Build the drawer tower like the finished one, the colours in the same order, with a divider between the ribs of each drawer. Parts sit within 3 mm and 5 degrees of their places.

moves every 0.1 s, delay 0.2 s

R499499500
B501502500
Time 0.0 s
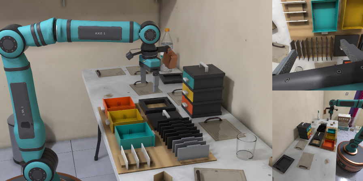C522 R510635603500600500460500592110

B503509500
B505518500
B508528500
B510536500
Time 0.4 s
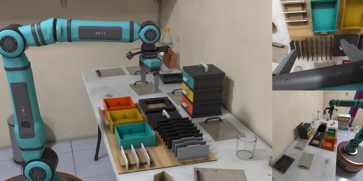C522 R510635607500600500461500592110

B513544500
B514551500
B516557501
B518561501
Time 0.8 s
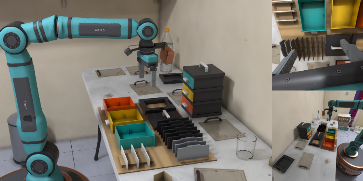C522 R508635625500600500461500592110

B519565500
B520568500
B520570500
B520570501
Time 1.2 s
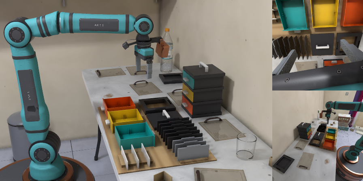C522 R505635649500600500460500592110

B519568501
B519566500
B518562500
B517557500
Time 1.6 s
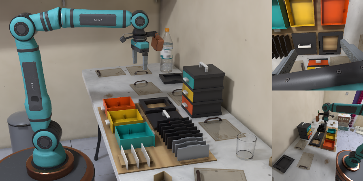C522 R501635679500600500460500592110

B515551501
B513544500
B510537500
B508528500
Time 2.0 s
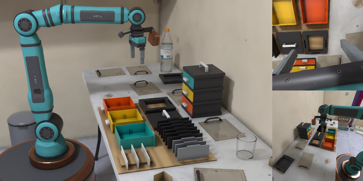C522 R498635704500600500460500592110

B505519500
B503510500
hold
hold
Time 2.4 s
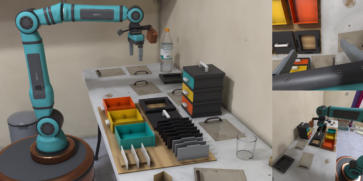C522 R496635715500600500460500592110

R500498500
R502493506500502500500
R505488514500504500500
R513490532500509500500
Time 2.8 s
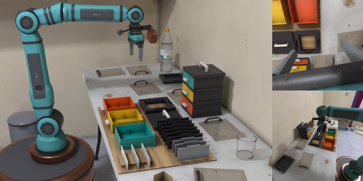C522 R496635715500600500460500592110

R520497549500515500460
R527507564500521500460
R530515572500526500460
R531521576500530499460
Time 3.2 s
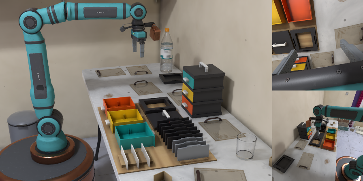C522 R502633727500600500473500596087

R532525577500534499471
R532528578501538499500
R533529578501540500500
R532530579501542500500
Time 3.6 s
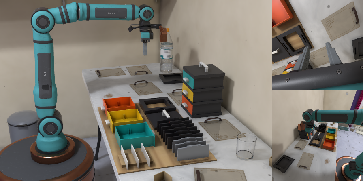C522 R511639747500600499502501600040

R533530579501543500500
R532530579500543499500
R532531578500543499500
R531533575500542499500
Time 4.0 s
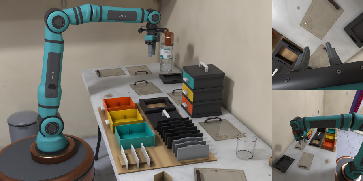C522 R523650775500600500550501586040

R530536572501540500500
R529540567501538500500
R526545562501535500500
R523551554501531500500
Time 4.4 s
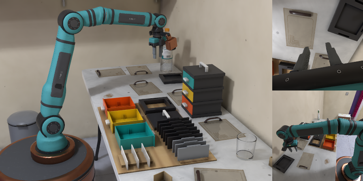C522 R533661798500600499582500557040

R519556546500528499500
R515560535500524499500
R510561526500520500500
R506554516501514500500
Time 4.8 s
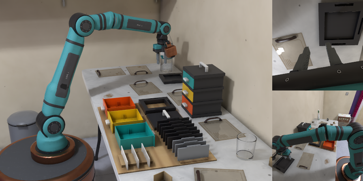C522 R539675812500600499595500531040

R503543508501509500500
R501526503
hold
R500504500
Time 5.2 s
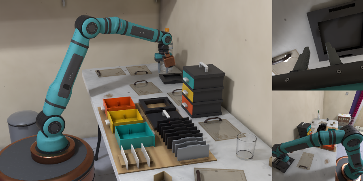C522 R542692817500600500599500516040

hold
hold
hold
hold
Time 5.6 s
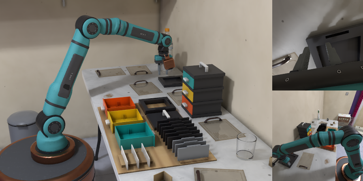C522 R542694818500600500599500515040

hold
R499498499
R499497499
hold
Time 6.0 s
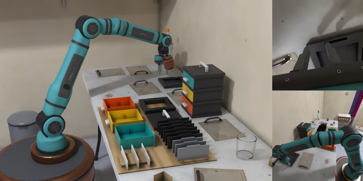C522 R542694818500600500599500515040

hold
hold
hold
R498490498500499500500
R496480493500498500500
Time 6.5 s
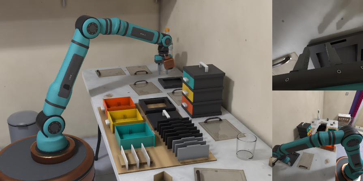C522 R542694818500600500599500515040

R490469480500495500500
R483463465500492500500
R476464449500489500500
R471470437500487500480
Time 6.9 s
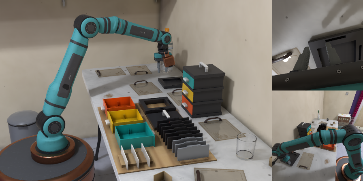C522 R540689815500600500598500518040

R468479430500485500500
R466485426500484500500
R465490423500482500500
R464493421500480500500
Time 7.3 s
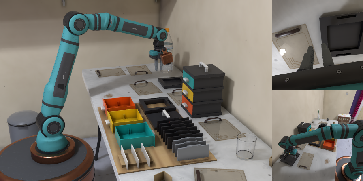C522 R530679793500600500594500533020

R465495419499479500500
R467496419499478500500
R471496417499477500500
R474496416500476500500
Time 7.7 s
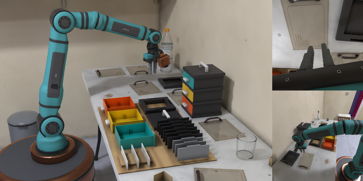C522 R521678772500600501586500551020

R478496415500475500500
R482496414499475500500
R487496414499475499500
R492496413499475499500
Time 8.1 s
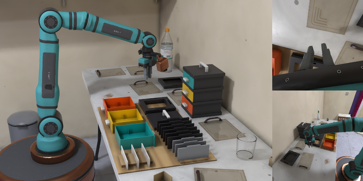C522 R512677743500600501568499573020

R498496413499475500500
R503495412499474500500
R509495413499475500500
R514495413499475500500
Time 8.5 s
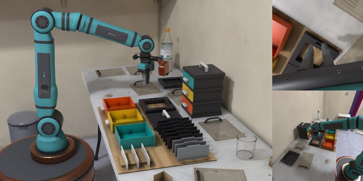C522 R511676719500600501549499587020

R520495414499476500500
R525496415499476500500
R530497417499477500500
R533496418499478499500
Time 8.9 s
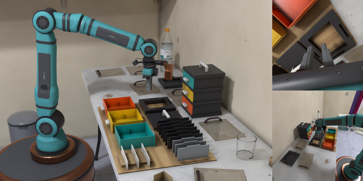C522 R515675693500600501524499597020

R535497420499480499500
R535497421499481500500
R535500423499483500500
R534502425499484500500
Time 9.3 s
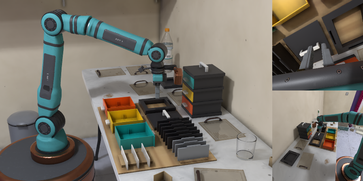C522 R526674664500600501498499600020

R532508430500487500500
R528512436500489500500
R521517450500492500500
R514519466499495499500
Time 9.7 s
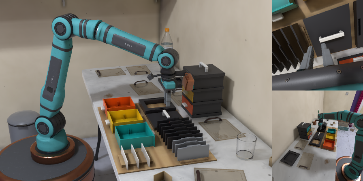C522 R536676642500600501482499598020

R507514482
hold
hold
hold
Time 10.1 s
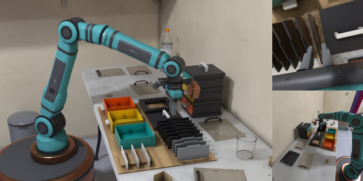C522 R540681633500600500478500598020

R499499500500500500500
hold
R499500501
R499505501
R500511502
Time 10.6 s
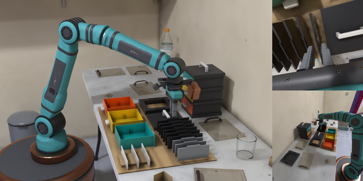C522 R540682633500600500478500598020

R500518501
R500522501
R499522500
R499519501
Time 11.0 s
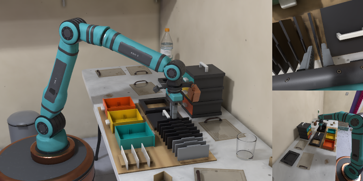C522 R541687633500600500478500598020

R498513501
hold
hold
R499499500500500500480
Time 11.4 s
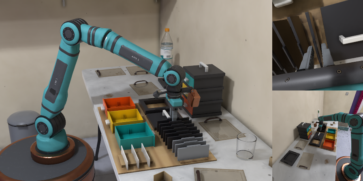C522 R540692633500600500478500598020

hold
hold
hold
hold
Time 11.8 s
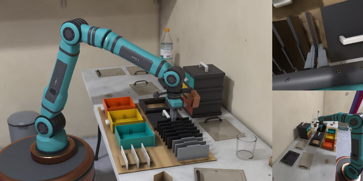C522 R540692633500600500478500598005

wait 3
R499499501
hold
hold
R498489502
R498478504
R494461513
R490451526
R483450542
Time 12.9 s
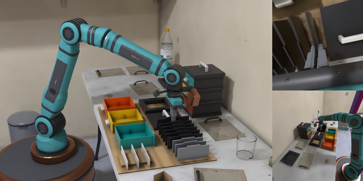C522 R540689634500600500478500598005

R477457557
R473469569
R470479576
R469487580
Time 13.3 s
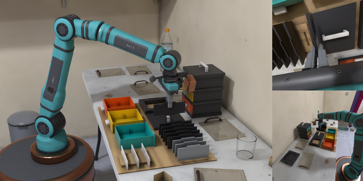C522 R536675647500600500478500598005

R468492583
R469496585
R471498586500501500500
R474499588
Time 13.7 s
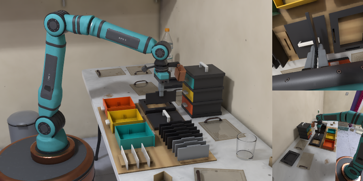C522 R526671675500600500478500598005

R478499589
R482500590
R487499590
R492500591
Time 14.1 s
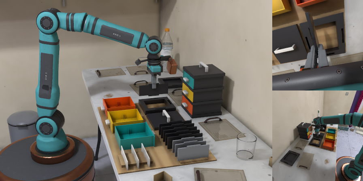C522 R519671698500600499479501598005

R497499592501501500500
R502499592
R508499591
R514500590
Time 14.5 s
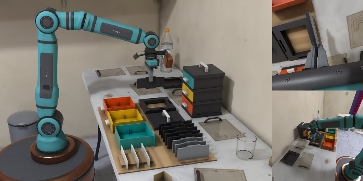C522 R517671730500600499479501598005

R520500589
R527500588
R532500587501501500500
R537500585
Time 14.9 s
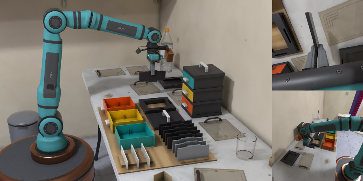C522 R523671757500600499480501598005

R540500583
R542501581
R542503579
R542505577
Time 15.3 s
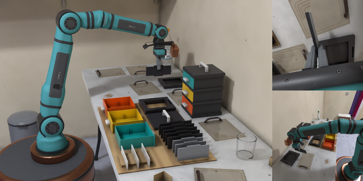C522 R535671783500600499480501598005

R540509574
R537515569
R533522562
R524527545
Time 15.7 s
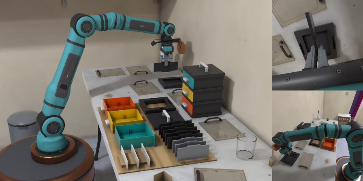C522 R546673803499600499480500598005

R515527528
R507520513
hold
hold
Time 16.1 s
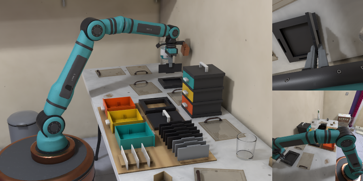C522 R554682818500600500480500598005

hold
hold
hold
hold
hold
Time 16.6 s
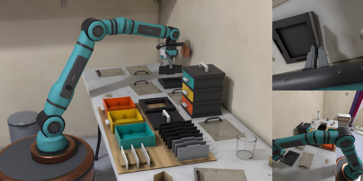C522 R554684818500600500480500598005

hold
R500499498
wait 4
R499503499500501500500
R499508499
R499512499
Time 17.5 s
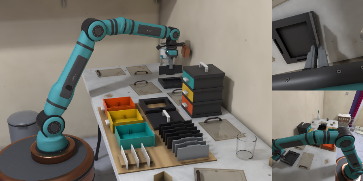C522 R554684818500600500480500598005

R499512499
R499510499
R499509499
R499508500
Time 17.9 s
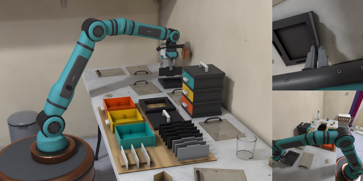C522 R554687818500600500481500598005

R499507500
R499505500
hold
hold
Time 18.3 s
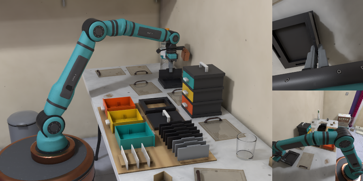C522 R554690818500600499481500598005

hold
R500500500500500500515
hold
hold
R499498499
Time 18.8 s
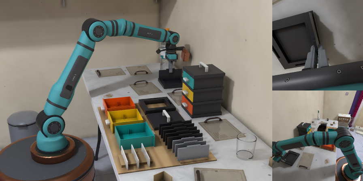C522 R554691818500600500481500598017

hold
hold
hold
hold
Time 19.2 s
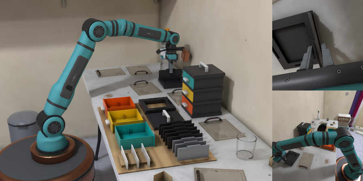C522 R554691818500600500481500598020

hold
hold
hold
hold
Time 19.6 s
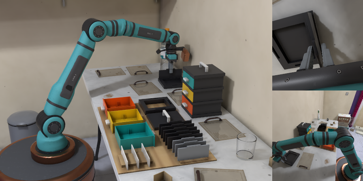C522 R554691818500600500481500598020

hold
R500489499
R499477499
R498459495
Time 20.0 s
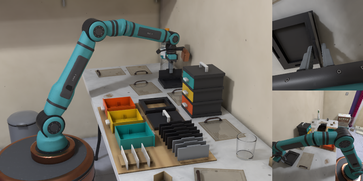C522 R554691818500600500481500598020

R497446488
R494441474
R490444459
R487454443
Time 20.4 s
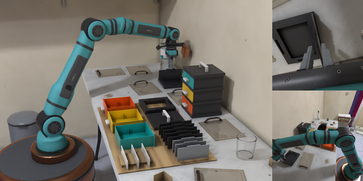C522 R554681817500600500481500598020

R484464431
R482475423
R480483418
R480490415500499500500
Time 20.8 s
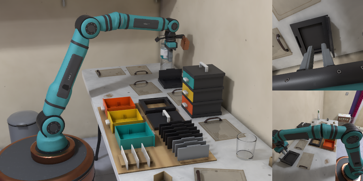C522 R551666802500600500481500598020

R480495413
R480497413
R481498412
R482498412
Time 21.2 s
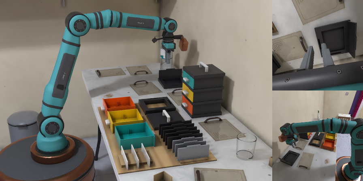C522 R544662773500600500480500598020

R484499411
R486499411
R487499410
R489498410499499500500
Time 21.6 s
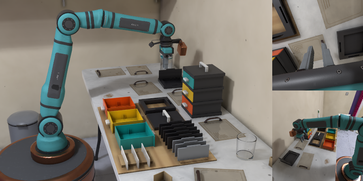C522 R539662746500600501480499598020

R491498410
R492498410
R494499410
R496498410
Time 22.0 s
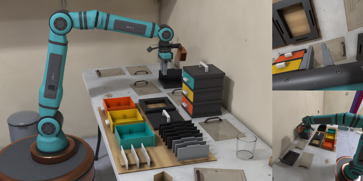C522 R535662718500600501480499598020

R499498410
R501498410
R504499410
R506499410499499500500
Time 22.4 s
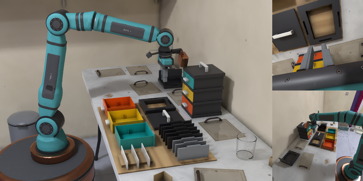C522 R534662693500600501480499598020

R509498410
R511498410
R514498410
R515499411
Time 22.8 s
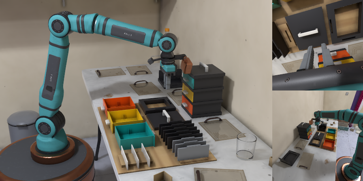C522 R536662662500600501479499598020

R517499411
R518499412
R518500412
R518503414
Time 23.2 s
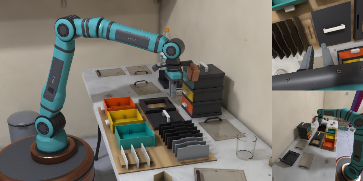C522 R541662635500600501479499598020

R517507416
R516514421
R515522426499499500500
R513533437
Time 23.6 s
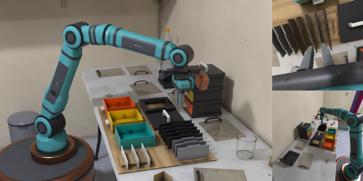C522 R546663611500600500479499598020

R510541448
R506542466
R502536480
R501524492
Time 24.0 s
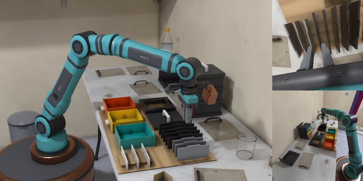C522 R551673588499600500478500598020

R499512497
hold
hold
hold
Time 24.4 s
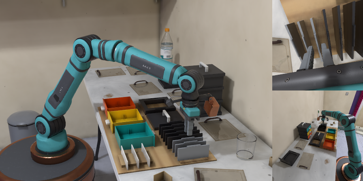C522 R551682585500600500478500597020

hold
hold
hold
R499498502
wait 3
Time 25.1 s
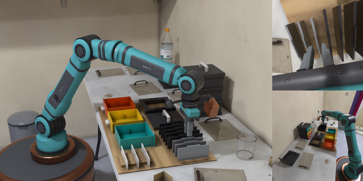C522 R551682585500600500478500597020

hold
R498504500
R498510500
R499518500
R499522500
R499522500
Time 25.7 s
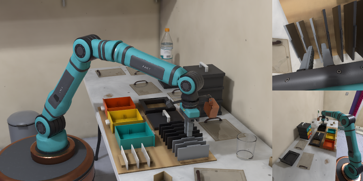C522 R551683585500600500478500597020

R499519501
R499513501
hold
hold
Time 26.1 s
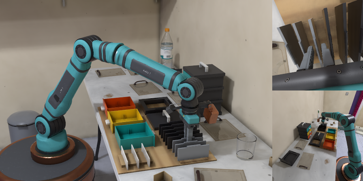C522 R551690585500600500478500597020

R499499500500500499480
hold
hold
R499498500500500500500
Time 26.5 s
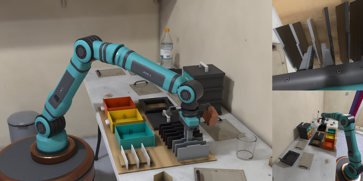C522 R551692585500600500478500597007

hold
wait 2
R499489501
R498477501
R498459502500501500500
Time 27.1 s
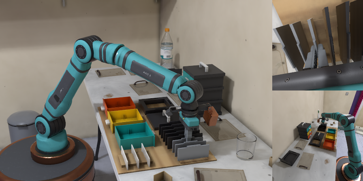C522 R551692585500600500478500597005

R497445505500502500500
R495438515500504500500
R492438529500506500500
R487446546500508500500
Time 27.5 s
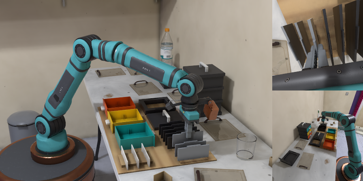C522 R551680586500600500479500598005

R483457560500510500500
R480469571500512500500
R478479577501513500500
R477487582501514500500
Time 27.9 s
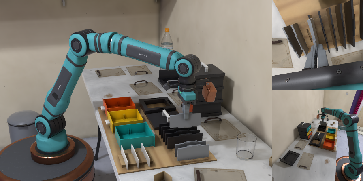C522 R548666597500600500486500599005

R477493584501515500500
R477496586500516500500
R478498587500517500500
R480499588500518500500
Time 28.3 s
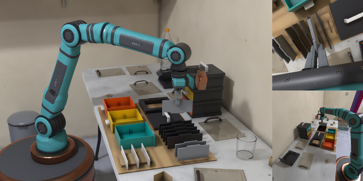C522 R541661624500600500503500600005

R482499588501519499500
R485499588501519499500
R487499588501520499500
R491499589500520500500
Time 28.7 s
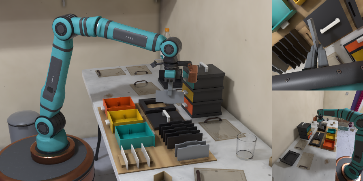C522 R536661652500600500522501597005

R494499589500521500500
R497500590501521500500
R500499590501521500500
R504500590501521500500
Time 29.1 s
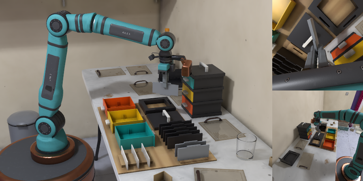C522 R534661676500600499540501591005

R508500589501521500500
R512500589500520500500
R516499588500520500500
R521499587500520500500
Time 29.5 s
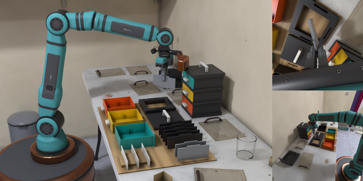C522 R535662703500600500560500580005

R525500586501520499500
R530499585501520499500
R533500584501519499500
R536500582501519500500
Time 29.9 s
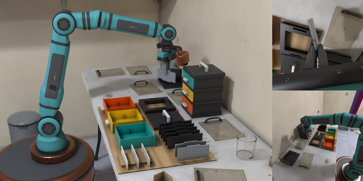C522 R542662733500600499578501563005

R538500581501518500500
R539501580500517500500
R540502579500516500500
R539505578500515500500
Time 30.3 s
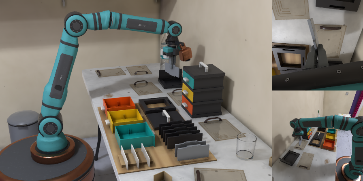C522 R553662759500600500589500546005

R538509575501514500500
R535516571501512499500
R532523566501511499500
R527534556500510499500
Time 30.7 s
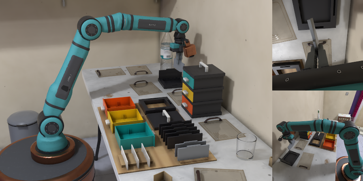C522 R564664780500600499595501533005

R522542545500508500500
R515543529500506500500
R507537516
R503524507
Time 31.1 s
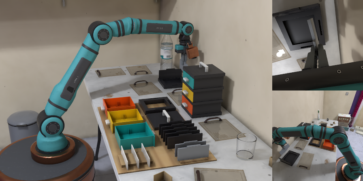C522 R575675800500600499598500521005

hold
R500504500
hold
hold
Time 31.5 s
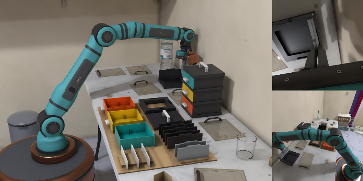C522 R576683803500600499598500519005

hold
hold
hold
R499499499
R499499498
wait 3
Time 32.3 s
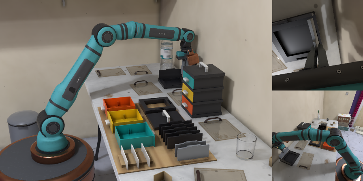C522 R576683803500600499598500519005

hold
R499503502501500500500
R499508503
R499512503
R499512502
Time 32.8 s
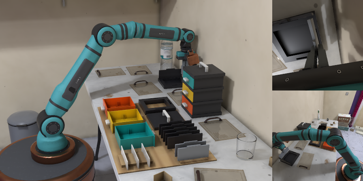C522 R576684803500600500598500519005

R499510501
R499509500
R499508500
R499507500
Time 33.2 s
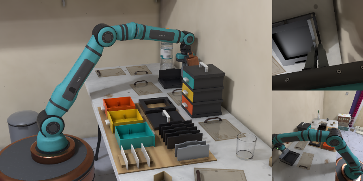C522 R576688803500600500598500519005

R499505500
hold
hold
hold
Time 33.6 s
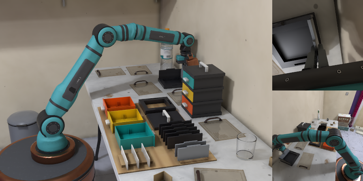C522 R576690803500600500598500519005

R499500499500500500515
R499499499
hold
hold
hold
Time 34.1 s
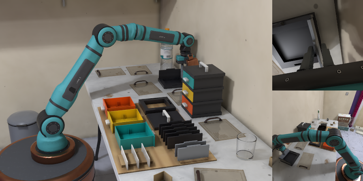C522 R576691803500600500598500519020

hold
R500490500
R499479499
R498461496500499500500
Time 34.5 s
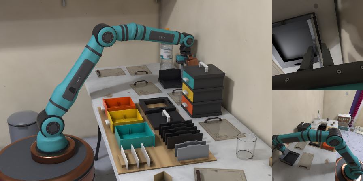C522 R576690803500600500598500519020

R495448491500496500500
R489442479500493500500
R482444465500491500500
R474453451500488500500
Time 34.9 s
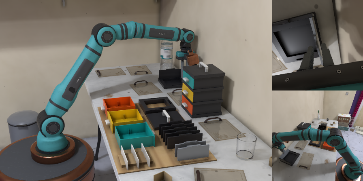C522 R576682802500600500598500520020

R469464441500486500500
R466475433500485500500
R464483428500483500500
R463489425500482500500
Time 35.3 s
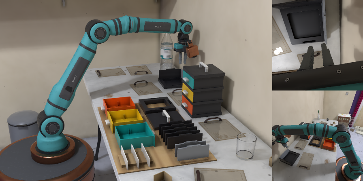C522 R569666790500600500595500531020

R462493423500480500500
R463496422500479500500
R464497420499478500500
R466498420499477500500
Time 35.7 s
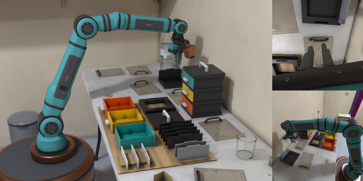C522 R557662764500600501586500551020

R468498419499477500500
R471498418499476500500
R474498417500476500500
R478498416500476500500
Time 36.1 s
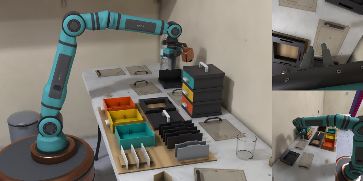C522 R548662742500600501573500568020

R481498415500476500500
R485497414499475499500
R488498414499475499500
R492498414499476500500
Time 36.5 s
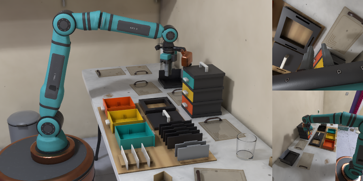C522 R540662713500600501550499586020

R496498414499477500500
R500497413499477500500
R503497413499478500500
R504499414499478500500
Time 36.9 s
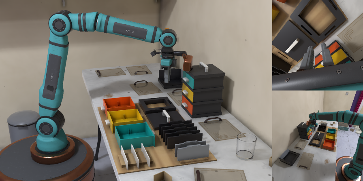C522 R538662690500600501529499596020

R506500415499480500500
R506503417499481500500
R507508419499483500500
R506515423499484500500
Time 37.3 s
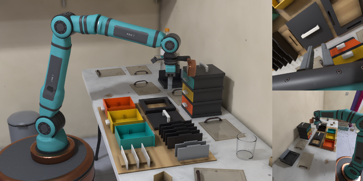C522 R539661663500600501506499600020

R506523429500486500500
R504534440500488500500
R503542452500490499500
R501542468499492499500
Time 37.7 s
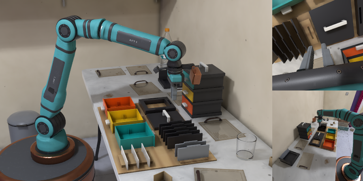C522 R541667636500600501486499599020

R500535482
R499522492
R499512497
hold
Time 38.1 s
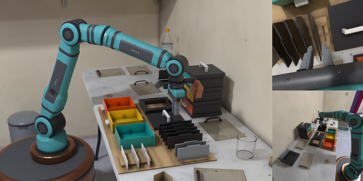C522 R542679625500600500478500598020

hold
hold
hold
hold
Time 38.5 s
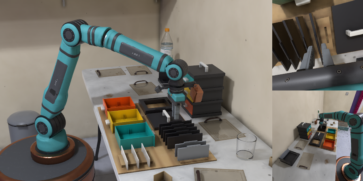C522 R542682625500600500478500598020

hold
R499498502
hold
hold
R499498501
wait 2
R499504500
R499510500
R499518500
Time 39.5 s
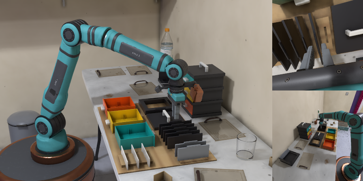C522 R542682625500600500478500598020

R499522501
R499523501
R499520501
R499513500
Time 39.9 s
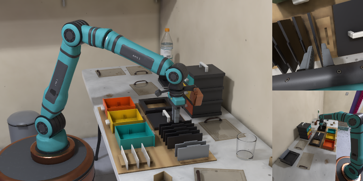C522 R542688625500600500478500598020

hold
hold
R499499501500500500480
R499499501
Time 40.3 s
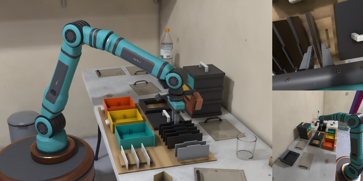C522 R542692625500600500478500598020

hold
hold
hold
hold
R499489500
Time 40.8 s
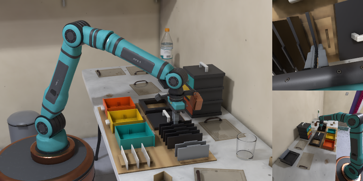C522 R542692625500600500478500598005

R499478501
R498459505
R496444511
R494436522
R491435534
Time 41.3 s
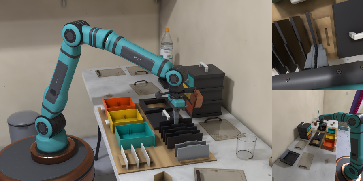C522 R542687625500600500478500598005

R489443548
R487452561
R484465571
R483476579501501500500
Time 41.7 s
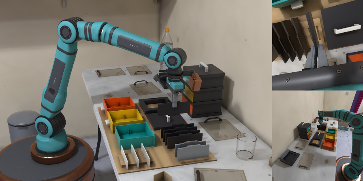C522 R540668634500600500478500598005

R482487584
R482494586
R484499588
R487501589500501500500
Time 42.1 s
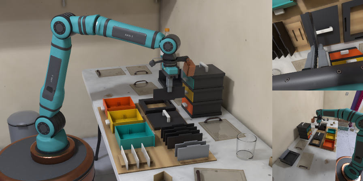C522 R535659660500600500479500598005

R492502590
R496502591
R501502590
R506502590
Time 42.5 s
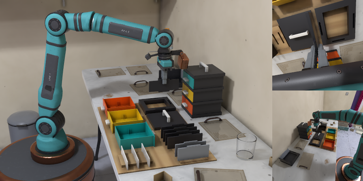C522 R532660684500600499479501598005

R512502590501501500500
R517502589
R522502588
R526502587
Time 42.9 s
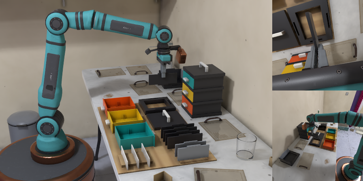C522 R534661715500600499480501598005

R531503585
R534504584
R536506581
R535510579501501499500
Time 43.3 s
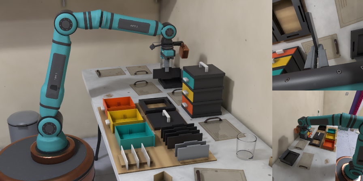C522 R542661739500600499480500598005

R534517575
R531524570
R527535559
R522543548
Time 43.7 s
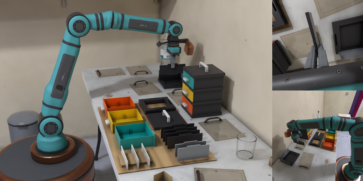C522 R554665766500600500481500598005

R514544532
R508538518
R503525508
R501513502500500500500
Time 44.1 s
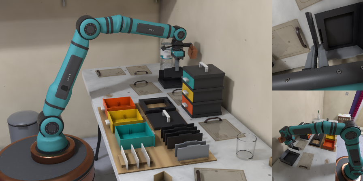C522 R560676780500600500481500598005

R500504500
hold
hold
hold
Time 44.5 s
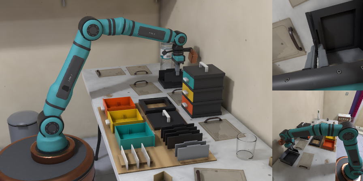C522 R561683782500600500481500598005

hold
hold
R499499499
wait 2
R499504501
R499509503
R499513503
R499512502
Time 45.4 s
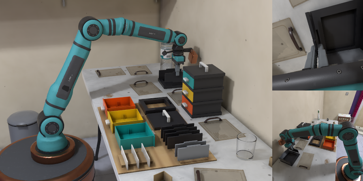C522 R561684782500600500481500598005

R499510500
R499509500
R499509500
R499508500
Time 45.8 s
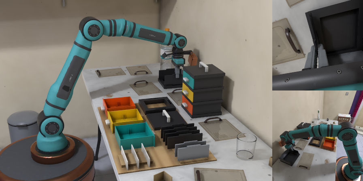C522 R561688782500600500481500598005

hold
hold
hold
R499500500500500500515
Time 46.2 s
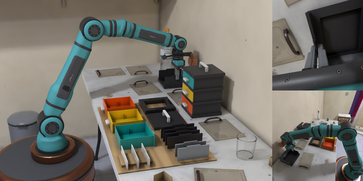C522 R561690782500600500481500598005

hold
hold
hold
hold
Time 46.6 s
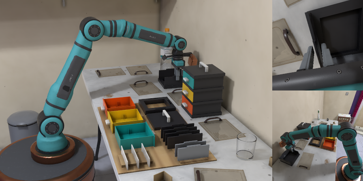C522 R561691782500600500481500598020

hold
R499488500
R498478498
R492464490501502499500
R485457479500504500500
R473460463500506500500
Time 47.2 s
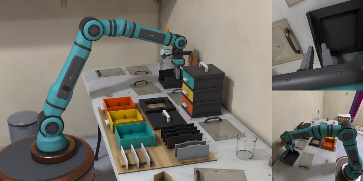C522 R561686782500600500481500598020

R463470449500508500500
R455482439500510500500
R451489433500512500500
R449495430500514500500
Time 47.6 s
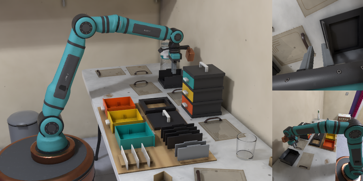C522 R553676771500600500488500599020

R448498428500515500500
R447500426499516500500
R448501425499517500500
R450501424499518500500
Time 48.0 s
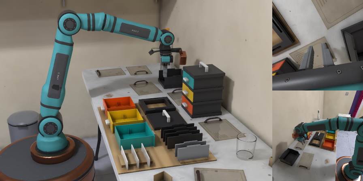C522 R538675749500600501502499600020

R452501422499519500500
R454501421499520500500
R457502419499521500500
R460502418499521500500
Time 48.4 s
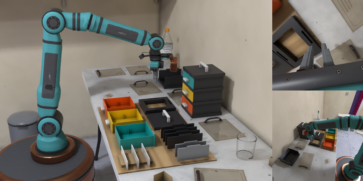C522 R522675726501600501522499598020

R463502417499521501500
R466501415499521501500
R469501414499522501500
R473501412499522500500
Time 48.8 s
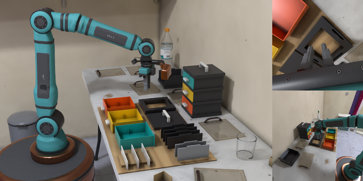C522 R509676697501600501546499589020

R477501411499522500500
R481501410499521500500
R485502410499521500500
R490502409499521500500
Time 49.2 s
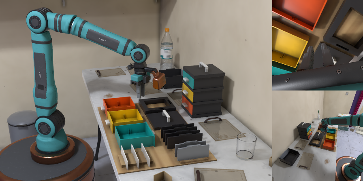C522 R502677673501600501563499578020

R494501408499521500500
R499501408499520501500
R503501408499519501500
R507502408499519501500
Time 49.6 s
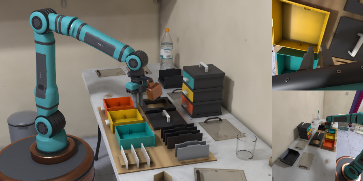C522 R499678646501600501579499561020

R509502408499518500500
R510502409499517500500
R510503410499516500500
R510505412499514500500
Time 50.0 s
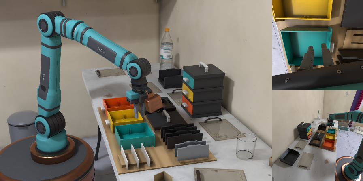C522 R500679618500600501590499544020

R510508414499513500500
R509513419499511500500
R509518426499510500500
R506522442499507500500
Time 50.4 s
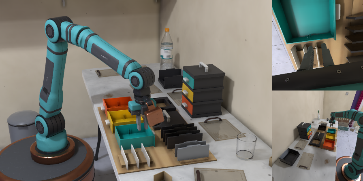C522 R503680591500600501595499530020

R504523461
R502517479499502500500
hold
hold
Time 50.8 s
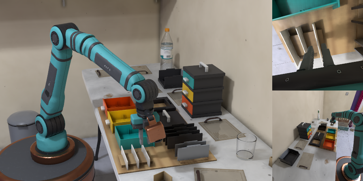C522 R505687573500600501597500523020

hold
hold
hold
R499508500
R499518500
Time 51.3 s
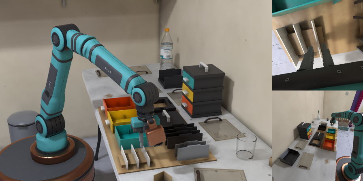C522 R506689572500600500598500522020

R499526500
R499526501
R499518501
R499510501
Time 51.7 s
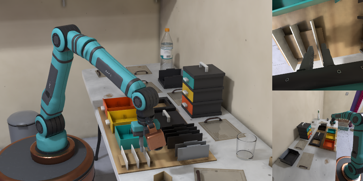C522 R506695571500600500598500522020

hold
R499500500500500500480
hold
hold
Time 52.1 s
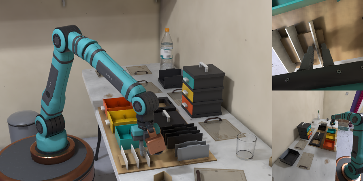C522 R506699572500600500598500522020

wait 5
R499498501
hold
hold
R499490501
R498479501
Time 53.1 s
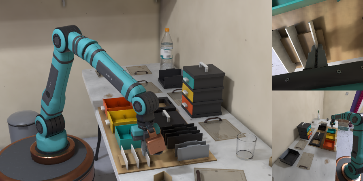C522 R506699572500600500598500522003

R498462502
R497449506
R494446520
R490450537
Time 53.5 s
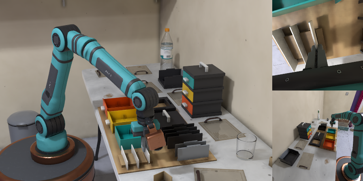C522 R505690572500600500598500522003

R485461555
R481471566
R479480574
R478486577
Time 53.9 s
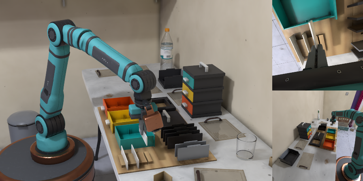C522 R502677586500600500598500522003

R478490580
R477492582
R477494583
R477495584
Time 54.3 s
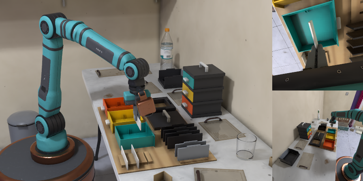C522 R496673610500600499598500522003

R477496584
R476496584
R476496584
R476496583
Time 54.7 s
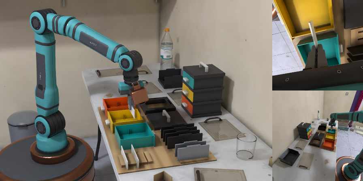C522 R489672636500600499598500522003

R477496583
R477498581
R478500579
R479504577
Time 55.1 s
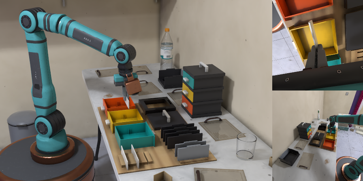C522 R483671659500600499598500522003

R480511572
R482517565
R486522548
R492523530
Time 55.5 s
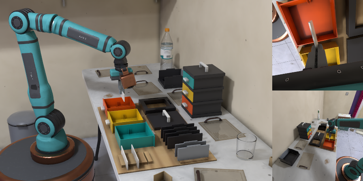C522 R476674685500600499598500522003

R496518515
hold
hold
hold
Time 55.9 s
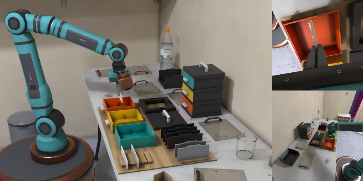C522 R474680692500600500598500522003

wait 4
R500499499
hold
hold
R499499500
hold
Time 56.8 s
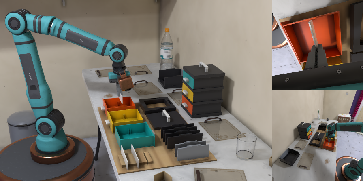C522 R475681692500600500598500522003

hold
R499504500
R499508501
R499512501
R499513501
R499514500
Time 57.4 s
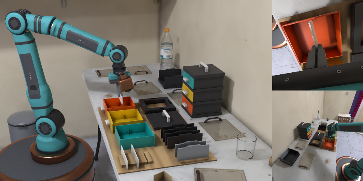C522 R475683692500600500598500522003

R499516500
R499516500
R499517500
R499518500
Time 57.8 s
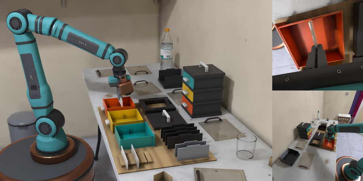C522 R475687692500600500598500522003

R499519500
R499518500
R499516500
R499513500
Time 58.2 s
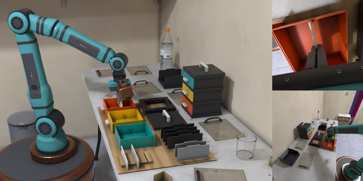C522 R475694692500600500598500522003

R499509500
R499505500
hold
hold
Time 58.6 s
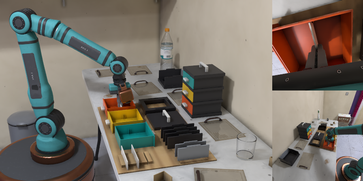C522 R475698692500600500598500522003

R499500500500500500517
hold
hold
hold
hold
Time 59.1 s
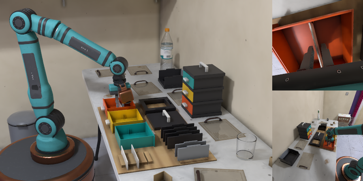C522 R475698692500600500598500522020

hold
R499489500
R498478500
R489463498
R476454495
R457458490
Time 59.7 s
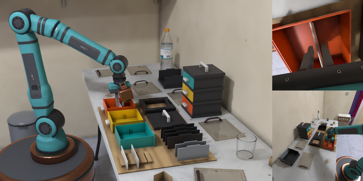C522 R474695692500600500598500522020

R444469488500500500504
R448488489
R461504492
R478509495
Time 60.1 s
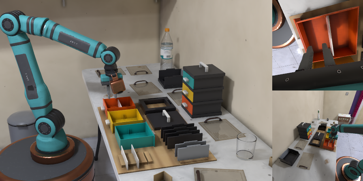C522 R462683690500600500598500522024

hold
hold
hold
R499500500
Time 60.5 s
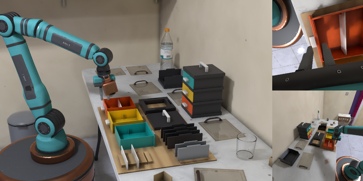C522 R455685688500600500598500522024

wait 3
R499505500
R499511500
R499518500
R500522499
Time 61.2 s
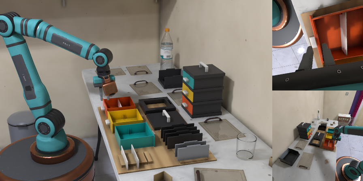C522 R455686688500600500598500522024

R499522499
R499519499
R499513500
hold
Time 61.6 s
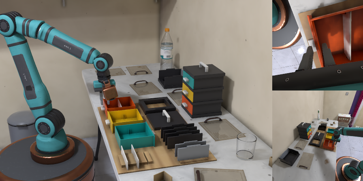C522 R455693688500600500598500522024

hold
R499500500500500500476
hold
hold
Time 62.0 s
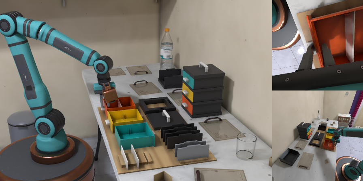C522 R455695688500600500598500522022

hold
hold
hold
R500490500
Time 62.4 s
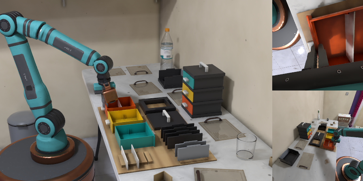C522 R455695688500600500598500522005

R501479502
R507463509
R514452519
R525450533500501499500
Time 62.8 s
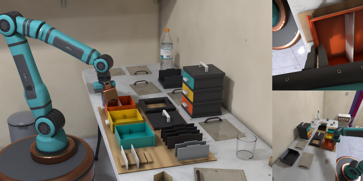C522 R455692688499600500598501522005

R533454545
R540463555
R545471561
R549479565
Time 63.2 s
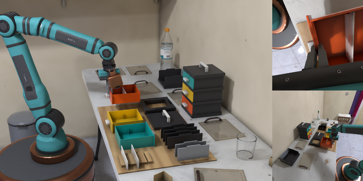C522 R464676700500600499598501521005

R550484568
R551488569501501499500
R552489571
R553490571
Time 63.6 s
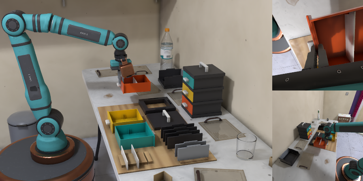C522 R480670720500600499598501521005

R553490572
R553491572
R553491572501501500500
R553491571
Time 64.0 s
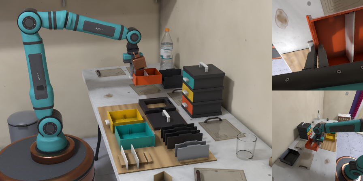C522 R496667742500600499598500521005

R553491571501501499500
R552491570501501499500
R552492570
R551495568
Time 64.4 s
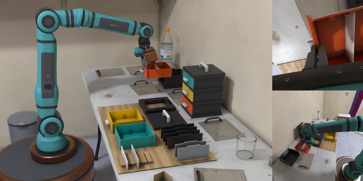C522 R511665761500600499598501520005

R550498566
R547504562
R542510557
R531517543
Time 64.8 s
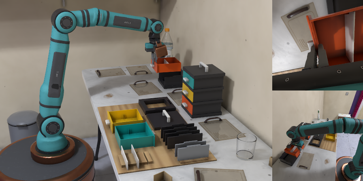C522 R529664785500600499598501519005

R520521528
R510516513
hold
hold
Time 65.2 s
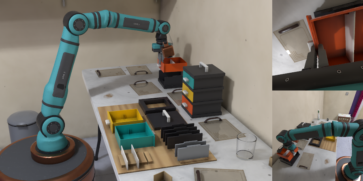C522 R537670796500600500598500519005

hold
hold
R499499500
R499499500
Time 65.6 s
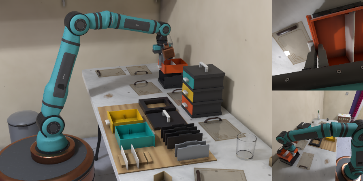C522 R537671796500600500598500519005

R499502500500501499500
R499505500
R500511500
R500515500
R500520499
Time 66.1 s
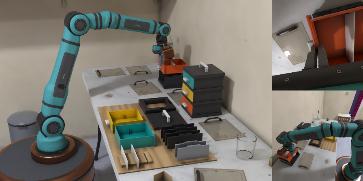C522 R537672796500600500598500518005

R499523499
R499526499
R499527499
R499525500
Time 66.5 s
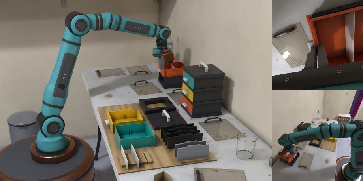C522 R537679796500600500598500518005

R499523500
R499518500
R499513499
R499509499
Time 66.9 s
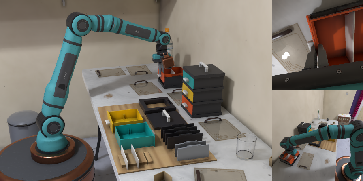C522 R537688796500600500598500518005

R500505499
R500502500
hold
hold
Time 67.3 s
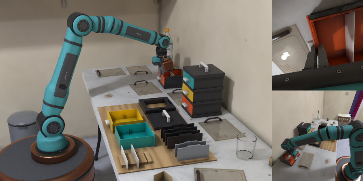C522 R537691796500600500598500518005

R499499499500500500518
hold
hold
hold
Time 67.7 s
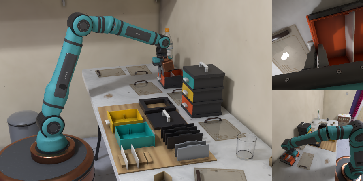C522 R537691796500600500598500518023

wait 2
R500489500
R499478497
R495467485
R489463468
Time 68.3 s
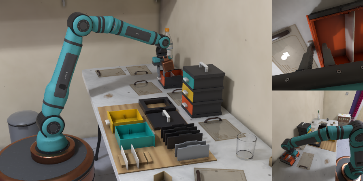C522 R537689796500600500598500518023

R483468449
R479478434500499500517
R477488424
R475495419
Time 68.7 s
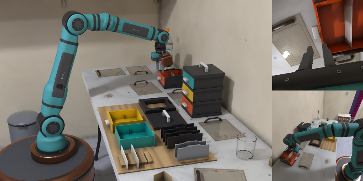C522 R533679784500600500598500519031

R474499416500499500500
R473501414
R472503413499499500500
R472504413499499500500
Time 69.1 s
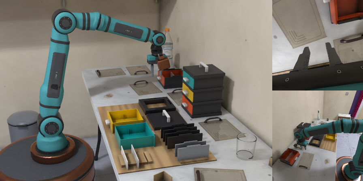C522 R527679762500600501598500520040

R472505414
R472506415499499500500
R473507417
R474509419499499500500
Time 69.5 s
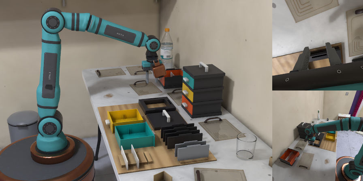C522 R518680735500600501598499521040

R476514423
R477519430
R482523445
R488523463
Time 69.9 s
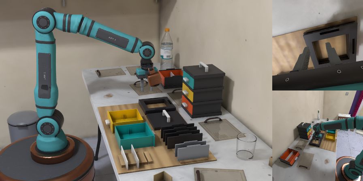C522 R510684708500600501598500521040

R493518480
hold
R498503497499499500500
hold
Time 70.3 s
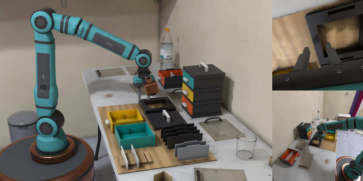C522 R507691698500600501598500522040

R499499500
R499499500
R499501500
R499508500
R499516500
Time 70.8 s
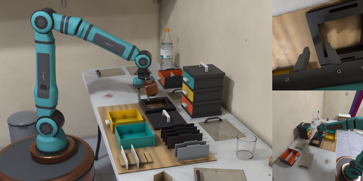C522 R507691698500600500597500522040

R499523500
R499524501
R499518501
R499510501
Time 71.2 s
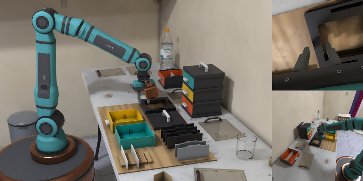C522 R507696698500600500597500522040

hold
R499500500500500500460
hold
hold
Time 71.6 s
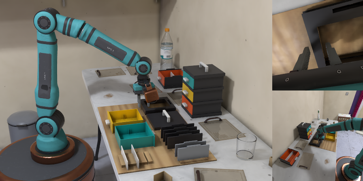C522 R507700698500600500597500522040

hold
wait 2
R499490501
R499479502
R500463510
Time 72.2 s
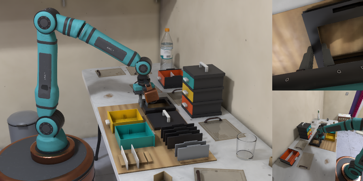C522 R507700698500600500597500522021

R500451521500501499500
R502449538
R503453553
R504464567
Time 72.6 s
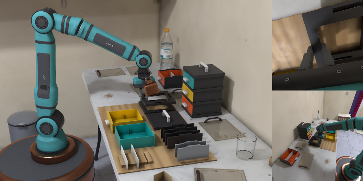C522 R507687703500600500598500522021

R505474576
R507482581
R509486584501501500500
R514488584
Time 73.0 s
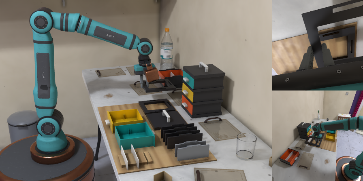C522 R509678724500600499598500521021

R518489584
R523489583501501499500
R528489582
R533489580
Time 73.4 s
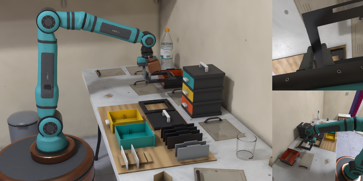C522 R514675750500600499598500521021

R538490577501501500500
R541492574
R542496571
R540503567
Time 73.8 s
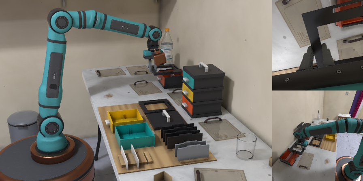C522 R526671774500600499598500520021

R537511560
R527519544
R516522527
R507517512
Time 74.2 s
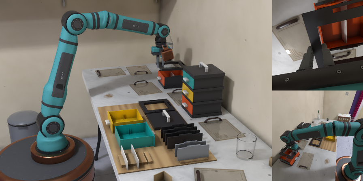C522 R537674793499600499598501519021

R502509504500501499500
hold
hold
hold
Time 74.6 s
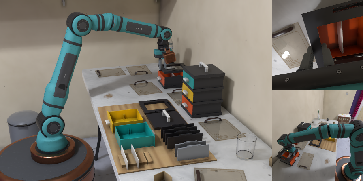C522 R539679796500600500598500519021

hold
R500503499501500499500
R500507499
R500510499
R499510500
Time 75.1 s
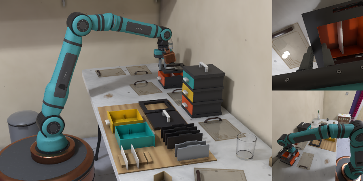C522 R539679797500600499598500519021

R499509500
R499508500
R500508500
R500507500
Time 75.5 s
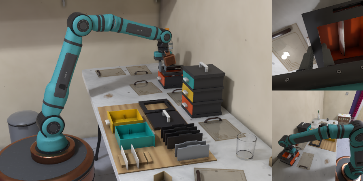C522 R539683796500600500598500519021

R500505500
R499502499
hold
hold
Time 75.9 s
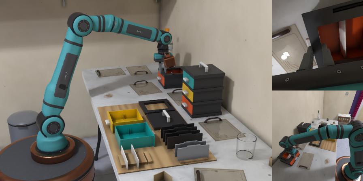C522 R540685797500600500598500519021

R499500500500499500519
hold
hold
hold
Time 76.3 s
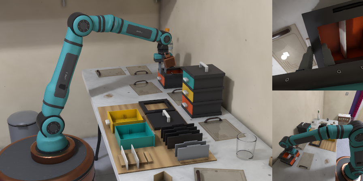C522 R539685796500600500598500519040

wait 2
R500489499
R500478498
R500462492500498500500
R499450484500495500500
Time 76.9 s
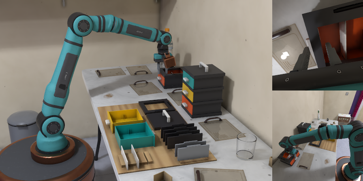C522 R539685797500600500598500519040

R500447468500492500500
R500451452500489500480
R501462436500487500500
R502473427500485500500
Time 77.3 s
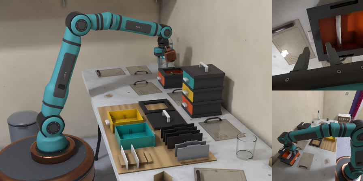C522 R540673793500600500597500523040

R502482420500483500500
R502489417500481500500
R501494414500479500500
R501497413499478500500
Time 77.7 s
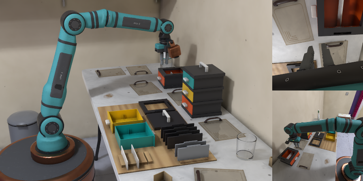C522 R540663772500600501593500538020

R501499412499477499500
R502499412499476499500
R502500412499476500500
R502500412499475500500
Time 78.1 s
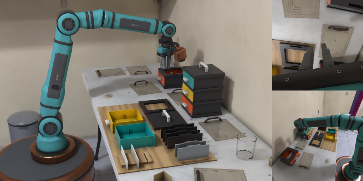C522 R541661742500600501580500561020

R501500412499475500500
R501499412499474499500
R501499412500474499500
R502499412500474499500
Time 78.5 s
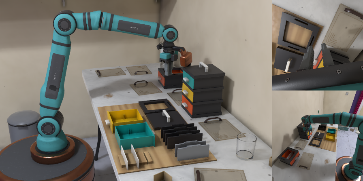C522 R542662715500600501561500580020

R502500412499475500500
R502500412499475500500
R501500413499475500500
R501500413499476500500
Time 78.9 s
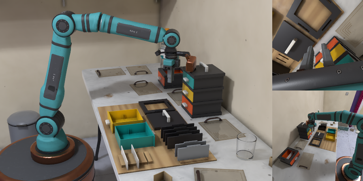C522 R543662687500600501536499593020

R501500413499477500500
R501501413499478500500
R501504415499480500500
R501507417499481500500
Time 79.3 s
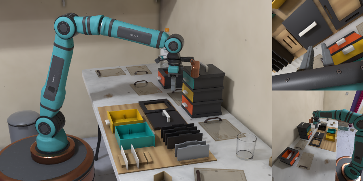C522 R543662660500600501511499599020

R501513421500483500500
R501521426500485500500
R501531436500487500500
R500540448499489500500
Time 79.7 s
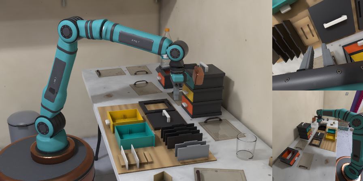C522 R544665634500600501491499600020

R499540465499492500500
R499534480499495499500
R499522491
R499511497
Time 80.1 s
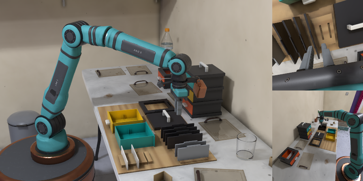C522 R544677618499600501479499598020

hold
R499500500
hold
hold
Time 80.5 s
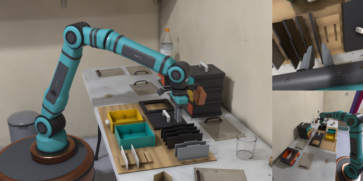C522 R544682617500600500478500598020

hold
hold
R499498501
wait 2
R498504501
R498510501
R498518501
R499522501
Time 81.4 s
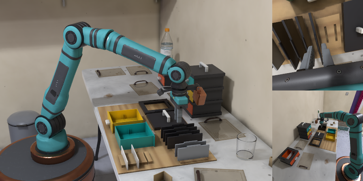C522 R544682617500600500478500598020

R499523500
R499520500
R499513500
hold
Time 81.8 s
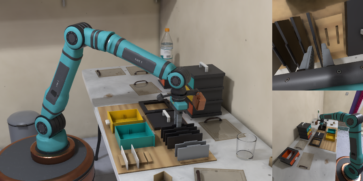C522 R544690617500600500478500598020

hold
R499499501500500500480
hold
hold
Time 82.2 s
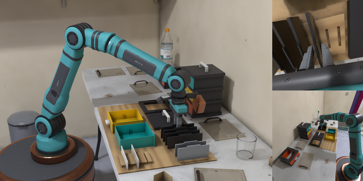C522 R544692617500600500478500598020

hold
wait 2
R499489501
R498478503
R494461512
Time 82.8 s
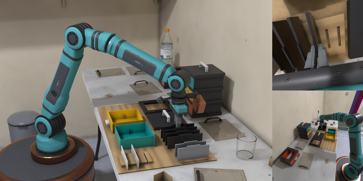C522 R544692617500600500478500598005

R490450524
R484447541
R479452554
R474463566
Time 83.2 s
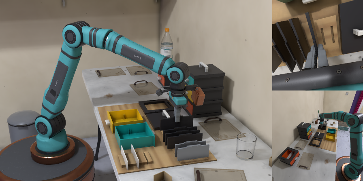C522 R542679623500600500478500598005

R472472574
R470480579
R469485583
R469489585
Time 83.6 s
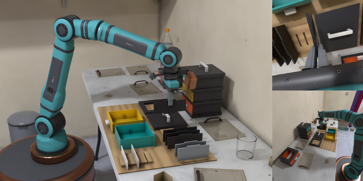C522 R534669644500600500478500598005

R470491586501501500500
R473492587
R475492588
R479492589
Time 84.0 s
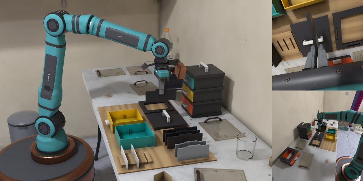C522 R526666671500600500479500598005

R482492590
R486492591500501500500
R490492592
R495492592
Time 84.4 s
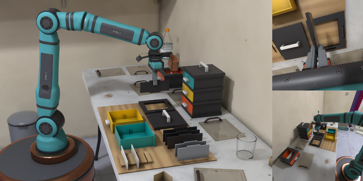C522 R521665695500600500479500598005

R499491592
R504491592
R509491591501501500500
R515492591
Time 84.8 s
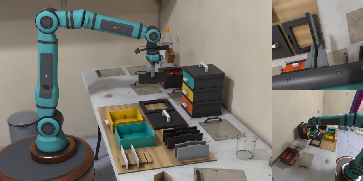C522 R519662726500600499480501598005

R520493590
R525493589
R530492587
R534492586
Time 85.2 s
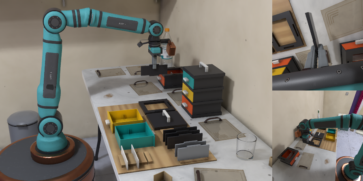C522 R524660751500600499481501598005

R537493584501501500500
R538494583
R539495582
R537497580
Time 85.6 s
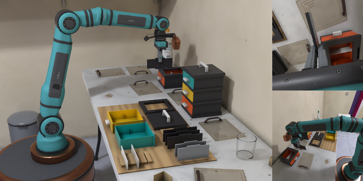C522 R536658780500600499481500598005

R536500578
R534506574
R531512567
R523519550
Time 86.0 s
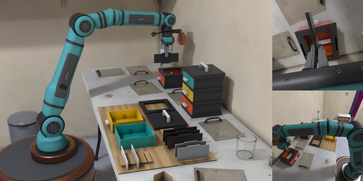C522 R546658802499600500482500598005

R514522532
R507517515
hold
hold
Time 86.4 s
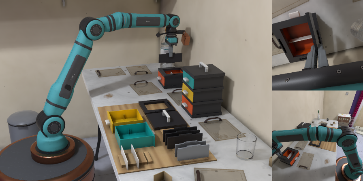C522 R554664818500600500481500598005

hold
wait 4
R500498498
hold
hold
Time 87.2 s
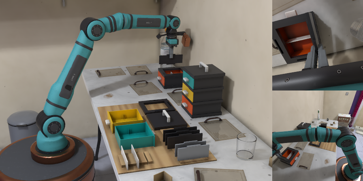C522 R554665818500600500481500598005

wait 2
R499504499
R498509499500500499500
R498512499
R499512499
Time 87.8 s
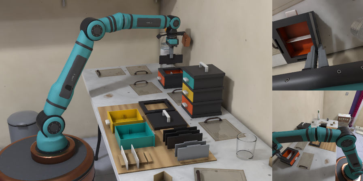C522 R554666818500600500481500598005

R499510499
R500509499
R499508499
R499508499
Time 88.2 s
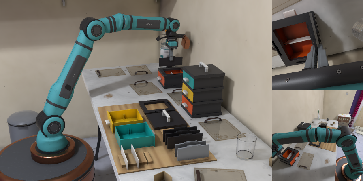C522 R554670818500600500481500598005

hold
hold
hold
R500500499500500500515
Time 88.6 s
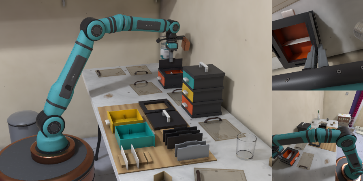C522 R554672818500600500481500598005

hold
R500499499
R499498499
hold
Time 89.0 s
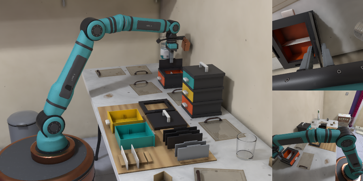C522 R554673818500600500481500598020

hold
hold
hold
hold
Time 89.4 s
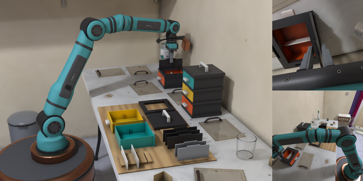C522 R554673818500600500481500598020

hold
R499489499
R499478498
R498462491
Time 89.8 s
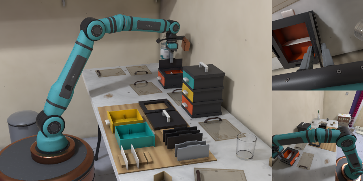C522 R554672818500600500481500598020

R495452481
R492454462
R487463444
R485476429
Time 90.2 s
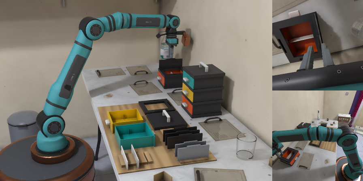C522 R553660813500600500481500598020

R482486422
R482494417
R481498415
R481501413
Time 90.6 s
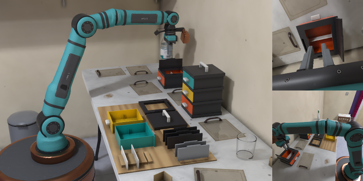C522 R549654794500600500482500598020

R481502412
R482503412
R483504412
R485504411500499500500
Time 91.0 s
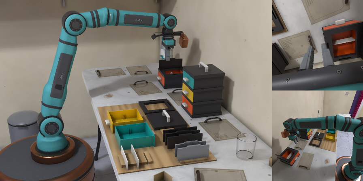C522 R543655767500600500482500598020

R486504411
R487504411
R489503411
R491504411
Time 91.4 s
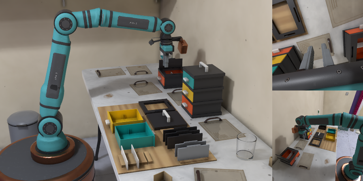C522 R539657739500600501481499598020

R492503410
R494504410499499500500
R495504410
R498504410
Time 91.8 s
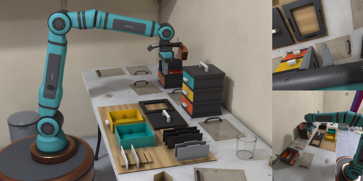C522 R536658708500600501481499598020

R500504410
R502503410
R504503410
R506503411
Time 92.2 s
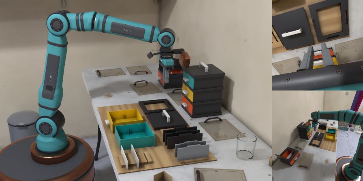C522 R536660681500600501480499598020

R508504411499499500500
R512504411
R514504411
R516504411
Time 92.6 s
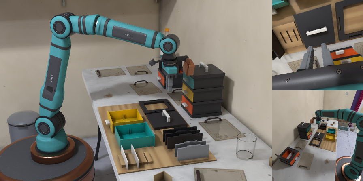C522 R538661653500600501479499598020

R517504411
R518504412
R518504412499499500500
R517506414
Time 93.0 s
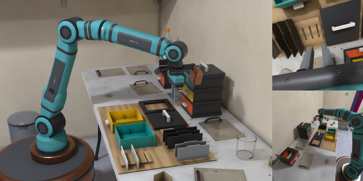C522 R542663629500600501479499598020

R517509416
R516513420
R515519424
R513528432
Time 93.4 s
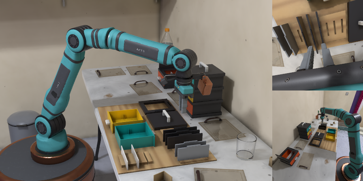C522 R548665602500600501478499598020

R511535441
R508537459
R504533475
R502522489
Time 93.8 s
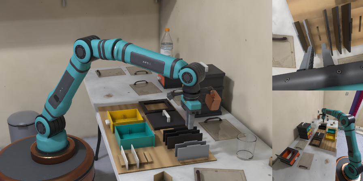C522 R552674581500600501478499598020

R500511496
hold
hold
hold
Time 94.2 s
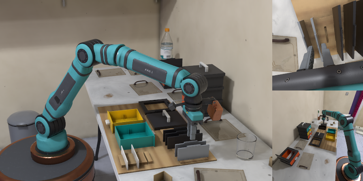C522 R553682576500600501478499598020

hold
hold
R498498501
R498498502
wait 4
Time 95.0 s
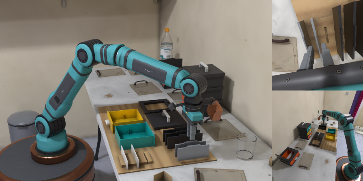C522 R553682577500600500478500598020

R499504501
R499511501
R499518501
R499522501
R499522501
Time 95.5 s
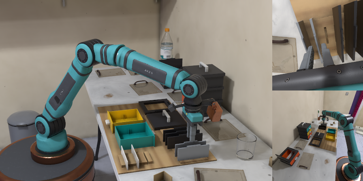C522 R553684577500600501478499598020

R499519501
R499512500
R499506500
hold
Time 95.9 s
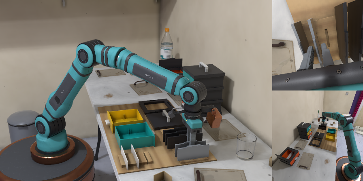C522 R553691577500600500478500598020

R499499500500500500480
hold
hold
R499499501
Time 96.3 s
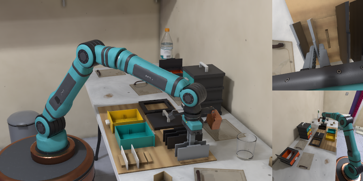C522 R553692577500600500478499598005

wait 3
R499489501
R498479502
R497461507500503500500
R494448515500505500500
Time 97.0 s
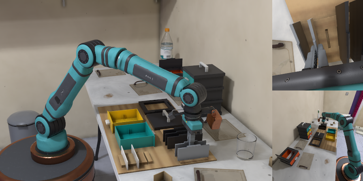C522 R553690577500600501478499598005

R491442528500507500500
R488444542500509500500
R485453556500510500500
R482461565500511500500
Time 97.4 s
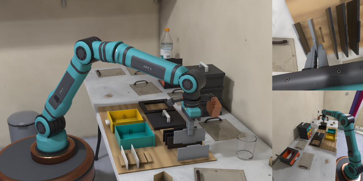C522 R552677582500600501483499599005

R479471573500512500500
R478479578500514500500
R477486581500515500500
R477491583500516500500
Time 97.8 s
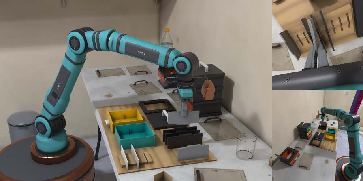C522 R546665605500600500497500600005

R478493584500516499500
R479494585500517499500
R481494586501518499500
R484494586501519500500
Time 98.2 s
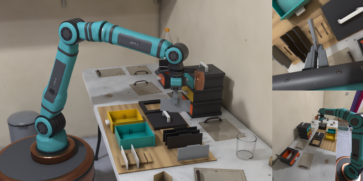C522 R540663628500600500512500599005

R486494587501519500500
R488494587501519500500
R491494587500519500500
R493494587500520500500
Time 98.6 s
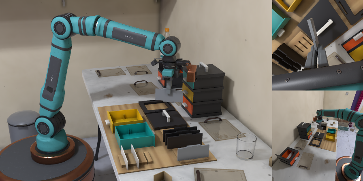C522 R536661654500600500532500595005

R497494587500520500500
R499495587501520500500
R503494587501520500500
R506494587501520500500
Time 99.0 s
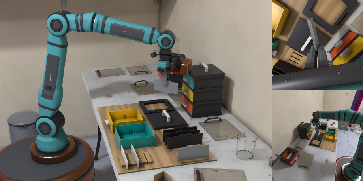C522 R534660681500600499552501586005

R510494587501520500500
R513495587501519500500
R517495586500519500500
R521495585500519500500
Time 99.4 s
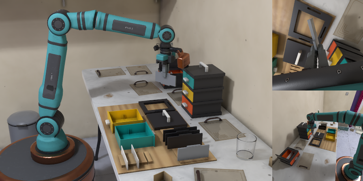C522 R537659711500600500571500571005

R525494584500519499500
R529494583501518499500
R532494582501518499500
R535495580501517500500
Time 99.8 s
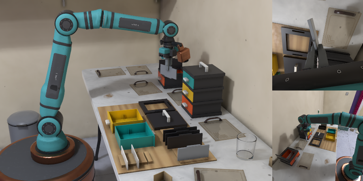C522 R545657737500600499584500555005

R536495579501516500500
R537495579501515500500
R536496578500514500500
R536498577500514500500
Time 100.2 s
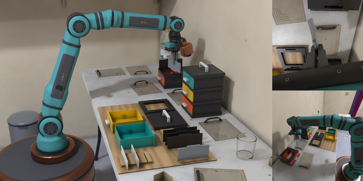C522 R556656762500600500592500539005

R535501575500512500500
R534504572501511500500
R531510567501510500500
R528517560501508499500
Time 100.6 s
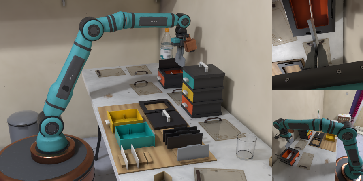C522 R568656785500600499597501526005

R520523545501506499500
R512524528
R505517513
hold
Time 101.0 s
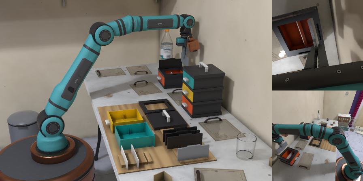C522 R575662800500600500598500519005

R500503501500500500500
hold
hold
hold
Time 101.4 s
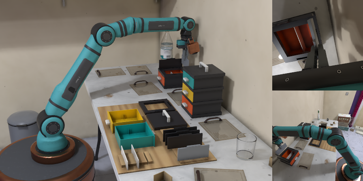C522 R576665803500600500598500518005

hold
hold
R499498499
R499498498
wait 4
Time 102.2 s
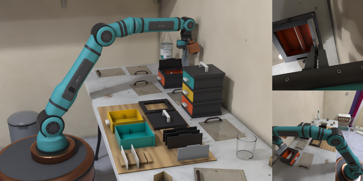C522 R576665802500600500598500518005

R499504502
R498509503
R498512504
R499512502
R499510501
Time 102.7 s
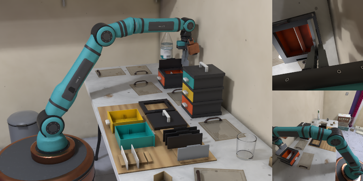C522 R576668803500600500598500518005

R500509500
R499508500
R499507499
R499505499
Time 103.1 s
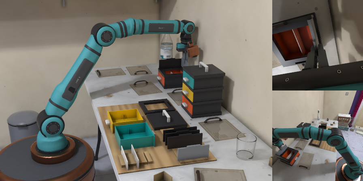C522 R576671803500600500598500518005

hold
hold
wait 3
R499499500500500500515
hold
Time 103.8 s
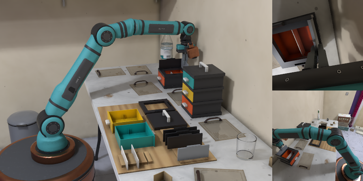C522 R576672803500600500598500518005

hold
hold
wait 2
R499489499
R499479498
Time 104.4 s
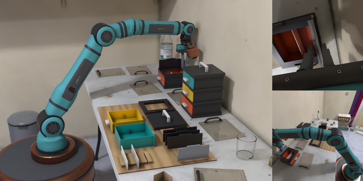C522 R576672803500600500598500518020

R495464489500498500500
R490457477500496500500
R482459459500493500500
R475469444500490500500
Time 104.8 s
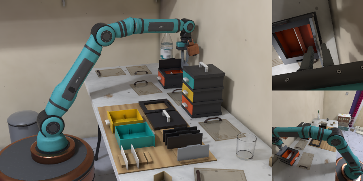C522 R575664801500600500598500520020

R470481433500487500500
R468489427500486500500
R466495423500484500500
R465499421500483500500
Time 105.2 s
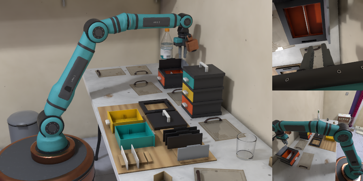C522 R568657785500600500596500530020

R465501419500481500500
R466502418499480500500
R468503417499479500500
R470504417499478500500
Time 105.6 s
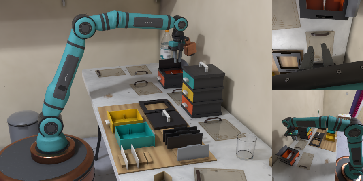C522 R558657761500600501588500547020

R472504416499477500500
R474503416499477500500
R476503415499477500500
R479503414500476500500
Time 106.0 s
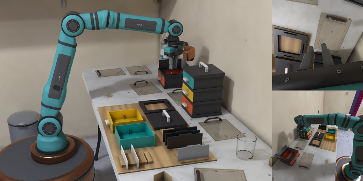C522 R548659732500600500573500569020

R482503414500476500500
R485504413500476500500
R488503413499476499500
R491503412499476499500
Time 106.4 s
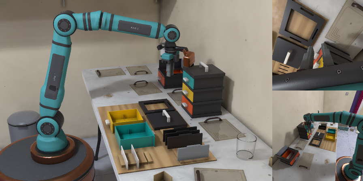C522 R543660708500600501555499583020

R494503412499476500500
R498503412499477500500
R501504412499477500500
R504503412499478500500
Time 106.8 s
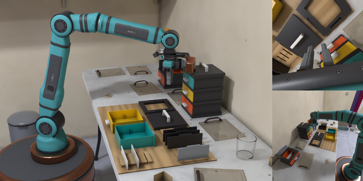C522 R540661681500600501532499595020

R506504412499479500500
R508504413499480500500
R508506414499481500500
R508509417500482500500
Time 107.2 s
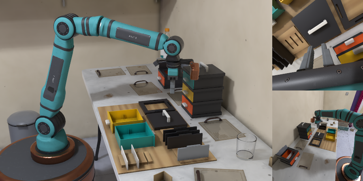C522 R542663650500600501506499600020

R507514420500484500500
R507520424500486500500
R506529432499488499500
R505536443499490499500
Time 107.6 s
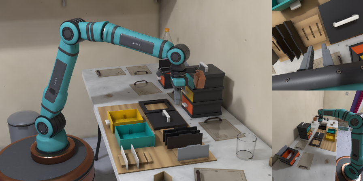C522 R544667625500600501488499599020

R503537460499492500500
R501533477
R500522489
R499511496
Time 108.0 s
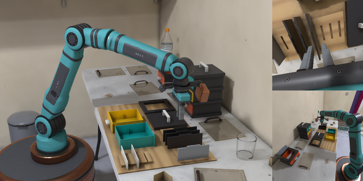C522 R546677610500600501479499598020

hold
hold
hold
hold
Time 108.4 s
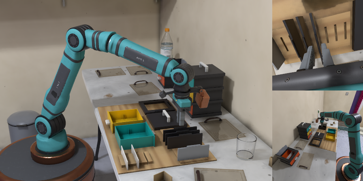C522 R546682609500600500478500598020

hold
hold
R499498501
R499498502
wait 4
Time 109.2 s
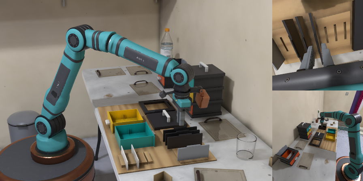C522 R546682609500600500478500598020

R498504501
R498511500
R499518500
R499523500
R499522501
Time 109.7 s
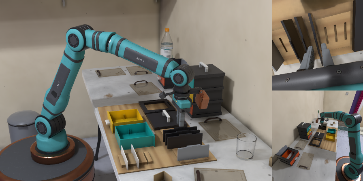C522 R546684609499600500478500598020

R499520501
R499513501
hold
hold
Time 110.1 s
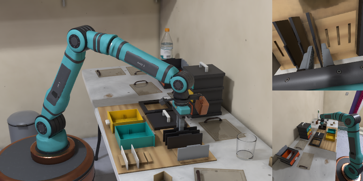C522 R546691609499600500478500598020

R499498500500500499480
R499498500
hold
hold
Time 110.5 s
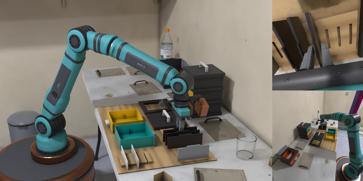C522 R546692609500600500478500598008

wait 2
R499490501
R498479503
R495463510
R491452521
R485449536
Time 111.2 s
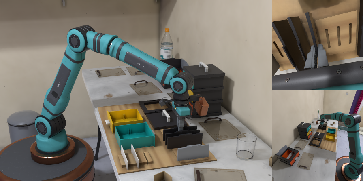C522 R546689609500600500478500598005

R479453549
R475462560
R472470568
R470477573
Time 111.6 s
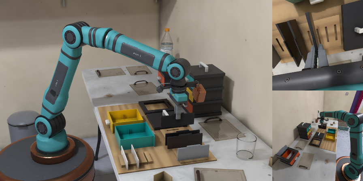C522 R543676618500600500478500598005

R469483577500501500500
R470487579
R471490581
R473491582
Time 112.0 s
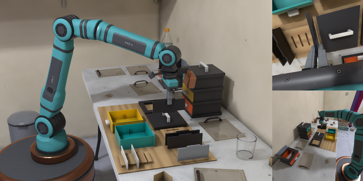C522 R533668643500600499478501598005

R476491584
R480491585501501500500
R485491586
R491491586
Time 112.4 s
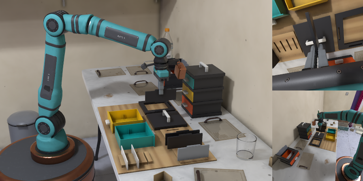C522 R526666665500600499479501598005

R496491586
R502491586
R508491586501501500500
R515490586
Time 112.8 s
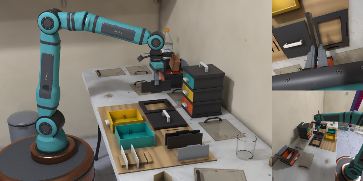C522 R523663695500600499480501598005

R521491585
R527491583
R532492582
R537492579
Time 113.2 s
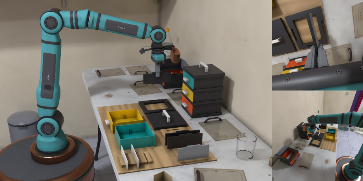C522 R527661717500600499480501598005

R540492578501501500500
R542493576
R543494574
R542497572
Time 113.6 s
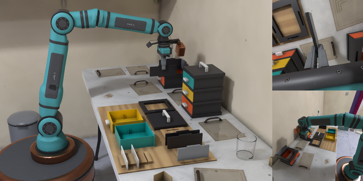C522 R537659742500600500481500598005

R541500569
R538506566
R535512560
R525518545
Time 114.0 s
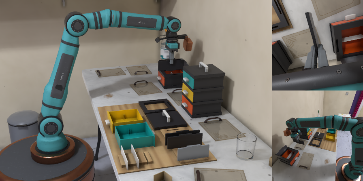C522 R551658764500600500481500598005

R516521528
R507516514
hold
hold
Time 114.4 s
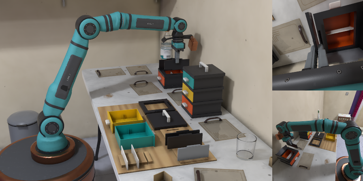C522 R560663780500600500481500598005

hold
hold
hold
hold
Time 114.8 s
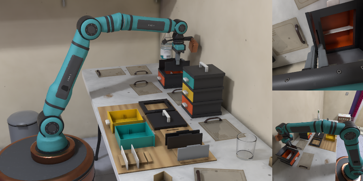C522 R561665782500600500481500598005

R499499499
R499499498
hold
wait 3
R499504502
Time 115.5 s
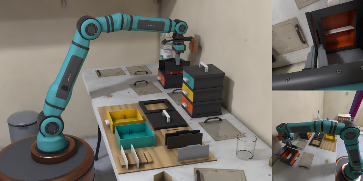C522 R561665781500600500481500598005

R498509503
R498512503
R499512502
R499510501
R499509500
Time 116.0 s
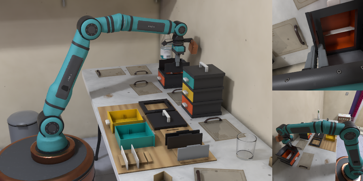C522 R561668782500600500481500598005

R499508500
R499507500
hold
R499502500
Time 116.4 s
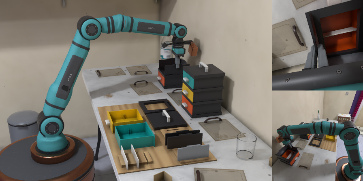C522 R561672782500600500481500598005

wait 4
R499500499500500500515
hold
hold
R499498500
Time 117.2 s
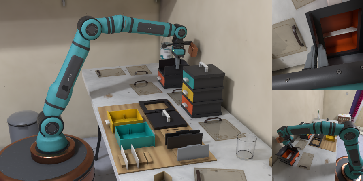C522 R561672782500600500481500598011

hold
hold
hold
hold
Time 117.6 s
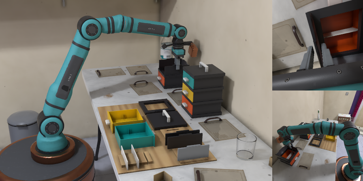C522 R561673782500600500481500598020

hold
hold
R499489500
R499479498
R496464490500502500500
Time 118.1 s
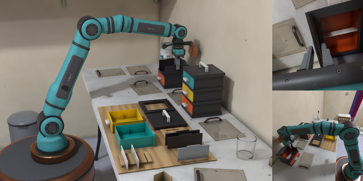C522 R561673782500600500481500598020

R493456479500504500500
R488458461500506500500
R483468446500508500500
R478480433500510500500
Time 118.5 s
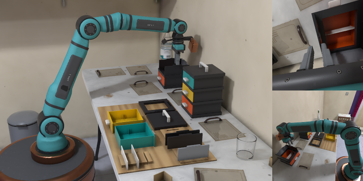C522 R559661777500600500484500599020

R476490425500511500500
R475496421500513500500
R474501419500514500500
R474504419499515500500
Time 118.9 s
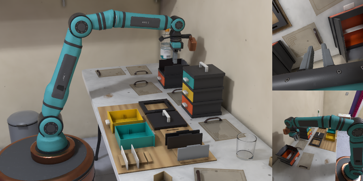C522 R553656755500600501496499600020

R473505418499516500500
R473506418499517500500
R473506417499518500500
R474506417499518500500
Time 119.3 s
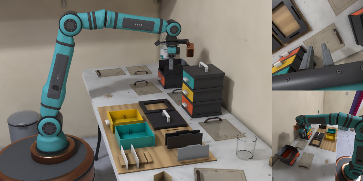C522 R545658730500600501513499599020

R474506417499519500500
R473507417499519500500
R473507417499520500500
R473506417499520500500
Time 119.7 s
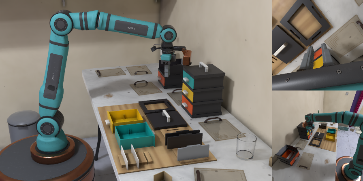C522 R538660707500600501530499595020

R474506417499520500500
R474506417499520500500
R473506417499521500500
R473506417499521500500
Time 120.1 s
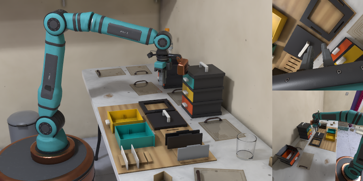C522 R530663682500600501550499587020

R473506417499521500500
R474506417499520500500
R474507417499520500500
R474506417499519500500
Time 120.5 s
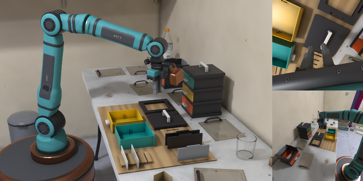C522 R521665653500600501570499572020

R474506417499519500500
R474506416499518500500
R474506416499518501500
R474507416499517501500
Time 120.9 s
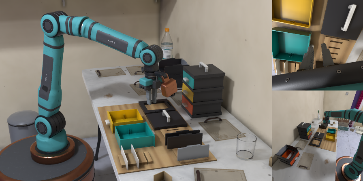C522 R514667631501600501582499558020

R474507417499516501500
R474510419499515500500
R475512421499514500500
R476517424499513500500
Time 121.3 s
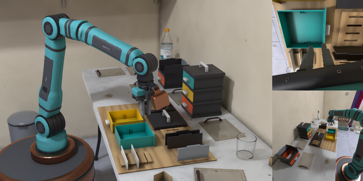C522 R505670602500600501592499540020

R477522428499512500500
R480531436499510500500
R483537446499508500500
R488538463499506500500
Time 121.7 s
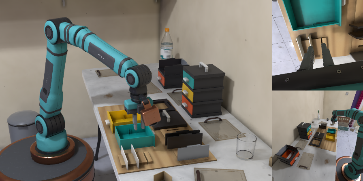C522 R498677579501600501596499527020

R492534478
R496522490
hold
hold
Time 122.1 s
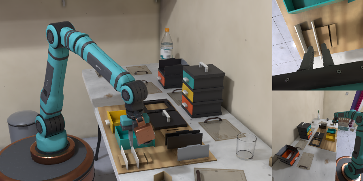C522 R495687570501600500597499523020

hold
R499499500
hold
R499500500
R499508500
R499518500
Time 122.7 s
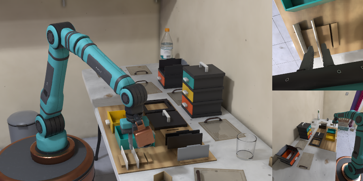C522 R495689569501600500597499522020

R499525501
R499526501
R499519501
hold
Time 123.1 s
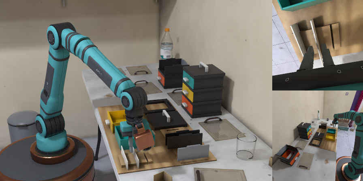C522 R495695569500600500597500522020

hold
R499500500500501500480
hold
hold
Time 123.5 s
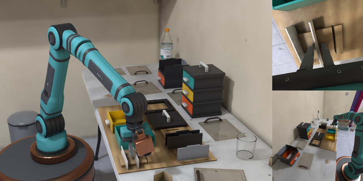C522 R495699569501600500597500522020

R499499501500500500500
hold
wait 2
R499490500
R499480501
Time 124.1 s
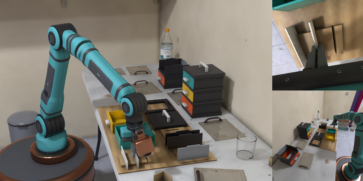C522 R495699569500600500598500522003

R498464502
R497451507
R496448522
R494453539
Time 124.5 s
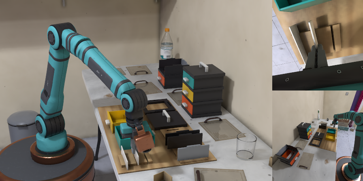C522 R495691570500600500598500522003

R492463556
R490471566
R488479573
R488483577
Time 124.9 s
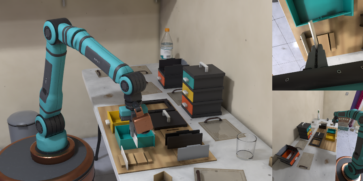C522 R493679581500600499598500522003

R488487579
R488490580
R487492581
R487494580
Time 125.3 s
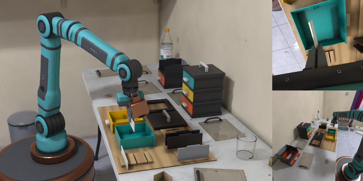C522 R490674605500600499598500522003

R488497578
R488501576
R489509571
R490516564
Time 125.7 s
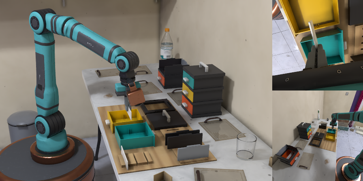C522 R487673629500600499598500522003

R493521547
R495522529
R497517514
hold
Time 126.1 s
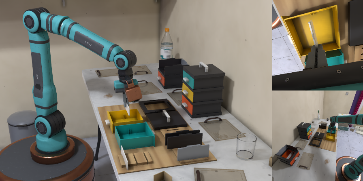C522 R484678649500600500598500522003

hold
hold
hold
hold
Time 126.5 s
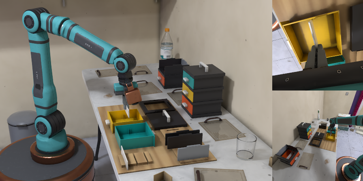C522 R484681650500600500598500522003

hold
R499502500
R499507500
R499511500
R499512501
R499514501
R499515501
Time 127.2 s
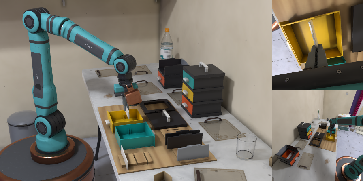C522 R484683650500600500598500522003

R499517500
R499517500
R499518500
R499518501
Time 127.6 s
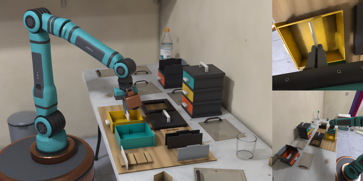C522 R484689650500600500598500522003

R499518501
R499516501
R499512500
R499509500
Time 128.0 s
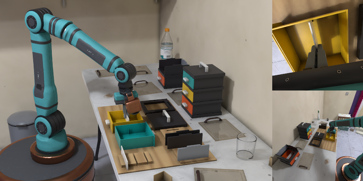C522 R484695650500600500598500522003

hold
hold
hold
R499500501500500500517
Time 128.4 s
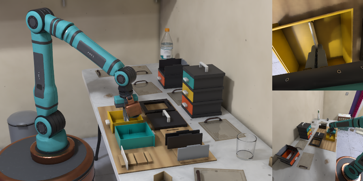C522 R484698650500600500598500522003

hold
hold
R499498500
hold
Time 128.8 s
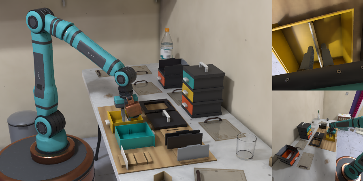C522 R484698650500600500598500522020

hold
hold
hold
hold
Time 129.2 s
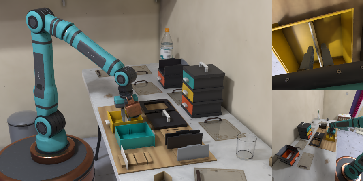C522 R484698650500600500598500522020

hold
hold
R499499501
hold
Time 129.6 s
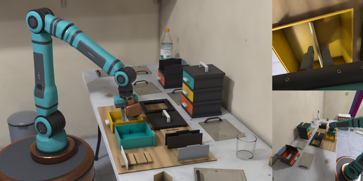C522 R484698650500600500598500522020

hold
hold
R498489501
R497478500
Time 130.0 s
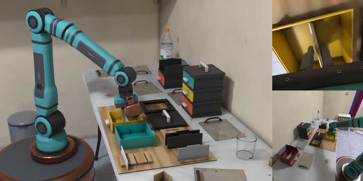C522 R484698650500600500598500522020

R488463498
R476454495
R457457491
R444469488500500500504
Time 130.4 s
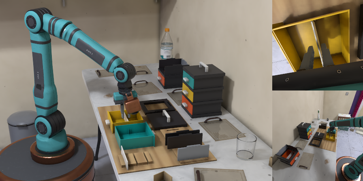C522 R482689650500600500598500522020

R448489489
R461504492
R478509496
hold
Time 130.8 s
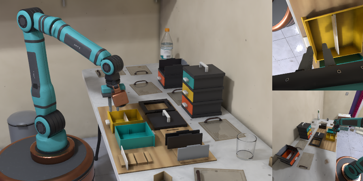C522 R467683646501600500598499522024

hold
hold
hold
hold
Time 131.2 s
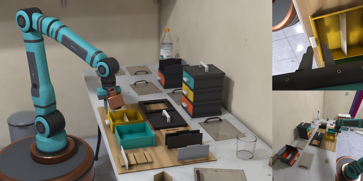C522 R464685646500600500598500522024

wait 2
R499505500
R499511500
R499518500
R499522500
R499522500
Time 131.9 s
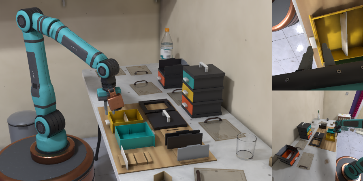C522 R464687646500600500598500522024

R499519501
R499513501
hold
hold
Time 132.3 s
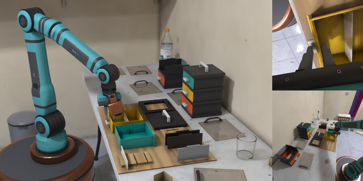C522 R464694646500600500598500522024

R499499500500500500476
R499499500
hold
hold
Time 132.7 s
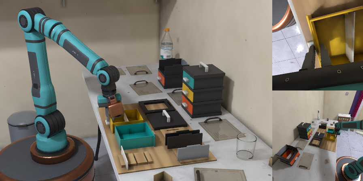C522 R464695646500600500598500522005

hold
hold
R499490501
R500479502
R502461506
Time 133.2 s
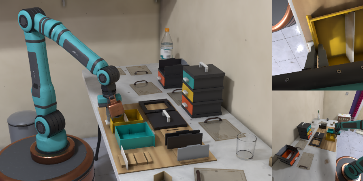C522 R464695646500600500598500522005

R505447512
R510439524
R515439535
R521446547
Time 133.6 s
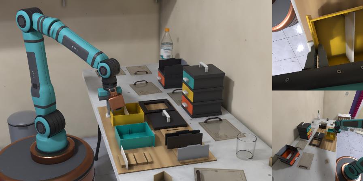C522 R465684648500600500598500522005

R526454556
R530463565500501499500
R532470570
R534477575
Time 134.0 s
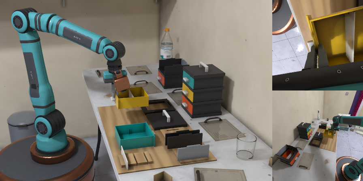C522 R472668662499600499598501522005

R536481577
R537484578
R537486579
R537487580
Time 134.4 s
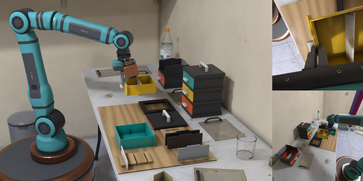C522 R484660687500600499598501521005

R537487580501501499500
R537487580
R537487580
R537487580
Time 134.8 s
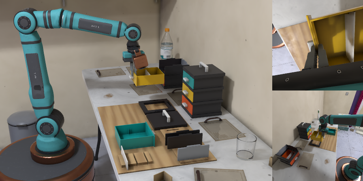C522 R496656712500600499598500520005

R537487580501501500500
R537487580
R537487580
R537488580
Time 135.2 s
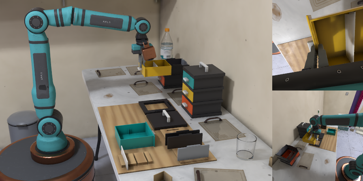C522 R508652736500600499598501520005

R538488580
R537488579501501499500
R537489578
R536492576
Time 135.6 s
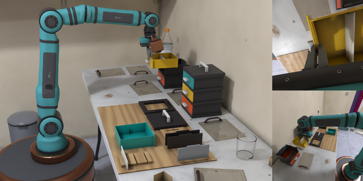C522 R518649757500600499598501519005

R535495575
R533502571
R530508565
R523515548
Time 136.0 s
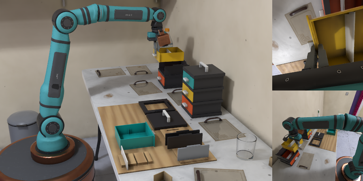C522 R531647783500600499598500519005

R514519531
R507515515
hold
hold
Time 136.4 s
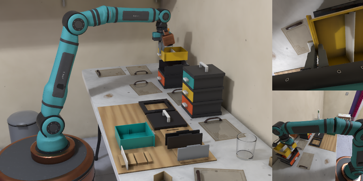C522 R537651795500600499598500519005

hold
hold
hold
hold
R499498498
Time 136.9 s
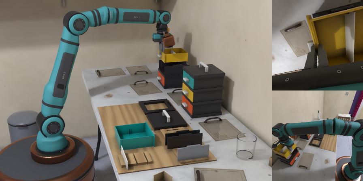C522 R537653796500600499598500519005

R500498498
hold
hold
hold
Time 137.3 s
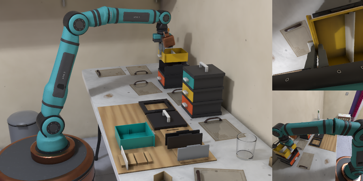C522 R537653796500600499598500519005

hold
R499502500501500499500
R499506500
R499511500
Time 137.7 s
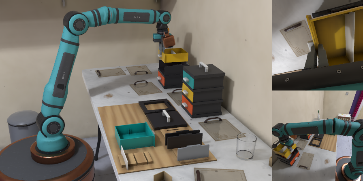C522 R538653796500600499598500519005

R499515500
R499519499
R499523499
R499526499
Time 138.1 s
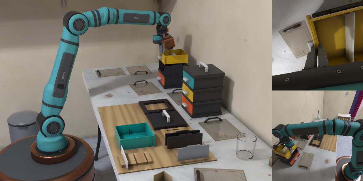C522 R537657796500600500598500519005

R499527500
R499526500
R499523500
R500519499
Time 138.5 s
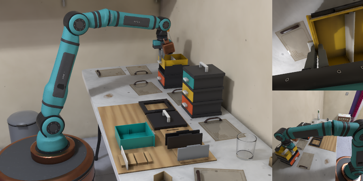C522 R537664796500600500598500519005

R500514499
R500509499
R499506500
hold
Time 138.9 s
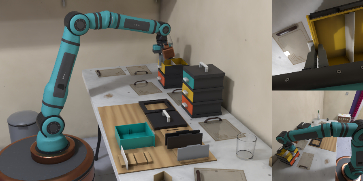C522 R538672796500600500598500519005

hold
hold
hold
R500499499500500500518
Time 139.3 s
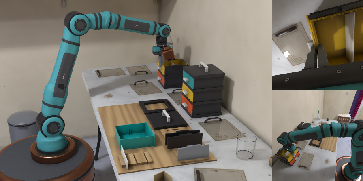C522 R537673796500600500598500519005

hold
hold
R499498500
hold
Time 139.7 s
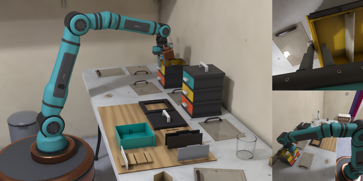C522 R538673796500600500598500519023

hold
hold
hold
hold
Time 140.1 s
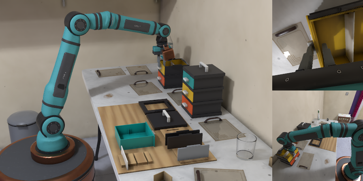C522 R538673796500600500598500519023

R499490499
R499480497
R495470485
R490467470
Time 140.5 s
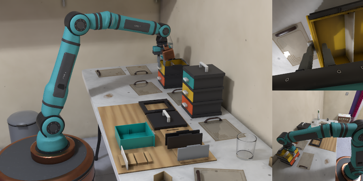C522 R538672796500600500598500519023

R484474452
R480485438500500500517
R477498428
R476505423500499500500
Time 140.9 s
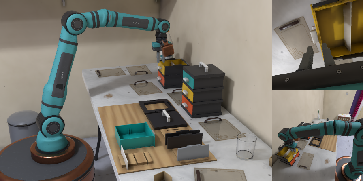C522 R535664789500600500598500519023

R474510421
R474512420
R473514419499499500500
R473515419
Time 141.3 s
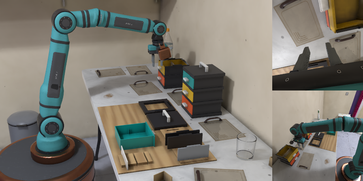C522 R528665767500600501598500519040

R473516419499499500500
R474516420499499500500
R475518421499499500500
R476521423
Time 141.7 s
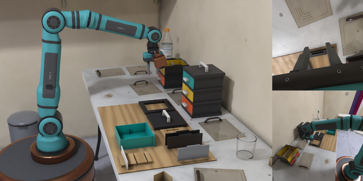C522 R519670739500600501598500520040

R476525427499499500500
R478530433
R480537441
R484543451
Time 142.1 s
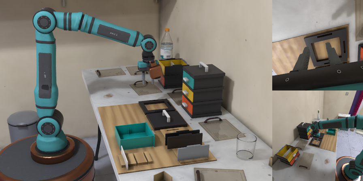C522 R513676718500600501598500521040

R488541466
R493535479
R496523490
hold
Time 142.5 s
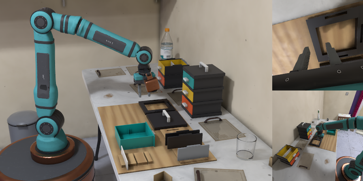C522 R507690700500600501598500522040

hold
hold
hold
hold
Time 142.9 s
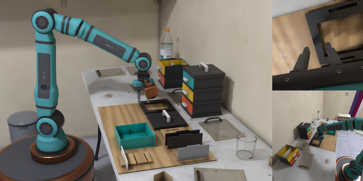C522 R507694699500600500598500522040

hold
R499499501
R499499502
hold
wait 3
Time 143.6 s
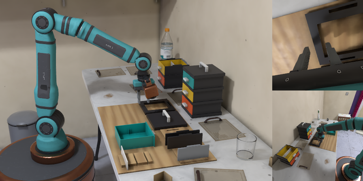C522 R507695699500600500598500522040

R499507500
R499516500500499500500
R499524500
R499525500
R499518501
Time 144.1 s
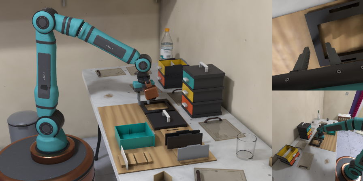C522 R507699699500600500598500522040

hold
R498503501
R498500500500500499460
hold
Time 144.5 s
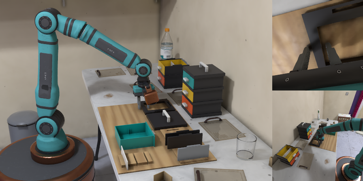C522 R507703699500600500597500522040

R499499500
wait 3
R500490501
R500480501
R500462504
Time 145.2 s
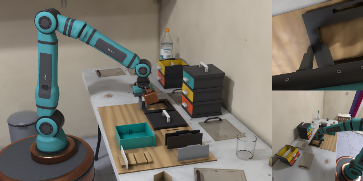C522 R506703699500600500597500522021

R499448508
R500438517500501500500
R501435527
R502439540
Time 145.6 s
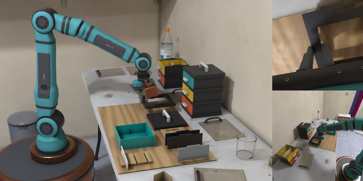C522 R507693700500600500597500522021

R503446553
R504457564
R505465573500501499500
R507472578
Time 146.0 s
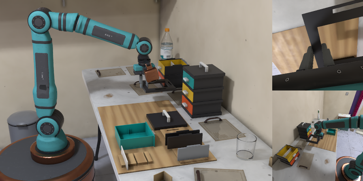C522 R508673715500600499598500522021

R510476581
R514479581501501500500
R518480581
R523480580501501500500
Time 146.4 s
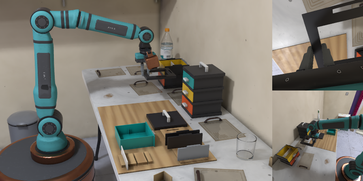C522 R511665739500600499598500521021

R528480579
R533480577
R537481574501501500500
R540483572
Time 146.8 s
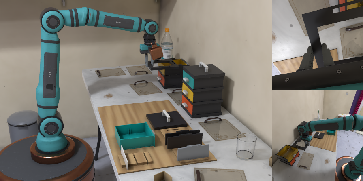C522 R519659764500600499598500520021

R542487569
R540495565501501499500
R537504559
R526513543
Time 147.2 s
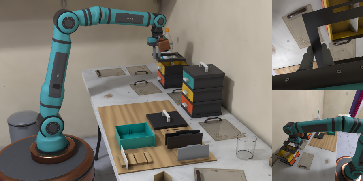C522 R532655785499600499598501519021

R516518527
R507515512
hold
hold
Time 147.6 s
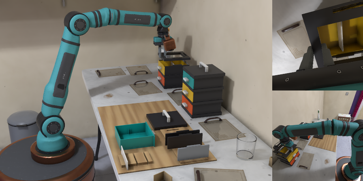C522 R539659796500600499598500518021

hold
hold
hold
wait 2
R499498498
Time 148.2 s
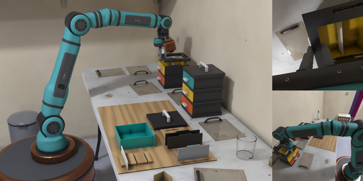C522 R539661797500600500598500518021

hold
hold
R500498499
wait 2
R499503500
R499507500
R499510500
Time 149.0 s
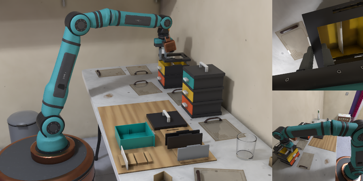C522 R539661797500600500598500518021

R500510500
R500509500
R499509499
R499508499
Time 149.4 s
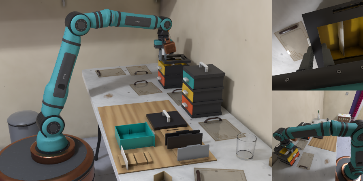C522 R539664797500600500598500518021

R499507499
hold
hold
R499500499
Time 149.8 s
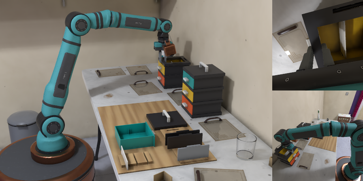C522 R539667797500600500598500518021

hold
hold
R500500500500500500519
hold
R499499500
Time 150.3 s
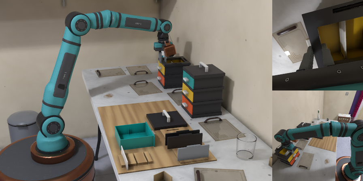C522 R539667797500600500598500518021

hold
hold
hold
hold
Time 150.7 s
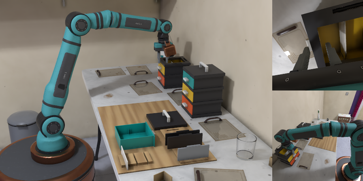C522 R539667797500600500598500518040

R500489499
R500479497500499500500
R500467483500497500500
R501462466500494500500
R502467446500491500500
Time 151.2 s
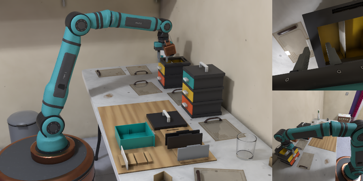C522 R540665797500600500598500519040

R503476431500489500480
R503487422500486500500
R503495416500485500500
R503500413500482500500
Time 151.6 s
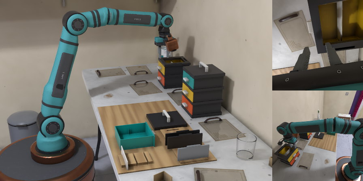C522 R540655783500600500596500526032

R503503411500481499500
R503505410499479499500
R503506409499478499500
R503506409499477500500
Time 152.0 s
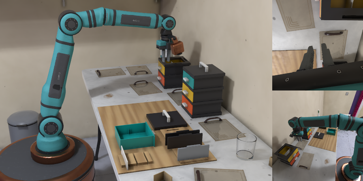C522 R541655757500600501590500543020

R503506409499477500500
R502506410499476500500
R502506410499475500500
R503506410499475499500
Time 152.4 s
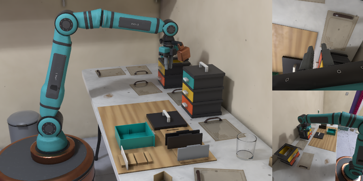C522 R543657726500600501575500566020

R503506410499474499500
R503506409499475499500
R503506410499474500500
R503506410499475500500
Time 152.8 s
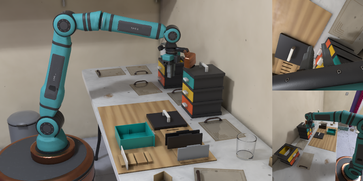C522 R544659701500600501558499582020

R503506410499475500500
R503506410499476500500
R503506410499476500500
R503507410500477500500
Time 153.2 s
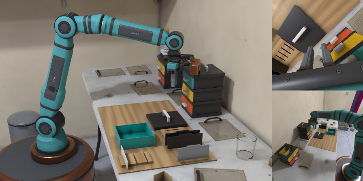C522 R545661673500600501533499594020

R503507410500478500500
R503508411500480500500
R503509413499481500500
R502513417499483500500
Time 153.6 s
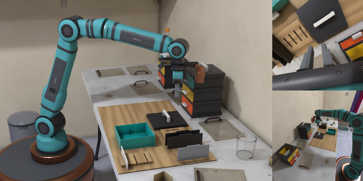C522 R546664645500600501509499600020

R502518421499484500500
R502526428499487500500
R502533437499489500500
R501536455499492500500
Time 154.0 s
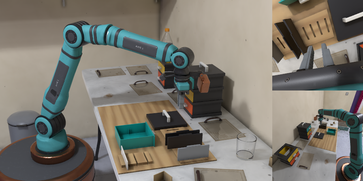C522 R547668619500600501489499599020

R500532472
R499521487
R498511495500499499500
hold
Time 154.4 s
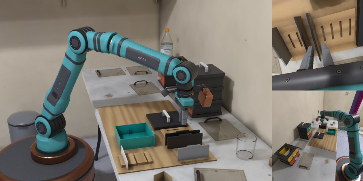C522 R548679602499600500479499598020

R499500500
hold
hold
hold
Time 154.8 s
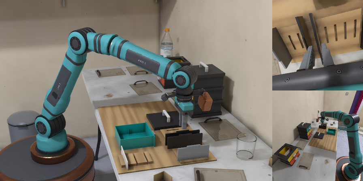C522 R548682601500600500478500598020

hold
R499498502
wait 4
R498504500
R498511500
R499518500
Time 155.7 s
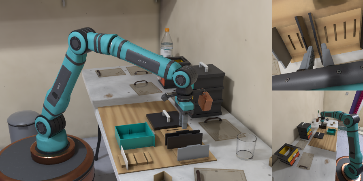C522 R548682601500600500478500598020

R499523501
R499522501
R499519501
R499512501
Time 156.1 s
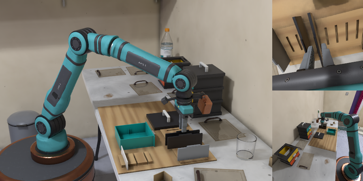C522 R548687601500600501478500598020

R499506500
hold
R499499500500500500480
hold
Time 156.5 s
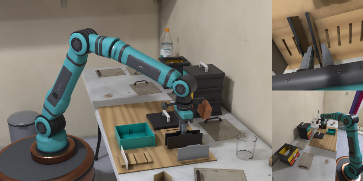C522 R548692601500600500478500598020

hold
hold
hold
hold
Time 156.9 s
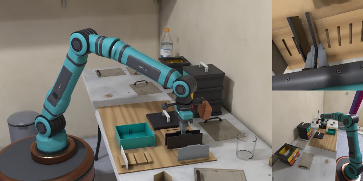C522 R548692601500600501478499598005

R499489501
R498478502
R497461506
R496447512
R494440524
R491439536
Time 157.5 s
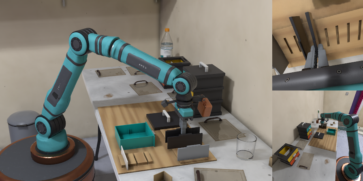C522 R548687601500600500478500598005

R488445550
R486452561
R484462570
R483470575500501500500
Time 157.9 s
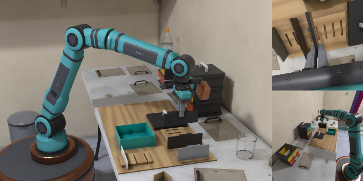C522 R545668613500600500478500598005

R482478579
R482483583
R482486585
R482488586
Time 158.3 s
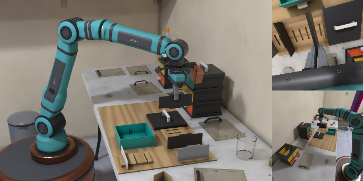C522 R541659633500600500479500598005

R484488586
R485488586
R488488587501501500500
R489488587
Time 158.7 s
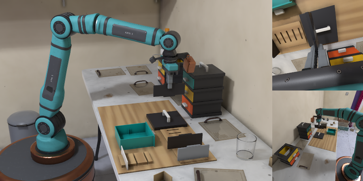C522 R536656659500600500479500598005

R491489587
R493489588
R496489588
R498488588
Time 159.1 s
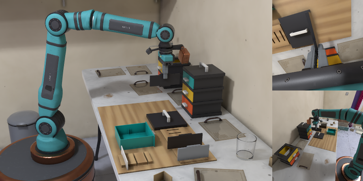C522 R533652689500600500480500598005

R500488588
R502488588500501500500
R505488588
R507489588
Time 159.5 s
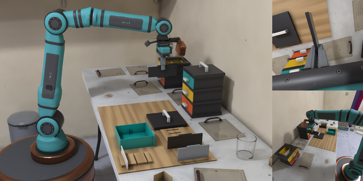C522 R533650713500600500480500598005

R511489588
R513489587
R516489587501501500500
R518489586
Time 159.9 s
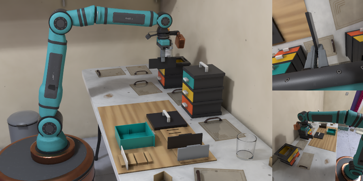C522 R535646743500600499480501598005

R520489586
R521489585
R522490585
R522491583
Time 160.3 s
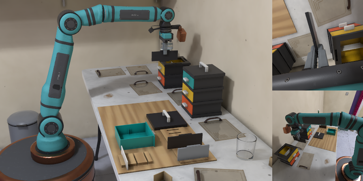C522 R541643770500600499481501598005

R521494581
R520497579
R518503575
R517510568
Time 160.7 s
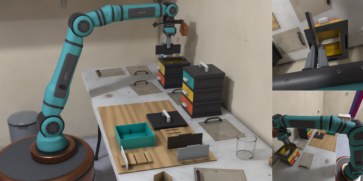C522 R548640795500600499481501598005

R512517551
R508520532
R503515515
R501508505
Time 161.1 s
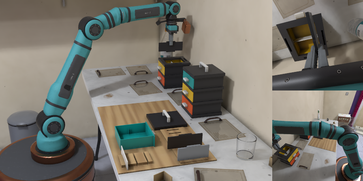C522 R553643814500600499481501598005

hold
hold
hold
hold
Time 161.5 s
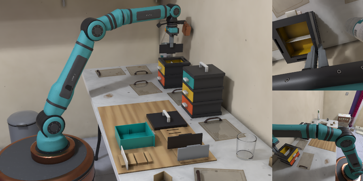C522 R554647818500600500481500598005

hold
hold
R499499498
hold
hold
R499498498
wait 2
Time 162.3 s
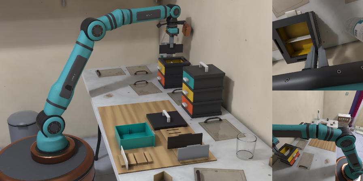C522 R554647818500600500481500598005

R499504499500501499500
R499509499
R499512499
R499511499
R499510499
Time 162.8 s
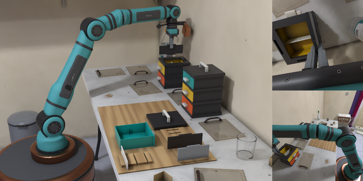C522 R554650818500600500482500598005

R499509499
R500508499
R500507499
R499505499
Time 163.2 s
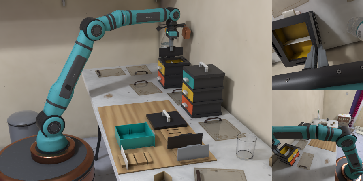C522 R554653818500600500482500598005

hold
R499500499
hold
hold
R500500499500500500515
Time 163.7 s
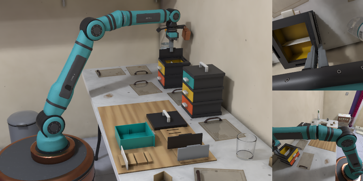C522 R554654818500600500482500598005

hold
hold
R499498499
hold
hold
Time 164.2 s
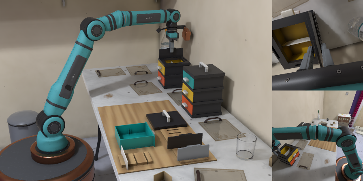C522 R554655818500600500482500598020

hold
hold
hold
hold
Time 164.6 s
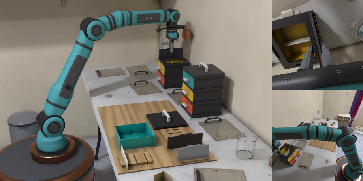C522 R554655817500600500482500598020

R499488499
R499477498
R499459494
R499447486
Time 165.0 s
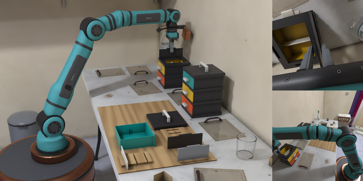C522 R554653818500600500482500598020

R500445469
R500450452
R500464435
R500477424500499500500
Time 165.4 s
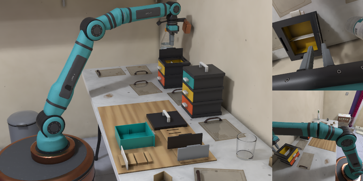C522 R554641814500600500482500598020

R500489417
R500498413
R499504411
R499508410
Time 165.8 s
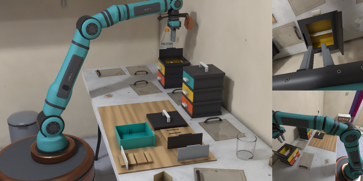C522 R555632793500600500482500598020

R499509410
R499510410
R500510410
R499510410500499500500
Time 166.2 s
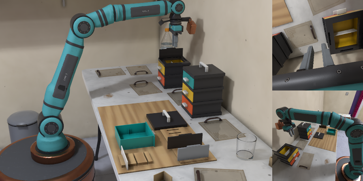C522 R555634765500600500481500598020

R500510410
R499510410
R499510410
R499510410
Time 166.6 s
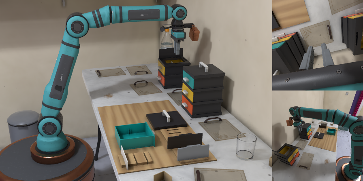C522 R555638734500600501481499598020

R500510410
R500510410499499500500
R499510411
R499510411
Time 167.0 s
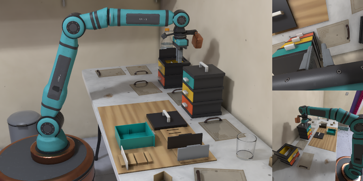C522 R555641706500600501481499598020

R499510411
R500510410
R500509410
R499510410
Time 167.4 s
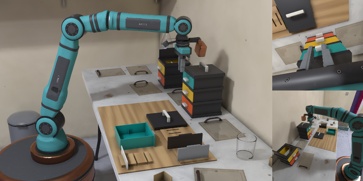C522 R555645681500600501480499598020

R499510411499499500500
R499510411
R499510411
R500510410
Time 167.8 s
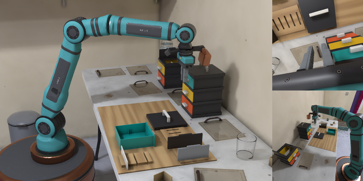C522 R555648653500600501480499598020

R499510410
R499510410
R499511411
R499513413499499500500
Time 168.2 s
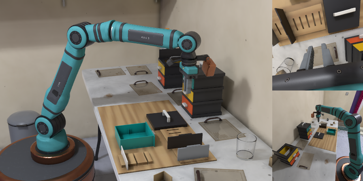C522 R555652626500600501479499598020

R499517415
R499521419
R499529425
R499536432
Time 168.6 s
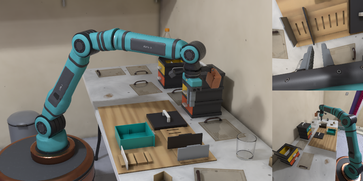C522 R555657595500600501478499598020

R499545444
R499551456
R499548472
R499540484
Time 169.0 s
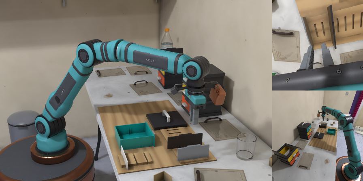C522 R555669574500600500478499598020

R498525493
hold
hold
hold
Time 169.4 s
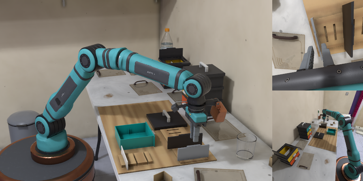C522 R555680568500600500478500598020

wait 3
R499498501
R499498502
hold
R499498502
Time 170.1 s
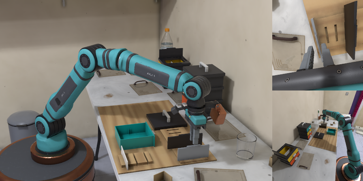C522 R555682568500600500478500598020

hold
hold
R499504501
R499510501
R499518501
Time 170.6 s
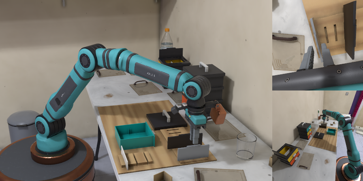C522 R555682569500600500478500598020

R499522500
R499522500
R499519500
R499512500
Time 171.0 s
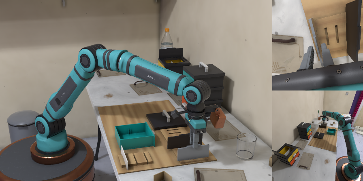C522 R555688569500600500478500598020

hold
hold
R499499501500500500480
hold
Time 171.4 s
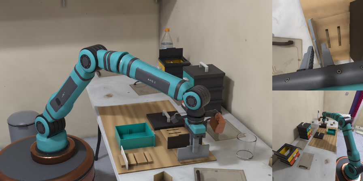C522 R555692569500600500478500598020

R499499501
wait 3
R499489501
R498478502500501500500
R497459507500503500500
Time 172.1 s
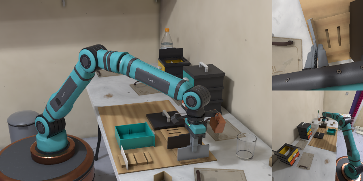C522 R555692569500600500478500598005

R495444514500505500500
R492437526500507500500
R488437538500509499500
R484445552500510499500
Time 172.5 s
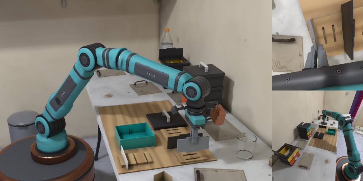C522 R554678572499600500482500598005

R481454563500511500500
R480464573500512500500
R478472579500513500500
R477479583500515500500
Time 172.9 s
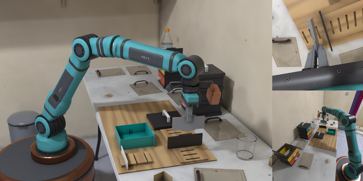C522 R550664587500600500492500600005

R476484585501516500500
R477487587501517500500
R479489587501517500500
R481489588500518500500
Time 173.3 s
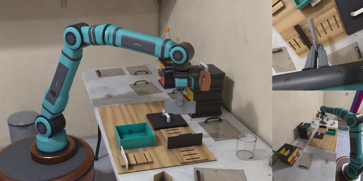C522 R543657616500600500510500599005

R482489589500518500500
R484489589500519500500
R486489589501519499500
R489489589501519499500
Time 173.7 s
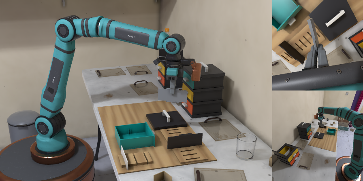C522 R539655640500600499527501596005

R492489590501519500500
R495489590501520500500
R498488591500520500500
R501489590500520500500
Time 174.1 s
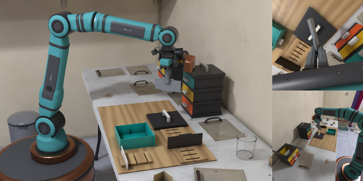C522 R536652667500600500546500589005

R504488590500520500500
R508488590501520500500
R511489590501520500500
R515489589501519500500
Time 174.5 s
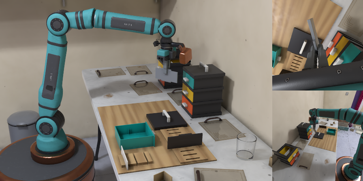C522 R537649699500600499566501575005

R519489589501519500500
R523489588501518499500
R527489587501518499500
R531490585500517500500
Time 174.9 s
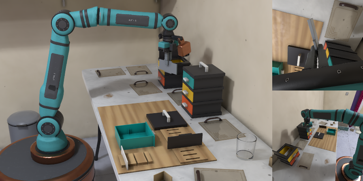C522 R542645726500600500580500559005

R534489584500517500500
R536490583500516500500
R536490583501516500500
R536491582501515500500
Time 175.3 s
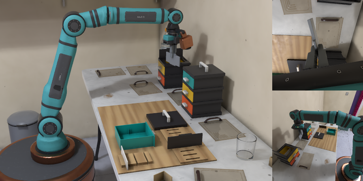C522 R551643749500600499589500545005

R535492581501514500500
R535494579501512500500
R534497577500511499500
R532503573500510499500
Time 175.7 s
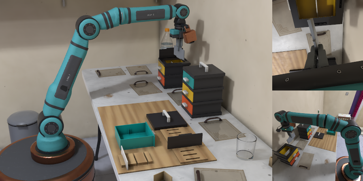C522 R564640777500600499596500529005

R529510567500508500500
R521517550501506500500
R514521532
R506516516
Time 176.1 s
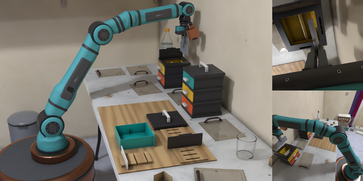C522 R574643798500600499598500520005

hold
hold
hold
hold
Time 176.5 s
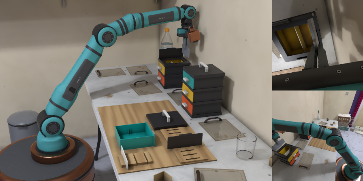C522 R576647802500600500598500518005

hold
R499499499
hold
R499502500
R499507503
R498511504
R499512503
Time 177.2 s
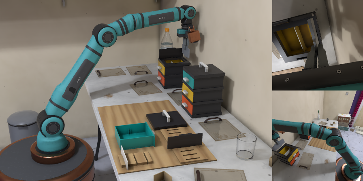C522 R576647802500600500598500518005

R499511501
R499509500
R499508500
R499508500
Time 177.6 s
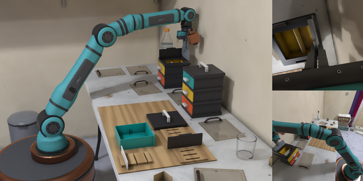C522 R576651803500600500598500518005

R499506500
hold
hold
R499500499
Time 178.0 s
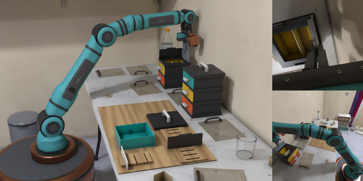C522 R576654804500600500598500518005

hold
hold
R499500499500500500515
R499499499
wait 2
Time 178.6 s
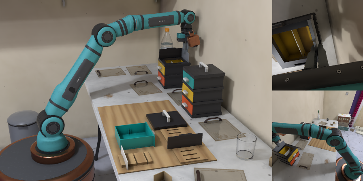C522 R576654804500600500598500518006

hold
hold
hold
hold
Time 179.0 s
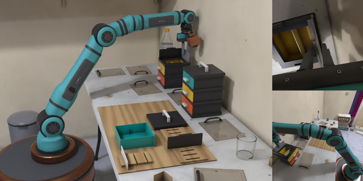C522 R576654803500600500598500518020

hold
R499499499
hold
hold
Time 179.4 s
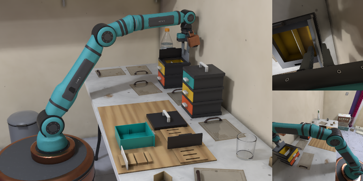C522 R576654803500600500598500518020

hold
hold
R499489499
R498478497
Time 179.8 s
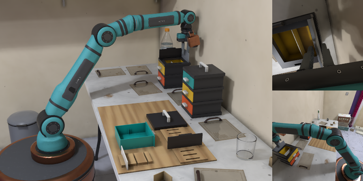C522 R576654803500600500598500518020

R495465488500498500500
R490459476500496500500
R483464457500494500500
R477475441500491500500
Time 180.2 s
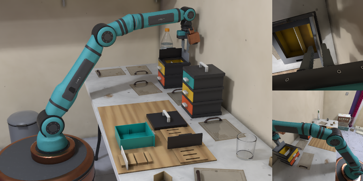C522 R575648802500600500598500519020

R472488429500489500500
R470497422500487500500
R469502419500486500500
R468505417500484500500
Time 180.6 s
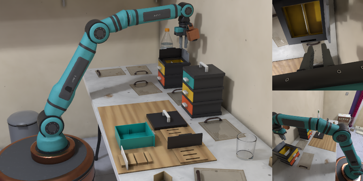C522 R569641784500600501596500528020

R468507416499483500500
R469509416499482500500
R471509415499481500500
R473509415499480500500
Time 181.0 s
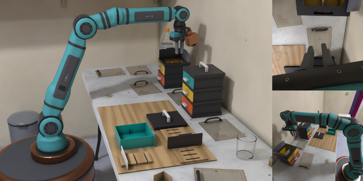C522 R558643755500600501589500546020

R474509414499479500500
R476509413500478499500
R478509413500478499500
R480509412500478499500
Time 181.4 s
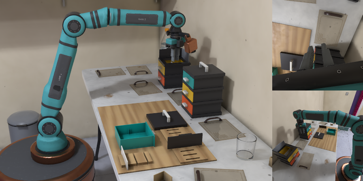C522 R550647729500600501576500565020

R483509412499478500500
R485509412499477500500
R488509412499477500500
R490509411499477500500
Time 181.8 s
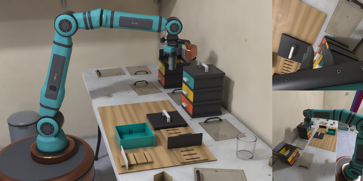C522 R545650701500600501558499581020

R493509411499477500500
R496509411499477500500
R499509411499478500500
R502509411499478500500
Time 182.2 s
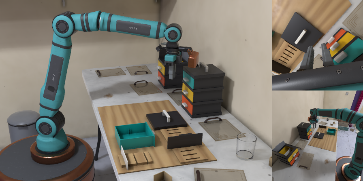C522 R542653677500600501539499592020

R504509411499479500500
R507509411499480500500
R508509411500481499500
R509510412500481499500
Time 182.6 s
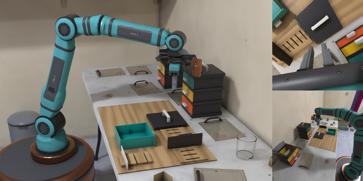C522 R544656646500600500514500599020

R509513414500483500500
R509516417499484500500
R508523422499486500500
R507529427499487500500
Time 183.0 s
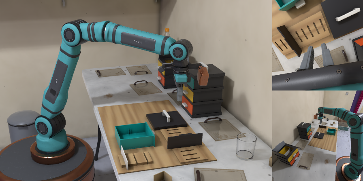C522 R547660619500600501495499600020

R506538437499488500500
R505545449499490500500
R503544466499493500500
R501537480
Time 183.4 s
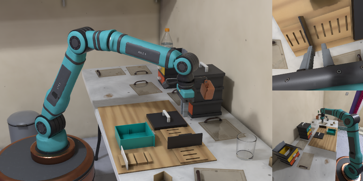C522 R549671598500600500482499598020

R500524491
R499512497500499499500
hold
hold
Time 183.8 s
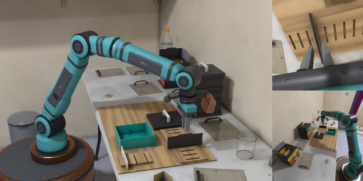C522 R550681593499600500478500598020

R498498500500500500500
hold
R499499500
R499504500
R499511501
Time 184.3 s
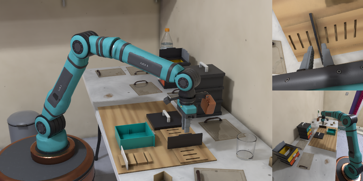C522 R549682593500600500478500598020

R498518501
R498522501
R498522500
R499519500
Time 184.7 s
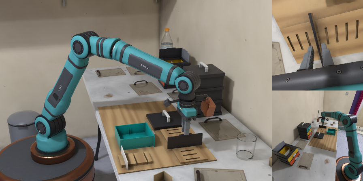C522 R549687593500600500478500598020

R499513500
hold
hold
R499499501500500500480
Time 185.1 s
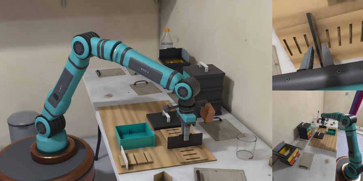C522 R549692593500600500478500598020

hold
hold
R499499500
hold
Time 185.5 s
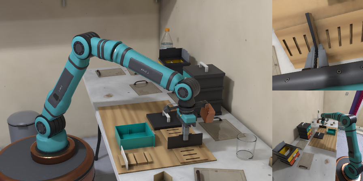C522 R549692593500600500478500598005

hold
R498489500
R498478502
R496459507
R494444514
R489437525
R485437536
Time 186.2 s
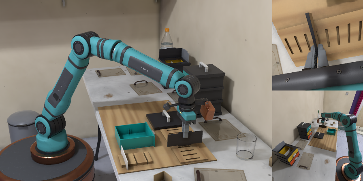C522 R549685593500600500478500598005

R480445550
R476452561500501500500
R473462570
R470470575
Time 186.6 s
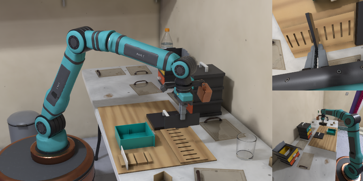C522 R546669602500600500478500598005

R469478579
R469483582
R470485584
R473487585
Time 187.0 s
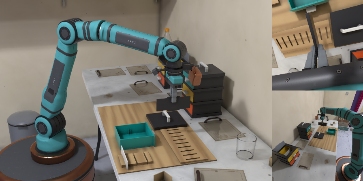C522 R536658628500600500479500598005

R476487586501501500500
R479487587
R483487588
R487487589
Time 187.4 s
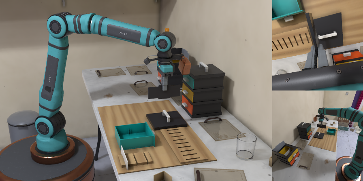C522 R529655654500600500479500598005

R492487590
R497487590
R502486590
R507486590501501500500
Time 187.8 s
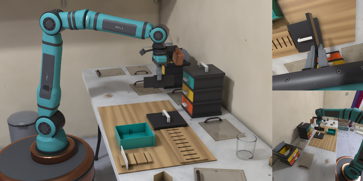C522 R525651678500600500479500598005

R514487589
R519487588
R525487587
R530487586
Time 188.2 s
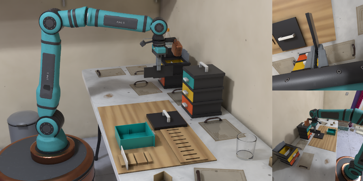C522 R527648706500600500480500598005

R535487584500501499500
R538488582
R540489581
R540490580
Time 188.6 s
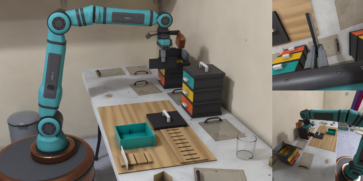C522 R536644732500600500480500598005

R540492578
R539495576
R536502572
R533508566501501500500
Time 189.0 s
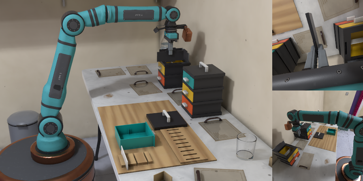C522 R550641759500600499481501598005

R524516550
R515520532
R507516516
hold
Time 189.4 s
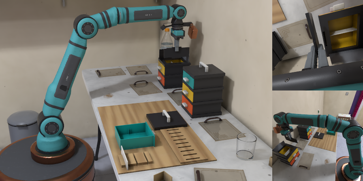C522 R559643777500600500482500598005

hold
hold
hold
hold
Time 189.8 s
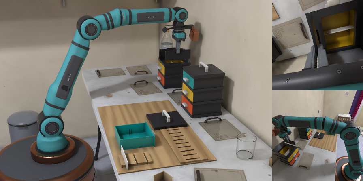C522 R561647781500600500482500598005

R499505501
R498510503500499500500
R498513503
R498512502
R498510500
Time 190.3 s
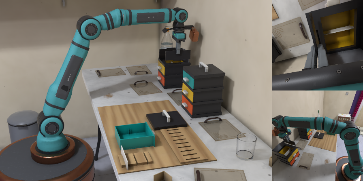C522 R561649782500600500482500598005

R499508500
R499508500
R499508500
hold
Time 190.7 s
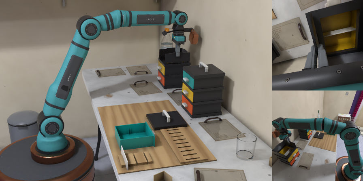C522 R561652782500600500481500598005

hold
hold
R499500500500500500515
hold
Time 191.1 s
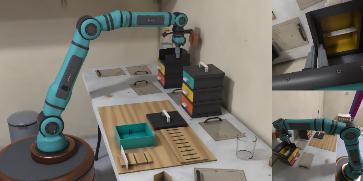C522 R561654782500600500481500598005

hold
hold
hold
hold
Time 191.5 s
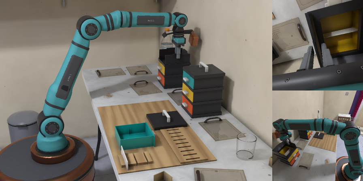C522 R561655782500600500481500598020

hold
hold
hold
hold
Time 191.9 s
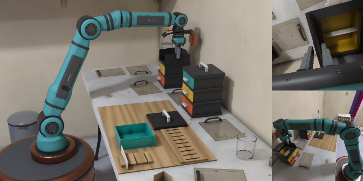C522 R561655782500600500481500598020

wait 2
R499489499
R499479498
R497464492500499500500
R493456483500498500500
R487460465500495500500
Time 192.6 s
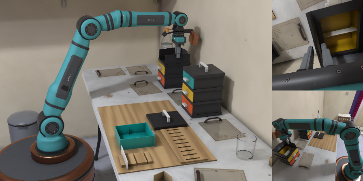C522 R561651782500600500481500598020

R480471448500493500500
R475485434500491500500
R473494427500490500500
R472501423500488500500
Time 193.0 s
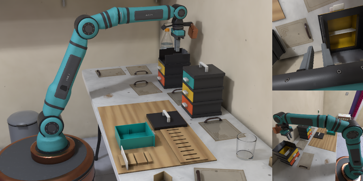C522 R558641774500600500477500597020

R471506421500487500500
R470508420500485500500
R470509419500484500500
R470510419499483500500
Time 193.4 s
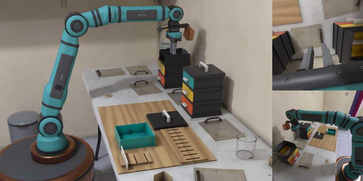C522 R549641747500600501464499593020

R470510419499483500500
R470511419499482500500
R470510419499482500500
R470510419500481500500
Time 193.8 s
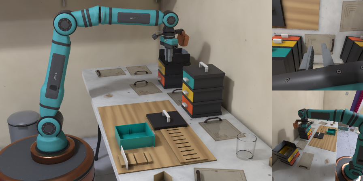C522 R541644725500600501450499586020

R470510419500481500500
R470510419499480500500
R470510419499480500500
R470510419499479500500
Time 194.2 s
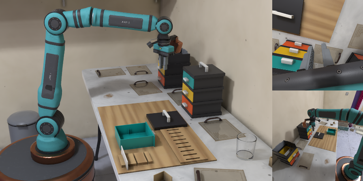C522 R530648697500600501431499573020

R469510418499479500500
R470510418499479500500
R470510418499480500500
R470510419499480500500
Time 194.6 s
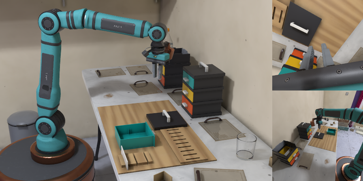C522 R521652672500600501417499555020

R470510419499480500500
R470510419499480500500
R470511418499480500500
R471511418499481500500
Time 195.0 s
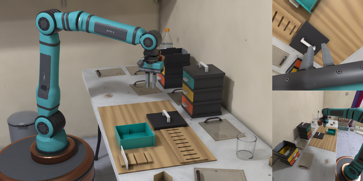C522 R513655650500600501408500539020

R470511418499481501500
R470510418499482501500
R470510418499483500500
R471512419499484500500
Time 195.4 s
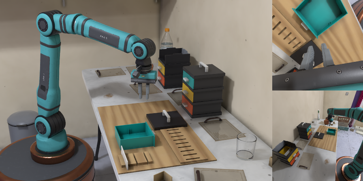C522 R503659621500600500401500516020

R472513420499484500500
R473518423499485500500
R474522426499487500500
R475529432500488500500
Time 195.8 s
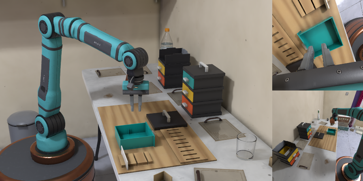C522 R494663596500600500400500498020

R478536439499489501500
R482545449499490501500
R486550461499492500500
R490547474499495500500
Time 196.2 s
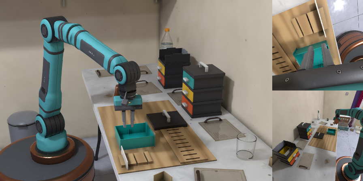C522 R487671577500600501401500486020

R494539486500497500500
R497524494
hold
hold
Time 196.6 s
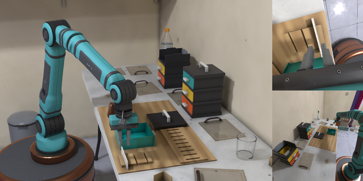C522 R484686567500600500402500479020

hold
hold
hold
hold
R499499501
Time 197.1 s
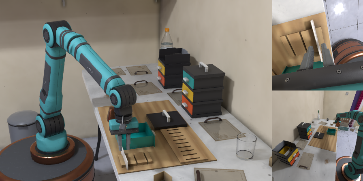C522 R484689567499600500402500478020

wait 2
R499508501
R499517501
R499525501
R499526500
R499519500
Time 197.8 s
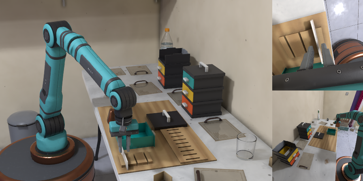C522 R484693567499600500402499478020

hold
hold
R499500501500500500480
hold
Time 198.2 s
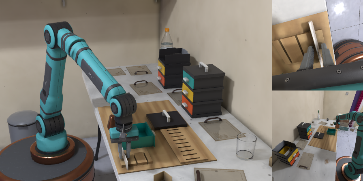C522 R484698567499600500402499478020

hold
hold
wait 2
R499490500
R499481500
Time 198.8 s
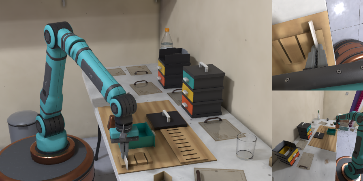C522 R484699567499600500402499478003

R499464502
R500453508
R503448522
R506451539
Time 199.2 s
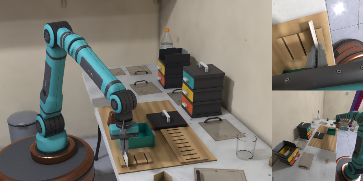C522 R484693567499600500402499478003

R509460555500499500500
R511467566
R511476572
R512484574
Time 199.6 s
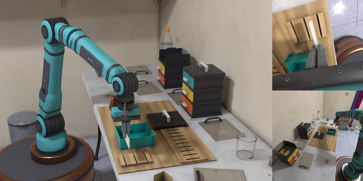C522 R486678579499600500403499478003

R511497571
R510509563
R507518544
R503522526
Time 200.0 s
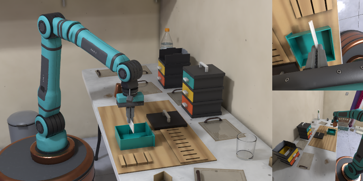C522 R491675603499600500403499477003

R501517512
hold
R499503502
hold
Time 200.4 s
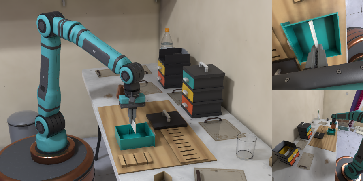C522 R492681610499600500403499477003

hold
R499503500500499499500
R499507500
R499510501
R499512501
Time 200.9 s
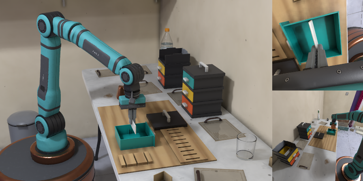C522 R492681610499600500403499477003

R499514501
R499516500
R499517500
R499517500
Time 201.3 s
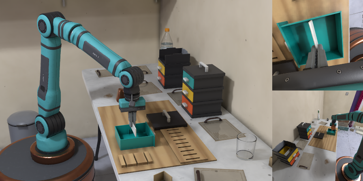C522 R492686610500600500403500476003

R499517501
R499518501
R499518501
R499516500
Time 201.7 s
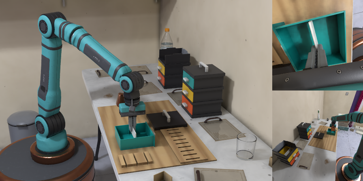C522 R492691610500600500403500476003

R499512500
R499509500
hold
hold
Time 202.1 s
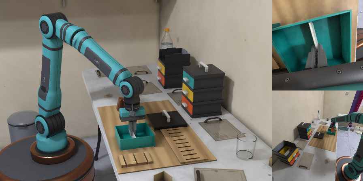C522 R492696610500600500403500476003

hold
R499500500500500500517
hold
hold
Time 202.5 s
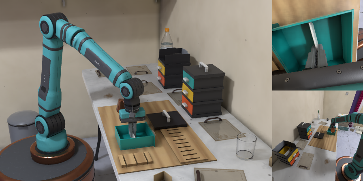C522 R492698610500600500403500476003

hold
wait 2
R499489501
R500478501
R509462503
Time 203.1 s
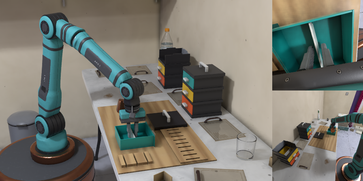C522 R492698610500600500403500476020

R522453506
R541457510
R554469514499500500504
R550489512
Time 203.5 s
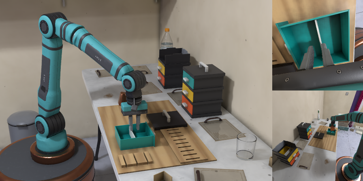C522 R496687611500600500403500476020

R537503510
R520508505
R508506503
hold
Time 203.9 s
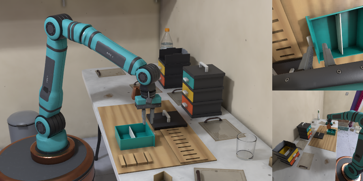C522 R511684614499600499403499477024

hold
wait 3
R499504500
R499510500
R499517500
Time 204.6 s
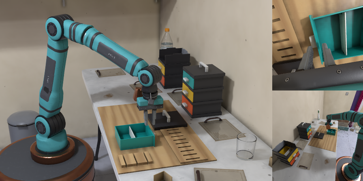C522 R512685615500600499403500477024

R499521500
R499521500
R499519500
R499512501
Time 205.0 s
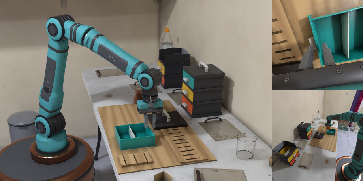C522 R512690614500600500403500477024

hold
hold
R499500500500500500476
hold
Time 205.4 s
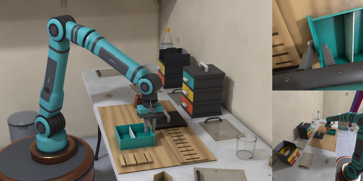C522 R512695614500600499403500477024

hold
hold
hold
hold
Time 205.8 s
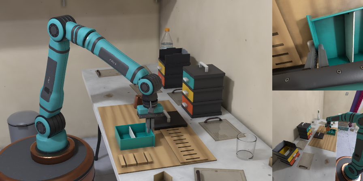C522 R512695614500600499403500477005

R499490501500501500500
R499479501500502500500
R499460504500507500500
R500445508500512500500
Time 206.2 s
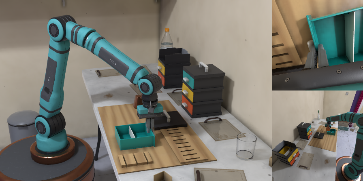C522 R512695614500600500403500477005

R501435516500517500500
R502432524500521500500
R504435535500524500500
R505439545500527500500
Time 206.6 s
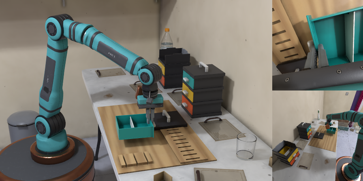C522 R512678617500600500401500490005

R506446556500530500500
R507454565500533500500
R508462573501536500500
R509470578501538500500
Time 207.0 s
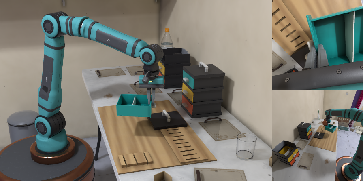C522 R514662629500600500401500515005

R509475582501541500500
R510480584501543500500
R510481585500544500500
R510483586500545500500
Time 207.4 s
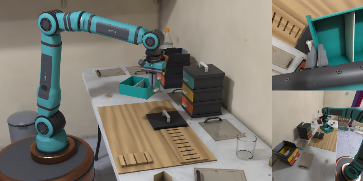C522 R518651655500600500418500558005

R510483586501546500500
R510483587501547500500
R510483586501548500500
R510483587501548500500
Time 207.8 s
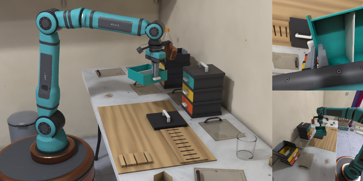C522 R521646681500600499456500590005

R510483587501548499500
R510483587501547499500
R510483587501546499500
R510483586501545500500
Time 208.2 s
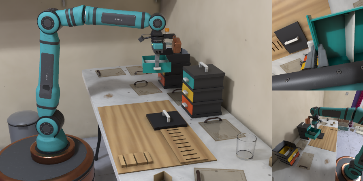C522 R525641707500600500506500600005

R510484587501544500500
R511484587501543500500
R511484587501542500500
R510483586501540500500
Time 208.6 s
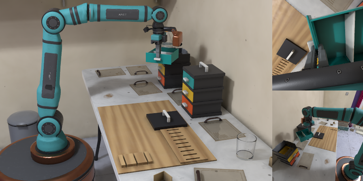C522 R528637730500600499547500588005

R510484585501537500500
R510485584501535500500
R510488582501532500500
R510491580501529500500
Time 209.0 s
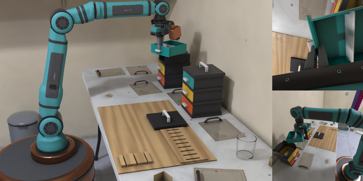C522 R532632757500600499580500560005

R509497577500524500500
R508504570500520499500
R506512553500514499500
R503517533
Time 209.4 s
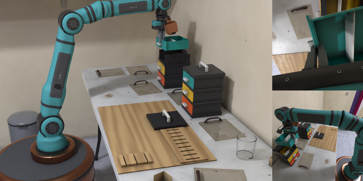C522 R536629782500600499595500531005

R501514516
hold
hold
hold
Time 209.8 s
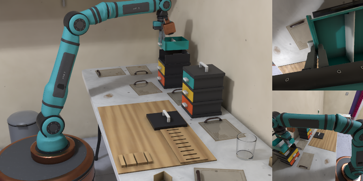C522 R537634796500600499598500519005

hold
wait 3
R499499498
hold
hold
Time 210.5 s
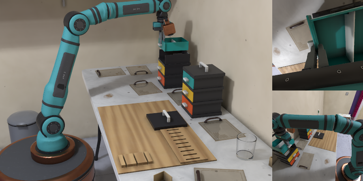C522 R537635796500600499598500519005

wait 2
R500501500501500499500
R500505500
R500510500
R499515500
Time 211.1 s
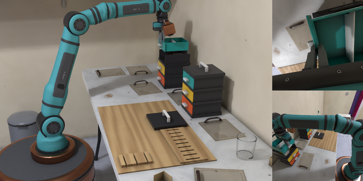C522 R537636796500600499598500519005

R499519500
R499523500
R499526500
R499527499
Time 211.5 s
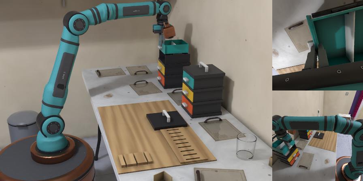C522 R538641796500600500598500519005

R499526499
R499523499
R499518499
R499513499
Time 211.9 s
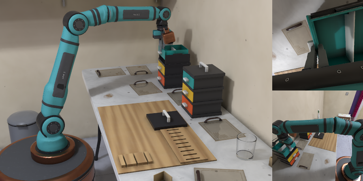C522 R538649796500600500598500519005

R499509500
R500505500
hold
hold
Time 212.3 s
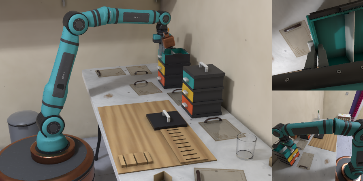C522 R537654796501600500598500519005

R499499499
hold
hold
R499499499500500500518
hold
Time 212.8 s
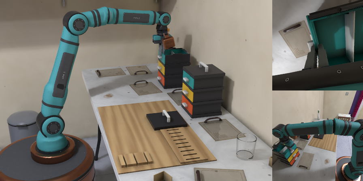C522 R538655796501600500598499519005

hold
hold
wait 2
R499489500
R499480497
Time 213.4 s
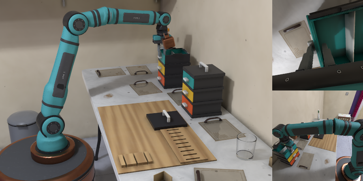C522 R538655796500600500598499519023

R499470485
R499467470
R499474450
R498485435500500500514
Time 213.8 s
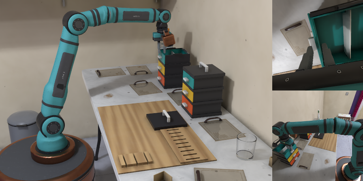C522 R537648793501600500598499519023

R498497425
R498505420
R498510418
R498512417499499500500
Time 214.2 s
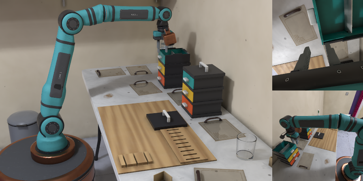C522 R537646772500600501598499519037

R497514416
R497514415
R497515415
R497515415499499500500
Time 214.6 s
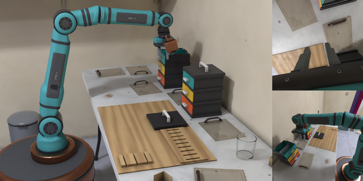C522 R537649749500600501598500520037

R497515415
R497515415
R498516415
R498516415499499500500
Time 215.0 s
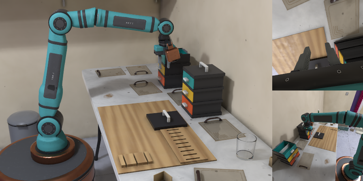C522 R536655720500600501598500520037

R498517416
R497518417
R497521420
R497524424499499499500
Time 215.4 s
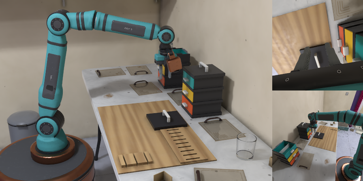C522 R535660694500600501598500521037

R498530429
R498536435
R498543445
R499548457
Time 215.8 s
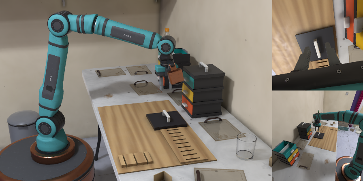C522 R535668673500600501598499522037

R498545472
R499537484
R498524493
R499512497
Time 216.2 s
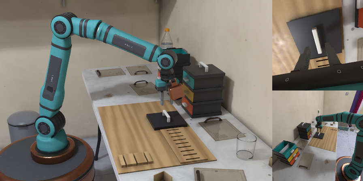C522 R535684660500600500598500522037

hold
hold
hold
hold
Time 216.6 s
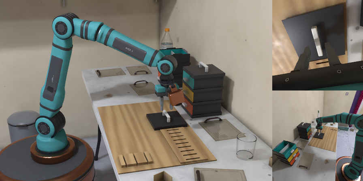C522 R535687659501600500598499522037

hold
R499498501
R499498502
hold
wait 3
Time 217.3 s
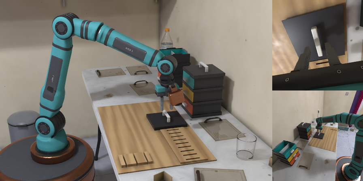C522 R535687659501600500598499522037

R499504501
R499510501
R499518501
R499522500
R499521500
R499519500
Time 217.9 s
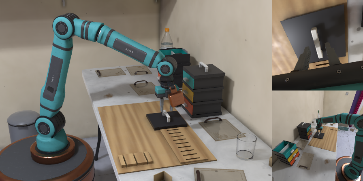C522 R535690659501600500598499522037

hold
hold
R499501500
R499499500500500500463
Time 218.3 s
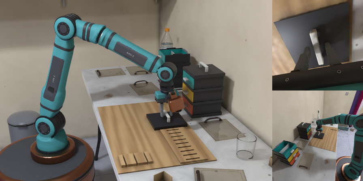C522 R535696659500600500598500522037

R499499500
R499499501
hold
hold
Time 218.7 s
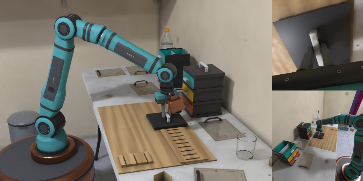C522 R535697659500600500598500522013

hold
R499489500
R499478500
R499459501
R499443503
R500432506
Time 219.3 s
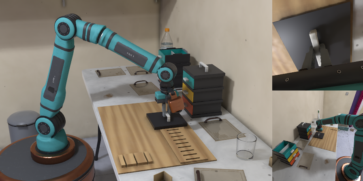C522 R535694659500600500598500522013

R500426508
R501425511
R501425515
R502425521
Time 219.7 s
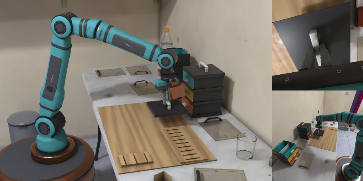C522 R535677660500600500598500522013

R503425527
R504428536500501500500
R506433544
R507440554
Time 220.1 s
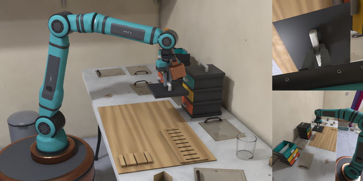C522 R536654666500600500598500522013

R509447563
R510458572
R511468579
R512478584
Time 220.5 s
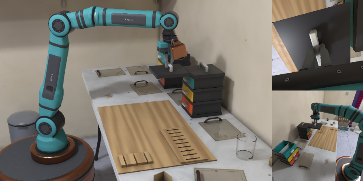C522 R539633684500600499598500521013

R512483587501501500500
R512486588
R512487589
R512487589
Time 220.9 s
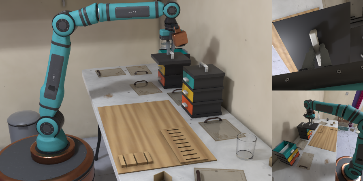C522 R542627706500600499598500521013

R513488589
R513488589500501500500
R512488589
R512488589
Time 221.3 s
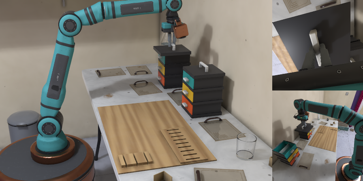C522 R547623733500600500598500520013

R512489589
R512493587
R512497586
R512505582
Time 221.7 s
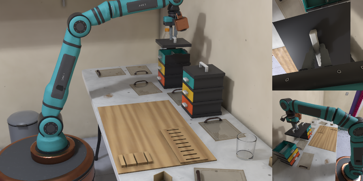C522 R551619760500600499598500519013

R511514577
R509528565
R507539552
R504541534
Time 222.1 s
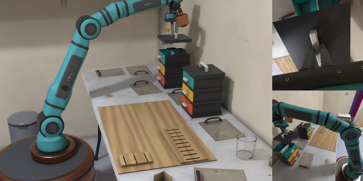C522 R556621789500600499598500519013

R502536518
R500523507501501499500
hold
hold
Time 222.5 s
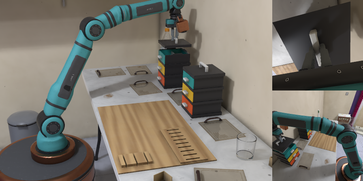C522 R557633800500600499598500519013

R499500500500500500500
hold
hold
hold
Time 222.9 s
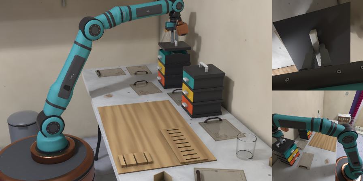C522 R557636800500600500598500518013

hold
R499497498
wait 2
R499498498
hold
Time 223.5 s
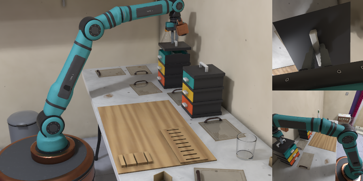C522 R557636800500600500598500519013

hold
R500502500
R500507500
R500510500
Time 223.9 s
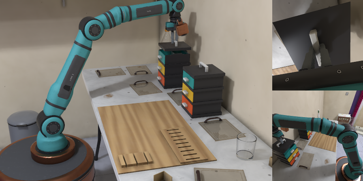C522 R557636800500600500598500519013

R499510499
R499509499
R499508499
R499508500
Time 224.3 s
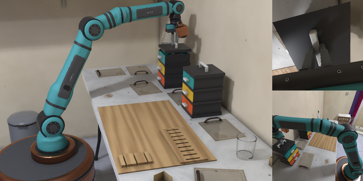C522 R558640800500600500598500519013

R499506500
R499504500
hold
hold
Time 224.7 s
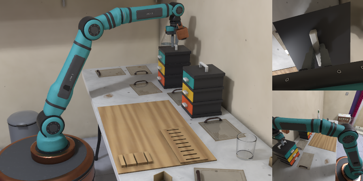C522 R558642800500600500598500519013

R499500499500500500524
hold
R499499499
hold
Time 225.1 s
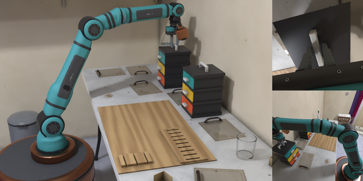C522 R558643800500600500598500519037

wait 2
R499488500
R499476499
R496460498
R490449495
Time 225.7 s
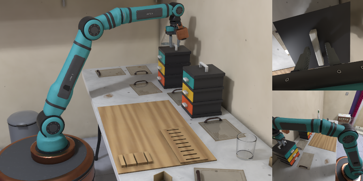C522 R558640800500600500598500519037

R474449488
R458455480
R443467473
R436478469
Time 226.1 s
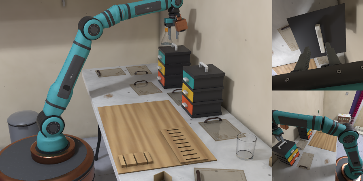C522 R552626797500600500598500519037

R442487472
R454493478
R472496486
hold
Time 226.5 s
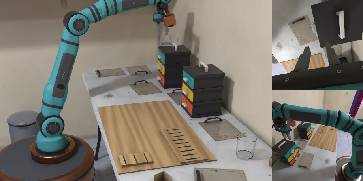C522 R534620789501600500598499519037

R494498497
hold
hold
hold
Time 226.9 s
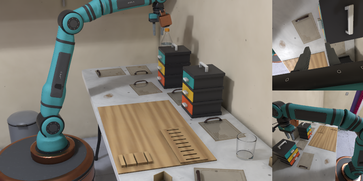C522 R531620787500600500598500519037

hold
hold
hold
hold
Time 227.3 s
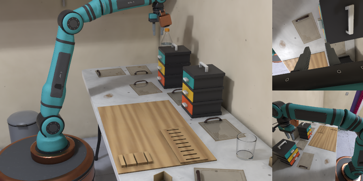C522 R531620787500600500598500519037

hold
hold
hold
hold
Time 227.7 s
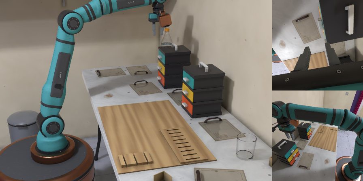C522 R531620787500600500598500519037

done
